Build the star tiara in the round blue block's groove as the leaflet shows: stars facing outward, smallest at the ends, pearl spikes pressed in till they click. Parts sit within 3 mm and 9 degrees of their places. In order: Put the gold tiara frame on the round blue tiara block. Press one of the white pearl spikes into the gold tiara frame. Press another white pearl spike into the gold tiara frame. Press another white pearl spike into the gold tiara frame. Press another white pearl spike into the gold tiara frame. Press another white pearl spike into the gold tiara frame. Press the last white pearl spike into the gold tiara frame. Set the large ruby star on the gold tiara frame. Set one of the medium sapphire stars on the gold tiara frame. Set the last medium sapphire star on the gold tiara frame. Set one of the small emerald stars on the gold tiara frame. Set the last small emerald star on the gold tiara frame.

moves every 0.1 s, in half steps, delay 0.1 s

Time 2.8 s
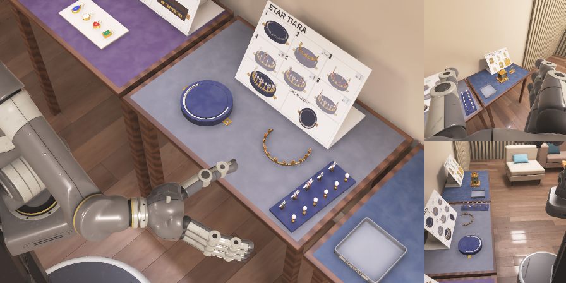C555 R500787412598517514512513402152t500408676i530590678m500590678r470590678e374723462

hold
Ri500503499r500503499
Ri500513494r500513494
Ri500520490r500520490
Ri500528482r500528482
Ri500522485r500522485
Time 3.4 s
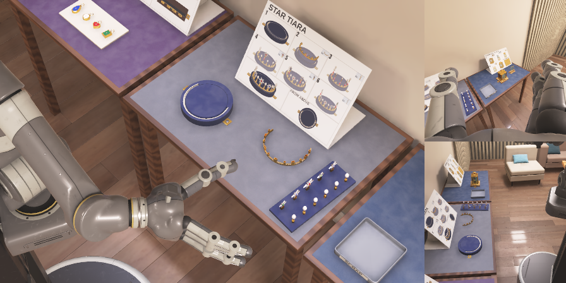C555 R500787412598517514512513402152t500408676i530605672m500590678r470605672e374723462

Ri500515489r500515489
Ri500508494r500508494
hold
Rt500501500m500499500
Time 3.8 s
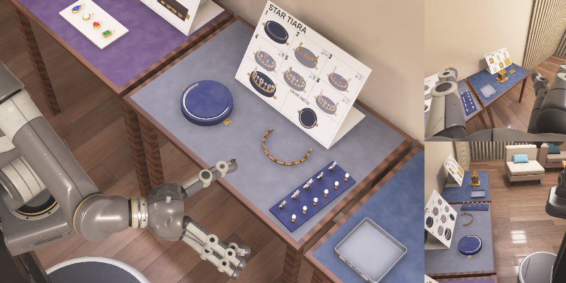C555 R500787412598517514512513402152t500407676i530624657m500590678r470624657e374723462

R518512500503500504500t500509500m500491500
R546528504507502511500t500512500m500488500
R578548508512504520500t500511500m500489500
R597566516515504526500t500509499m500490499
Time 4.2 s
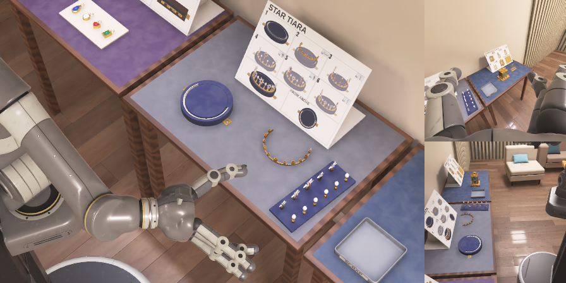C555 R510793413596524514510519402137t500418676i530624658m500579679r470624658e380723456

R604576525513506528500t500508499m500489499
R600580535511510528500t500507500m500489500
R595580546511510528500t500507500m500488500
R590580554509510525500t500507500m500487500
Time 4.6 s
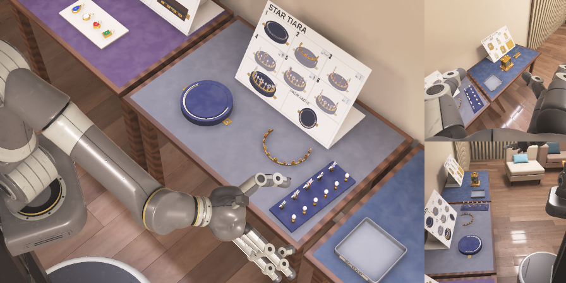C555 R532811420590542513500530405116t500426676i530623658m500566678r470624658e396725446

R585582559507512525500t500507500m500488500
R578584568507514525500t500508500m500488500
R569584575503514525500t500508500m500488500
R562584583501514522500t500509500m500488500
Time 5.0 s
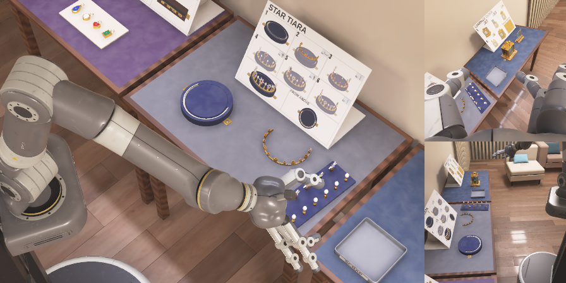C555 R549829435581558508486533407094t500434676i530623658m500551678r470623658e414731441

R551574577501512520500t500510500m500488500
R535562569500510516500t500510500m500488500
R526552562498510514500t500510500m500488500
R522550565496510514500t500509500m500488500
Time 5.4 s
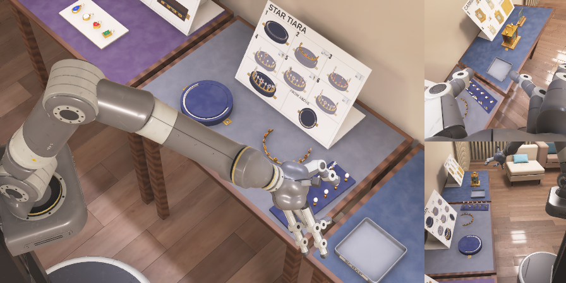C555 R558844450574568503474531409069t500445676i530623658m500537678r470623658e429737448

R520552565496510512500t500511500m500488500
R518554565496510512500t500511500m500488500
R513558574495510511500t500512500m500495500e542534566
R509568590492512513500t500512500m500495500e543540574
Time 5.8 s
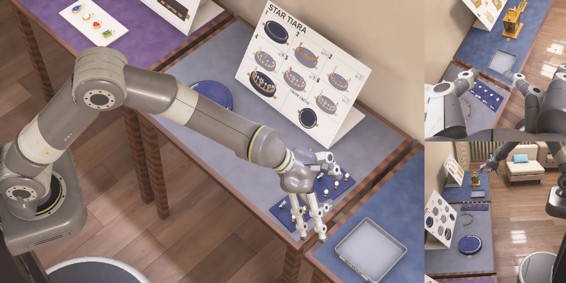C555 R561855463567574497466527410047t500455676i530623658m500525678r470623658e436742458

R503574603490514513500t500513500e541548586
R494576610489514511500t500513499
R484574609489514511500t500513499
R474572608487514508500t500505499i500500499m500492498r500500499
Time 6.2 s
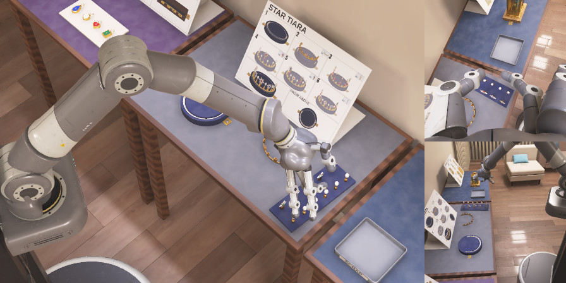C555 R561872485559579485455517412031t500468676i530623658m500522678r470623658e445752475

R466574607485514506500t500503500i500501499m500499500r500501499
R458574606483512504500t500503499m500496499
R448574604482512502500t500509498i500500499m500491497r500500499
R441576599482510500500t500501500i500503497m500501500r500503497
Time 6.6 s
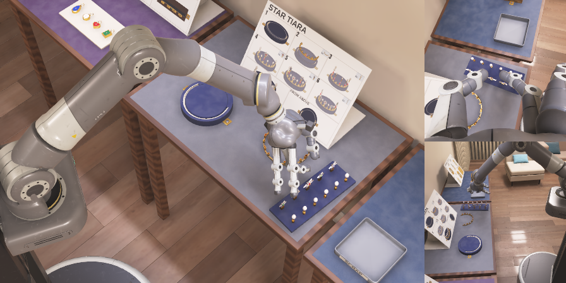C555 R553888508553579470446505416022t500473675i530622660m500518677r470622660e449765496

R435578597482508498500t500502501i500504496m500505501r500504496
R430578590482508496500t500499501i500505496r500505496e472582595
R434570574484506496500i500505496r500505496e467576582
R446554558486504496500i500505496r500505496
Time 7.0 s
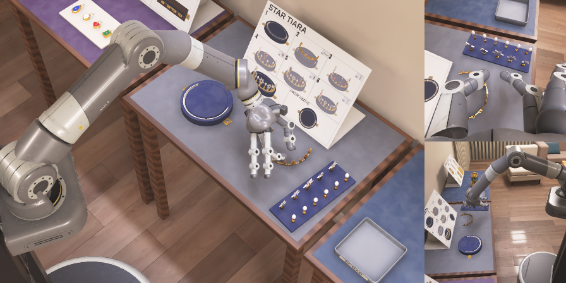C555 R538905528552574457440495420021t500476676i530622660m500521678r470622660e444782517

R465534534490504497500i500502498r500502498
R486516512
R498504502
hold
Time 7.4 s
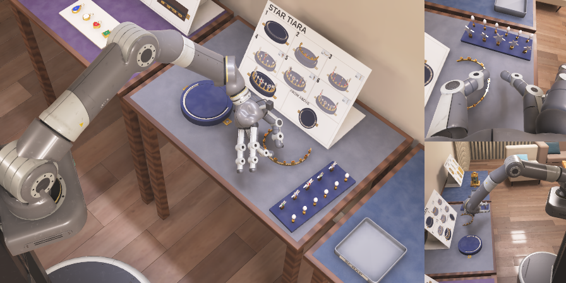C555 R532911534552570451438492422022t500476676i530624657m500521678r470624657e440792526

hold
R504498502
R507502507
R507516509500498500500
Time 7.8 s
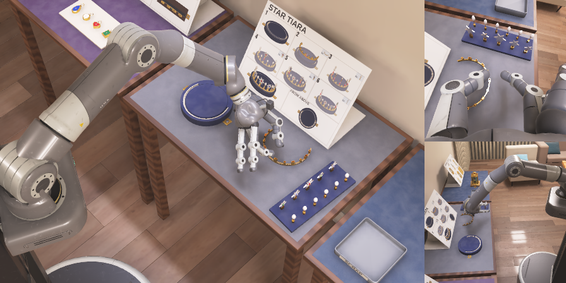C555 R532911535552570452438492422022t500476676i530625657m500521678r470625657e441793526

R507534507
R505546507
R502556502
R502550500
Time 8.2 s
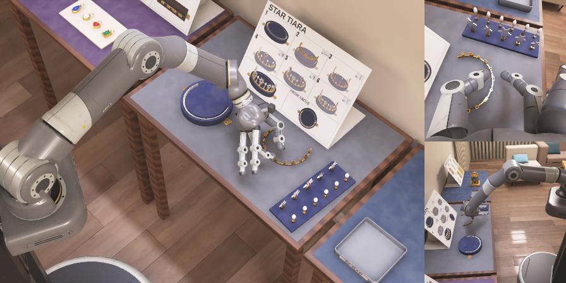C555 R533919536552570452439491421022t500476676i530625657m500521678r470625657e442799527

R502540500
R500528500
R498518500
R500508500
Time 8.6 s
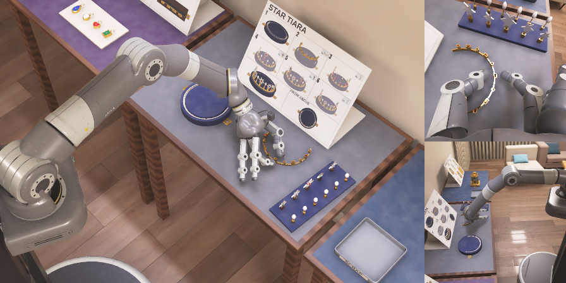C555 R534928536553570452439492421022t500476676i530625657m500521678r470625657e443808528

hold
hold
hold
Rt500505500m500496500
hold
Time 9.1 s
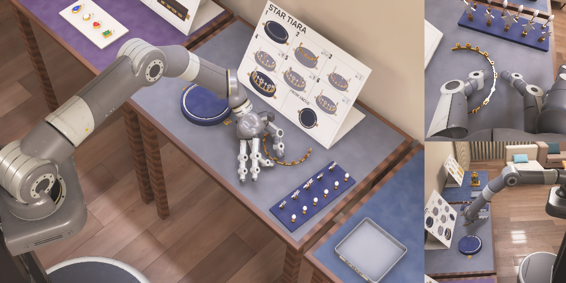C555 R534928536553570452439492421022t500476676i530625657m500521678r470625657e443808528

Rm500496500
Rt500505500m500495500
Rt500505500
Rm500495500
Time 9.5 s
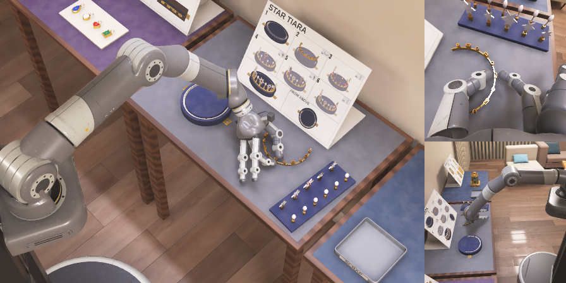C555 R534928536553570452439492421010t500482676i530625657m500516678r470625657e443808528

Rt500505500m500495500
Rt500505500m500495500
Rm500495500
Rt500502499m500495498
Rt500507496i500495504m500487494r500495504
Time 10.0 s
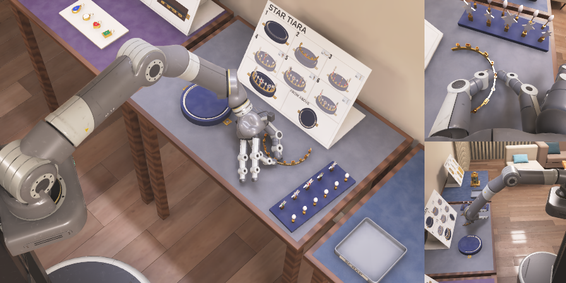C555 R534928537553570452439492421003t500486676i530625657m500512679r470625657e443808528

Rt500513494i500493506m500479489r500493506
R500496500t500514493i500493506m500478489r500493506
R500490500t500515493i500492506m500478489r500492506
R500482500i500492506r500492506
R498472500t500514494i500492506r500492506
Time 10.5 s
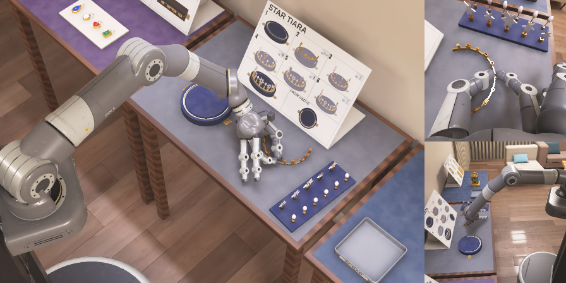C555 R534927537553570452439492421000t500487675i530616664m500511677r470616664e443806528

R485466508i500492505r500492505
R461468523i500492505r500492505
R432476540500502500500i500492505r500492505
R410484557500504500500i500492505r500492505e463474521
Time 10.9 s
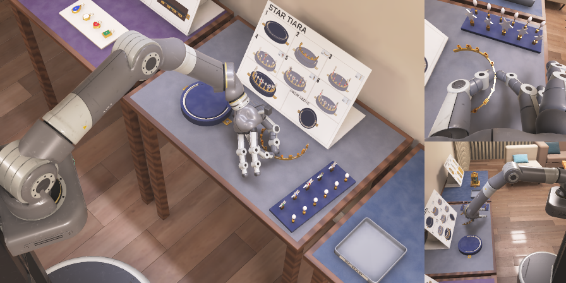C555 R528920540553570452439492421000t500487675i530606671m500511677r470606671e438799530

R401486566500506498500e458482525
R401488566500508498500e467492522
R399488568502512500500e482500514
R401488568502514498500e482506514
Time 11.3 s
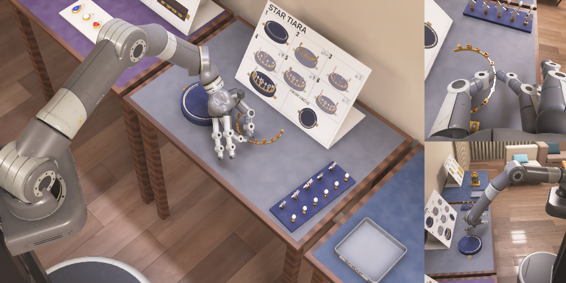C555 R506917554551570451436493424000t500487675i530599675m500511677r470599675e431795534

R403488568502514498500e482514516
R401490568502514498500e490524515
R401492568502514498500e492530513
R403494568500512498500e488540515
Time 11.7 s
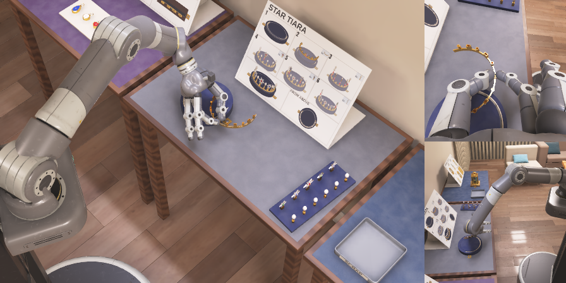C555 R486915567547571447429496430000t500487675i530599675m500511677r470599675e429798536

R412498559500510498500e484542518
R430504545500508500500e484540516
R456510529500504500500e486532512
R482512512
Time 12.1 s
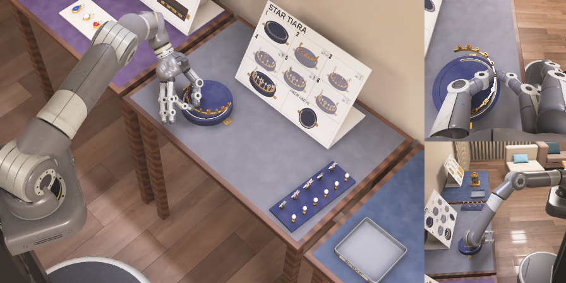C555 R467914580544571444424497435000t500487675i530599675m500511677r470599675e425806540

R498508502
hold
hold
hold
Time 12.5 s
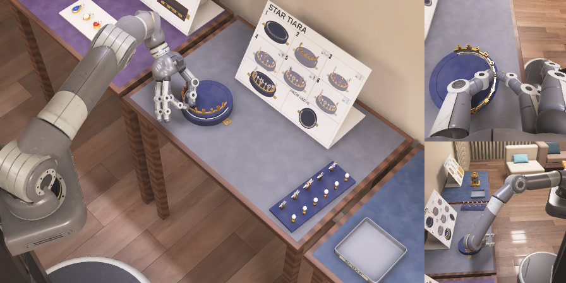C555 R465916581544570444424497436000t500487675i530599675m500511677r470599675e424809541

R500500500
R502502498502500500500
R504506497
R505510495
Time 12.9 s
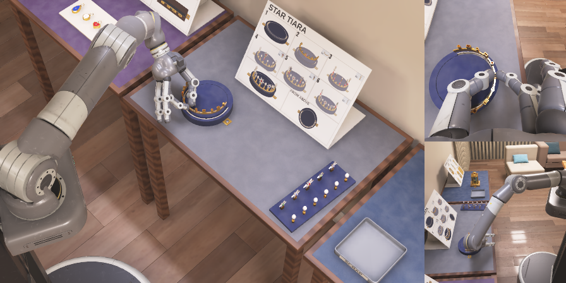C555 R465917581544571445424497436000t500487675i530599675m500511677r470599675e425809541

R501514496
R500514500502500498500
R500514500
R500512500500500500500
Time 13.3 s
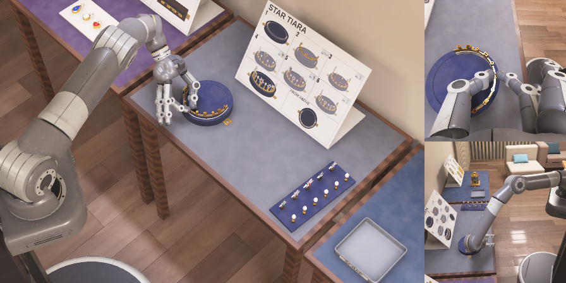C555 R466920581544571445423498436000t500487675i530599675m500511677r470599675e425811541

R500512500
R500510500
hold
hold
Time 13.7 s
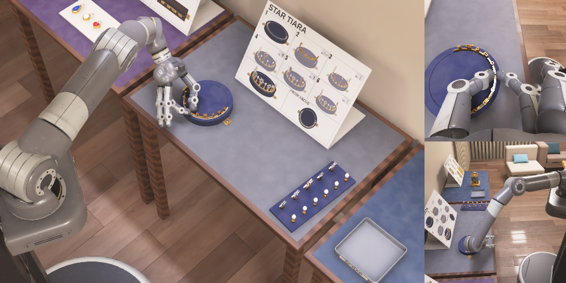C555 R466922581544571445423497436000t500487675i530599675m500511677r470599675e425813541

R500502500t500511496m500483493
Rt500504499m500494498
Rt500499500m500501500
Rt500497500m500502500
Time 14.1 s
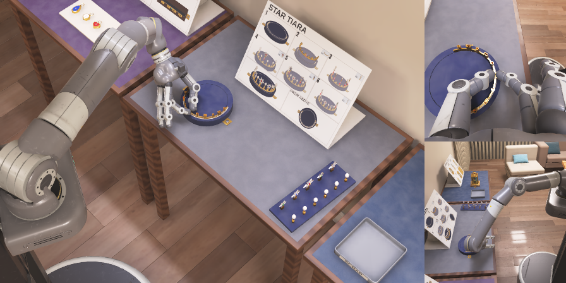C555 R466922581544571445423498436001t500487676i530599675m500512678r470599675e425813541

Rt500496500m500502500
Rt500495500m500503499
Rt500490500i500512492m500507499r500512492
Rt500489501i500519488r500519488
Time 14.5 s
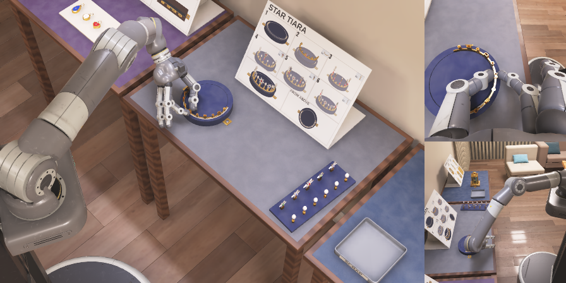C555 R466922581544571445423498436006t500486675i530599675m500515678r470599675e425813541

Rt500489501i500519487m500505500r500519487
Rt500490502i500514490r500514490
hold
Ri500508493r500508493
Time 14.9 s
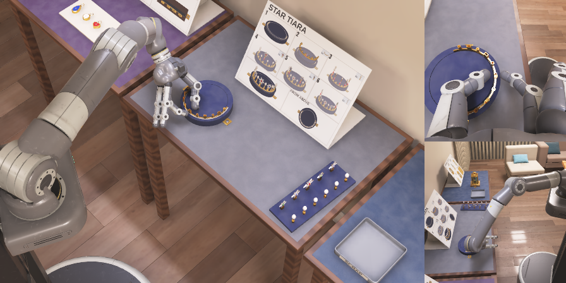C555 R466922581544571445423498436021t500476675i530618663m500521678r470618663e425813541

Ri500505496r500505496
Ri500504496r500504496
R500500498t500497501
R500494498t500498502
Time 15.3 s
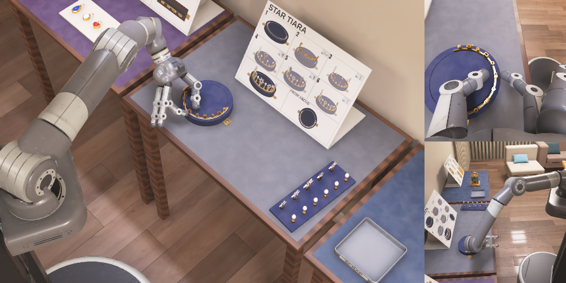C555 R465922581544571445423498436023t500474676i530623658m500521678r470623658e425812541

R505486495t500499501
R519478476500494500500t500503500
R536472454498486500500t500504499
R555474430498480500500t500504499
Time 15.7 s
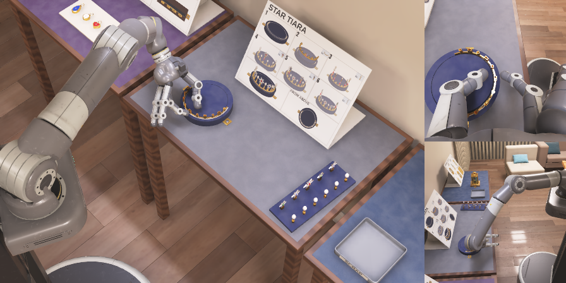C555 R467919579545571446425498434025t500473677i530624657m500521678r470624657e426808540

R565480416498474498500
R568486408496468498500e548430444
R568490408496464498500e546438439
R570492408497462496500t500501500e540444441
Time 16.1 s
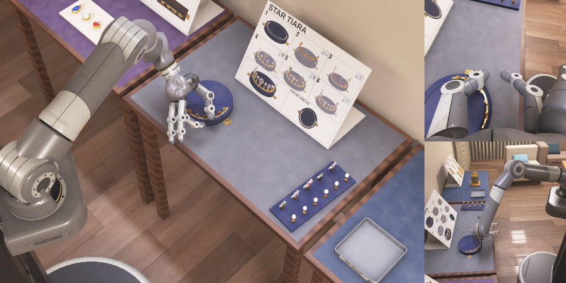C555 R483915559558569457442497418021t500476676i530625657m500521678r470625657e438788526

R568494408497460496500e536450440
R566496410497460496500e536456438
R566498410497458496500e536462436
R564500413499458496500e537470434
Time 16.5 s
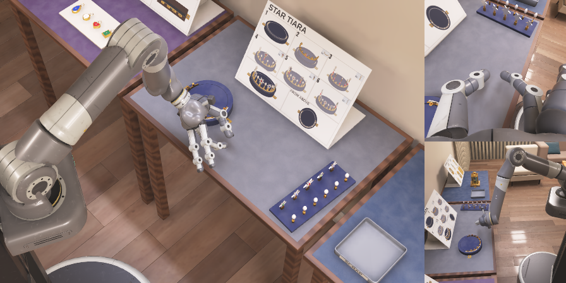C555 R497914542570566472466497406021t500477676i530625657m500521678r470625657e444780516

R559500419501460496500e537478430
R556500423501462496500e540486424
R558498423501464494500e543492419
R558500423501464494500e544498411
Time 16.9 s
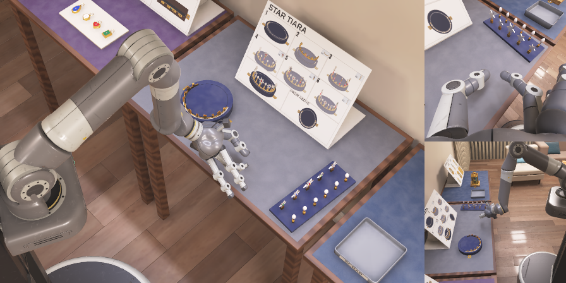C555 R511914522577563497499496400020t500477676i530625657m500521678r470625657e455775496

R558500423501464494500e543500403
R560498423501466494500e540502396
R563496421502466496500e532502391
R563496419502468496500
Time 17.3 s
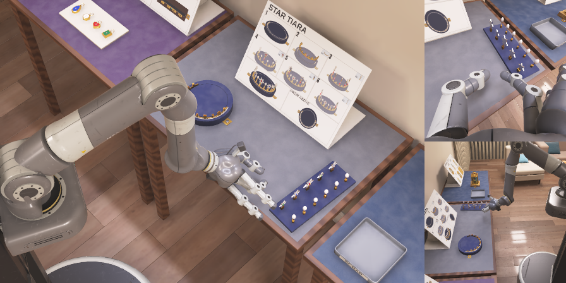C555 R524914506578560517525495403020t500477676i530625657m500521678r470625657e463775475

R565496416503470494500
R569492416503470494500
R565494418502474496500
R555496430502482498500e505514430
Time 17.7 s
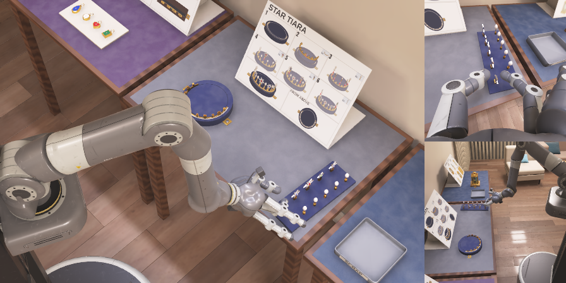C555 R536913490574558533543495410020t500477676i530625657m500521678r470625657e466776457

R538498454500488498500
R521498480500494498500
hold
hold
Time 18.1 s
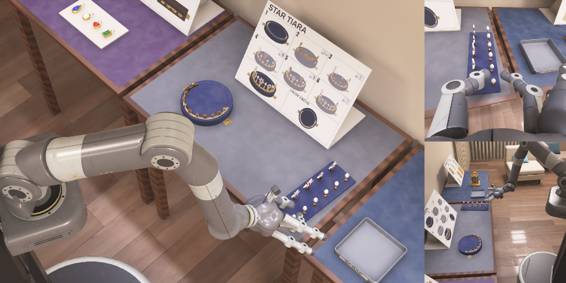C555 R544913480571557541552495415020t500477676i530625657m500521678r470625657e467778446

hold
hold
hold
R502498502
hold
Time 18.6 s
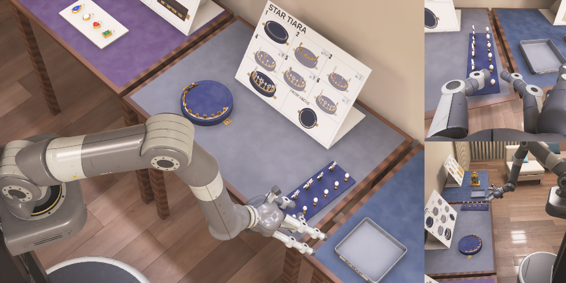C555 R544912480572557540552495415020t500477676i530625657m500521678r470625657e467778447

hold
hold
R498510502
R496520501
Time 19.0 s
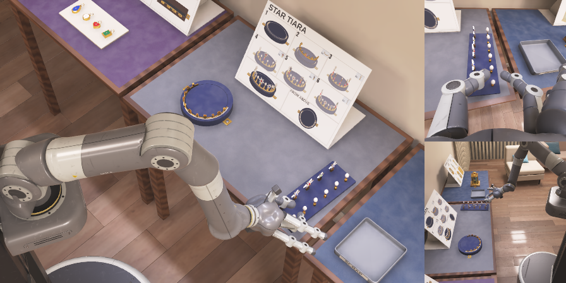C555 R544913480572557540552495415020t500477676i530625657m500521678r470625657e467778447

R498528502500498500500
R500532500
R498530500
R500522500
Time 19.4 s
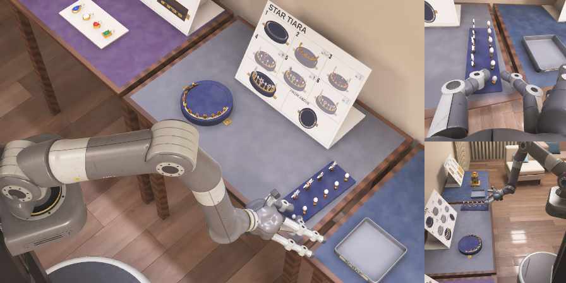C555 R544919480571557541553495415020t500477676i530625657m500521678r470625657e469783446

R500516502
R498510500
R498504500
hold
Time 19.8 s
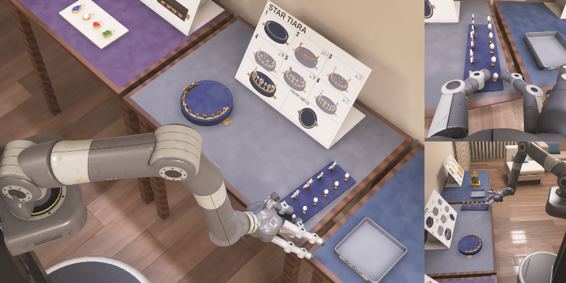C555 R544922480571557541553495415020t500477676i530625657m500521678r470625657e470787446

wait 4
R498502500
hold
R500500498
hold
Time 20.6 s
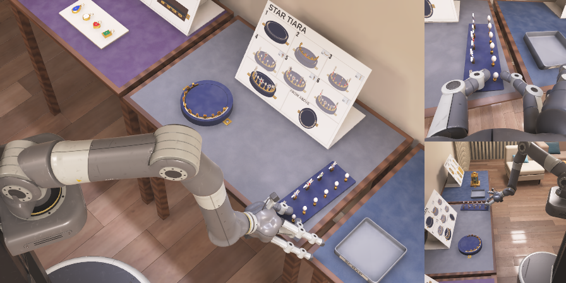C555 R543922480571557541553495415020t500477676i530625657m500521678r470625657e470787446

Rt500504500m500497501
Rt500505500m500496501
Rt500505500
Rt500505500m500494500
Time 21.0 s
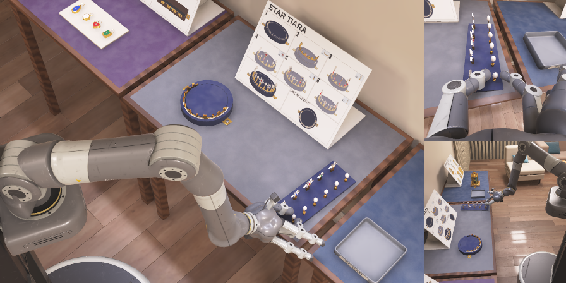C555 R544922480571557541553495415015t500480676i530625657m500518678r470625657e470787445

Rt500505500m500494500
Rt500505500m500494500
Rt500503499m500494498
Rt500510495i500495505m500483492r500495505
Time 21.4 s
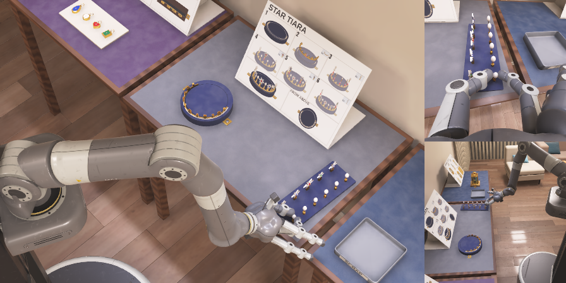C555 R544922480571557541553495415008t500484676i530625657m500515679r470625657e470787445

Rt500517491i500493506m500473485r500493506
Rt500519490i500493506m500471484r500493506
Rt500520491i500492506m500471485r500492506
R500494500i500492506r500492506
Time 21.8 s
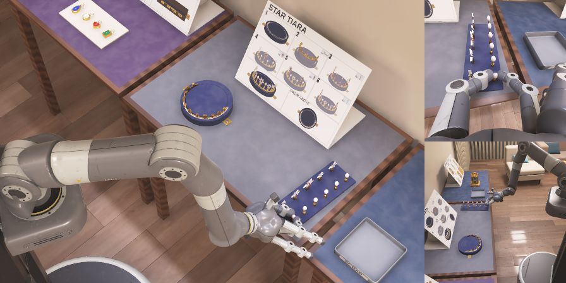C555 R544922480571557541553495415005t500485675i530618662m500513678r470618663e470787446

R500488500i500492506r500492506
R498482500i500492505r500492505
R496474503i500492505r500492505e491476511
R489460523i500492505r500492505
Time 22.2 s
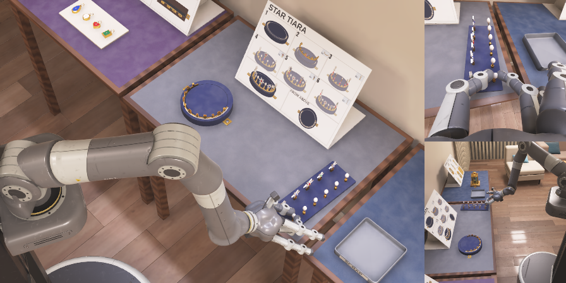C555 R543920480571557541553495415005t500485675i530610668m500513678r470610668e469785445

R478452546i500492505r500492505
R461452570
R446456590500498500500
R441464601500496500500e480460564
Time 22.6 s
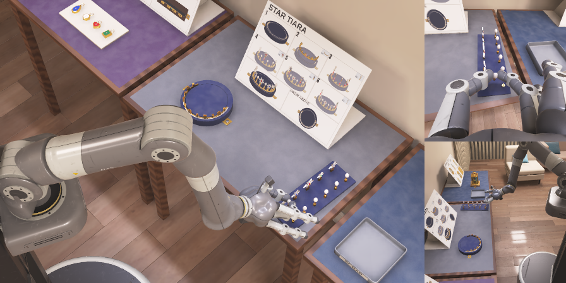C555 R538910489571557541553495415005t500485675i530601674m500513678r470601674e465775452

R438474603500496500500e481470570
R438482605500494500500e481480568
R436488603500494500500
R436490603500494500500
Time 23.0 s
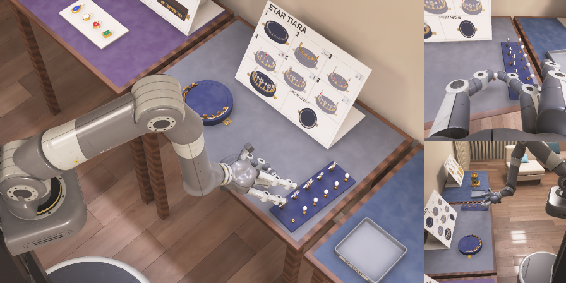C555 R523904515569557544556495417005t500485675i530600675m500513678r470600675e460768470

R436494605500494500500
R436498605500494500500e481500572
R434502604500494500500
R434504604500494500500
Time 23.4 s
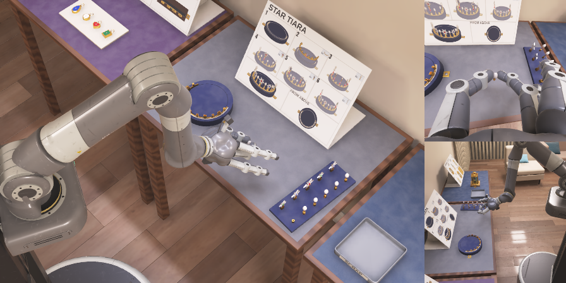C555 R509903538567557547560495420005t500485675i530600675m500513678r470600675e456767485

R436506603500494500500
R436506603500494500500
R436506605500494500500
R436508605e467518572
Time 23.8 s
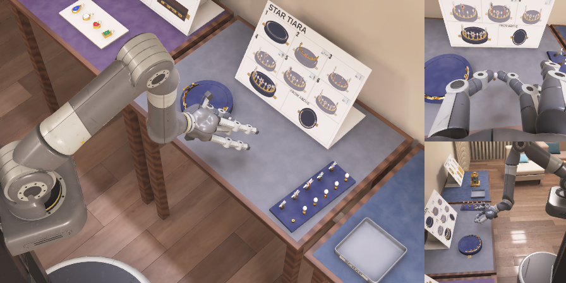C555 R494904561565557550563495423005t500485675i530600675m500513678r470600675e450770500

R436510603500496500500e462520574
R436510605500496500500
R438510605500496500500
R440512605
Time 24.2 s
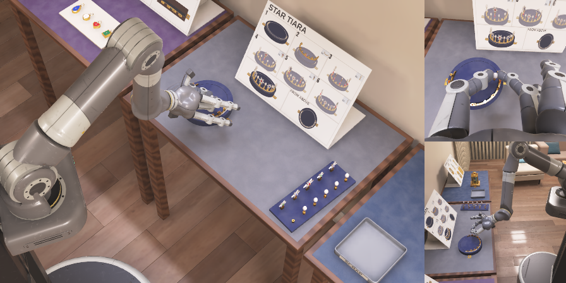C555 R480906584564557552566495425005t500485675i530600675m500513678r470600675e442775515

R441514601
R451514584
R464514560
R482516530
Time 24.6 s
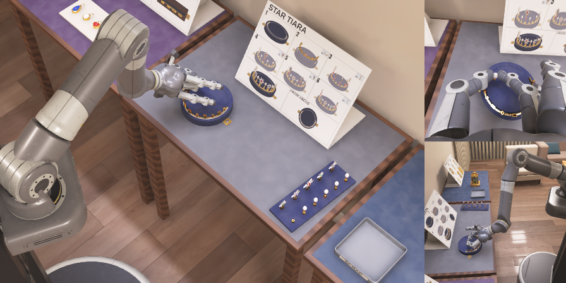C555 R469909603563557552566495425005t500485675i530600675m500513678r470599675e435781525

R497516510502498500500
R500516500
R502510498
hold
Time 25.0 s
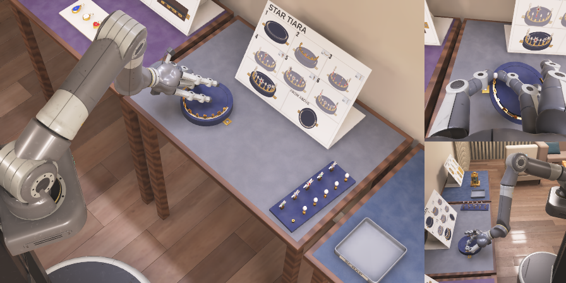C555 R467913607563557553567496426005t500485675i530600675m500513678r470599675e434785528

hold
hold
R498502498
R497506496
R498508498
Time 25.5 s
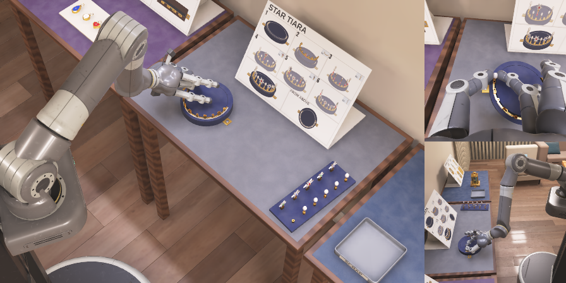C555 R467914607563557553567496426005t500485675i530600675m500513678r470599675e435786528

R500508498
R500510500
R500508500
R500504500
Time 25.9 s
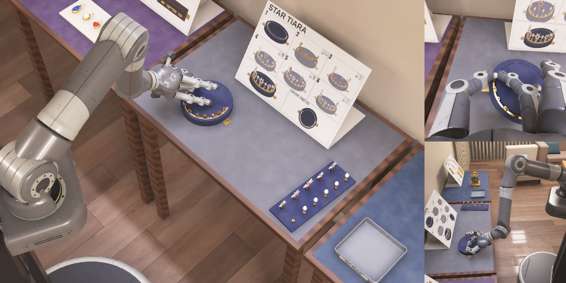C555 R467916607563557553567496426005t500485675i530600675m500513678r470599675e435788529

hold
hold
R500506500
R500510500
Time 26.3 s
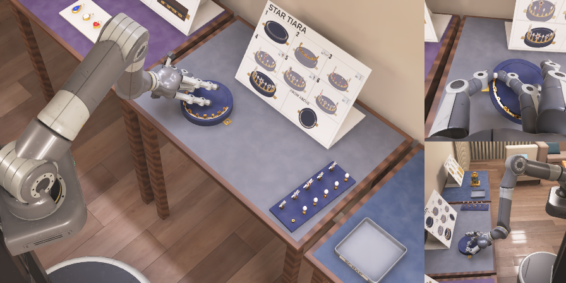C555 R467916607563557553567496426005t500485675i530600675m500513678r470599675e435788529

R500514498
R500518498
R498520498
R498518498
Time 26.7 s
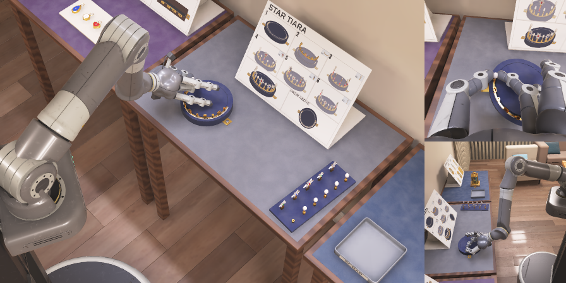C555 R467917607563556554567496426005t500485675i530600675m500513678r470599675e435789529

R498510498
R500504498
R500500498
R500498498
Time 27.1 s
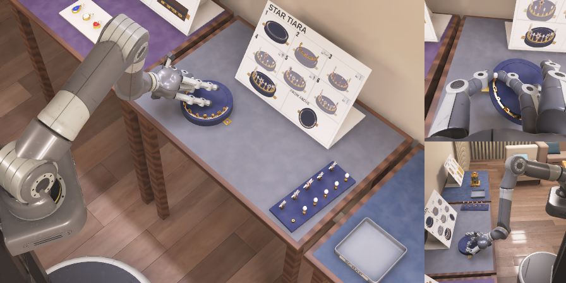C555 R467917607563557553567496426005t500485675i530600675m500513678r470599675e435788529

R500498498
hold
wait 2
R500502500t500510496m500484493
R500504500t500499500m500499500
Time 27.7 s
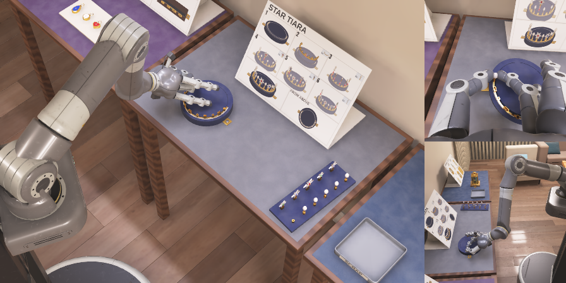C555 R467917606563557553567496426005t500485675i530600675m500513678r470599675e435788529

Rt500498500m500501500
Rt500497500m500502500
Rt500497500m500503500
R500500500t500495500i500507496m500505500r500507496
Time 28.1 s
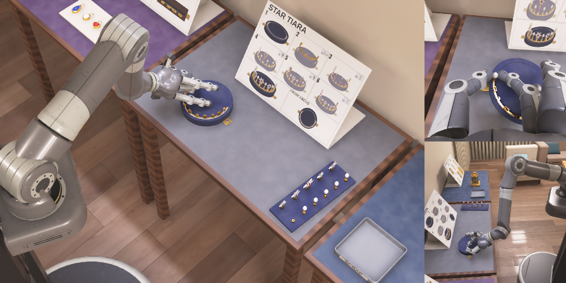C555 R467917606563557553567496426010t500482676i530600675m500516678r470599675e435788529

R500492500t500495500i500514491m500505500r500514491
R502482496i500515491r500515491
R513468479500502500500t500498500i500514490r500514490
R527460459498504500500i500512490r500512490
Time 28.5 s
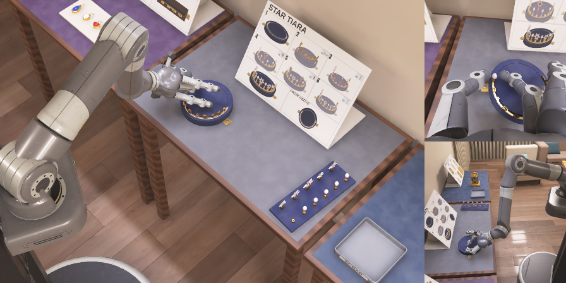C555 R467915606563557553567496426019t500478676i530613667m500520678r470613667e435787528

R549468432498504502500i500510492r500510492
R564480411500506502500i500507494r500507494
R571492404500506502500
R571498404498506502500
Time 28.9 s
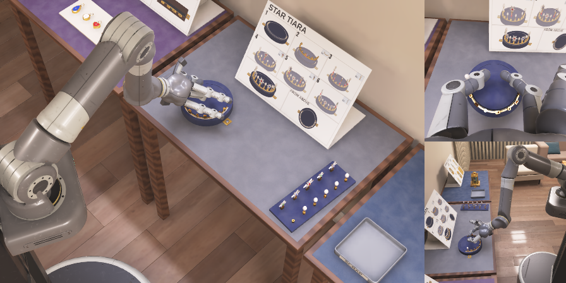C555 R479908590564558550564496423020t500477676i530624658m500521678r470624658e440778519

R569502402498508502500i500503497r500503497
R569504402498510502500
R571506402498510502500
R571506404498510502500
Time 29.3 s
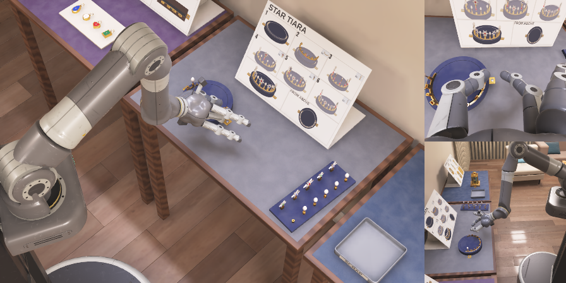C555 R496909565567560544558495419020t500477676i530622659m500521678r470622659e450774504

R571506404498508504500
R571506404498508504500
R571504402500510502500
R569504402500510502500
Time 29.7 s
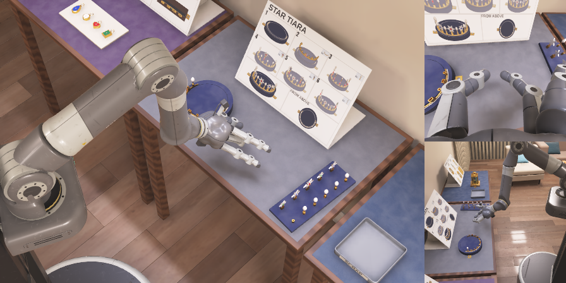C555 R512910544568562539552495415020t500477676i530622659m500521678r470622659e457773490

R569504402498508502500
R571504404498508502500
R571504404500506502500
R569502402500506502500e516502438
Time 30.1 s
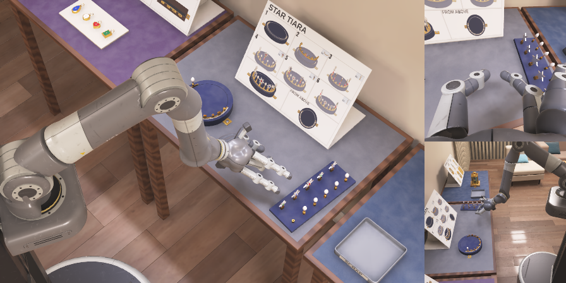C555 R526911525570563534548495412020t500477676i530622659m500521678r470622659e461773480

R569500400498506502500
R569498404
R569498402
R567498404
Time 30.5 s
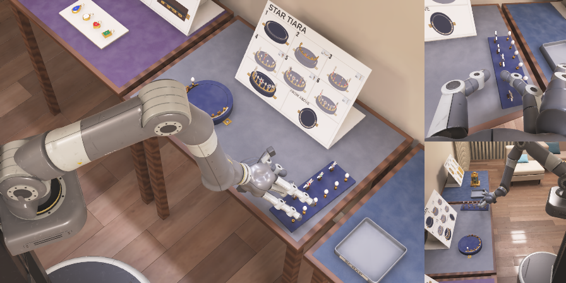C555 R541912504570564532545495411020t500477676i530622659m500521678r470622659e464774465

R555502418
R538504440e506514456
R520502470
hold
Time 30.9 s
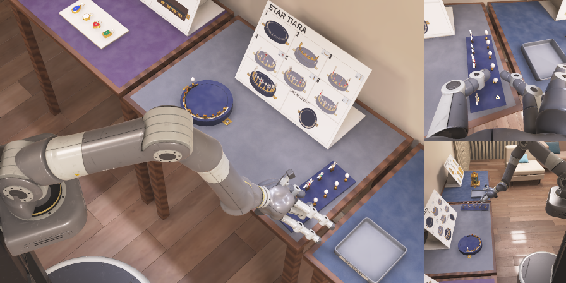C555 R552912487570564532545495411020t500477676i530622659m500521678r470622659e466777450

R500500500500502500500
hold
hold
R498510500
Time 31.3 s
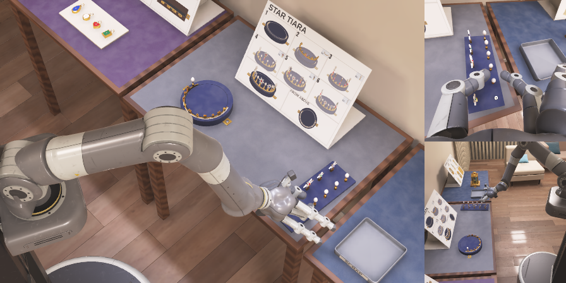C555 R552912487570564531545495411020t500477676i530622659m500521678r470622659e466777450

R498520500
R500528500
R500532500
R498530500
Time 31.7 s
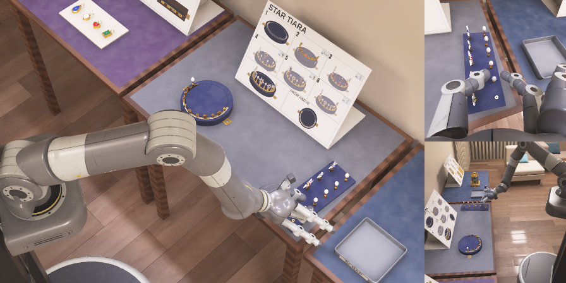C555 R552917487570564531545495411020t500477676i530622659m500521678r470622659e468781450

R498524500
R500516500
R500510500
R500504500
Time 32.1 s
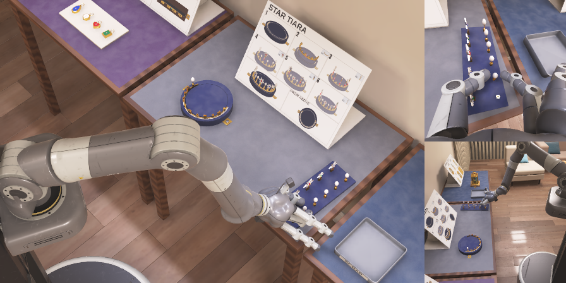C555 R552922487570564531545495411020t500477676i530622659m500521678r470622659e470786450

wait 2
Rt500505500i500502498m500495500r500502498
hold
Rm500495500
Rt500505500m500494500r500503497
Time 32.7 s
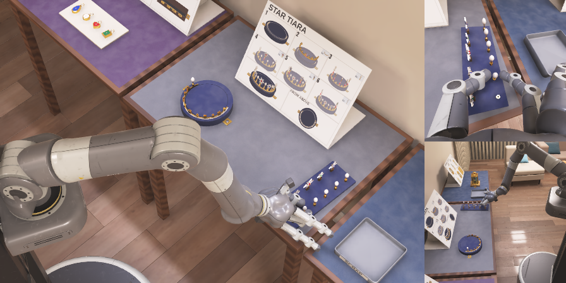C555 R552922487570564531545495411013t500481676i530622660m500517678r470622660e470786450

Rt500505500m500494500
Rm500494500
Rt500506497i500502498m500489495r500502498
Rt500513494i500498501m500478489r500499501
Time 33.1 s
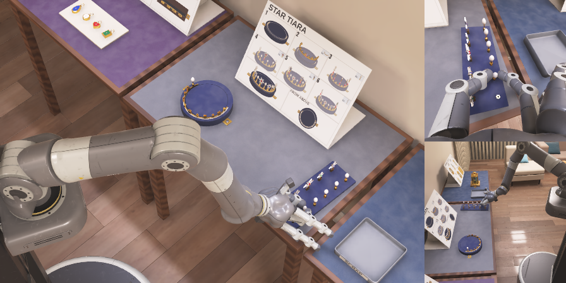C555 R552922487570564531545495411008t500483676i530621660m500514679r470621660e470786450

Rt500519490i500495504m500470483r500495504
Ri500493505m500472485r500493506
R500498500t500520491i500494504m500471485r500492506
R500494500i500496503r500493505
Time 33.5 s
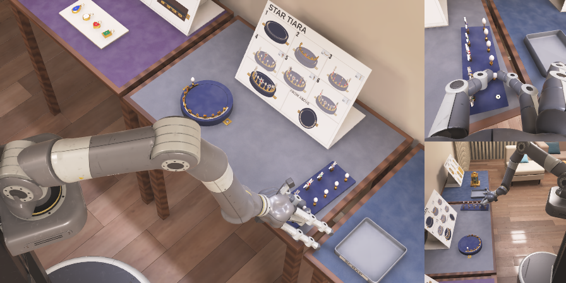C555 R552922487570564531545495411005t500484675i530613667m500512678r470617664e470786450

R500486500r500495503
R500476500
R487468508
R465460524500498500500i500499500r500503498
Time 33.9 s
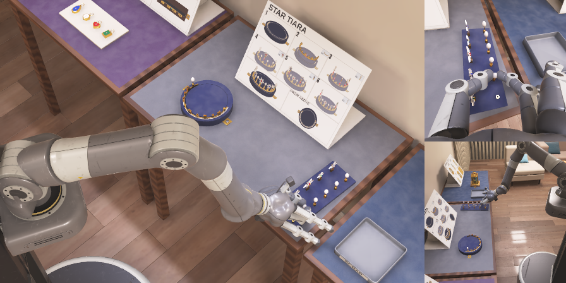C555 R552919487570564531544495411005t500484675i530608670m500512678r470605672e469783450

R444460547500494500500
R424468573500490500500e478456544
R416478590500486500500i500496502e481466554
R417486598500484500500i500494504e483474550
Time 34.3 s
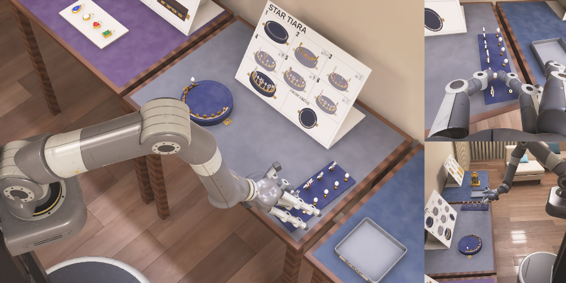C555 R540911497569564534548495412005t500484675i530607670m500512678r470604673e465774456

R419490598500482500500e486482547
R419490598500480500500i500495502e486486547
R421492601500478500500i500499500e488490547
R422494601500476500500e488494547
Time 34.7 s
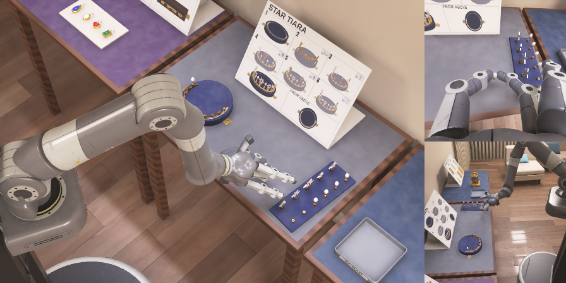C555 R522908519564564543559494420005t500484675i530601674m500512678r470604673e461769467

R425496599500476502500i500497501e488496547
R425496599502478502500e488498549
R422496603502478500500
R422498603500478500500i500496501
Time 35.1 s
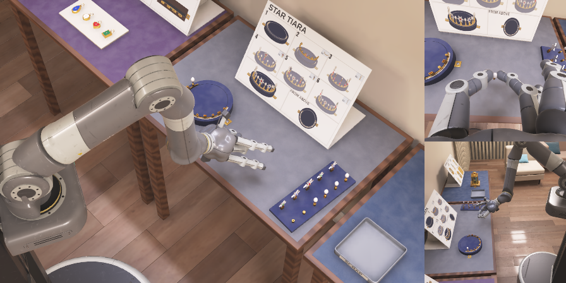C555 R505907541555564553572495431005t500484675i530598675m500512678r470604673e458768478

R424498601500480500500
R424500601500480500500
R422500601500482500500e474506563
R422502603500484500500e467508568
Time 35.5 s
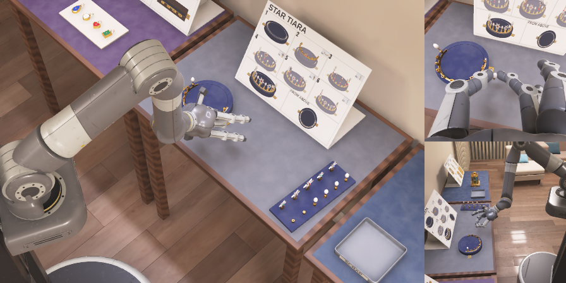C555 R485907567545564562583495445005t500484675i530594676m500512678r470604673e453769494

R422504603500488500500e465510570
R421504601500492502500e460512574
R428506590e459514569
R443512569500498500500e466520558
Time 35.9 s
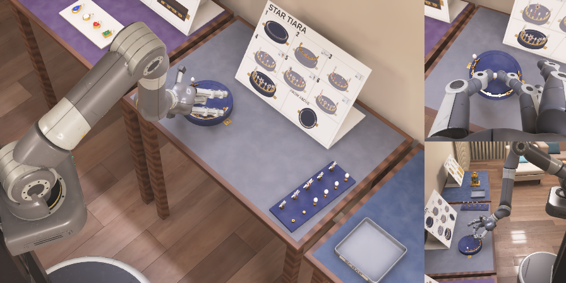C555 R468908590540564566587495452005t500484675i530594676m500512678r470604673e444772510

R462518542
R486518516
R498516502
R500512498
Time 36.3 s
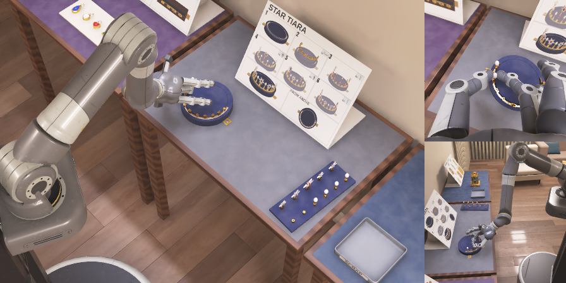C555 R461912597540564566588495452005t500484675i530594676m500512678r470604673e442776516

R500508500
hold
hold
hold
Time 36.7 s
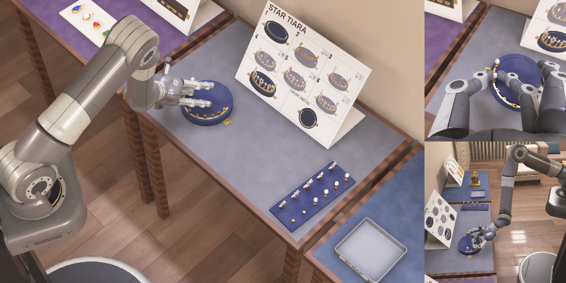C555 R461913597540564566588495452005t500484675i530594676m500512678r470604673e442777516

R500502498
R499504496
R499506496
R500506498
R502508502
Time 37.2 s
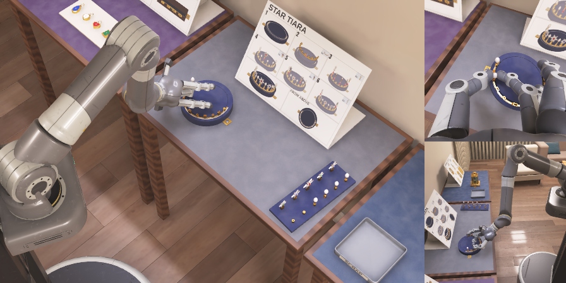C555 R461914597539564566588495452005t500484675i530594676m500512678r470604673e443778516

R502508502
hold
R502500500
hold
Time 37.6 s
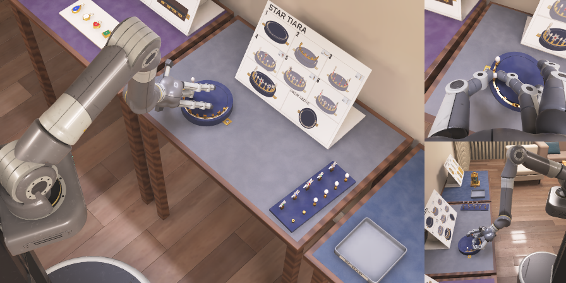C555 R461915597539564566588495452005t500484675i530594676m500512678r470604673e443779516

hold
R500506500
R500512500
R500512500
R498514498
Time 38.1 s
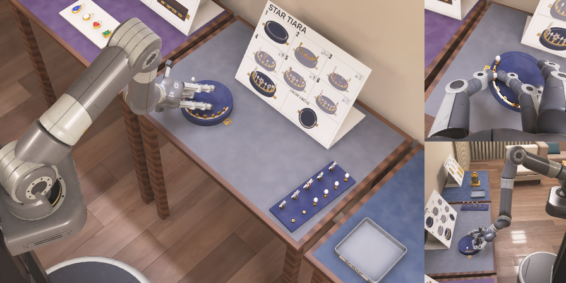C555 R461916597540564566588495452005t500485675i530594676m500512678r470604673e444780517

R500516498
R500516498
R500508498
R500500498
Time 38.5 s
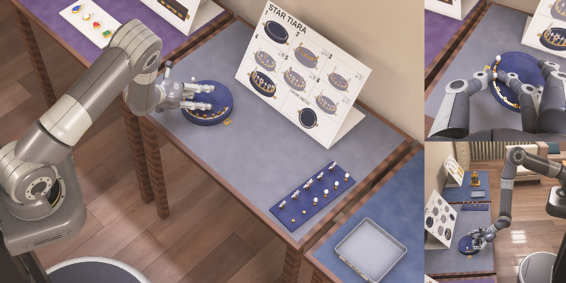C555 R461917597540563566588495452005t500485675i530594676m500512678r470604673e444781517

R500496498
R500494500
hold
hold
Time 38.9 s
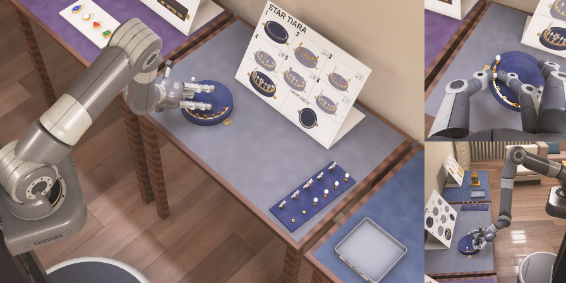C555 R461916597540564566588495452005t500484675i530594676m500512678r470604673e444780516

hold
R500502500t500515494m500478490r500503498
Rt500505498m500492497r500501499
R500502500t500499500m500501500r500501500
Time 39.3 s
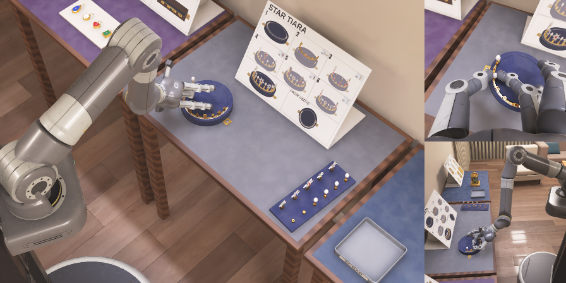C555 R461916597539564566588495452005t500484675i530594676m500513678r470604673e444780516

Rt500498500m500502500
Rt500497500m500503500r500502499
R500498498t500496500m500503500
R500492498t500494500i500514493m500506500r500510493
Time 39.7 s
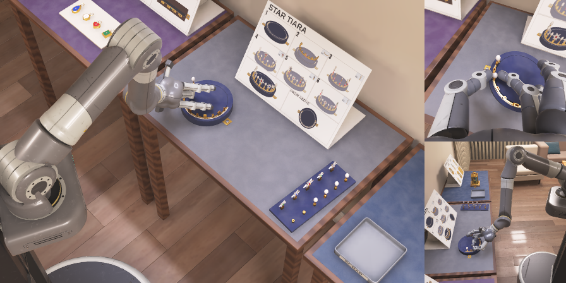C555 R461916597540564566588495452012t500481676i530594676m500516678r470605672e444780516

R502484496t500496500i500517491m500505500r500510493
R518468482500504500500t500498500i500521488m500503500r500515488
R539458463498508500500i500515490r500510492
R563464435498512502500i500512492r500510492
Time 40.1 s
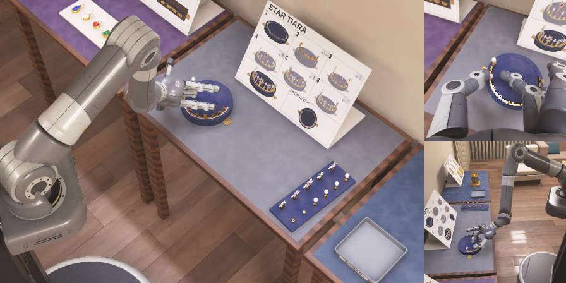C555 R464911594541564565587495450020t500477676i530612666m500520678r470616664e443776514

R579478417498514502500i500509493
R588490409496516501500i500506495r500504496e521476446
R589498407496520503500e519482450
R587502406496522503500i500504496r500501499e520488452
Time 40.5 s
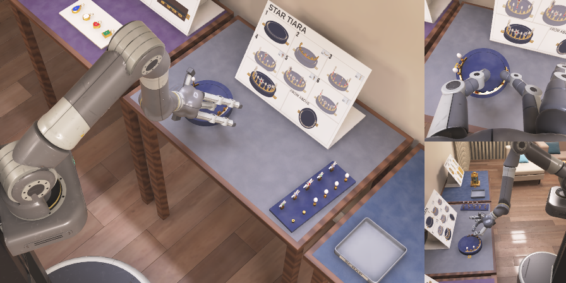C555 R484907573548567557579495439020t500477676i530621661m500520678r470622660e448768500

R587502406496522503500r500505496e520490456
R585504406496524503500i500505496r500505496
R584506408496524503500r500503497
R585506406496524503500
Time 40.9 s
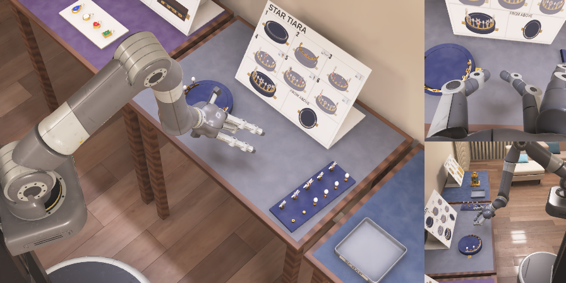C555 R501908555554570547569495428020t500477676i530623659m500520678r470625657e452767493

R587504406495524505500i500501499
R587504406495524505500r500503497
R586504408496524503500
R586506408496522503500
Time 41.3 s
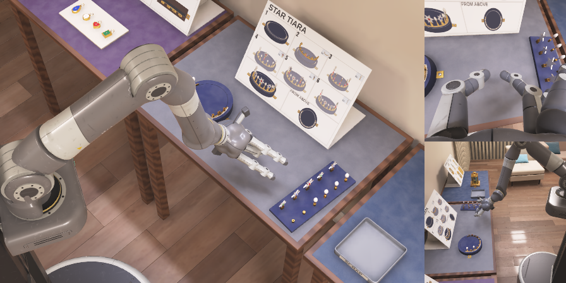C555 R520909534559573534555495417020t500477676i530625657m500520678r470622659e456767483

R588506409496520503500
R590504409498518504500
R590502409498516504500
R592502411498512502500
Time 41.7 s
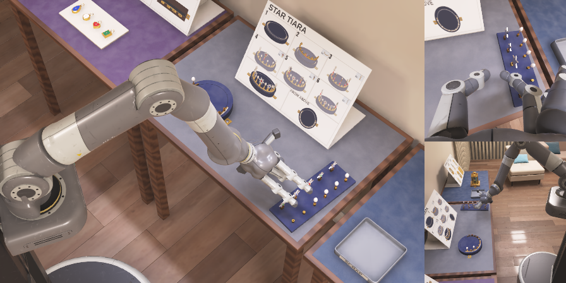C555 R540910514561575524542494409020t500477676i530625657m500520678r470623659e460769475

R590504415498508502500
R576504427r500503497
R555506449
R530504474
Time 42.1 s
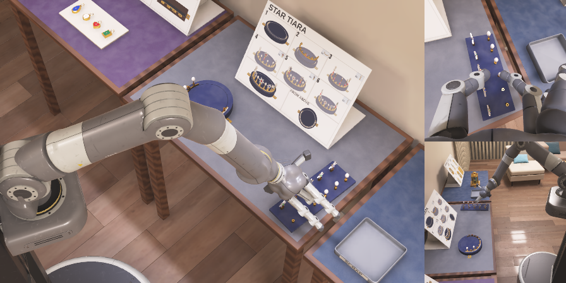C555 R560912496561577520538494408020t500477676i530625657m500520678r470622659e466776462

hold
hold
R500498502
R500500500
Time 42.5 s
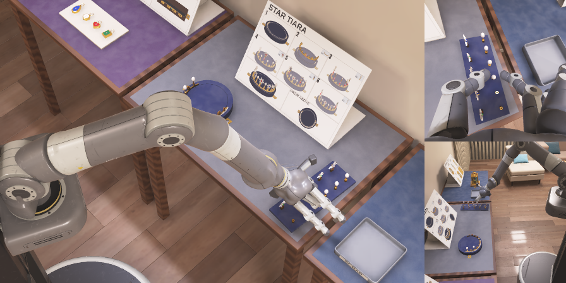C555 R561912495561577520538494408020t500477676i530625657m500520678r470622659e466777460

R500510502
R500520502
R500528502e509522507
R500532502e509524507
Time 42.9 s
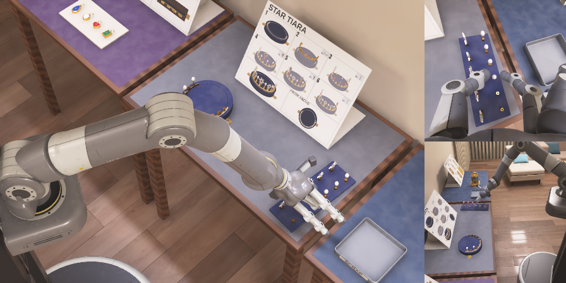C555 R561916495561576520538494408020t500477676i530625657m500520678r470622659e468780461

R500528500e510522503
R500524498e508518501
R500516500
R498510500
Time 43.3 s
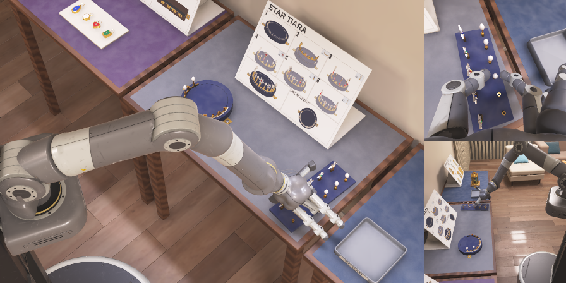C555 R561921495561576520538494408020t500477676i530625657m500520678r470622659e470784462

R500504500
hold
hold
hold
Rt500505500m500494500r500502498
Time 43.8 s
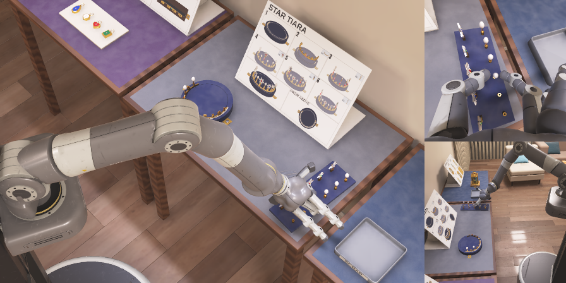C555 R561922495561576520538494408020t500477676i530625657m500520678r470622659e470785462

hold
Rt500505500
Rt500505500m500494500r500503497
Rt500505500m500494500
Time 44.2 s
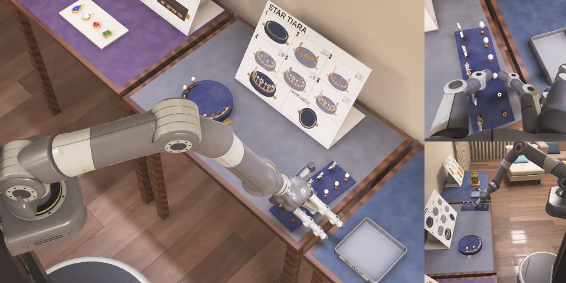C555 R561922495561576520538494408010t500482676i530625657m500515679r470621660e470785462

Rt500503499m500494498
Rt500509496i500496503m500485493r500501499
Rt500515493i500493506m500476487r500497503
R500498500t500517492i500493506m500474486r500493505
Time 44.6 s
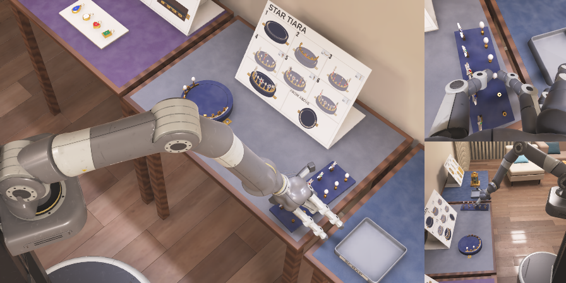C555 R561922495561576520538494408006t500484676i530621660m500513678r470619662e470785462

R498492500t500518492i500492506m500472486r500492506
R498484500t500518492i500492506r500492506
R500478500i500492506m500472486r500492505
R491468509t500519491i500492505m500471485r500493505
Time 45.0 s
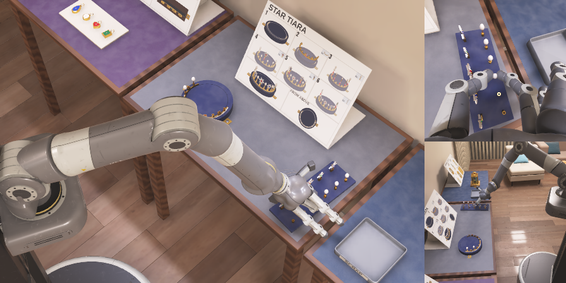C555 R561919495561576520538494408005t500484675i530612667m500512678r470610669e469782462

R477454523500498500500i500492505r500496502
R456450545500494500500i500492505r500496502
R433458568500490500500i500492504r500499500
R419472580500486500500r500496502
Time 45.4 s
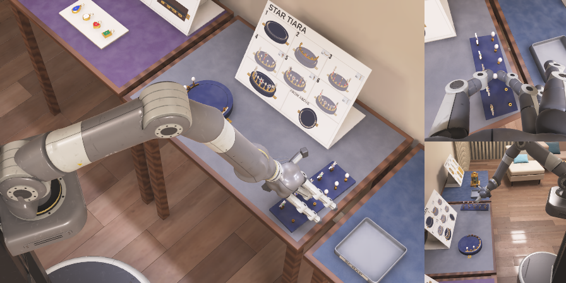C555 R553910502561576522541494409005t500484675i530604672m500512678r470604672e465775464

R415482584500486500500i500496502r500495503
R413488584500484500500i500495502
R413490584500482500500
R413494584500482502500e472478545
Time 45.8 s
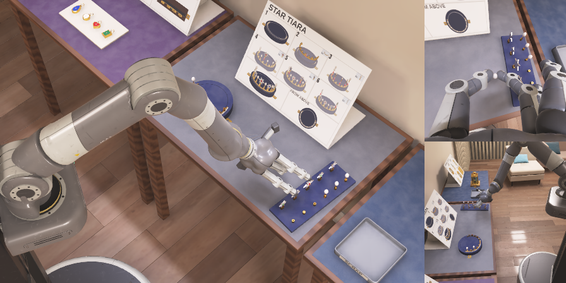C555 R534906521558576529551494414005t500484675i530597675m500512678r470600675e458766473

R413496582500482502500e474482547
R413498584500482500500e474486543
R411500581500482500500e477490541
R411500581500482500500e474492543
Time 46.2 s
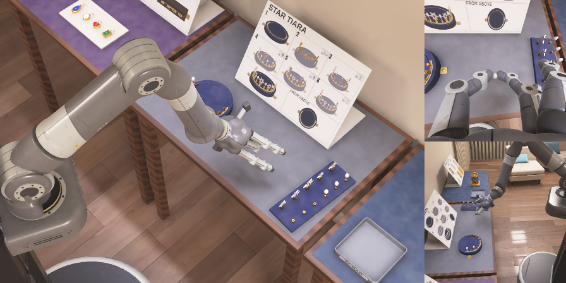C555 R512905541553576537564494423005t500484675i530595676m500512678r470599675e451761485

R411500579500482500500e474494547
R409504581500482502500e472496549
R411504581502484502500e471500551
R409504579502486500500e467502554
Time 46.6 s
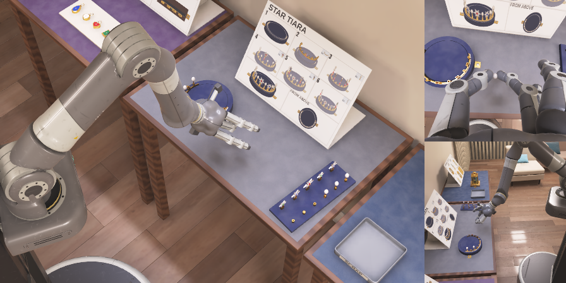C555 R494905557548576543572494431005t500484675i530595676m500512678r470599675e446760494

R407504579500486500500
R407508579500488500500
R407508579500492500500
R416510570
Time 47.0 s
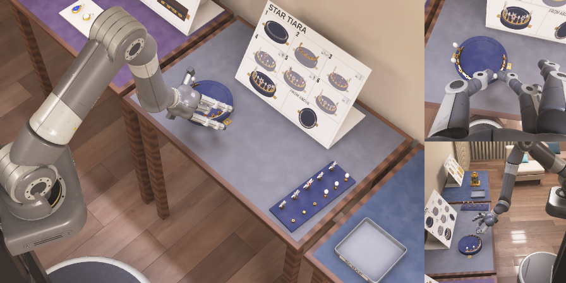C555 R474907575544576548578494438005t500484675i530595676m500512678r470599675e438761506

R435514554
R457518533
R482520512
R498516502
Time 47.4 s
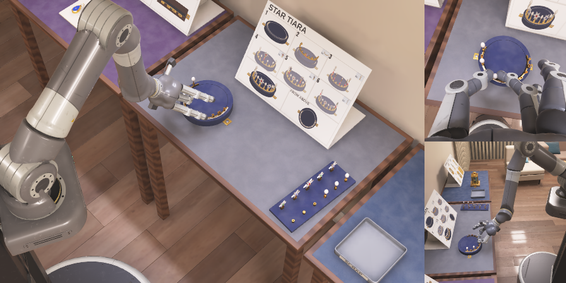C555 R461911585543576548579494438005t500484675i530595676m500512678r470599675e429765518

R502512498
R500508500
hold
hold
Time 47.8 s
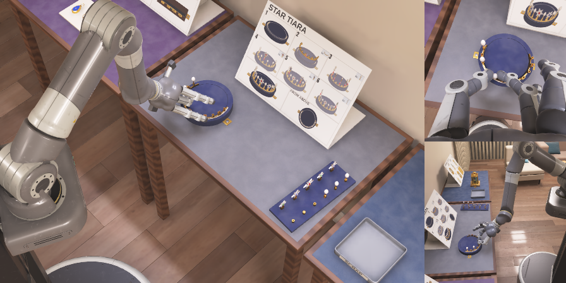C555 R461913585543576548579494439005t500484675i530595676m500512678r470599675e430767519

hold
R502502500
R502504500
R500506500
R500508500
R500510500
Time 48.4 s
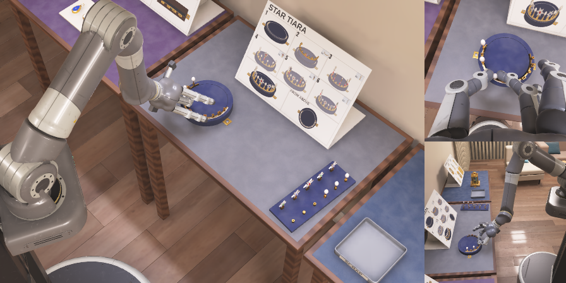C555 R461914585543576548579494439005t500484675i530595676m500512678r470599675e431768519

R500508498
R500504498
hold
hold
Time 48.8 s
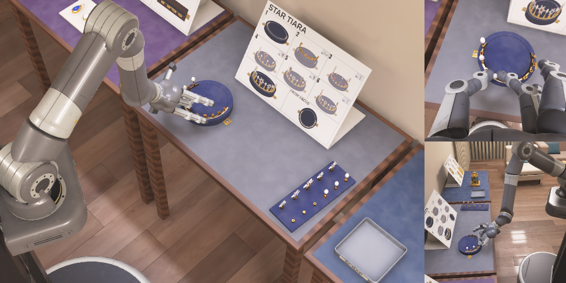C555 R461915585543576548579494439005t500484675i530595676m500512678r470599675e432769520

R500506500
R500510500
R500512500
R500516498
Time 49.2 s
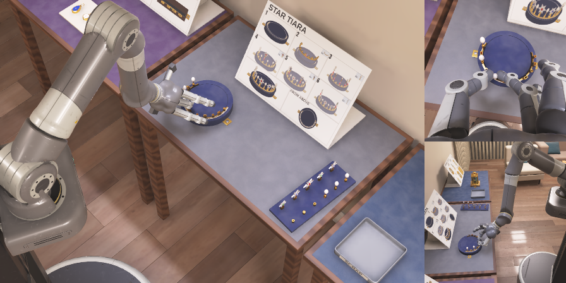C555 R462916585543576548579494439004t500485675i530595676m500512678r470599675e432770520

R500518498
hold
R498508498
R498502498
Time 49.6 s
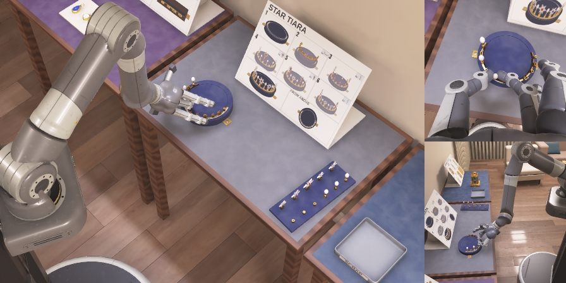C555 R462917585544576549579494439004t500485675i530595676m500513678r470599675e433771520

R500498498
R500496498
R500496498
hold
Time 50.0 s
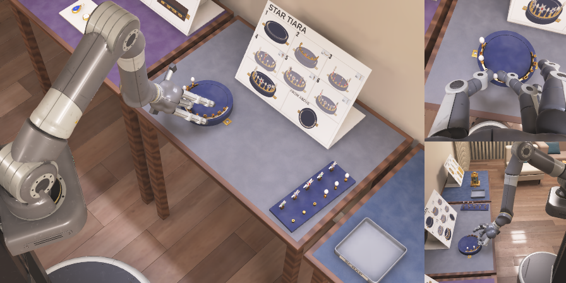C555 R462916585543576548579494439004t500485675i530595676m500513678r470599675e432770520

R500498500
hold
Rt500514494m500477489
R500502500t500505498m500492497
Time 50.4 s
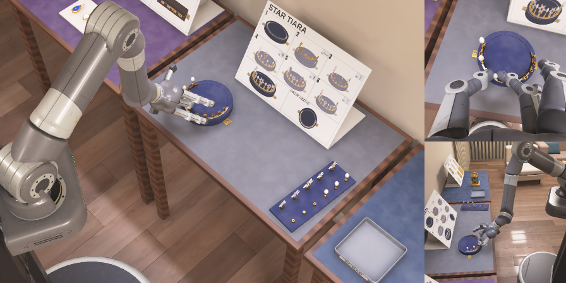C555 R462916585543576548579494439004t500485675i530595676m500513678r470599675e432769520

R498504500t500499500m500501500
Rt500498500m500502500
Rt500497500m500503500
Rt500496500m500503500
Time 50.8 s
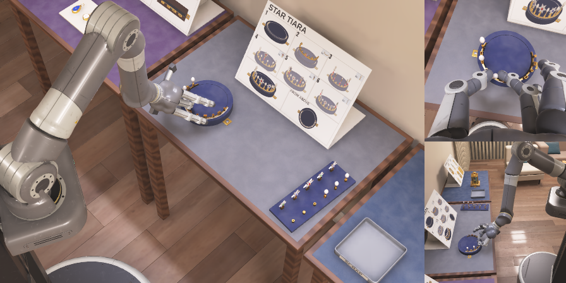C555 R462916585543576548579494439009t500483675i530595676m500515679r470599675e432770520

R500498500t500494500i500514493m500506499r500512492
R500492500t500496501i500520489m500504500r500519488
R504484497i500522486m500503500r500519487
R520468484500504498500i500515489r500514490
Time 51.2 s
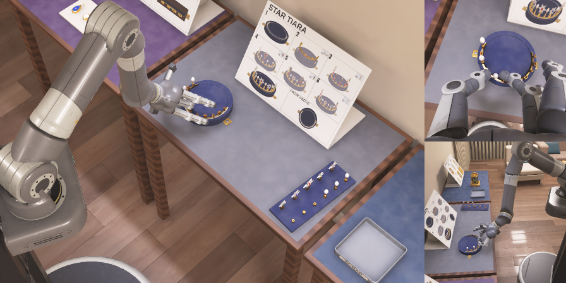C555 R461915585543576548579494439019t500478675i530610669m500520678r470613667e432768519

R540456469502508498500i500511491
R565464448504514499500i500507494r500508493
R588478431504518497500r500505496
R595490423504522497500r500504496
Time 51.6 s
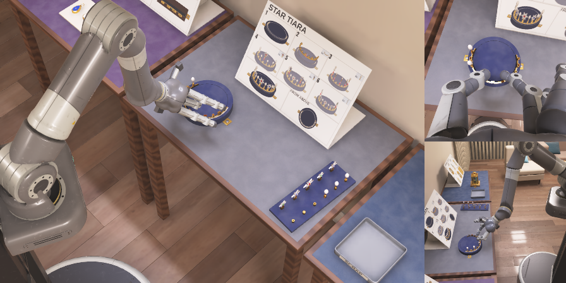C555 R473908576548575546573494432020t500477676i530623658m500520678r470622660e435762510

R593498421505526495500i500501499
R591502423505526495500
R593504423505528495500
R593504423505530493500i500501500e524514485
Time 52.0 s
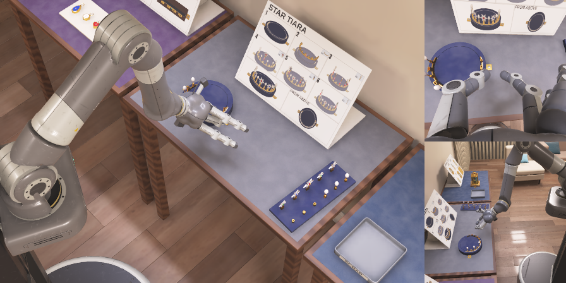C555 R491907561557572539561495421020t500477676i530624657m500521678r470624657e441763504

R593504423503530492500
R590506425503530492500
R592506425503532490500
R592508425503532490500
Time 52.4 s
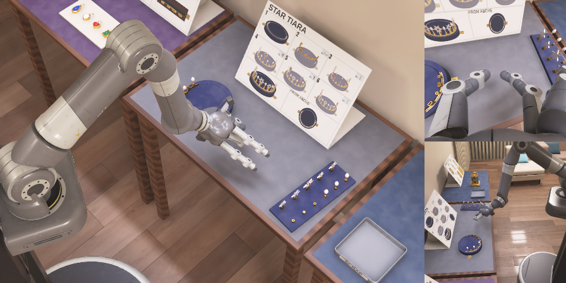C555 R514908542570567525539495408020t500478676i530625657m500521678r470624657e449768500

R592508427503530492500
R594506427501530492500
R594506427501528492500
R596506428501526492500
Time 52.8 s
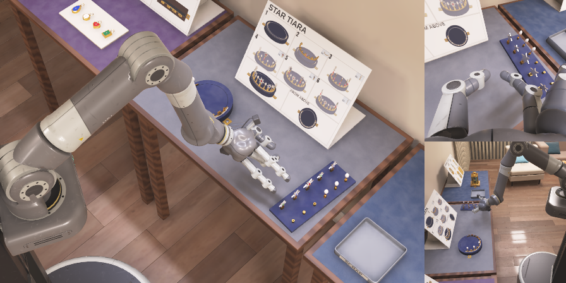C555 R533910527577563512519495402020t500478676i530625657m500521678r470625657e453773498

R598504430501524492500
R600504430501522494500
R597506436499518494500
R581508448499512496500
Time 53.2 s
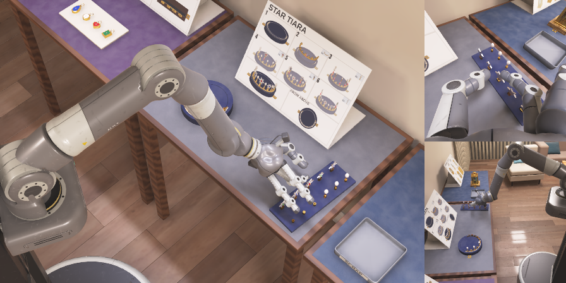C555 R555911511581559498500496400020t500478676i530625657m500521678r470625657e459781495

R561508463500506498500
R531504482
R509500493500502500500
R500498500
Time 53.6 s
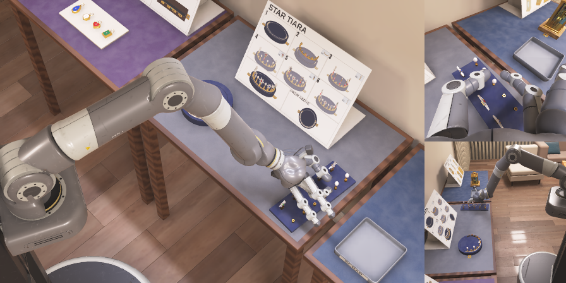C555 R569913502582557493494496400020t500478676i530625657m500521678r470625657e463788493

hold
R498502500
R498510500
R500518502
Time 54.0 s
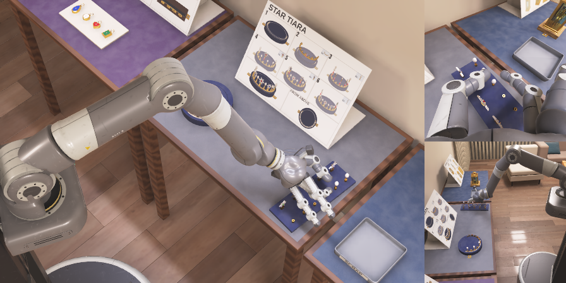C555 R569913502582557492493496400020t500478676i530625657m500521678r470625657e463789493

R500528502
R500534500
R498530500
R498522500
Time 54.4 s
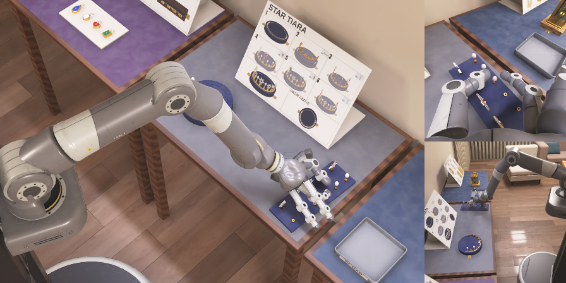C555 R569919502582557492493495400020t500478676i530625657m500521678r470625657e465794493

R500514500
R500510500
R500506500
hold
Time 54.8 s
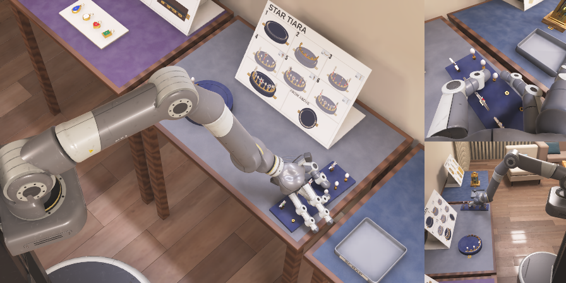C555 R569922502582557492493495400020t500478676i530625657m500521678r470625657e466796493

hold
Rt500505500m500496500
Rm500495500
Rt500505500m500495500
Rt500505500m500495500
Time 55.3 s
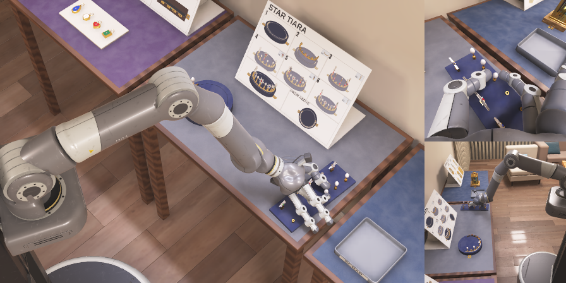C555 R569922502582557492493496400013t500481676i530625657m500517678r470625657e466796493

Rt500505500m500495500
Rt500505500m500498500
Rt500507497i500498501m500489495r500498502
Rt500513493i500495505m500478489r500494505
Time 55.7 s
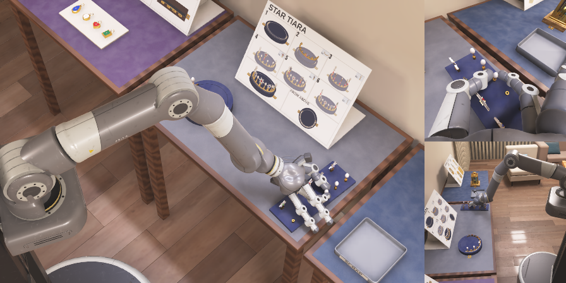C555 R569922503582557492493496400007t500485677i530624657m500515679r470624657e466796493

Rt500519490i500493506m500469483r500493506
R500496500i500492506m500471485r500492506
R500490500i500492506m500471485r500492506
R500480500i500492506r500492506
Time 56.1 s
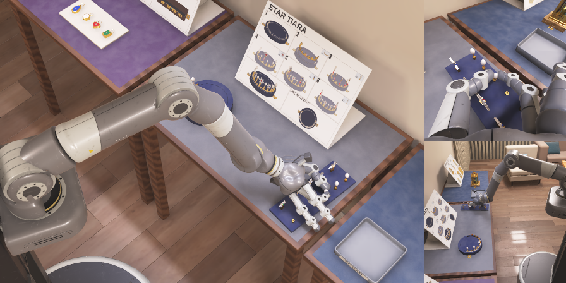C555 R569921503582557492493496400005t500486675i530615664m500514677r470616664e466796493

R498474504i500492505r500492505
R487462523500498500500i500492505r500492505
R474454545500494500500i500492505r500492505
R449458568500488500500i500492505r500492505
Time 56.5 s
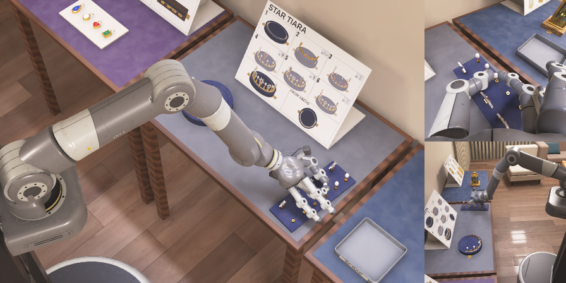C555 R567915506582557493495496400005t500486675i530607670m500514677r470607669e464791494

R429466584500482500500i500492505r500492505
R419476584500478500500i500493503r500492504
R411484581500476500500
R408490575500474500500
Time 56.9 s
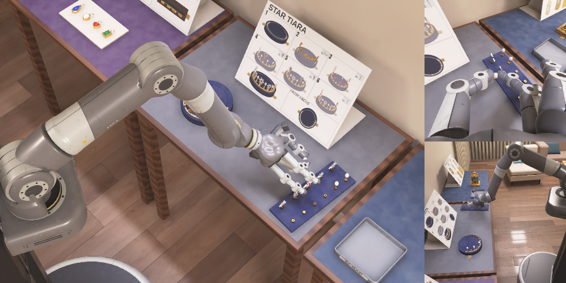C555 R548907526582557507512495401005t500486675i530597675m500514677r470597675e456778499

R404492574500470500500i500497501r500497501
R403494568500470500500
R399498566500470500500
R397500565500468500500
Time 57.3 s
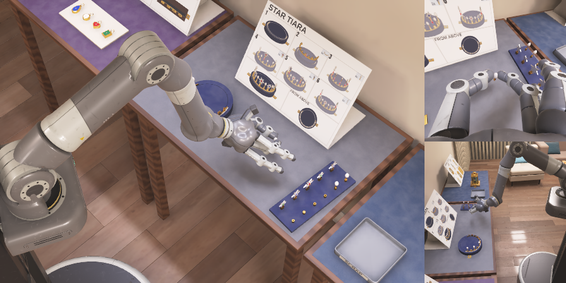C555 R526906542578557525533495406005t500486675i530595676m500514677r470594676e451773501

R397502563500468500500
R398504559502470500500
R396504559502470500500e483496520
R396504559500472500500
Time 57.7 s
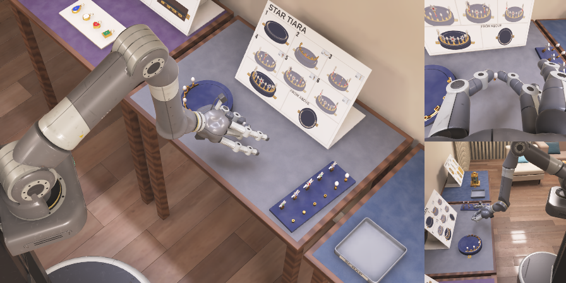C555 R503906556570557542554495416005t500486675i530595676m500514677r470594676e448771504

R396506559500474500500
R396508559500476500500
R398510559502478502500
R417514550502484502500
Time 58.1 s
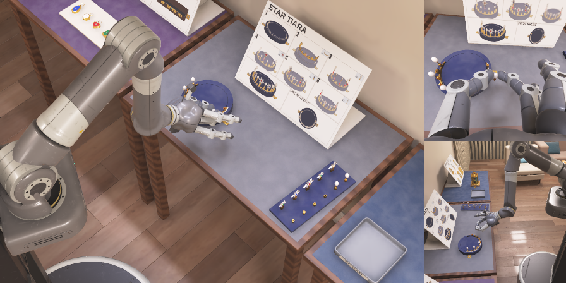C555 R479908569561557554569495427005t500486675i530595676m500514677r470594676e443772511

R441516537500490500500
R469520518
R491518507
R500516500502498500500
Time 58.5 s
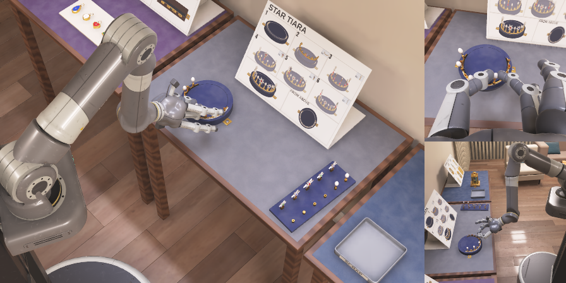C555 R471912575559557557572495430005t500486675i530595676m500514677r470594676e442776516

R500510498
R500504500
R500502500
hold
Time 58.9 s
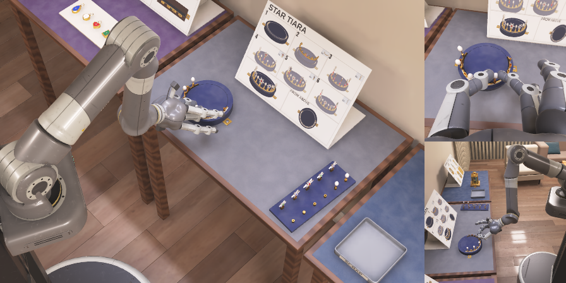C555 R471913575559557558572496431005t500486675i530595676m500514677r470594676e443778516

hold
R501502496
R501504496
R500506498
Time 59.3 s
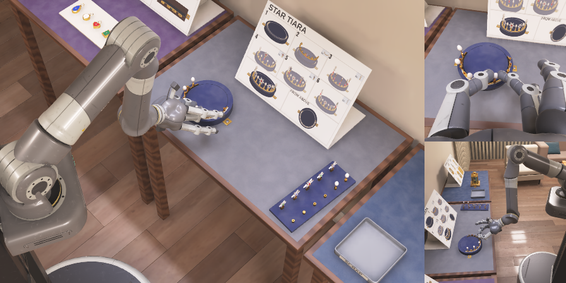C555 R471914574559557558572496431005t500486675i530595676m500514677r470594676e443778516

R500508500
R500508500
R500508500
hold
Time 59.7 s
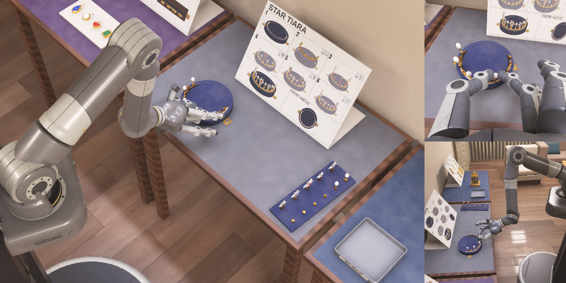C555 R471916574559557558572496431005t500486675i530595676m500514677r470594676e444780516

hold
hold
R500506500
R500510500
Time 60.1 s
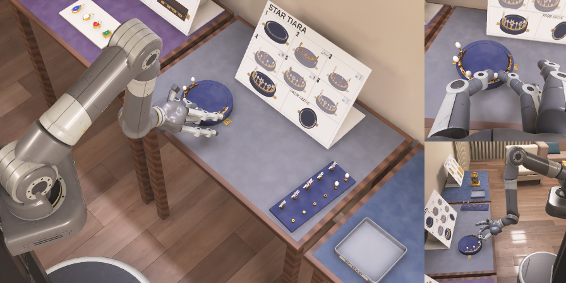C555 R471916574559557558572496431005t500486675i530595676m500514677r470594676e444780516

R500512500
R498516498
R498518498
hold
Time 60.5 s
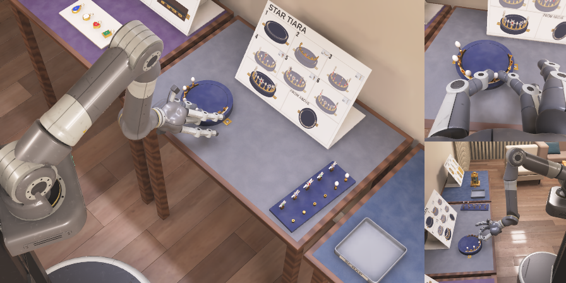C555 R471917574559556558572495431004t500486675i530595676m500514677r470594676e445782517

R498510498
R498502498
R500498500
R500496500e491490505
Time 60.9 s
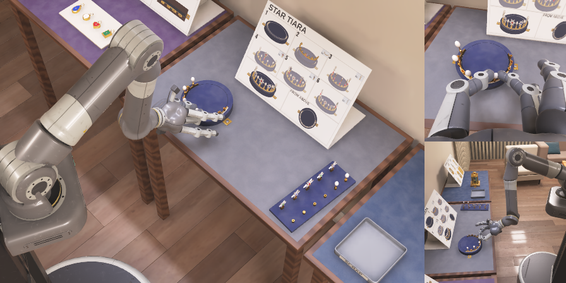C555 R471917574559557558572496431004t500486675i530595676m500514677r470594676e444781516

Re491492505
hold
hold
hold
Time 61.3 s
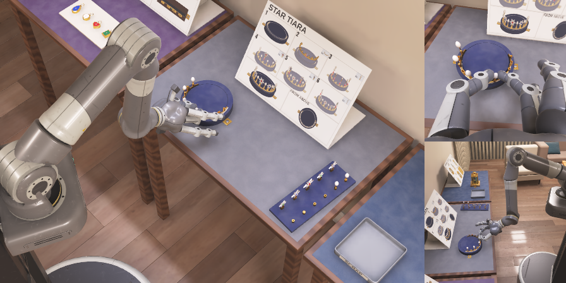C555 R471916574559557558572496431005t500486675i530595676m500514677r470594676e443781517

hold
R500502500t500514494m500477490
R500504498t500505498m500492497
Rt500499500m500501500
Rt500498500m500502500
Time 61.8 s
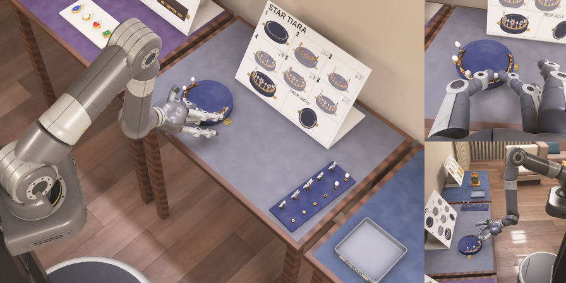C555 R471917574559557558572496431006t500485675i530595676m500514678r470594676e444781517

Rt500497500m500503500
R500500500t500496500m500504500
R500492500t500494500i500514493m500504500r500514493
R504482499i500517491r500520489
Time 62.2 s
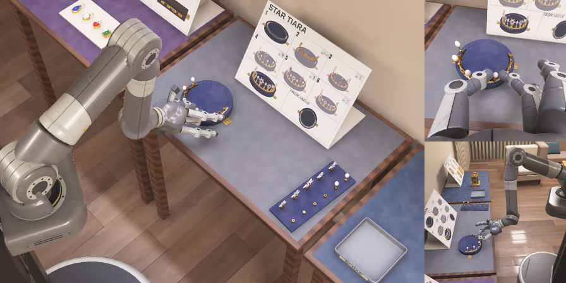C555 R471917574559557558572496431012t500482675i530595676m500517678r470594676e444781517

R524470487500502500500i500521488r500522487
R550462474500506500500i500517488r500516489
R578470460500512500500i500513490r500512491
R600482446500518500500i500508493r500508494
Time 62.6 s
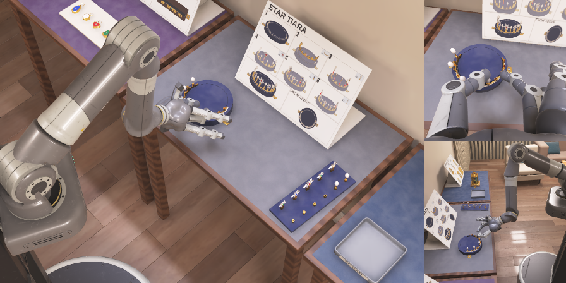C555 R477911571560557556571496429019t500477676i530616664m500520678r470616664e444775513

R606492441500522500500i500505496
R605498437500526502500r500502498
R603502437500530500500i500501499
R603504437498532500500
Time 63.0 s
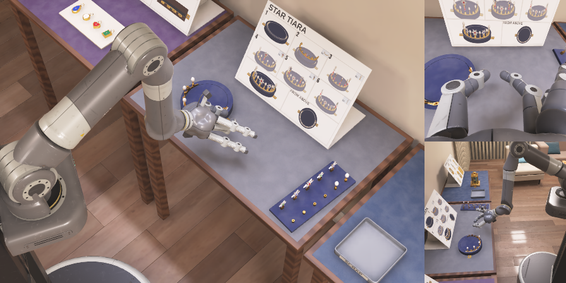C555 R502909557569557544556496417020t500477676i530625657m500520678r470623659e450773503

R601506436498532500500r500503497
R601504436500534500500i500503497
R601504434500534500500e510518501
R601506436498532500500
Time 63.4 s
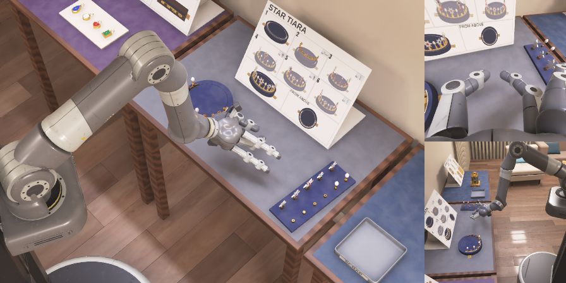C555 R523910544577557528536496407020t500477676i530621660m500520678r470623659e453776501

R601504438498532500500
R603504437500532498500
R601504434500530500500i500504496
R603502435500526500500
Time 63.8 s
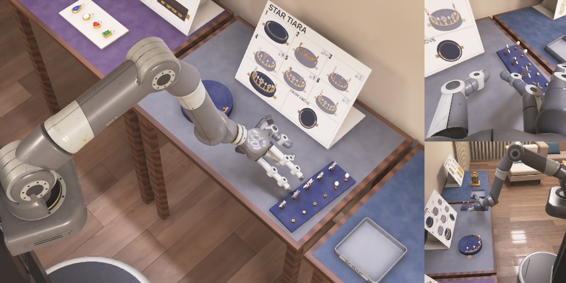C555 R546911529582557508513496401020t500477676i530622659m500520678r470623659e456781501

R605500435498522500500
R601502436498518500500i500503497
R585502448500512500500
R563504464
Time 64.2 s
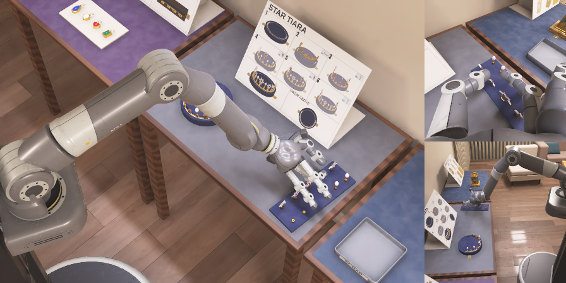C555 R571912513582557493495496400020t500477676i530622660m500520678r470623659e462792498

R533502482
R509502493
Ri500503497
hold
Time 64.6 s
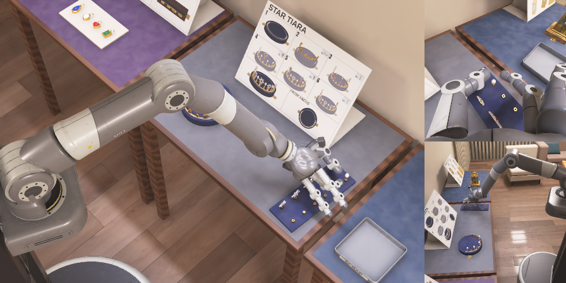C555 R577912509581557492494496400020t500477676i530621660m500520678r470623659e463794497

R500502502
R498510502i500503497
R498518502
R498528502
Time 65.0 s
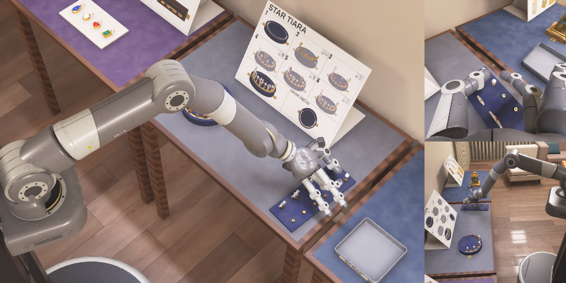C555 R577913509582557492494496400020t500477676i530620661m500520678r470623659e464795497

R498534500i500503497
R498530500
R500524500i500503497
R500516500i500506494
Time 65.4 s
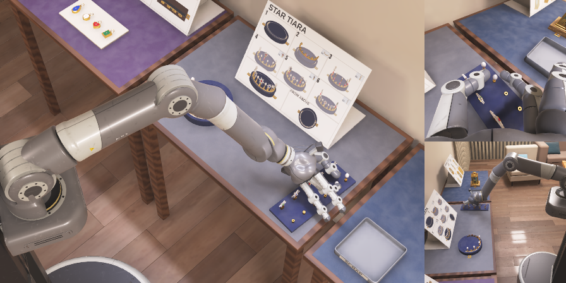C555 R577920510582557492494495400020t500477676i530618663m500520678r470623659e465800497

R500510498i500507494
R500504498
Ri500503497
Ri500503497
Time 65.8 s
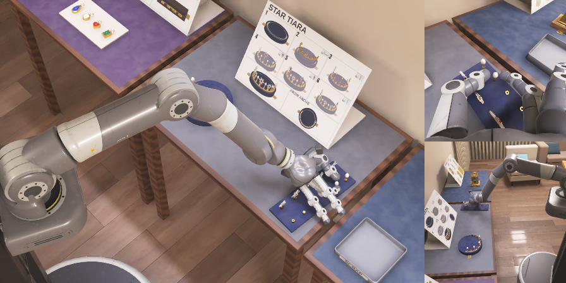C555 R577922510582557492494496400020t500477676i530623659m500520678r470623659e465802497

hold
Rt500503500m500496500r500502498
R500500500t500504500m500495500
hold
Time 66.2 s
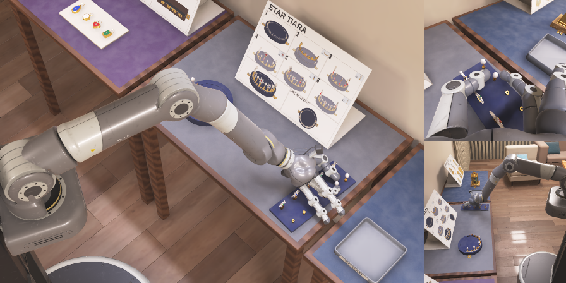C555 R577922510582557492494496400016t500479675i530621660m500518678r470622660e465802497

Rt500504500m500495500
Rt500504500m500495500
Rt500504500m500495500
Rt500502499m500495498
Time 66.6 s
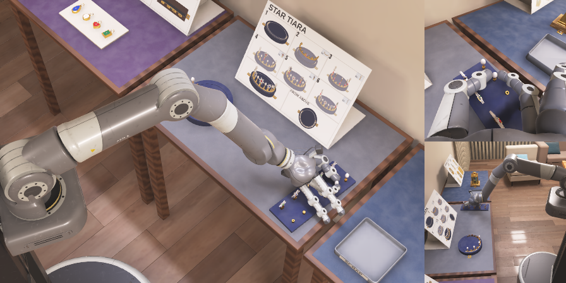C555 R577922510582557492494496400008t500482676i530621660m500514679r470622660e465802497

Rt500509496i500501499m500484493r500500499
Rt500516492i500497503m500474486r500496503
Rt500519492i500493506m500472485r500493506
Rt500519492i500492506m500472485r500494505
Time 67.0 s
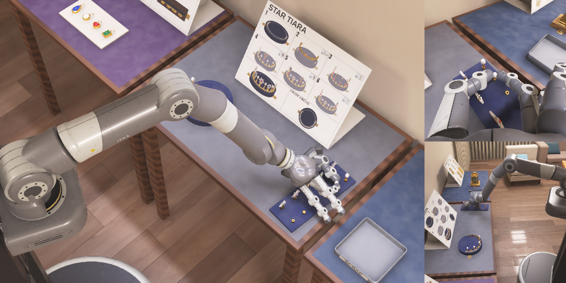C555 R577922509582557492494496400005t500484675i530618663m500512677r470615665e465802497

R500494502t500518492i500492506r500495503
R500488502i500494504r500496503
R500480500i500494504r500497502
R496474501
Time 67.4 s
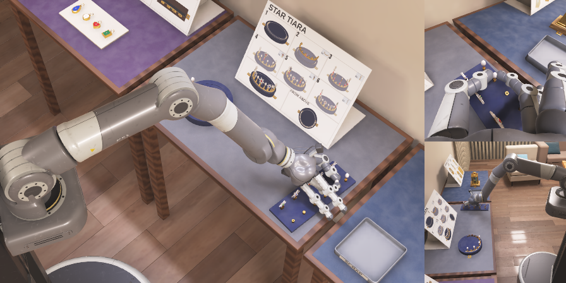C555 R577920510582557492494496400005t500484675i530609669m500512677r470608670e465800497

R483462508i500495503
R465450520500498500500
R437452538500494500500i500496502r500498501
R416464554500490500500
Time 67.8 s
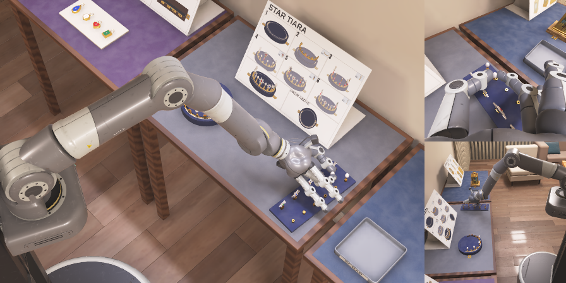C555 R569910514582557495496496400005t500484675i530604672m500512677r470608670e461789499

R408478561500486500500i500497502r500498501
R405486564500484500500i500496502r500497502
R405492564500484500500
R405494566500482500500i500499500r500497502
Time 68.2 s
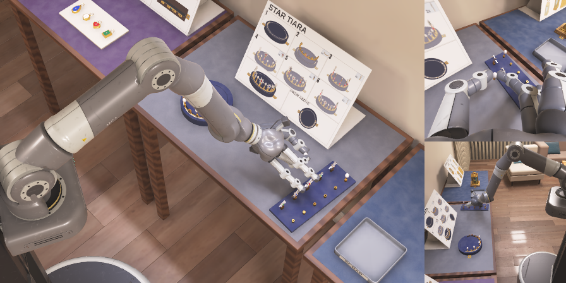C555 R551906526582557503506496400005t500484675i530601674m500512677r470605672e455780501

R407496565500480500500i500498500r500499500
R407500567500478500500
R407502565500480500500i500496502
R407502567500480500500i500496502r500497501
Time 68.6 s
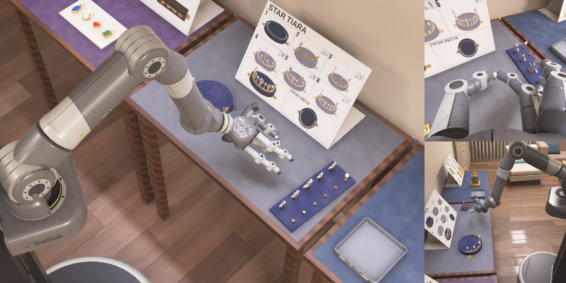C555 R527906543580557517523496403005t500484675i530598675m500512677r470603673e448774506

R407502565500480500500r500495502
R407504565500480500500
R407504567500482500500r500495502
R407506567500484500500
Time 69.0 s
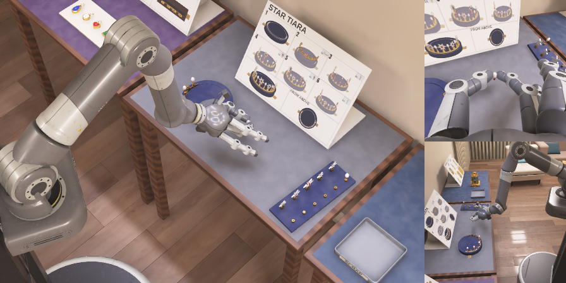C555 R506906558577557528537495407005t500484675i530595676m500512677r470598675e442772512

R407508567500486500500
R411510565500490500500
R427514553500494500500
R445518537
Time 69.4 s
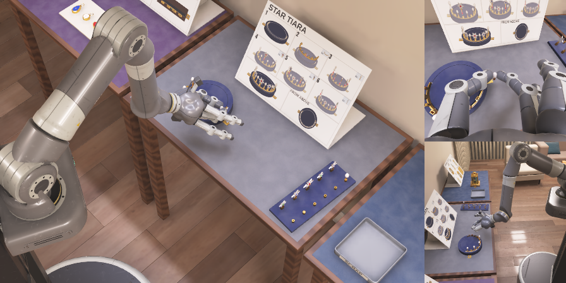C555 R489908571575557534544495410005t500484675i530594676m500512677r470596676e436773519

R473520519
R493520505
R500514500
R500508500
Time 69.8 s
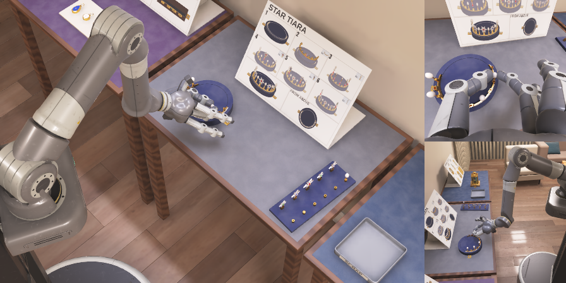C555 R484913574575557534544495411005t500484675i530594677m500512677r470596676e433777524

R500506500
hold
hold
hold
R498500498
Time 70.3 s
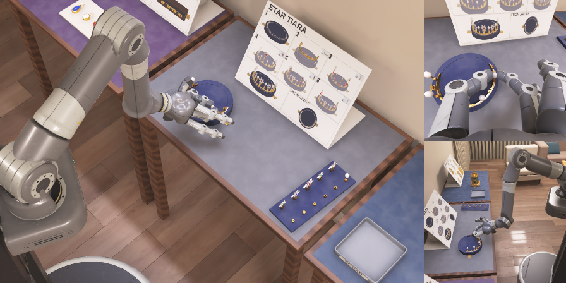C555 R484914574575557534545495411005t500484675i530594677m500512677r470596676e434779525

R498502498
R498504498
R500506500
R500508500
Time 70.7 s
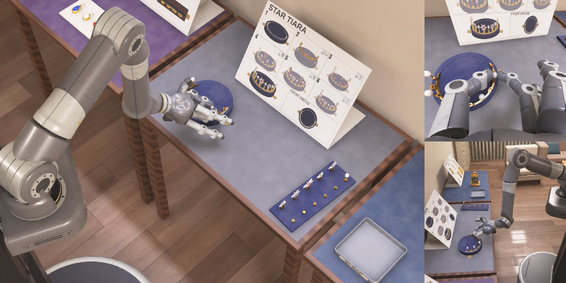C555 R483914574575557534545495411005t500484675i530594677m500512677r470596676e434779525

R502508500
hold
hold
R500500498
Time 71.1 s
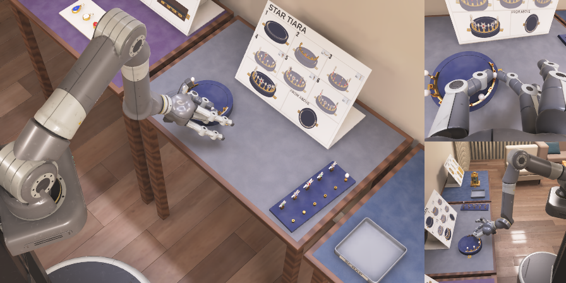C555 R484916574575557534545495411005t500484675i530594677m500512677r470596676e434780525

hold
hold
hold
R500506500
R500512500
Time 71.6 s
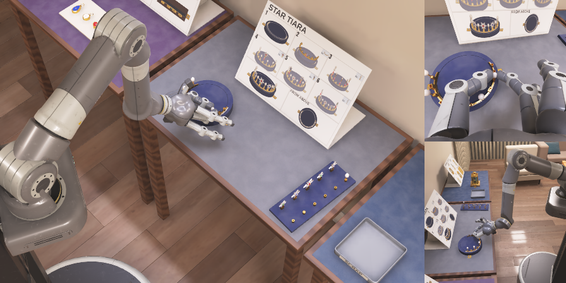C555 R484916574575557534545495411005t500484675i530594677m500512677r470596676e434781525

R500512500
R498514500
R498516498
R500514498
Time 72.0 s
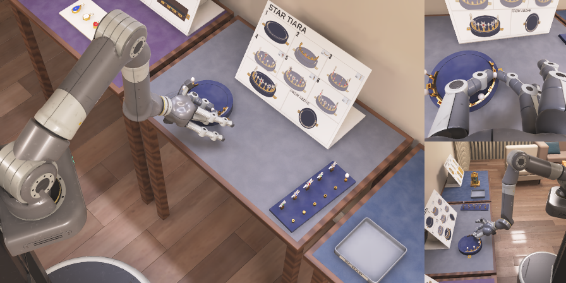C555 R484917574575556535545495411005t500484675i530594677m500512677r470596676e435782526

R500506498
R500500498
R500496500
R500494500
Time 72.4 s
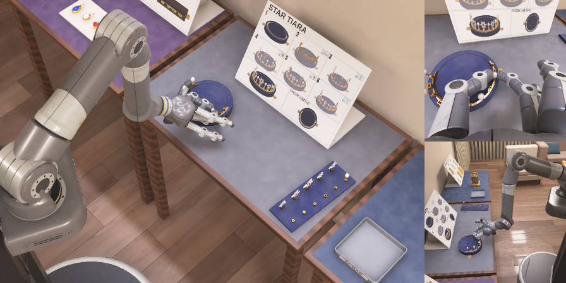C555 R484917574575557534545495411005t500484675i530594677m500512677r470596676e435782526

R500494500
hold
hold
R500502500t500513495m500478490r500499501
Rt500505498m500492497r500499500
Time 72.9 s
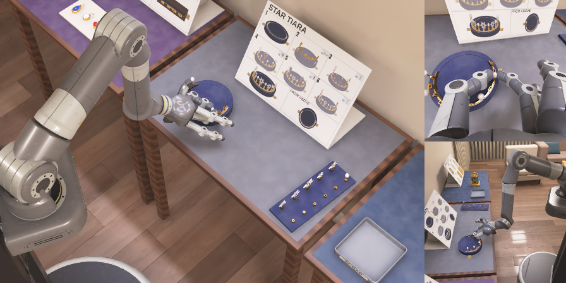C555 R484916574575557534545495411005t500484675i530594677m500512677r470596676e434781525

R500502500t500499500m500501500r500500499
Rt500498500m500502500r500501500
Rt500497500m500503500r500501500
R500498498t500496500m500503500
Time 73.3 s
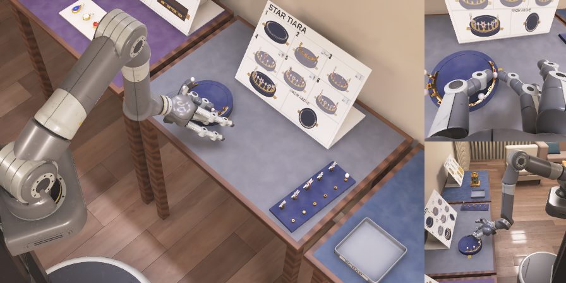C555 R484917574575557534545495411009t500482675i530594677m500515678r470596675e435781526

R500492498m500503499
R504484499t500498500i500510495m500504500r500509495
R523472491t500499500i500519490r500517491
R547464480500498500500t500499500i500523486r500520488
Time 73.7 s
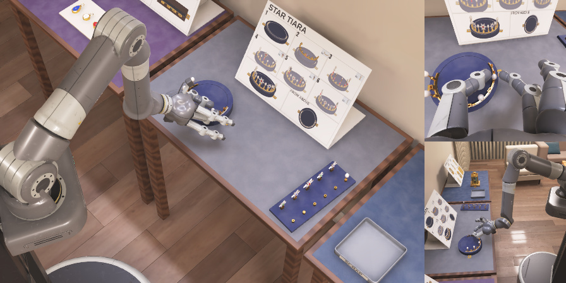C555 R486913573575557534545495411017t500479675i530603673m500519678r470603672e435778524

R577472464500496502500i500519487r500518488
R599484450500494502500i500510492m500501500r500512490
R606492443499490504500i500508493r500509493
R604496441499488504500t500499501
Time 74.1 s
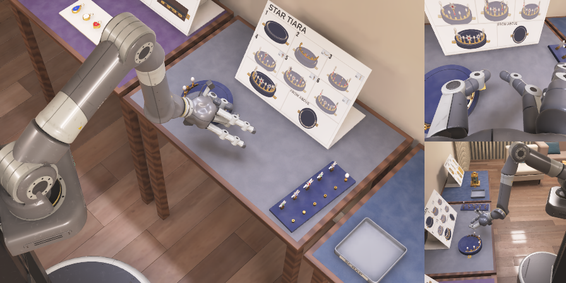C555 R502909565573558537548495412018t500478675i530620661m500520678r470620661e441774515

R605498439500488502500r500503497
R603500437498488502500
R601500436498488504500i500501499
R601502434499486504500r500501499
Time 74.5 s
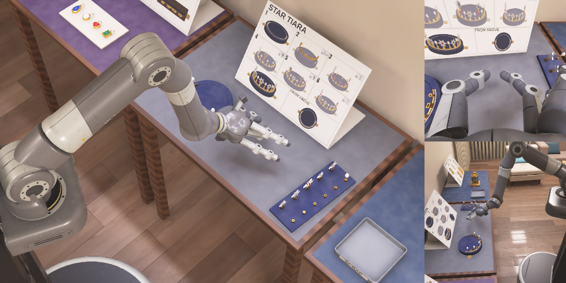C555 R525909552569559542555495417020t500477676i530624657m500520678r470624657e453775500

R601502432499486504500
R599502432498486504500
R599502436498486502500e542532407
R597502438500488502500e539540402
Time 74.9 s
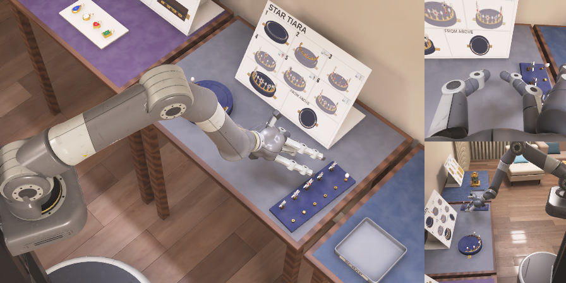C555 R547909538563562547563495423020t500477676i530625657m500520678r470625657e464779480

R588502443500490502500e533544403
R577502449500492502500
R566502460500492502500
R554502469e516562403
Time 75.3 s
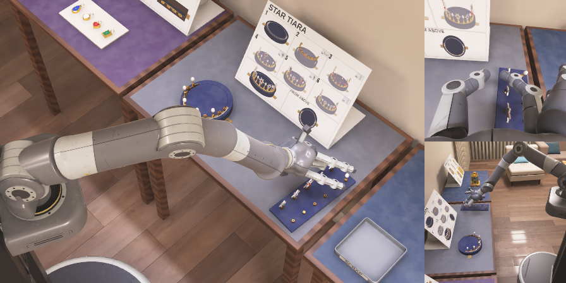C555 R567910526558563551569495428020t500477676i530625657m500520678r470625657e472792455

R544500473500496500500e511564411
R537500479500496500500
R539502481500496500500
R539502479
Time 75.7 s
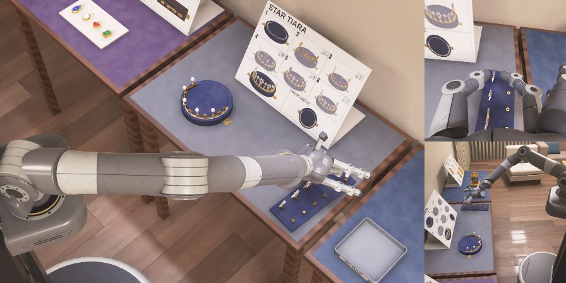C555 R576911521556564552572495430020t500477676i530625657m500520678r470625657e474808436

R548502472
R552506474502496500500
R537512481
hold
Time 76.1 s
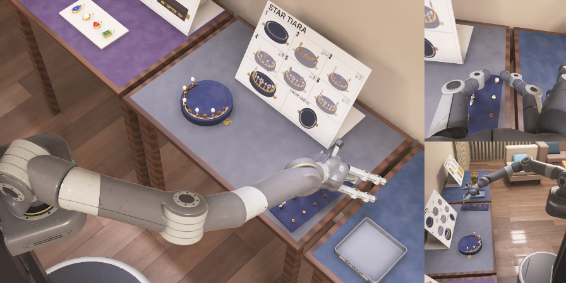C555 R586912515555565554573496431020t500477676i530625657m500520678r470625657e472826428

hold
R500496502
hold
hold
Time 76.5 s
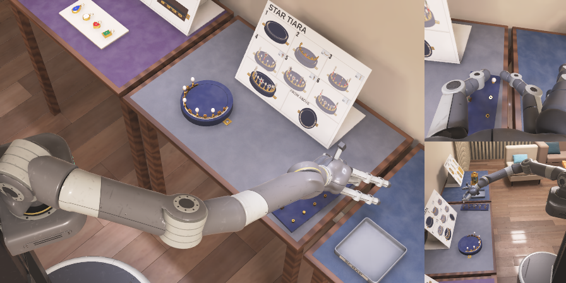C555 R586912515555564554573495432020t500477676i530625657m500520678r470625657e472830428

R500506502
R500516502
R500528502
R500534502
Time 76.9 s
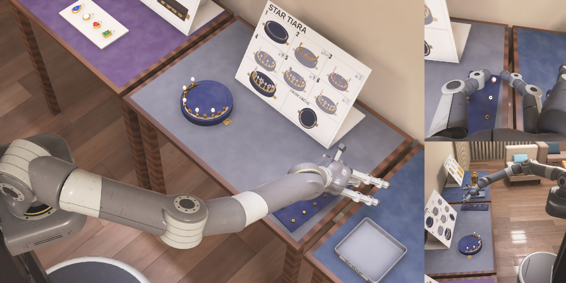C555 R587914515555564554573495431020t500477676i530625657m500520678r470625657e472831428

R498532502
R500524500
R500518500
R500512498
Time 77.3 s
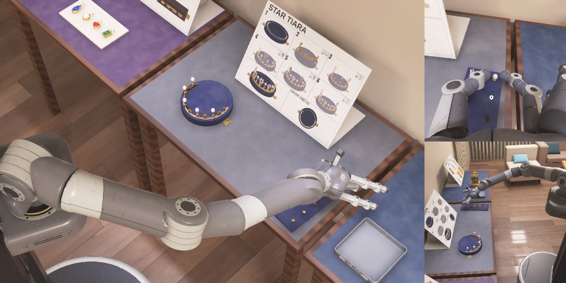C555 R586921515555564554573495432020t500477676i530625657m500520678r470625657e472837430

R500506498
hold
hold
Rt500506500m500495500
hold
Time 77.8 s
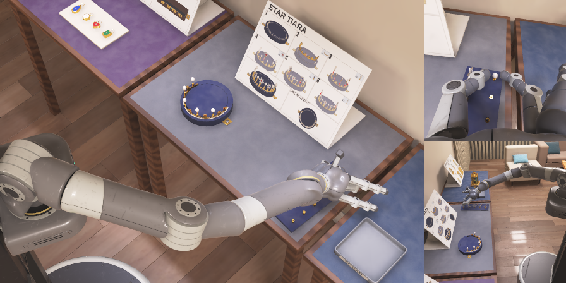C555 R586922515555564554573495432020t500477676i530625657m500520678r470625657e472838430

hold
Rt500506500m500495500
Rt500506500m500495500
Rt500502499m500498499
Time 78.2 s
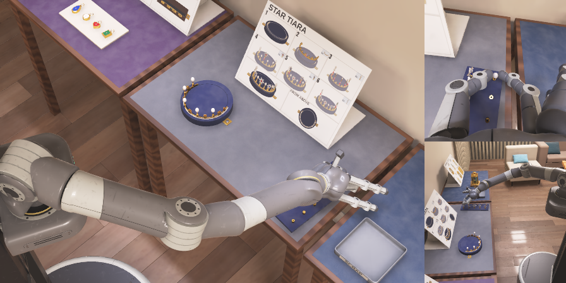C555 R586922515555564554573495432008t500484677i530625657m500515679r470625657e472838430

Rt500508496i500496504m500486494r500496503
Rt500515492i500493506m500475487r500494505
Rt500519490i500493506m500470484r500493506
R500494500t500518491i500492506m500471485r500492506
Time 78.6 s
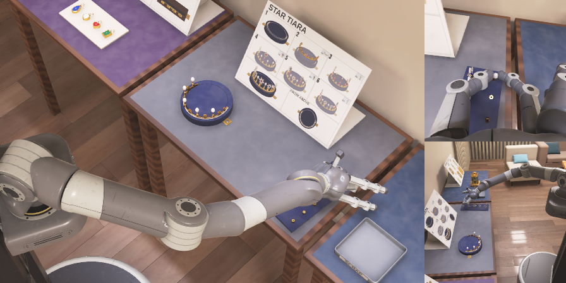C555 R586922515555564554573495432005t500486675i530619662m500514677r470620661e472838430

R500488500i500492506r500492506
R500480500i500492506r500492506
R492470503i500492505r500492505
R468458510i500492505r500492505
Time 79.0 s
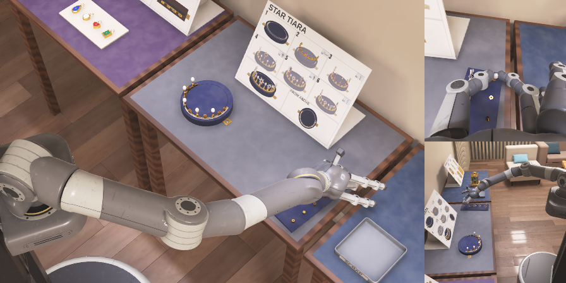C555 R586918515555564554573495431005t500486675i530610668m500514677r470611668e472833429

R448458515498500500500i500492505r500492505
R441470519i500492505r500492505
R442486525i500492504r500492504
R446492525i500495502r500491504
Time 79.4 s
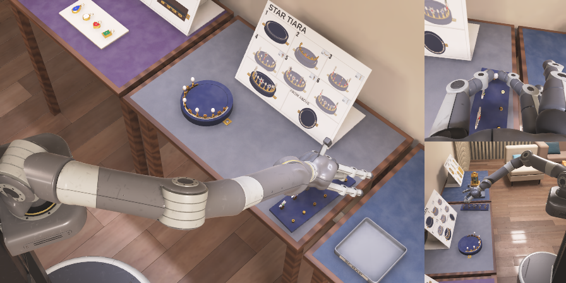C555 R576911518556564553572494431005t500486675i530602673m500514677r470602673e473814430

R447488523
R435486532500500502500i500496501r500496502
R419488546
R410490559
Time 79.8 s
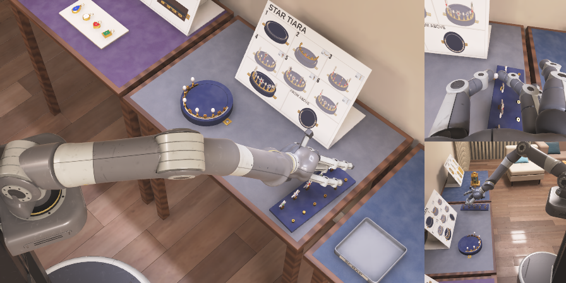C555 R560909526555564554573495431005t500486675i530595676m500514677r470595676e471788453

R402494572
R397496580
R398498584
R402500588
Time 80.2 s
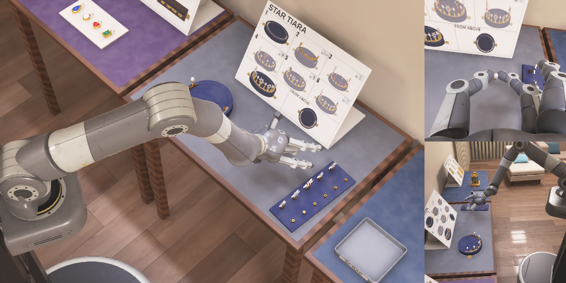C555 R538907543555564554572495431005t500486675i530594676m500514677r470594676e465777473

R404502590500500500500e461480600
R403502592
R404504590
R404504588
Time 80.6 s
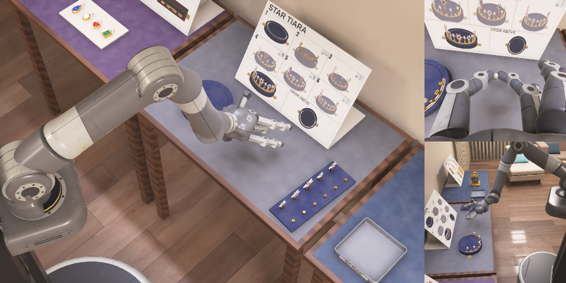C555 R517908562555564554572495431005t500486675i530594676m500514677r470594676e456773493

R402504586
R405506577
R422508557
R445514533e470508545
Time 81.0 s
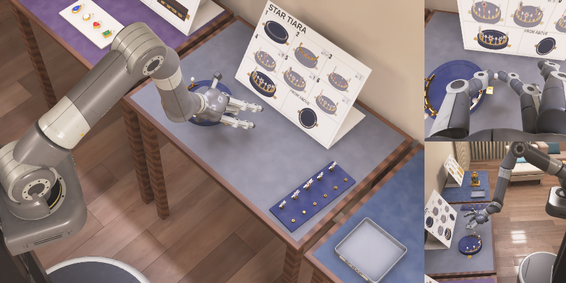C555 R499909577555564554572495431005t500486675i530594676m500514677r470594676e448772505

R476518515e487512526
R493518505e503516510
R502512500
R500508498t500517492m500470484
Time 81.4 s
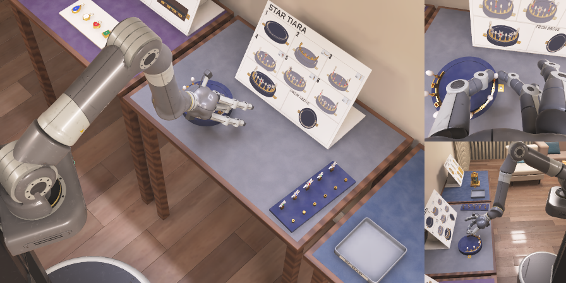C555 R494912581555564553572495431005t500486675i530594676m500514677r470594676e445775511

hold
hold
hold
R500502500
R500504502
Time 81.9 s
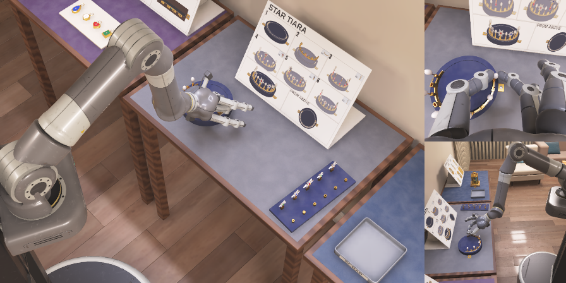C555 R494913580555564554572495431005t500486675i530594676m500514677r470594676e445776512

R500506502
R500506500
R500508500
R500508500
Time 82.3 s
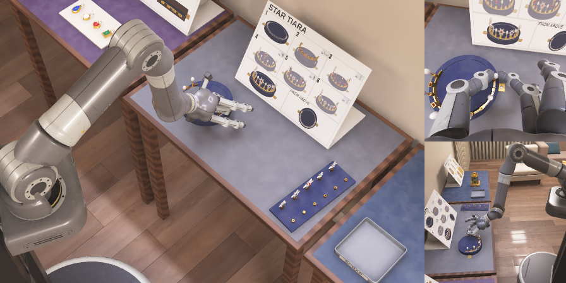C555 R493915581555564554572495431005t500486675i530594676m500514677r470594676e446777512

hold
hold
hold
R500506500
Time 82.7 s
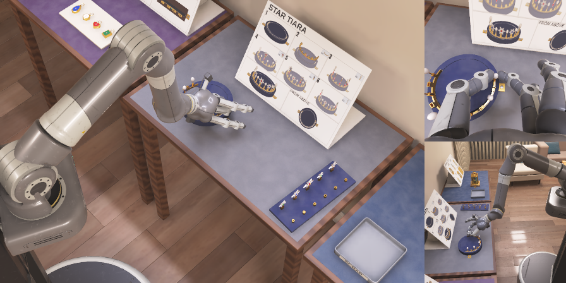C555 R493915581555564554572495431005t500486675i530594676m500514677r470594676e446778512

R500512500
R500514500
R498514498
R498514498
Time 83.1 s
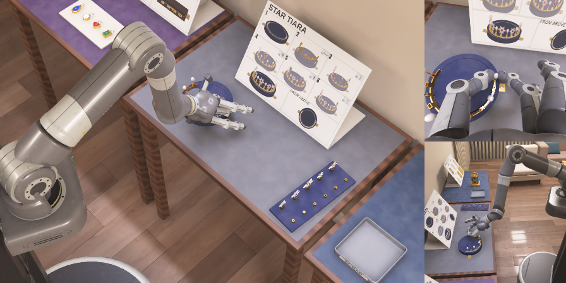C555 R494917581555563554573495431005t500486675i530594676m500514677r470594676e447779513

hold
R498508498
R498500498
R500496500
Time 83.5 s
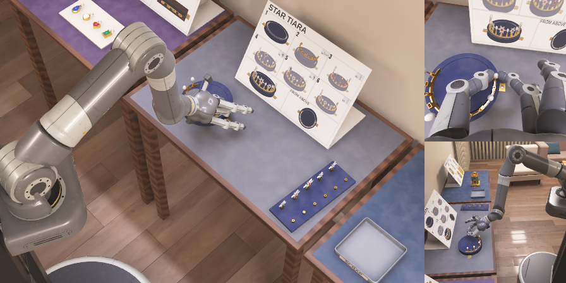C555 R493917581555564554572495431005t500486675i530594676m500514677r470594676e447779513

R498494500
R498494500
R500496500
hold
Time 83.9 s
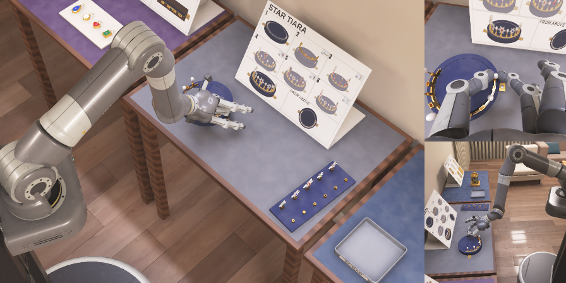C555 R493916581555564554572495431005t500486675i530594676m500514677r470594676e446778512

hold
Rt500516493m500471485
R500502500t500508497m500486494
Rt500499500m500500501
R500502498t500499500m500502500
Rt500497500m500502500
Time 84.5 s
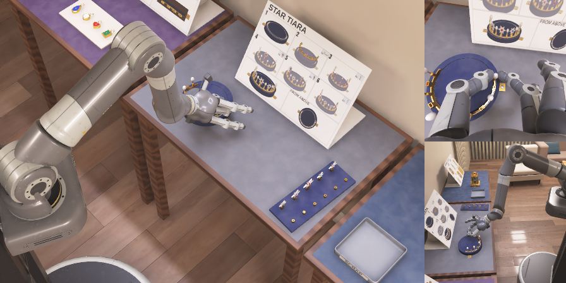C555 R493916581555564554572495431006t500485675i530594676m500515678r470594676e446779513

R500500500t500497499m500503499
R500498500t500496499i500502499m500503499r500502499
R500492500
R502484496t500497500i500513494m500502500r500514493
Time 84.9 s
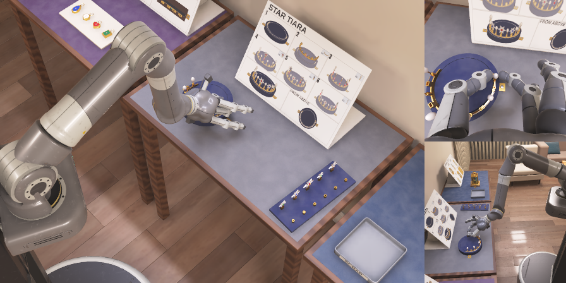C555 R493916581555564554572495431013t500482675i530595676m500518677r470594676e446779512

R515472478t500497501i500520489m500501501r500520489
R530462455i500517490m500501501r500520488
R552468428500504498500i500516489r500516489
R570482410502506498500i500512491r500511492
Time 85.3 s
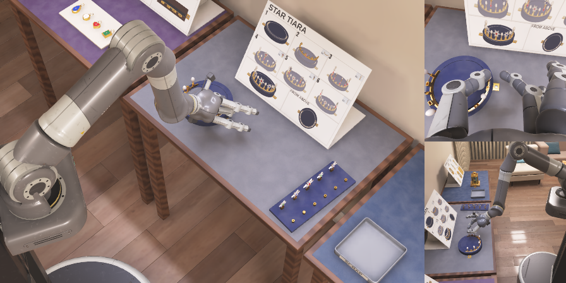C555 R497911576555564553572495431018t500479675i530611667m500520678r470612667e447773507

R577494405502508498500i500509493r500507494e536496436
R581498406502510496500i500505496r500503497e534502442
R580502408502510496500r500503497e536510442
R584506408502510496500i500501499r500505496e536514442
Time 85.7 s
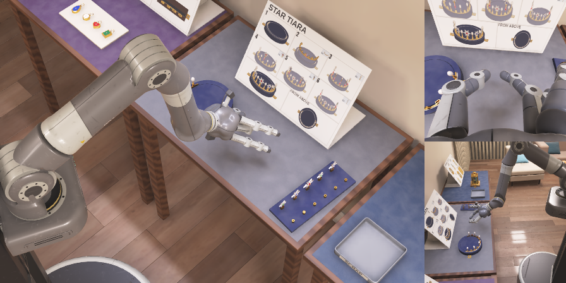C555 R515908553561562550567494426019t500478676i530624658m500520678r470620661e456772490

R584506410502510496500e534518442
R584508410502510496500e529520443
R584506410503510494500i500503497r500501499
R582506410502510496500
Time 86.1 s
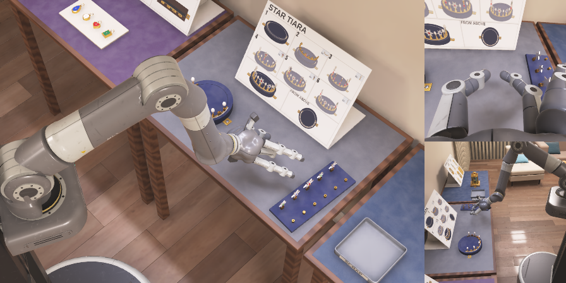C555 R532909536565559547562494422019t500478676i530622660m500520678r470625657e462775481

R582506408502508496500
R578506409500506498500
R562510423500504498500e516522454
R544510443
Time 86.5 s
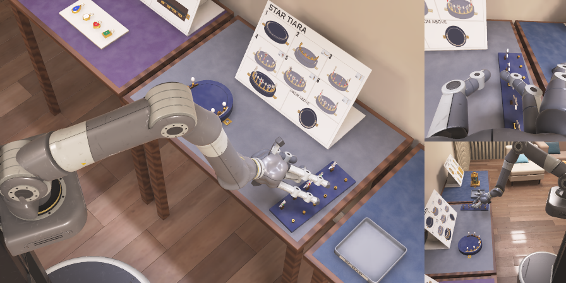C555 R552911513570557543556494418019t500478676i530622659m500520678r470625657e468782465

R522508471
hold
hold
hold
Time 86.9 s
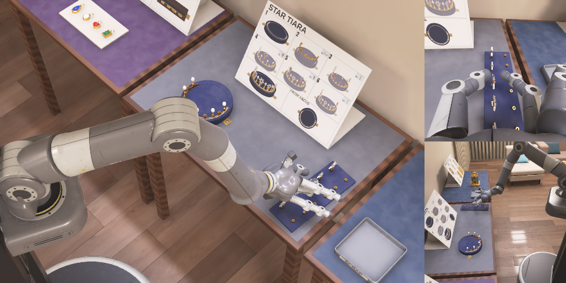C555 R556912508570557544556493418019t500478676i530622659m500520678r470625657e469784462

hold
R498510500
R498520502
R500528502
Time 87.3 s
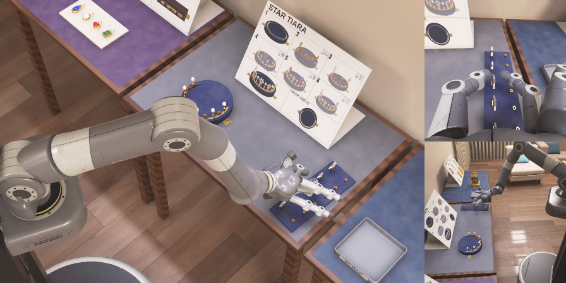C555 R556913508570557543556493418019t500478676i530622659m500520678r470625657e469784462

R500532502
R498530500
R500524500
R500518500
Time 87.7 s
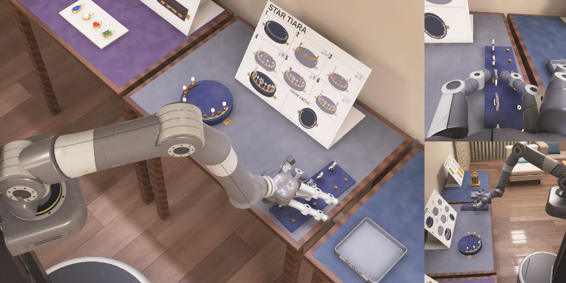C555 R556920508570557543556493418019t500478676i530622659m500520678r470625657e472791462

R500510500
R500504500
hold
hold
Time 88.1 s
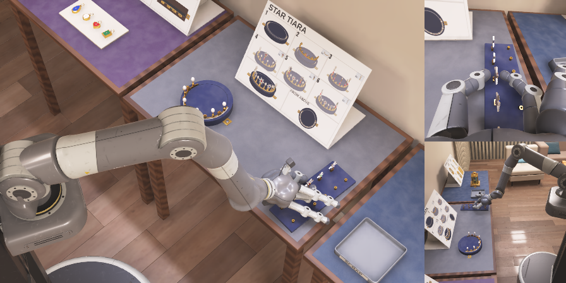C555 R556922508570557543556493418019t500478676i530622659m500520678r470625657e472792462

hold
Rt500504500i500502498m500495500
hold
Rt500504500m500495500
Rt500504500i500503497m500495500
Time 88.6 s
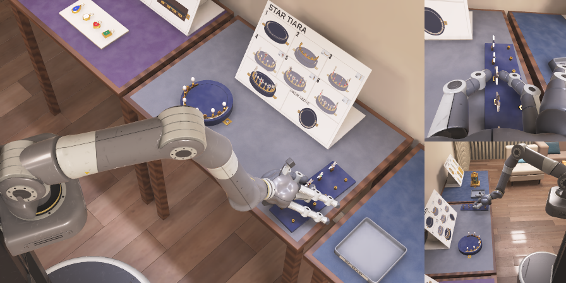C555 R556922508570557543556493418012t500481676i530621660m500516678r470625657e472792462

Rt500504500m500495500
Rt500504500m500495500
Rt500504500m500495500
Rt500504500m500495500
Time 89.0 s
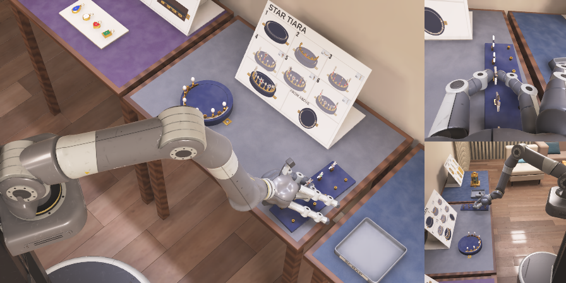C555 R556922508570557543556493418002t500485676i530621661m500511678r470625657e472792462

Rt500501500m500499500
Rt500506498i500502498m500489495r500497502
Rt500513494i500499501m500478489r500494505
Rt500519491i500495504m500471483r500493506
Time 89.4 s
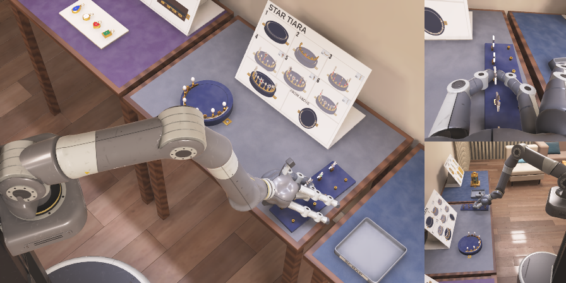C555 R556922508570557543556493418000t500486676i530620661m500509678r470623658e472792462

R500496500t500518491i500493505r500492506
R498492500t500519491i500492506m500471484r500492506
R498486500i500492506r500492506
R500478500t500518491i500492505r500492505
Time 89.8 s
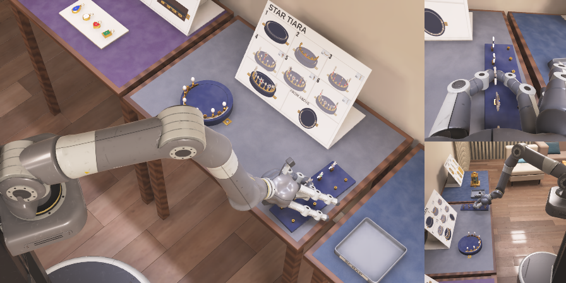C555 R556921508570557543556493418000t500488675i530613667m500508677r470614665e472792462

R489468511500504500500i500495504r500492505
R470458526500510502500i500498501r500492505e479450542
R450456542500518500500i500497502r500492505e469444569
R433466552500524500500i500497501r500492505e463450586
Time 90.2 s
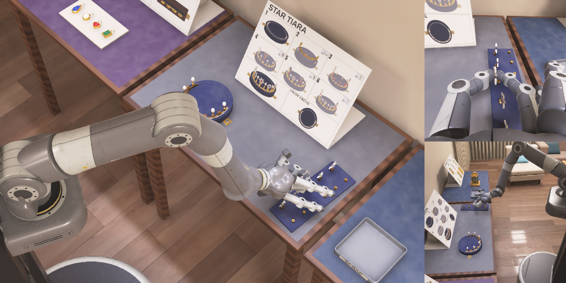C555 R550912513573557538550494414000t500488675i530606671m500508678r470604672e467781470

R424476555500528500500
R425478553498532500500i500498501r500496502
R423482551498534500500i500495502
R423484553498534500500
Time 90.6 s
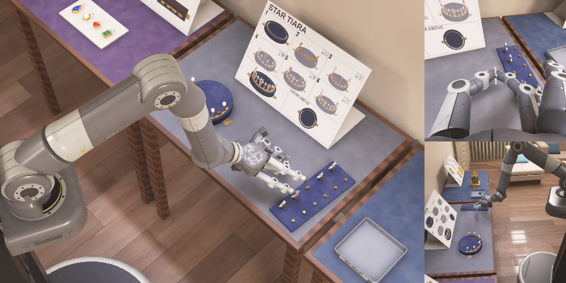C555 R534908524579557521530494405000t500488675i530603673m500508678r470597676e458774489

R425486551498536500500
R425486549500538500500i500495502r500498500
R425486551498540498500
R425488551498540498500
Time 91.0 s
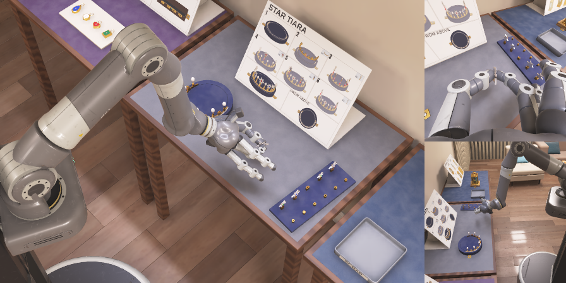C555 R517904534582557499503494400000t500488675i530596676m500508678r470595676e445771508

R423490553498540500500e447510568
R422490555500542500500e470520547
R420490556500544500500e494534531
R416492560498546500500e495546536
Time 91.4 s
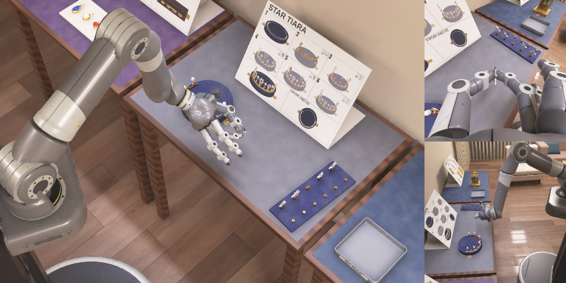C555 R502902544579557478477495403000t500488675i530595676m500508678r470595676e438773517

R411494567498548500500e473552557
R403498576498548500500e461562568
R405502583498546500500e453570571
R415510580500542502500e449576568
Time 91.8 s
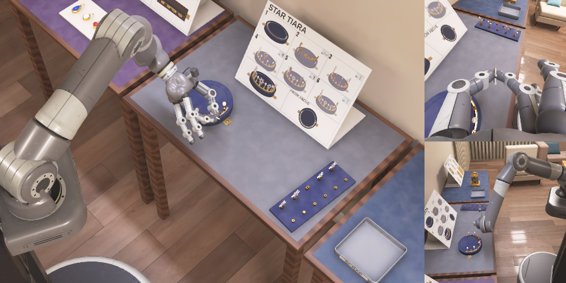C555 R482901559567557452445494417000t500488675i530595676m500508678r470595676e434783527

R430518578500536500500e450588562
R442524575500528500500
R459532567500520500500
R477540555500514500500e476606527
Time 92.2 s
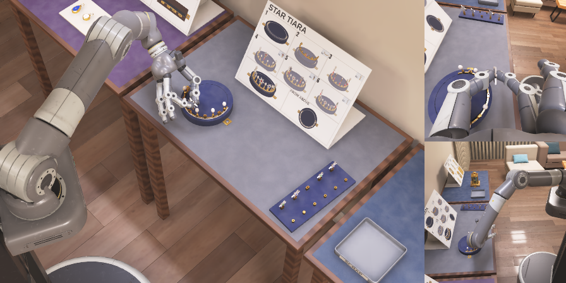C555 R467906577551557436425493434000t500488675i530595676m500508678r470595676e420807543

R492538531e495582511
R501528508e506544501
R502516500e508518497
R500510498e508512499
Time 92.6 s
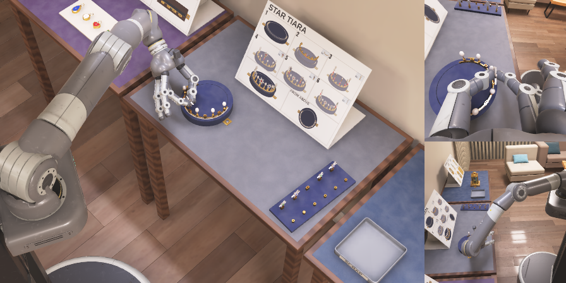C555 R465912581549557434423493436000t500488675i530595676m500508678r470595676e420819544

Re504508499
R500506498
hold
hold
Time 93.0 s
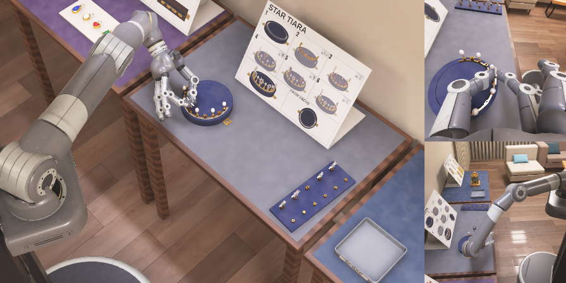C555 R465913581550557435423493436000t500488675i530595676m500508678r470595676e421820544

hold
R500502498
R500504498
R500506498
R500508500
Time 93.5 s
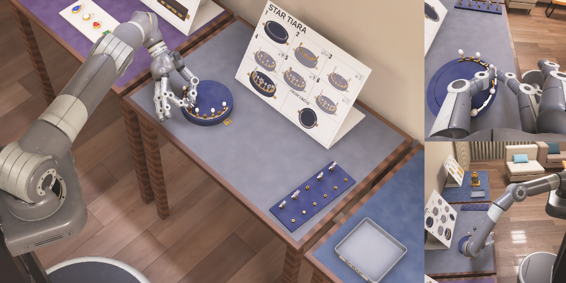C555 R465914581550557435423493436000t500488675i530595676m500508678r470595676e421821544

R500512500
R502512500e502522498
R502508500e506518499
hold
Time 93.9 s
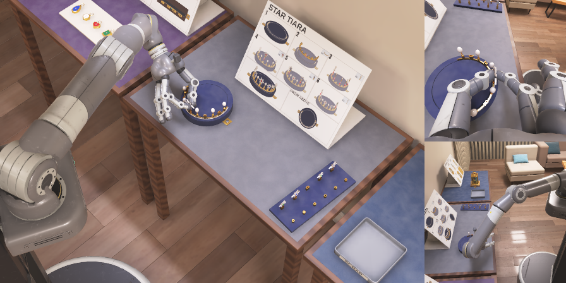C555 R466916581549557434423493436000t500488675i530595676m500508678r470595676e421824543

R500502500500500498500
hold
hold
R500502498t500514494m500478489
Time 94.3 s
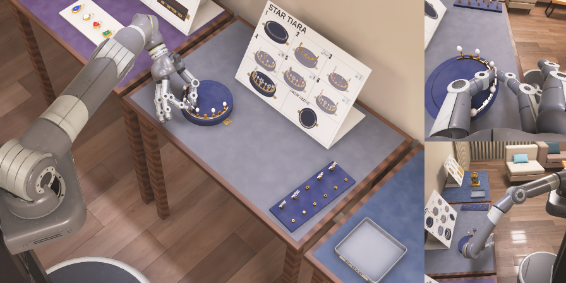C555 R466916581550557434423494436000t500488675i530595676m500508678r470595676e421824543

R500504498t500505498m500492497
R500504500t500499500m500501500
Rt500498500m500502500
Rt500497500m500503500
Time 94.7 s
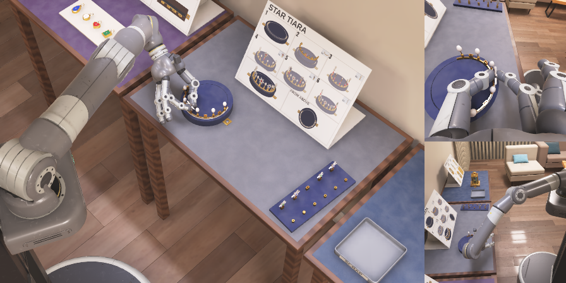C555 R466917581550557434423494436000t500487675i530595676m500510678r470595676e421825544

R500498498t500496500m500503500
R500492500t500493500i500514493m500507499r500514493
R502484496t500495500i500520489r500517491
R517474478500496500500t500498500i500522486m500504500r500521488
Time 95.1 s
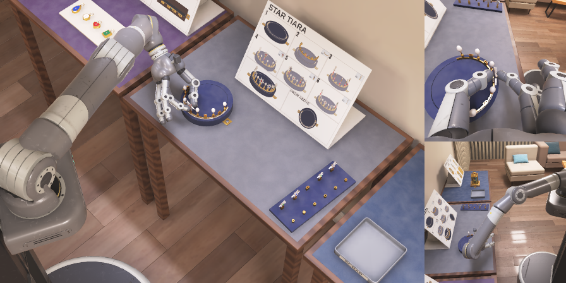C555 R466916581550557434423494436007t500483675i530597675m500513678r470597675e421824543

R540466459500490500500i500516489r500517488
R564468442500482502500i500512491r500512490
R581476434500474502500e576422443
R589484435500468500500i500503497r500505496e575432435
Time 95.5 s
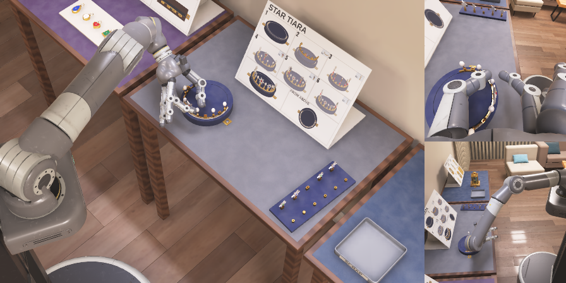C555 R476910571557557440431493428014t500481675i530622659m500517678r470619662e435806535

R592490439500464500500i500501499e567440432
R594492444500460500500i500501499e566448426
R596494446500458500500i500504496r500505496e565456420
R597496448500456500500i500504496e562460413
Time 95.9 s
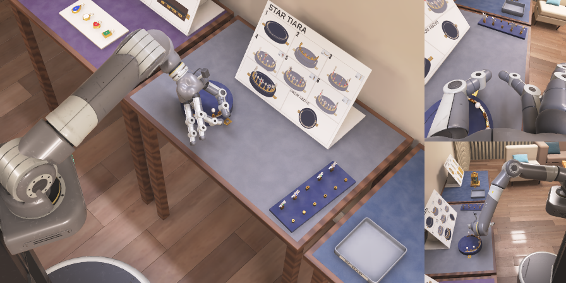C555 R495908560570556456450493413013t500481675i530622660m500517678r470622660e446796523

R599500450502456500500r500502498e558466409
R599500454502454500500e555472404
R599502454500452500500i500504496e549476399
R601502454500452500500e546484397
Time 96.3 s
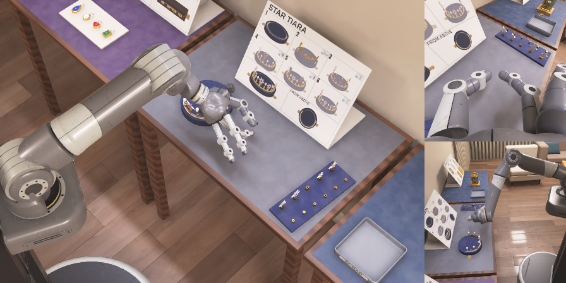C555 R520907549581556485486493401013t500481675i530622660m500517678r470625657e461788498

R603502455502454500500
R605504455502454500500i500503497
R605506455502454500500
R607508455502456500500
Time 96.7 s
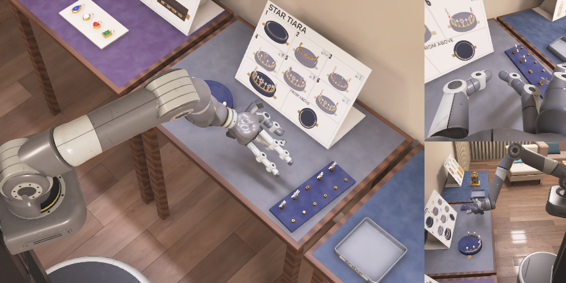C555 R539908541582557509516493402013t500481675i530622660m500517678r470625657e467787482

R607510453502460502500
R605510453502464500500i500503497
R603510453502468500500
R586514457502476500500
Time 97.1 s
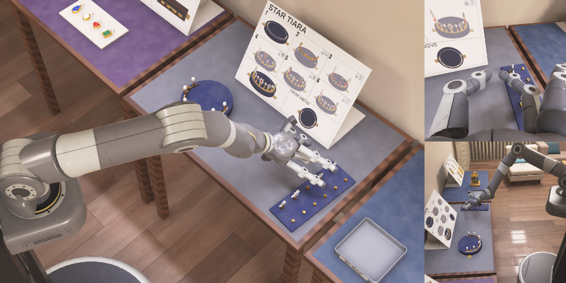C555 R562910532575557533545493411013t500481675i530621660m500517678r470625657e473792463

R567514464502484500500i500503497
R539510481502490498500
R515502492
R504498499i500503497
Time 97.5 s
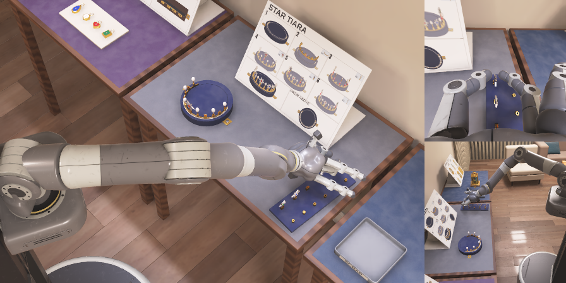C555 R575913525570557543557493418013t500481675i530619662m500517678r470625657e475803450

hold
Ri500503497
Ri500503497
R502504500
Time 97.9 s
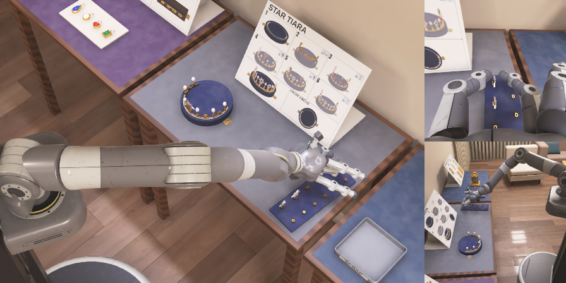C555 R576913525570557544557494418013t500481675i530617664m500517678r470625657e475804449

R502514500
R502524502
R502530502i500506495
R500532500
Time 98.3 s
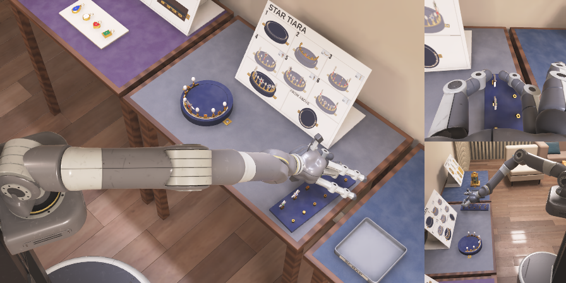C555 R576918525570557544557494418013t500481675i530616665m500517678r470625657e476808449

R498528500
R500520498i500505496
R500514500i500505496
R500508500i500505496
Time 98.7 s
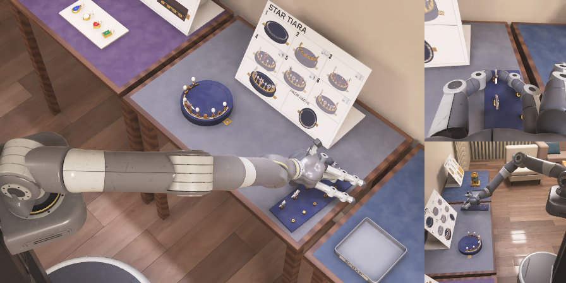C555 R576923525570557544557494418013t500481675i530619662m500517678r470625657e476812449

Ri500504496
Ri500503497
hold
hold
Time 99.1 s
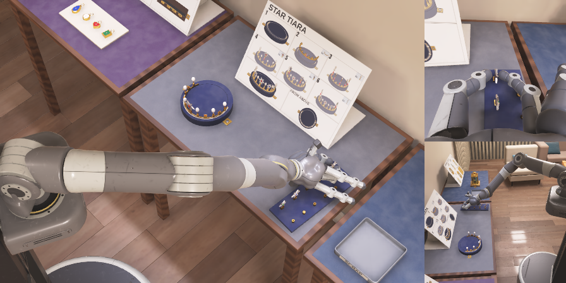C555 R576923525570556544557494418013t500481675i530624657m500517678r470625657e476813449

Rt500504500m500495500
hold
Rm500495500
Rt500504501m500495500
Rt500504501m500495500
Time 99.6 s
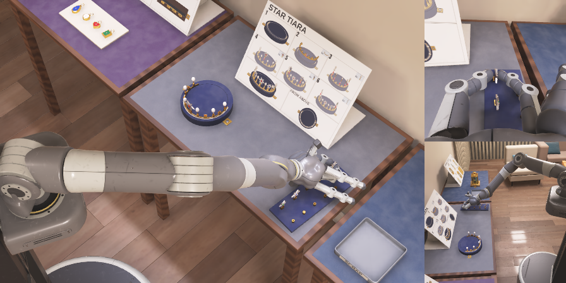C555 R576923525570556544557494418006t500484675i530624657m500513678r470625657e476813449

Rt500504500m500495500
Rt500501499m500499499
Rt500507497i500497502m500489495r500497503
Rt500514493i500493506m500478488r500493506
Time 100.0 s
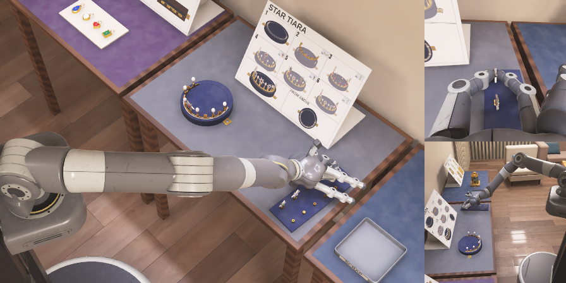C555 R576923525570556544557494418001t500486676i530624657m500510679r470625657e476813449

Rt500519490i500493506m500470483r500493506
R500498500i500492506m500472484r500492506
R500494500t500518491i500492506r500492506
R500486500i500492506m500472485r500492506
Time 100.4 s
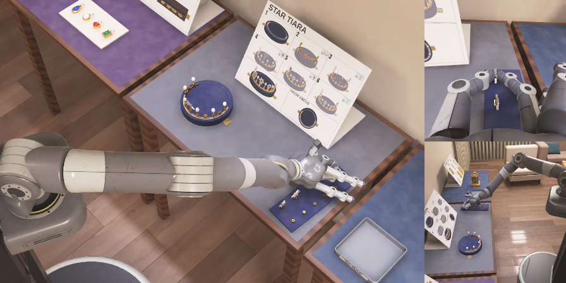C555 R576923525570556544557494418000t500488675i530616664m500509677r470616664e476813449

R498478500i500492505r500492505
R487470504i500492505r500492505
R461466517i500492505r500492505
R431464532500506500500i500492505r500492505
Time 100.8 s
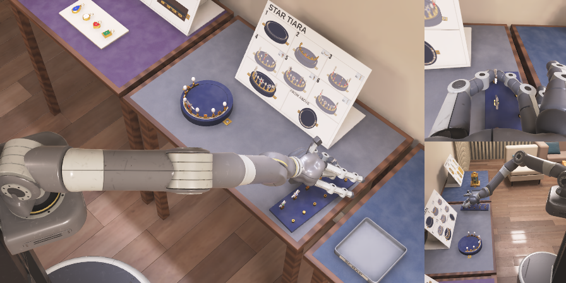C555 R574918526570556544557494418000t500488675i530607670m500509677r470607670e475805449

R404468544500512500500i500492504r500493504
R389474548498518502500
R383480547498524502500
R383482547500528500500t500517492i500496502r500498501
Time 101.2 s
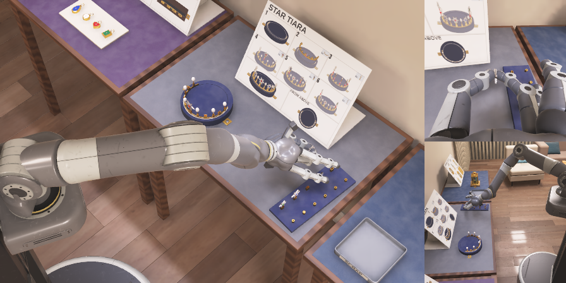C555 R556912533573557538550494414000t500488675i530598675m500509677r470600674e473793458

R383484547500530500500
R383486549498532500500
R382488551498534500500
R384492554498534500500
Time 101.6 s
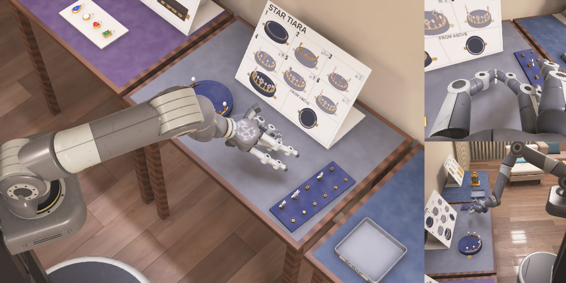C555 R527908544580557520528494404000t500488675i530595677m500509677r470598675e468785480

R386492556498532500500
R386496556498532500500e462516604
R385498560498530500500e454522607
R389504566498528500500e446526608
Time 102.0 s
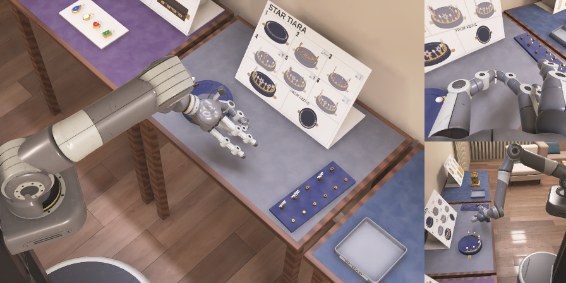C555 R502906556582557500505494400000t500488675i530594677m500509677r470598675e459787501

R394508575500526500500e440534607
R406516573500520500500e442538593
R432522562498510500500e453538571
R462526542498504500500e472540545
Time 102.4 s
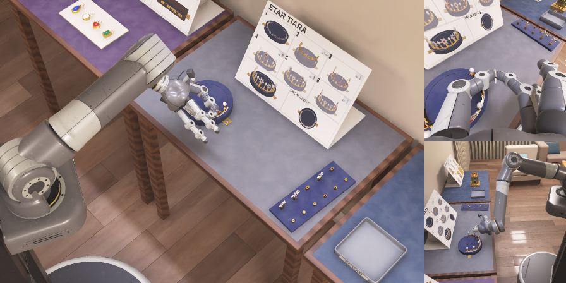C555 R483908569581557488490494401000t500488675i530594677m500509677r470598675e450793517

R486524518
R498520504502500500500
R500514500
hold
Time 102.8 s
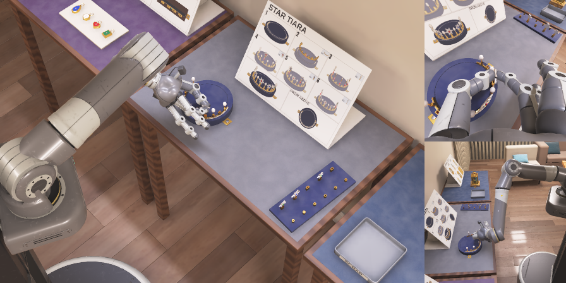C555 R478913574581557486487493401000t500488675i530594677m500509677r470598675e446799524

R500502500
hold
R500500498
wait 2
R500502500
R502504500
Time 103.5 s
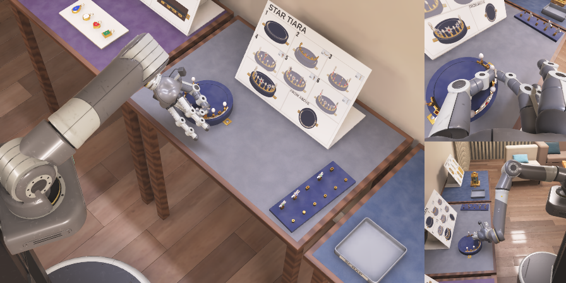C555 R478914574581557486488494401000t500488675i530594677m500509677r470598675e446800524

R502506500
R500508500
R498512500
R498512500
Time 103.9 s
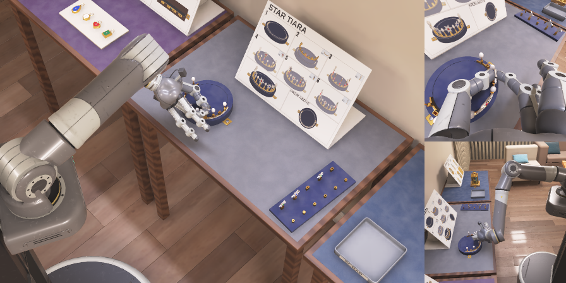C555 R478916574581557486488494401000t500488675i530594677m500509677r470598675e446801525

R500508500
hold
hold
hold
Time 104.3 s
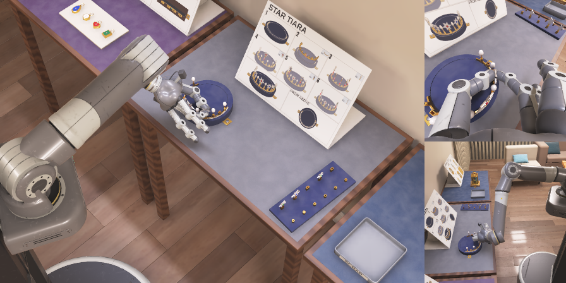C555 R478917574581557486488494401000t500488675i530594677m500509677r470598675e446802525

R500502500t500509496m500485493
R500504500t500499500m500499500
Rt500498500m500501500
Rt500497500m500503500
Rt500497500m500503500
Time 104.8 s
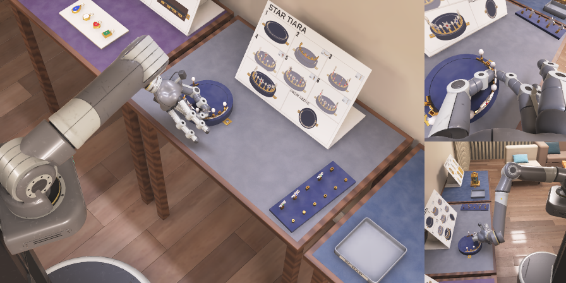C555 R478918574581557486488494401002t500486675i530594677m500511678r470598675e446803525

Rt500495500i500509496m500506500r500508496
R500492498i500517491r500516491
R502482496i500519489r500516490
R517464490499496506500i500516490m500502500r500512492e522468469
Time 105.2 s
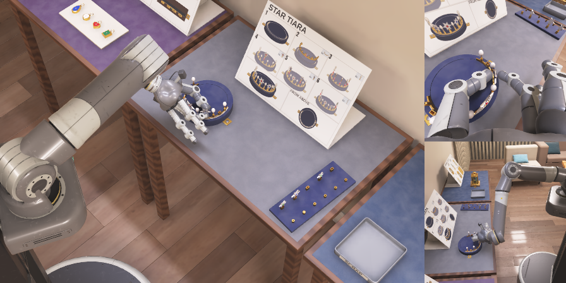C555 R478917574581557486488494401011t500482675i530605671m500516678r470608670e446802525

R539452479500492512500i500513490r500509493e540448441
R564456456502486518500i500511491m500501500r500509492e536416424
R581468436501482524500r500506495e532402407
R582480426498478528500i500505496e543422385
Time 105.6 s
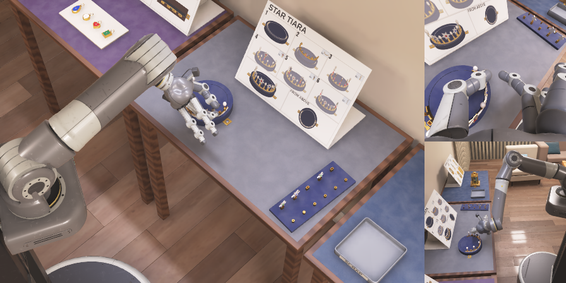C555 R491907566574567494498493400013t500481675i530622659m500517678r470618663e453785509

R579488421496476532500e551448367
R575494421496476532500i500501499r500504496e545464367
R570496426496476532500r500503497e536478374
R563500432494478531500e527486386
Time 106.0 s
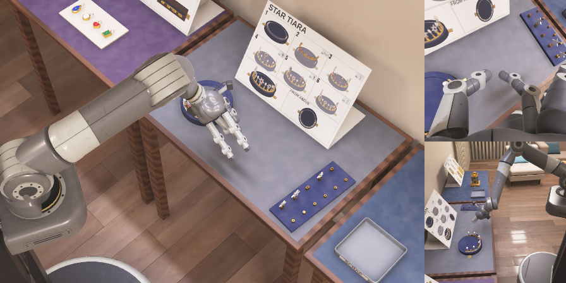C555 R506906549557582503518491402013t500481675i530623658m500518678r470622660e463776481

R561500433492478529500i500503498r500504496e521498402
R559502437492478527500e525520400
R559504435490480527500i500502498e535554387
R561506431488478527500i500501499r500505496e537584382
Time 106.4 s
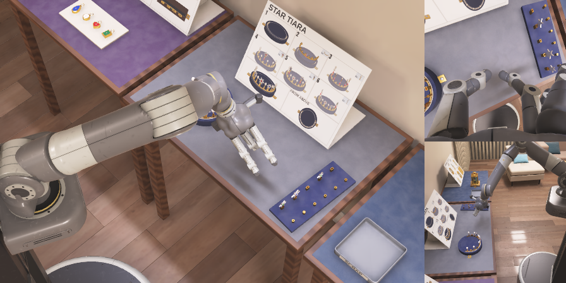C555 R517906537541591505534490406013t500481675i530624657m500518678r470622660e467777465

R566508426486476528500e527586403
R571508418484476528500r500503497e516574436
R573510417483476526500e512562467
R576512413483478524500e510556487
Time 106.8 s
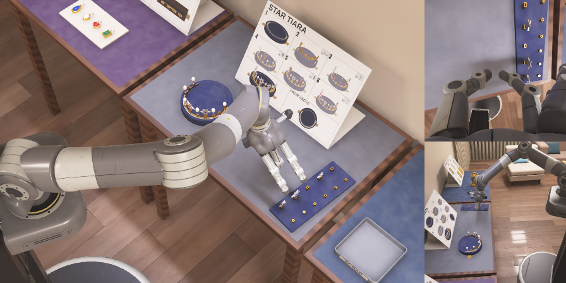C555 R534908517518598499554489416013t500481675i530625657m500518678r470625657e473797443

R573514415485482520500e510556499
R559516431490486513500
R541516451493492505500
R521510475
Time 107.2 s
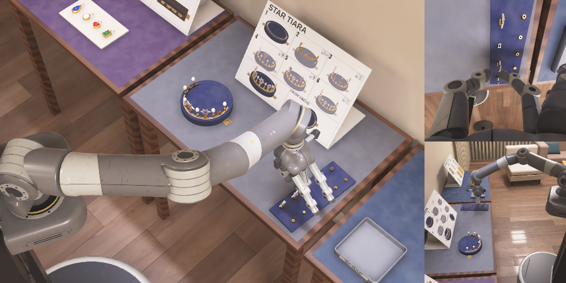C555 R547912502507599493564490423013t500481675i530625657m500518678r470625657e475808443

hold
hold
R500500502498500500500
R500508502
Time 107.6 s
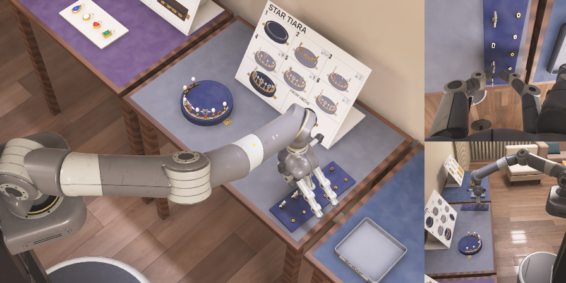C555 R548912501507599492564489424013t500481675i530625657m500518678r470625656e475808443

R500518502
R500528500
R500532500
R500530502
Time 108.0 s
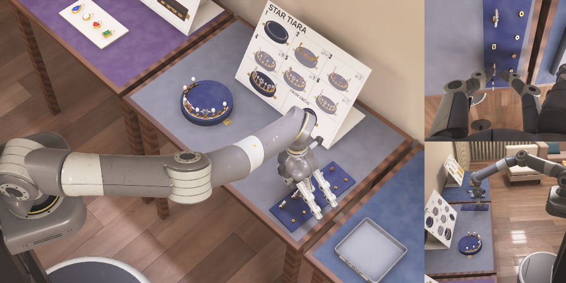C555 R548918501507599491564489424013t500481675i530625657m500518678r470625656e476812445

R500524502
R500516500
R500510498
R500504500
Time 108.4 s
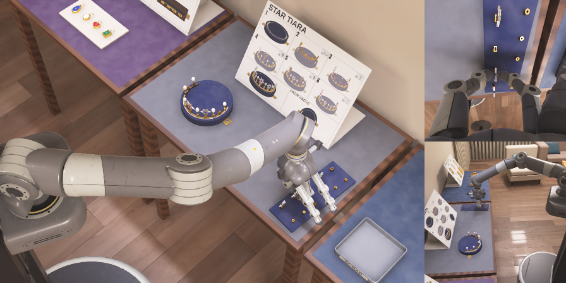C555 R548922501507599491564489424013t500481675i530625657m500518678r470625656e476814446

hold
hold
hold
Rt500503500m500496500
Rt500504501m500495500
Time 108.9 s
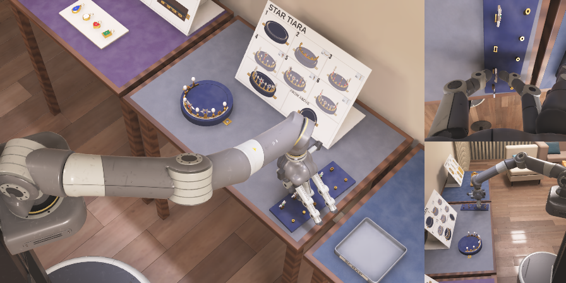C555 R548922501507599491564489424013t500481675i530625657m500517678r470625656e476814446

hold
Rt500504500m500495500
Rt500505500m500495500
Rt500505500m500495500
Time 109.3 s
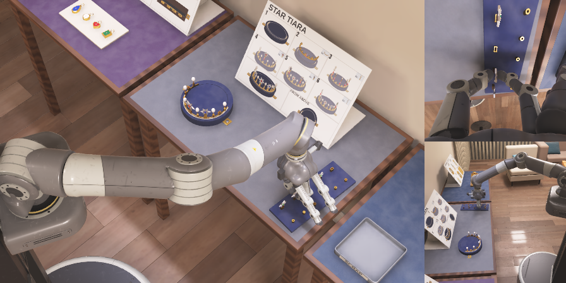C555 R548922501507599491564489424002t500486676i530625657m500511678r470625656e476814446

Rt500505500m500495500
R500496500t500506497i500497502m500489495r500497503
R498490500t500512493i500493506m500478488r500493506
R500482500t500518490i500493506m500470482
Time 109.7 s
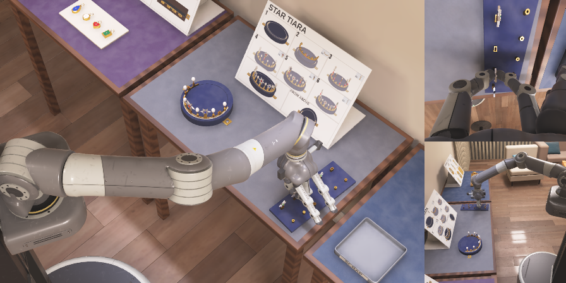C555 R548921501507599491564489424000t500488676i530622659m500509678r470623659e476813446

R496476503500502500500i500492506m500472484r500492506
R477476521500510500500t500519491i500492506m500472484r500492506
R458480543500520500500i500492506r500492506
R441484569500532500500i500492505r500492505
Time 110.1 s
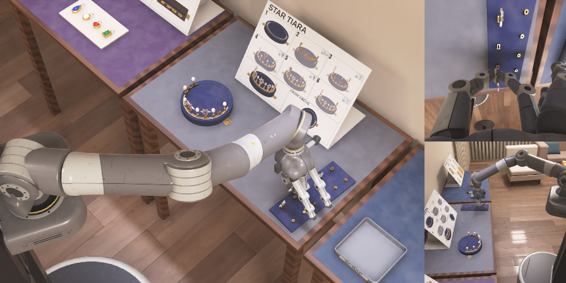C555 R543916506507599491557489419000t500488675i530613666m500509677r470613666e476808447

R432484586500542500500i500492505r500492505
R430484588500548502500i500492505r500492505e498474560
R434482586500552502500i500492505r500492505
R439482583500554500500i500492504r500492505
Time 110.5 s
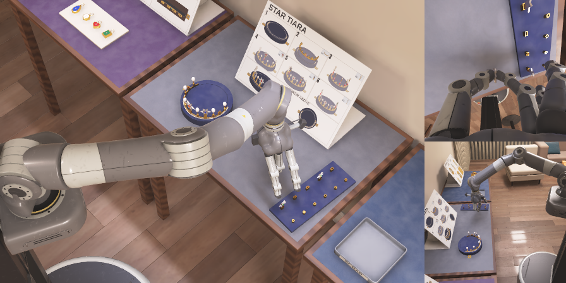C555 R530913522504599489530489405000t500488675i530605671m500509677r470605671e475802456

R441480581500554500500
R443480579500556502500i500495502r500496502
R446480576500556502500i500496502
R446480574500556500500
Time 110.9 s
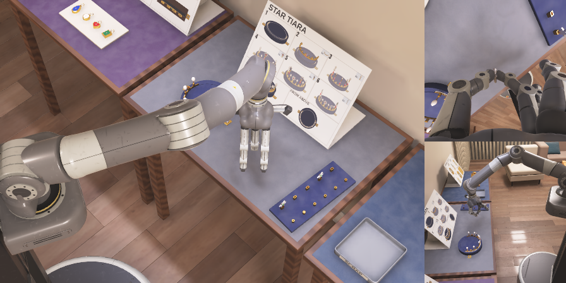C555 R517909540499599489487489401000t500488675i530597675m500509677r470598675e473796470

R446480574500556500500
R444482573500556500500r500498500e483490550
R444484571500556500500e489502539
R443484569500556500500e492508531
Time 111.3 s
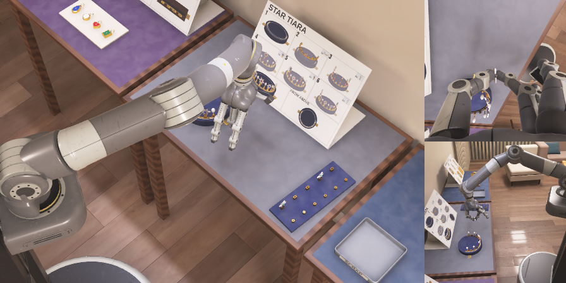C555 R504905557495599490447489416000t500488675i530595676m500509677r470596676e469792483

R439486569500556500500e490506533
R434490572500556500500e489508535
R430492572502556502500e489508535
R424498571502554502500e488508533
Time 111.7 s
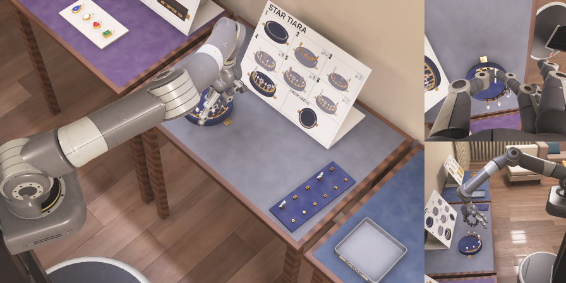C555 R490902573491599493416489446000t500488675i530594676m500509677r470595676e466794491

R416502570500552500500e483504538
R411514565500548500500
R410524557500544500500
R424532539500534500500
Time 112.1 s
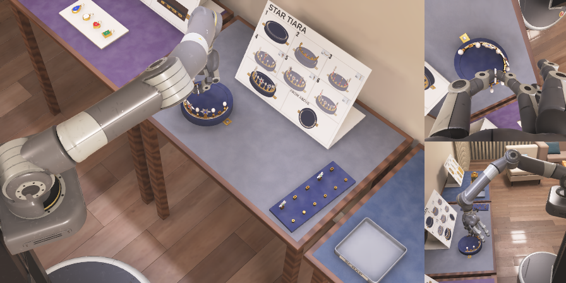C555 R471904588489599497402488482000t500488675i530594676m500509677r470595676e462794500

R447534521502522500500
R473530509502510500500
R492522501
R500514500
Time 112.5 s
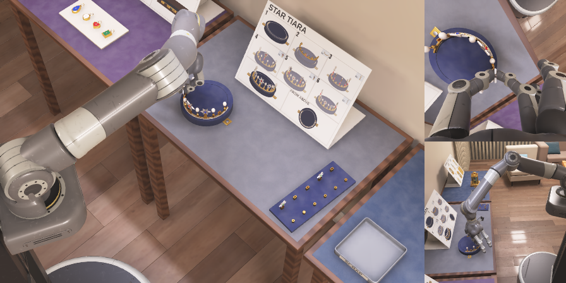C555 R461912592489599499401489497000t500488675i530594676m500509677r470595676e459795507

R502510500
hold
hold
hold
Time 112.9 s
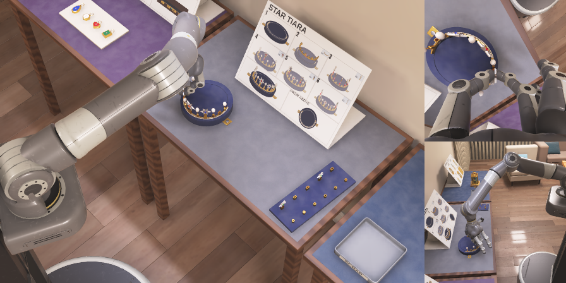C555 R461913592488599499401488496000t500488675i530594676m500509677r470595676e459796507

R500502498
R500504500
R500506500
R500508500
R498512500
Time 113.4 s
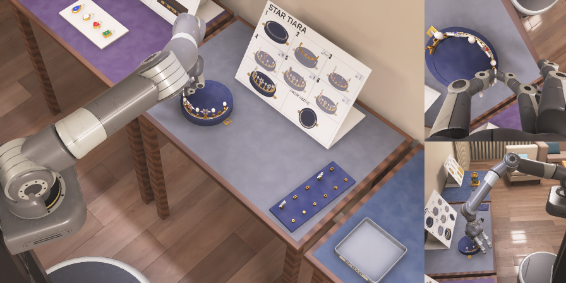C555 R462914592488599499401488496000t500488675i530594676m500509677r470595676e459796507

R498512500
R500508500
hold
hold
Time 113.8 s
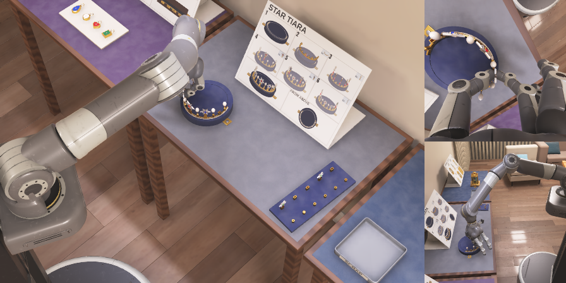C555 R461916592488599499401488496000t500488675i530594676m500509677r470595676e459798508

hold
R500502500t500509496m500485493
R500504500t500499500m500499500
Rt500498500m500501500
Rt500497500m500502500
Rt500497500m500503500
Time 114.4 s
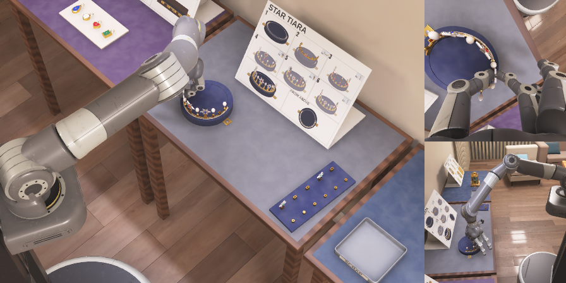C555 R461917592488599499401488496000t500486675i530594676m500510678r470595676e459798508

Rt500495500i500509496m500506500r500508496
R500492498t500495500i500517491m500506500r500518490
R501482496t500497500i500517490r500520488
R507466481500492500500i500516490r500519488
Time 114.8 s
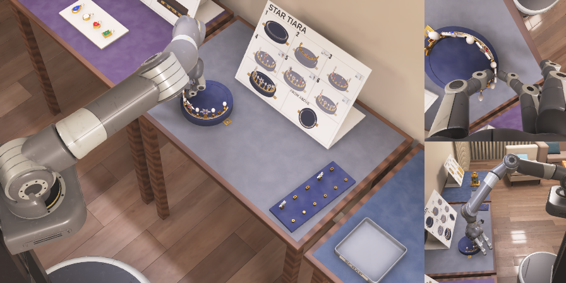C555 R461916592488599499401488496010t500482675i530602673m500515678r470602672e459798508

R515454460500480500500t500499500i500514490r500513490
R535454432500468500500i500512491r500509493e526470437
R552466412500458500500e534482422
R562480407500452502500i500504496r500505496
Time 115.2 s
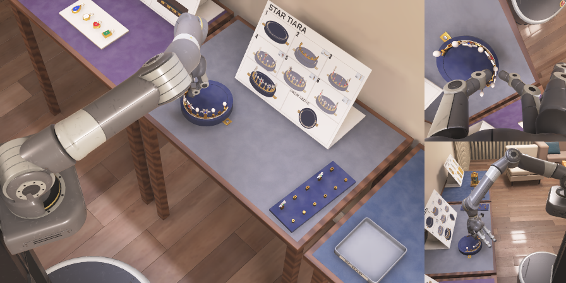C555 R465907584489599498402489482013t500481675i530620661m500517678r470621661e462791499

R562488409498448502500
R561494415498444500500r500503497
R559498419498444500500r500501499
R559502421498446502500e521516434
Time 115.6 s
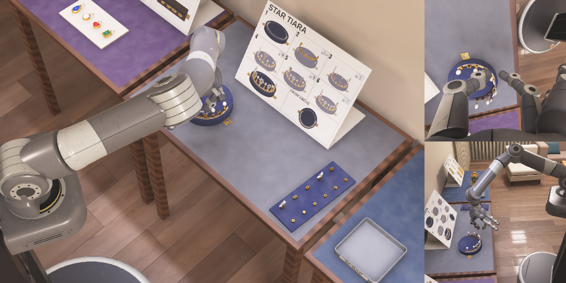C555 R481904561492599494420489441014t500480676i530624657m500517678r470625657e470790478

R560502423500446500500e521522434
R558504427500444500500e516520436
R556504427498444500500e512520439
R558504429498444500500e510522441
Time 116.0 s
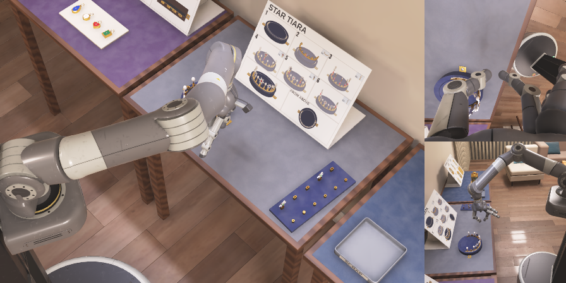C555 R494905545495599490452489413014t500480676i530624657m500517678r470625657e473795463

R558506429500444500500e508524439
R560508427500444500500e506524438
R560508427500444500500e504528438
R562510425500444498500e500530434
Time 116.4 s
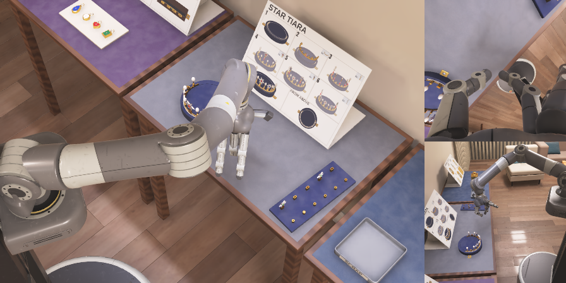C555 R507906529499599489494489401014t500480676i530624657m500517678r470625657e475801449

R564510424500446498500e498532435
R567510420498448500500e496534439
R569512416500448500500e494538439
R571516416500450500500e490540438
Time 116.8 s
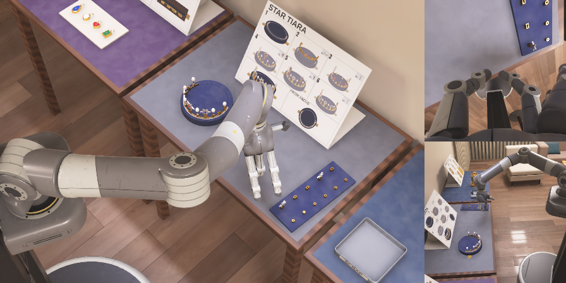C555 R520908513503599489530489405014t500480676i530624657m500517678r470625657e474806439

R571516416500456498500e491540448
R559518431500468498500e491534461
R543518449500478498500e493530473
R523512475e497512490
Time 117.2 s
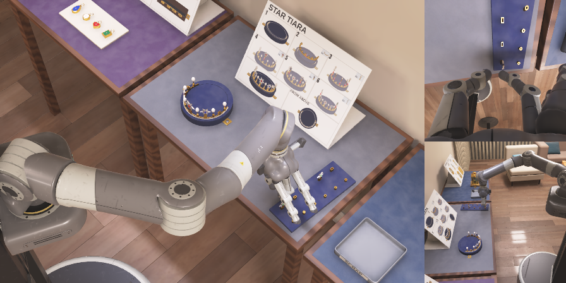C555 R536912495506599491561489422014t500480676i530624657m500517678r470625657e472817426

R507504493e502502496
R500498502498500498500
hold
R498502500500500500500
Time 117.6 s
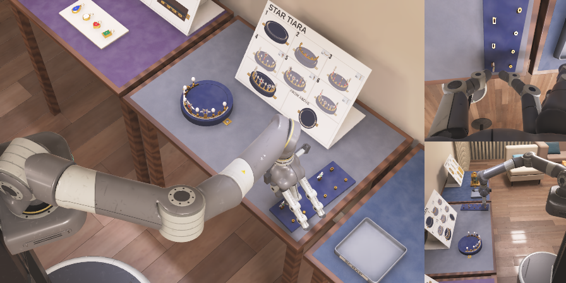C555 R538913493508599491563489423014t500480676i530624657m500517678r470625657e472817426

R498510500
R498518502
R500528502
R500532502
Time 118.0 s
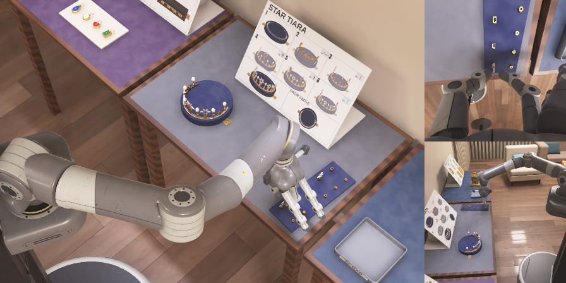C555 R537916493507599491563489423014t500480676i530624657m500517678r470625657e472819426

R500530500
R500522498
R500516500
R500510500
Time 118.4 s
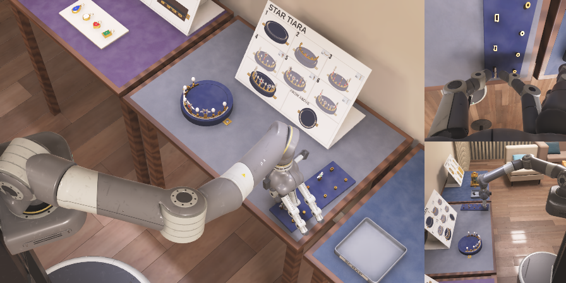C555 R537922493507599491563489423014t500480676i530624657m500517678r470625657e472822427

R500504500
hold
hold
Rt500504500m500495500
hold
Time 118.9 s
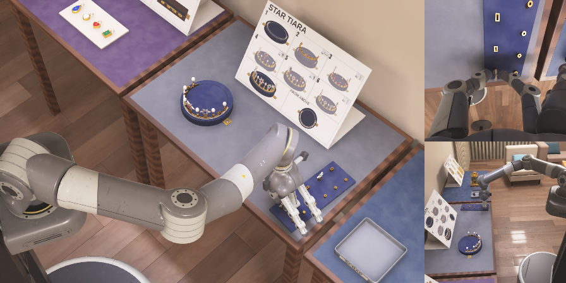C555 R537923493507599491563489423014t500480676i530624657m500517678r470625657e472822427

Rt500504500m500495500
Rt500504500m500495500
Rt500504500m500495500
Rt500504500m500495500
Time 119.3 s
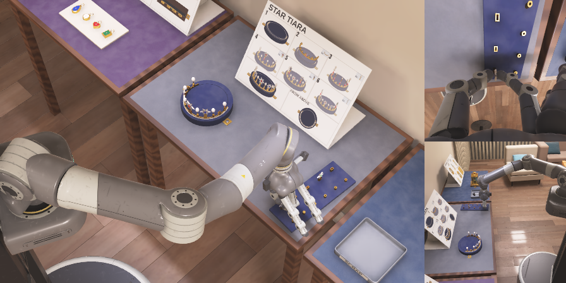C555 R538923493507599491563489423004t500484675i530624657m500512678r470625657e472822427

Rt500504501m500499500
Rt500506498i500498502m500489495r500497502
Rt500512494i500494505m500478489r500494505
Rt500518490i500493506m500469482r500493506
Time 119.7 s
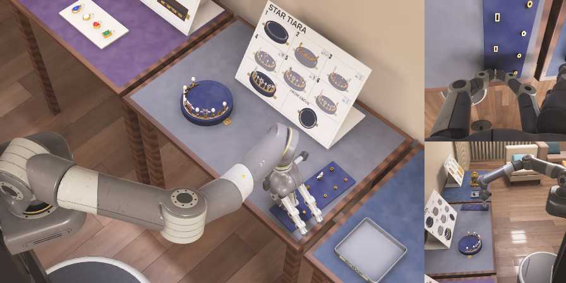C555 R537923493508599491563489423000t500487676i530624658m500510678r470623658e472822427

R500498500i500492506m500471483r500492506
R500492500t500518491i500492506m500470483r500492506
R500484500i500492506r500492506
R500478500i500492505r500492505e499492496
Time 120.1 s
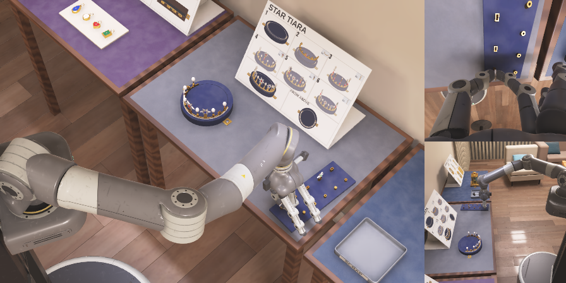C555 R538922493507599491563489423000t500488675i530616664m500509678r470615665e472822427

R490472513500506500500i500492505r500492505e502486502
R473470535500518500500i500492505r500492505
R458470561500532500500i500492505r500492505
R451470582500544500500i500492505r500492505e515462558
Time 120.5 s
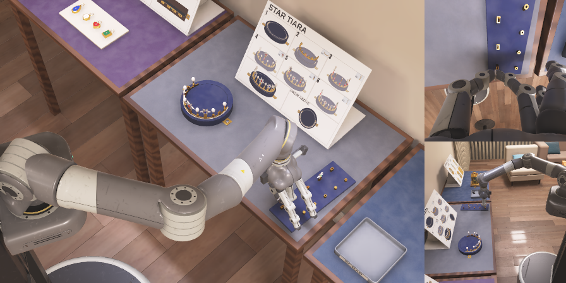C555 R535917496507599491558489419000t500488675i530606670m500509678r470606671e473818428

R448476590500552502500i500492504r500493503e513468568
R452482589500556502500e511466574
R457484585500558500500e507470571
R459484581500558500500i500497501r500498501e505474573
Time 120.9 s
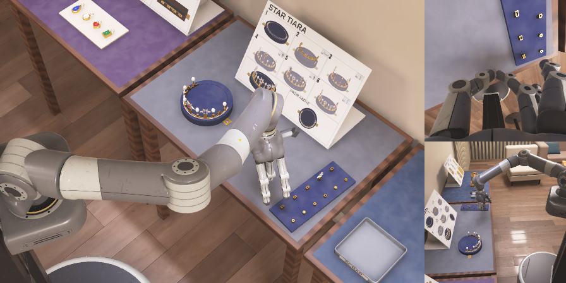C555 R523911517503599489518489402000t500488675i530597676m500509678r470597675e475808446

R460488578500558502500e501478571
R464488574500558500500e499482568
R465490572500558500500
R465490570500558500500
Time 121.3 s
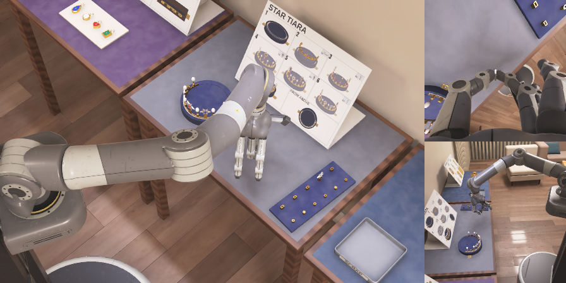C555 R515908532498599489479488403000t500488675i530594676m500509678r470595676e475804457

R465492570502558500500
R465492570502558500500
R465494568500560500500
R463494568500560500500e489494553
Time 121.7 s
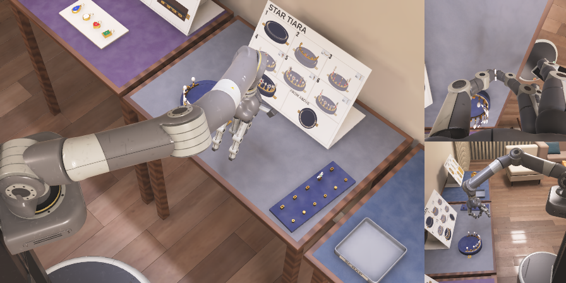C555 R507906548493599491438489422000t500488675i530594676m500509678r470595676e474800471

R463494568500558500500
R461496568500558500500
R459496569500558500500
R455498569502558500500
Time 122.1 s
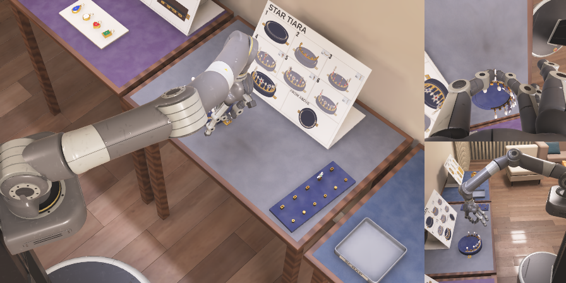C555 R499905563490599494410488458000t500488675i530594676m500509678r470595676e470798483

R455500569502558498500e485498536
R451500570500558500500e487512535
R446502574500558500500e482506544
R442504575500558500500e480506544
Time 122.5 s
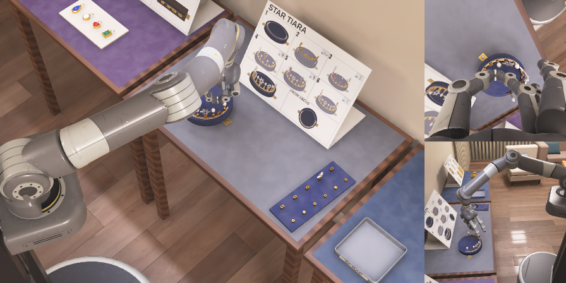C555 R487905581488599500401488507000t500488675i530594676m500509678r470595676e466798496

R434508576502556500500e478504546
R428512575502554500500e471500555
R431514568500546498500e467496552
R441520553500532498500e472502545
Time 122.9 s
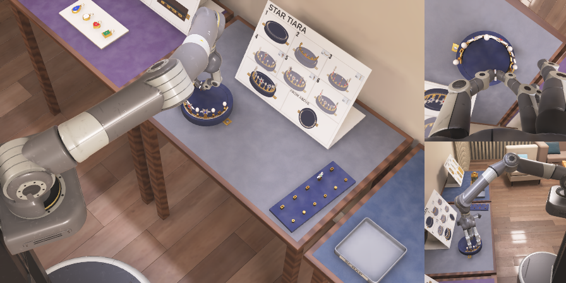C555 R472908598489599505413488547000t500488675i530594676m500509678r470595676e459799508

R462520531502518500500
R484520512502508500500
R498518502
R500514498
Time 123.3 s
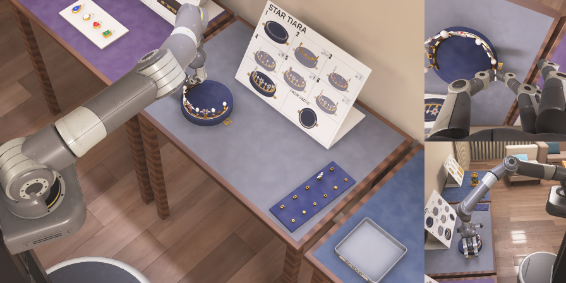C555 R465912604491599506419489558000t500488675i530594676m500509678r470595676e457800512

hold
R502502498
hold
R500500500
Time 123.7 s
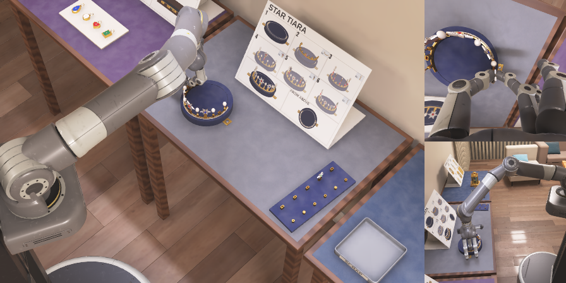C555 R465914604491599507419489558000t500488675i530594676m500509678r470595676e457801512

hold
hold
R498502498
R498506498
R500508500
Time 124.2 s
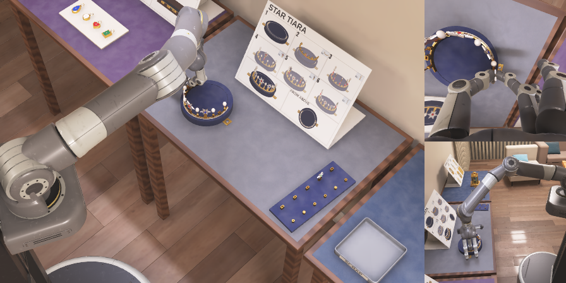C555 R465914604491599507419489558000t500488675i530594676m500509678r470595676e457801512

R500510500
R498512500
R498512500
R500506500
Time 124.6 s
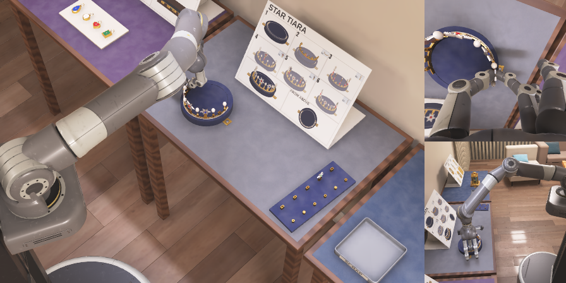C555 R465916604491599506419489558000t500488675i530594676m500509678r470595676e457803512

hold
hold
R500502500t500514494m500477489
R500504500t500505498m500492497
Rt500499500m500501500
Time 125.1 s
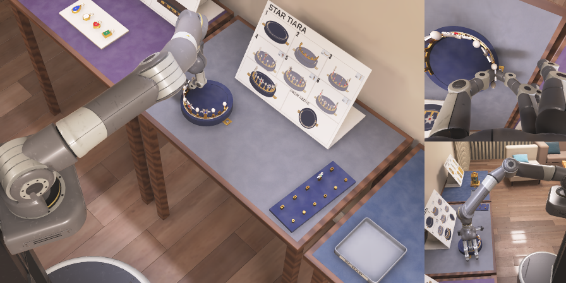C555 R465917604491599507419489558000t500488675i530594676m500509678r470595676e457803512

Rt500498500m500502500
Rt500497500m500503500
R500500500t500496500m500503500
R500492498t500493500i500514492m500506499r500514492
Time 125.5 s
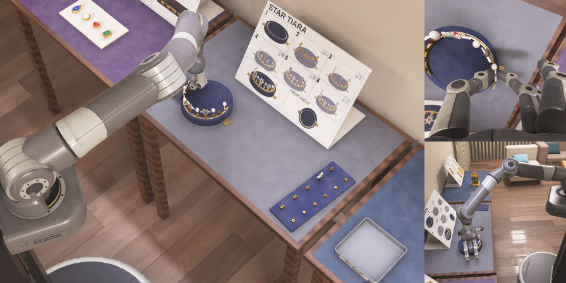C555 R465917604491599507419489558003t500486675i530594676m500512678r470595676e457803512

R502482498500498502500t500495500i500520489r500519489
R515464492498488504500i500522487m500504500r500520488
R535454482494478503500i500514491r500518488e512508487
R559458465489464505500i500512491r500512491e518532482
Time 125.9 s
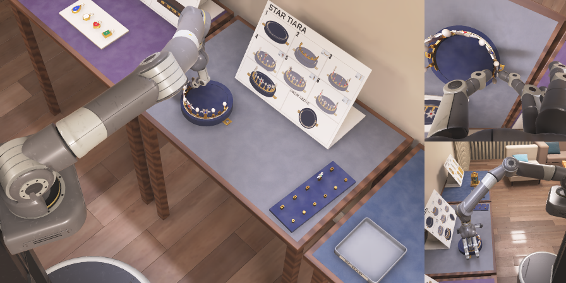C555 R468910602489599504414489551014t500481675i530616664m500517678r470616664e458802510

R577474449485454506500e518554486
R582486442481450506500i500506495r500503497e506554503
R576494441481448506500r500504496
R568498444480446501500
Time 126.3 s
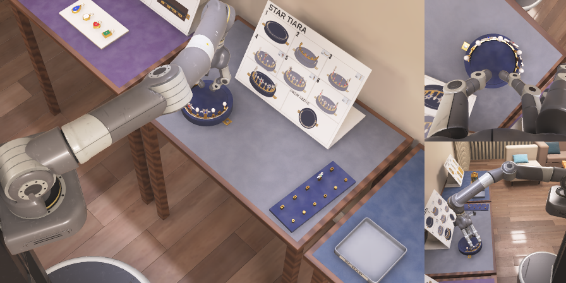C555 R483906591486598490403488522014t500480675i530624658m500518678r470621660e461810508

R565498446480446499500
R561500447480444497500
R559502449480444495500
R555504451481444493500r500505496
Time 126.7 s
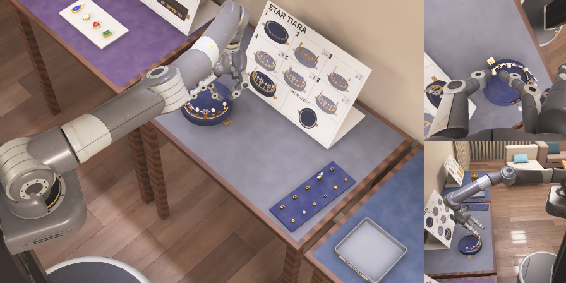C555 R499906578496595470403489477014t500480675i530624657m500518678r470621660e458817513

R555502451481444491500
R555502451481444488500r500503497
R553502450483446488500e525486459
R551504448486446486500
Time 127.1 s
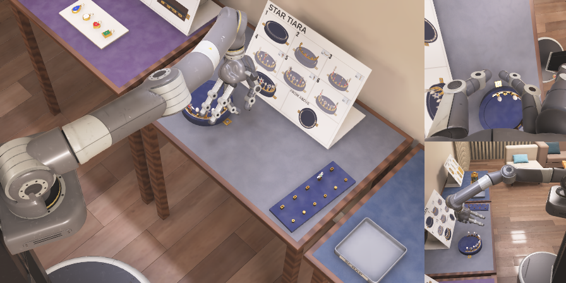C555 R511907567518590460420489440014t500480675i530624657m500518678r470625657e462815507

R553504448488444484500
R551504448488444484500
R551504448490446485500e532476425
R551504448492446483500e533484414
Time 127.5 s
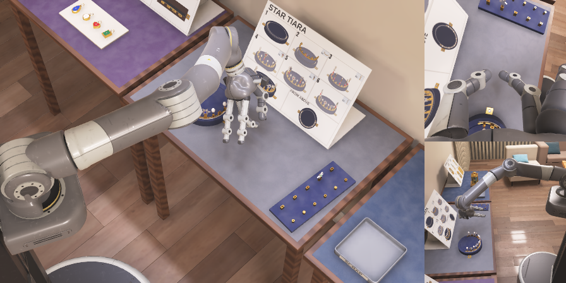C555 R524907555544583466451490413014t500480675i530624657m500518678r470625656e469809492

R554506444494446483500
R554506442498446482500
R556506441500446482500
R558508439500446482500e515496381
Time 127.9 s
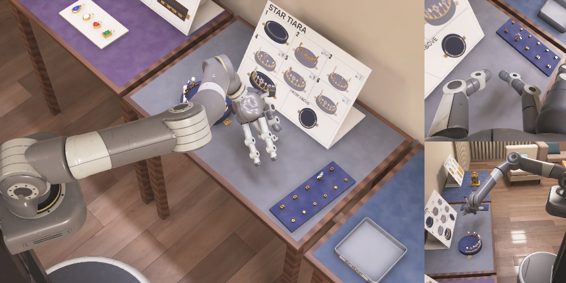C555 R535908545563576483485491402014t500480675i530624657m500518678r470625656e474806476

R562508437502446482500e508502372
R565510434506446483500e501508369
R569510430508446483500e491510366
R572512429510450485500e484522373
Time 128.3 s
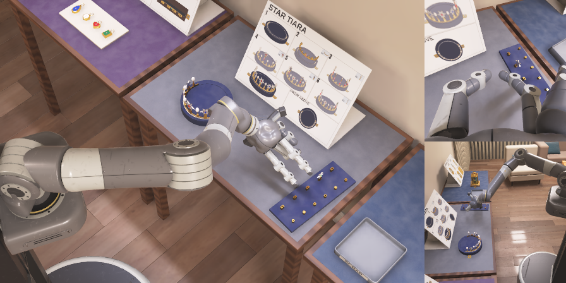C555 R551910531574565517529492405014t500480675i530624657m500518678r470625656e475807443

R574514427510454487500e478544376
R565516436509462489500
R553516446507472491500
R532512470505484495500
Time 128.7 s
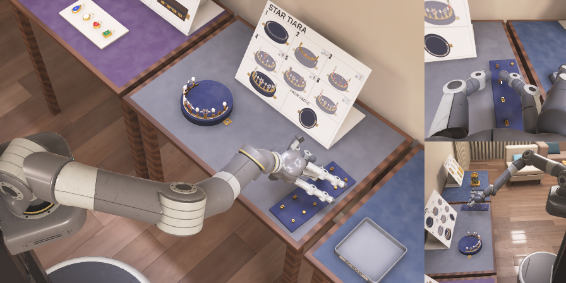C555 R564913518571558541554492416014t500480675i530624657m500518678r470625656e471815424

R514506488
hold
hold
R502500500
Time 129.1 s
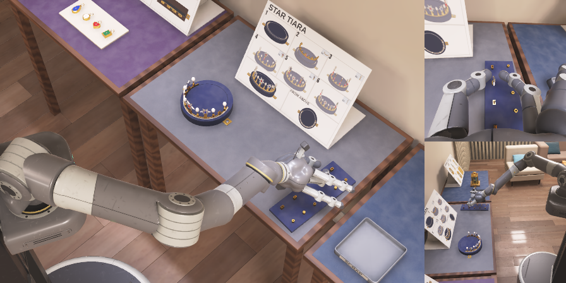C555 R566914516570557543556493418014t500480675i530624657m500518678r470625656e470817422

hold
hold
R502500500
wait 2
R500510500
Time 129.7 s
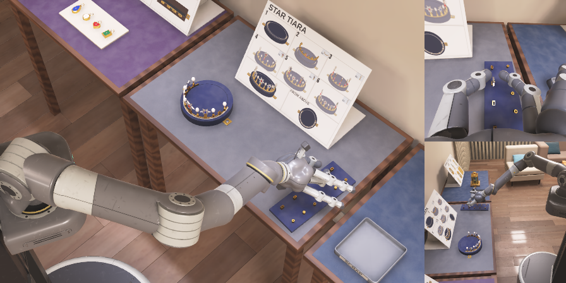C555 R566914516570557543556493418014t500480675i530624657m500518678r470625656e470817422

R500520500
R500528502
R500530502
R498530500
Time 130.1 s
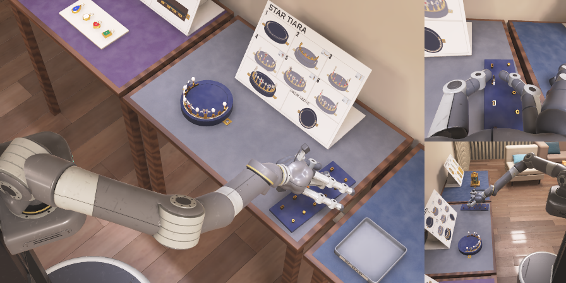C555 R566919517570557543556493418014t500480675i530624657m500518678r470625656e471822422

R500524498
R500518500
R500510500
hold
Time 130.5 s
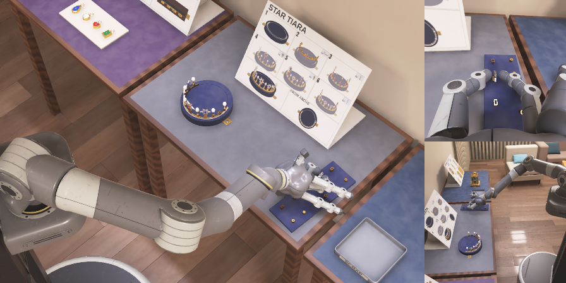C555 R566924516570557543556493418014t500480675i530624657m500518678r470625656e470826423

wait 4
R498500500
hold
hold
hold
Rt500504500m500495500
hold
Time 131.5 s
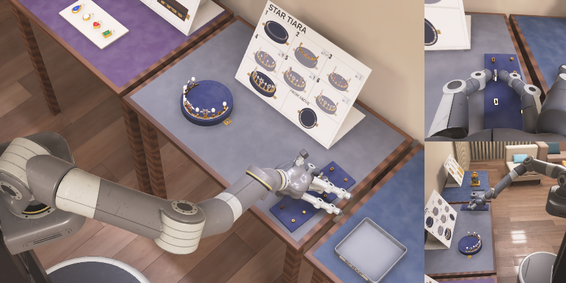C555 R566924516570557543556493418014t500480675i530624657m500518678r470625656e470826422

Rm500495500
Rt500504501m500495500
Rt500504501m500495500
Rt500504500m500495500
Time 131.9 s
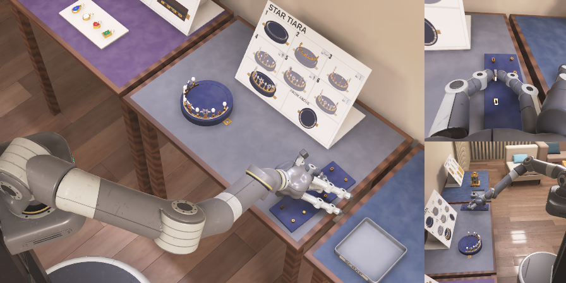C555 R566924516570557543556493418005t500484676i530624657m500512678r470625656e470826422

Rt500505500m500496500
Rt500504498i500499501m500493497r500498501
Rt500511495i500495504m500482491r500493506
Rt500518491i500493506m500472484r500493506
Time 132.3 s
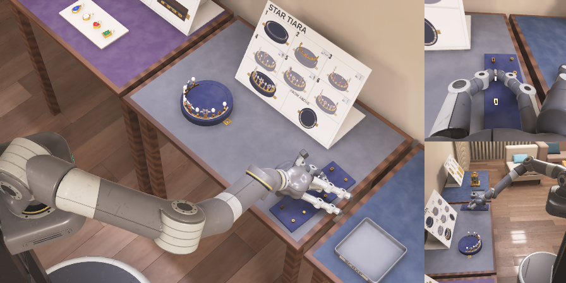C555 R566924516570557543556493418000t500487676i530624657m500510679r470625657e470826422

R500498500t500519490i500493506m500471483r500492506
R500492500t500519490i500492506m500470483r500492506
R498484500t500519491i500492506r500492506
R498478500t500518491i500492506r500492505
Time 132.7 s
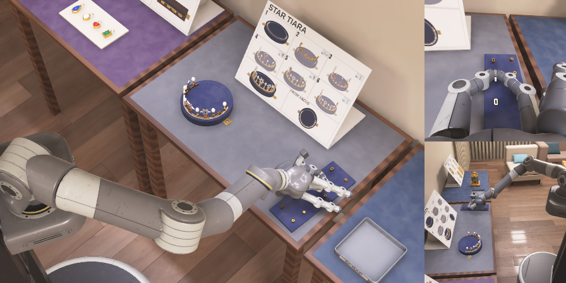C555 R566923516570557543556493418000t500488675i530617664m500509678r470615664e470826422

R487476510i500492505r500492505
R464476530i500492505r500492505
R437480550r500492505
R417486568i500493504r500492505
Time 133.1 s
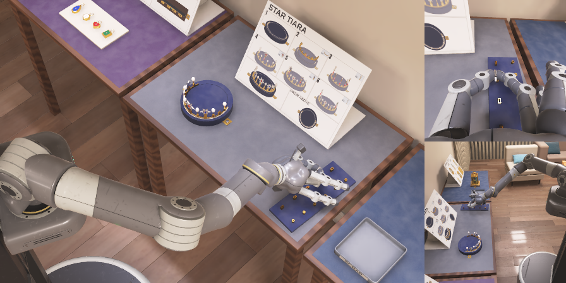C555 R561918521570557543556493418000t500488675i530606671m500509678r470605671e471820423

R405490577r500491504e506508517
R403490578500502500500e507520523
R403488576500504500500i500497501r500495502e510520534
R405486579500504500500e512520546
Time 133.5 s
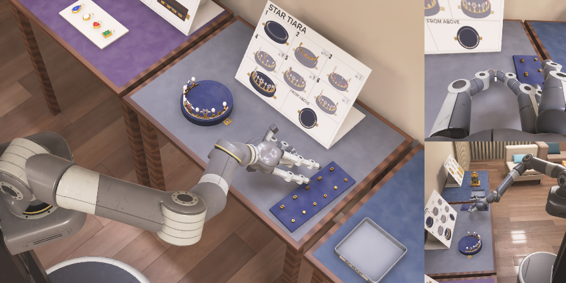C555 R542916535570557543556493417000t500488675i530600674m500509678r470596675e472822426

R403490578500506500500i500497501e513524554
R405486579500506500500i500496501e512526560
R403488578500504500500
R403488578500504500500
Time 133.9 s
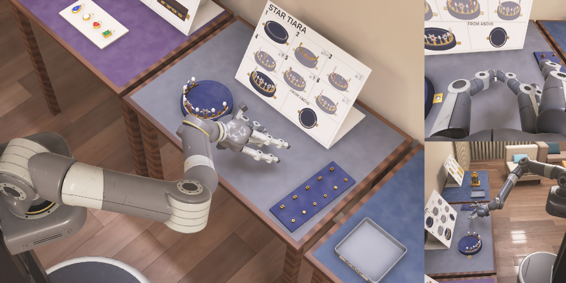C555 R519912554572557540552494415000t500488675i530596676m500509678r470594676e475828441

R403490578500506500500e504542581
R405492579e497550586
R412500569500504500500
R431506554
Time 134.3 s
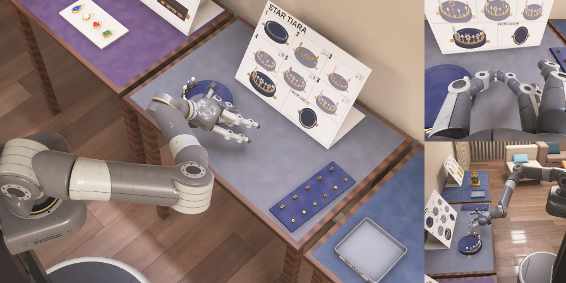C555 R497910571573557538550494413000t500488675i530594676m500509678r470594676e475837459

R457512533
R482518514
R498518502
R502512500
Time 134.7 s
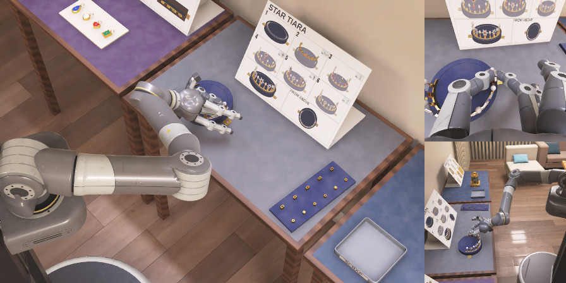C555 R489913577573557537549493413000t500488675i530594676m500509678r470594676e473841465

R500506500
hold
hold
R500500500
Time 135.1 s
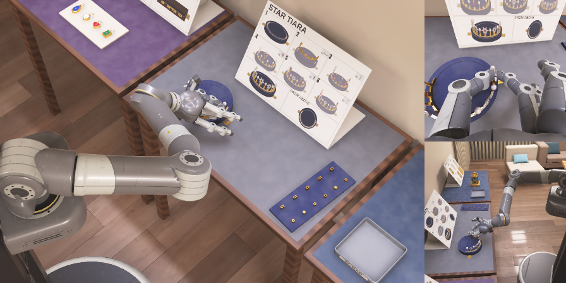C555 R490915577573557537549494413000t500488675i530594676m500509678r470594676e473842465

hold
R500502500
hold
R498504500
R498506500
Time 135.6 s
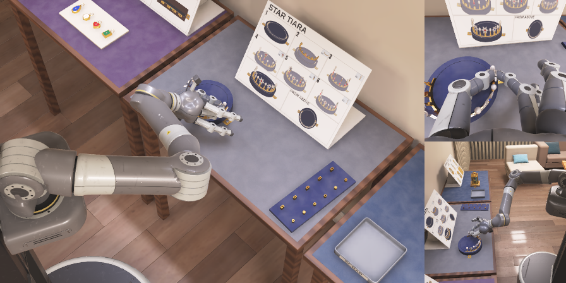C555 R490915577573557537549494413000t500488675i530594676m500509678r470594676e473842465

R500510500
R498514498
R498512498
hold
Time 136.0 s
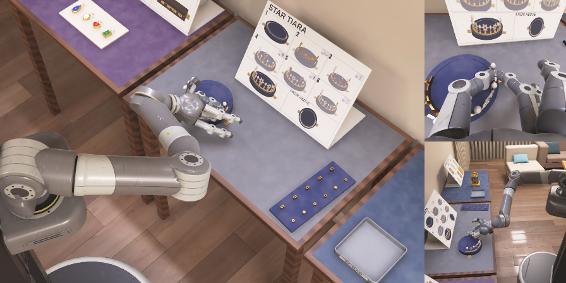C555 R489918577573557537549494413000t500488675i530594676m500509678r470594676e473843465

hold
hold
R500502500t500509496m500484493
R500506500t500501500m500499500
Rt500498500m500501500
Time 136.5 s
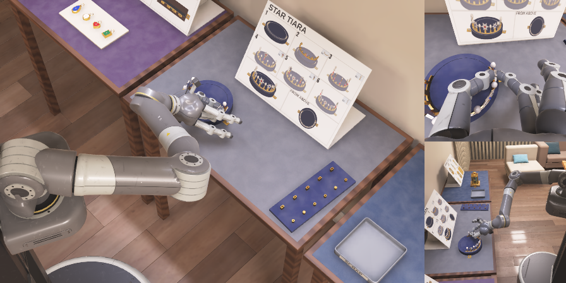C555 R489918577573557537549494413000t500488675i530594676m500509678r470594676e473843465

Rt500497500m500502500
Rt500496499m500503499
R500498500t500492500i500509496m500509500r500509496
R500490500t500484500i500516492m500517500r500517491
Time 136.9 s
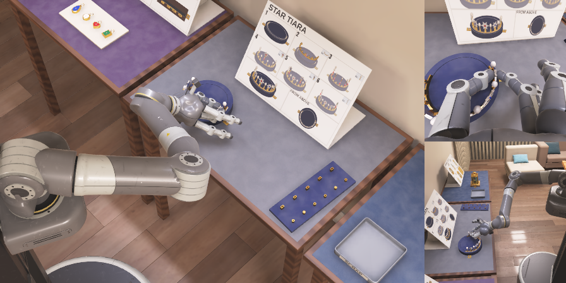C555 R489919577573557537549494413004t500485675i530595676m500512678r470594676e473843466

R498482498t500477500i500521488m500523500r500517491
R485466490500498500500t500475501i500519487m500526500r500516490e504492482
R466452482500494500500t500471500i500514490m500528500r500515489
R445444475502480500500t500479500i500510492m500520500r500512491
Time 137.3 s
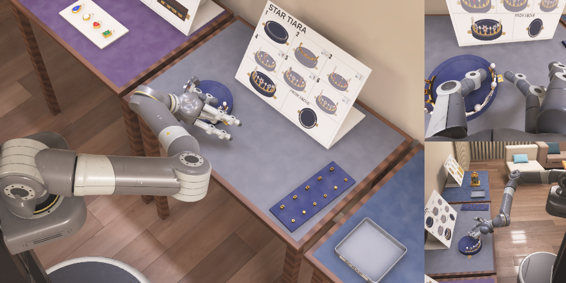C555 R488914576573557537549494413044t500466676i530614665m500533678r470612667e473842464

R429444473502468500500r500508493
R419450471502462502500e510440437
R418454475501462504500r500502498e506444436
R432462479502470502500r500505496
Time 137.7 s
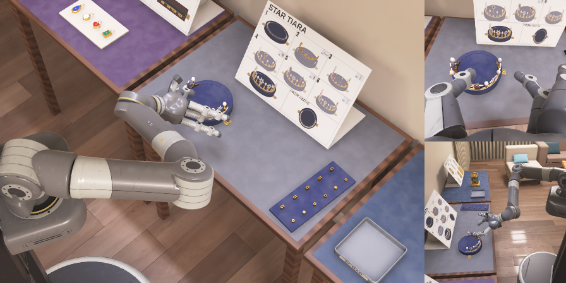C555 R470901570561557555569495428084t500446676i530624657m500553678r470621660e476829450

R447470485502480502500r500503497
R471486492502488502500r500503497
Rr500501499
R500500500
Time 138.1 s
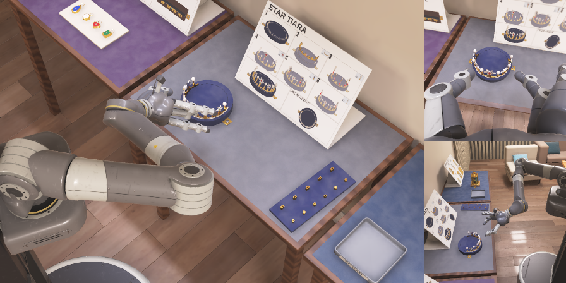C555 R461896567553557563578497437084t500445676i530624657m500553678r470624657e476824445

hold
hold
hold
hold
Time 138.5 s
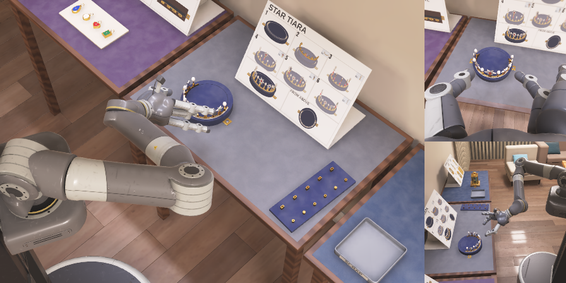C555 R461896567552557563578497438084t500445676i530624657m500553678r470625657e476824445

hold
hold
hold
hold
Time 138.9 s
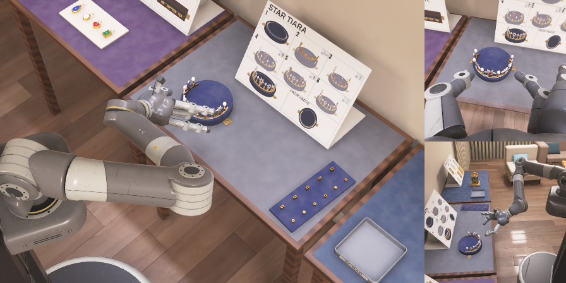C555 R461896567552557563578497438084t500445676i530624657m500553678r470625657e476824445

done
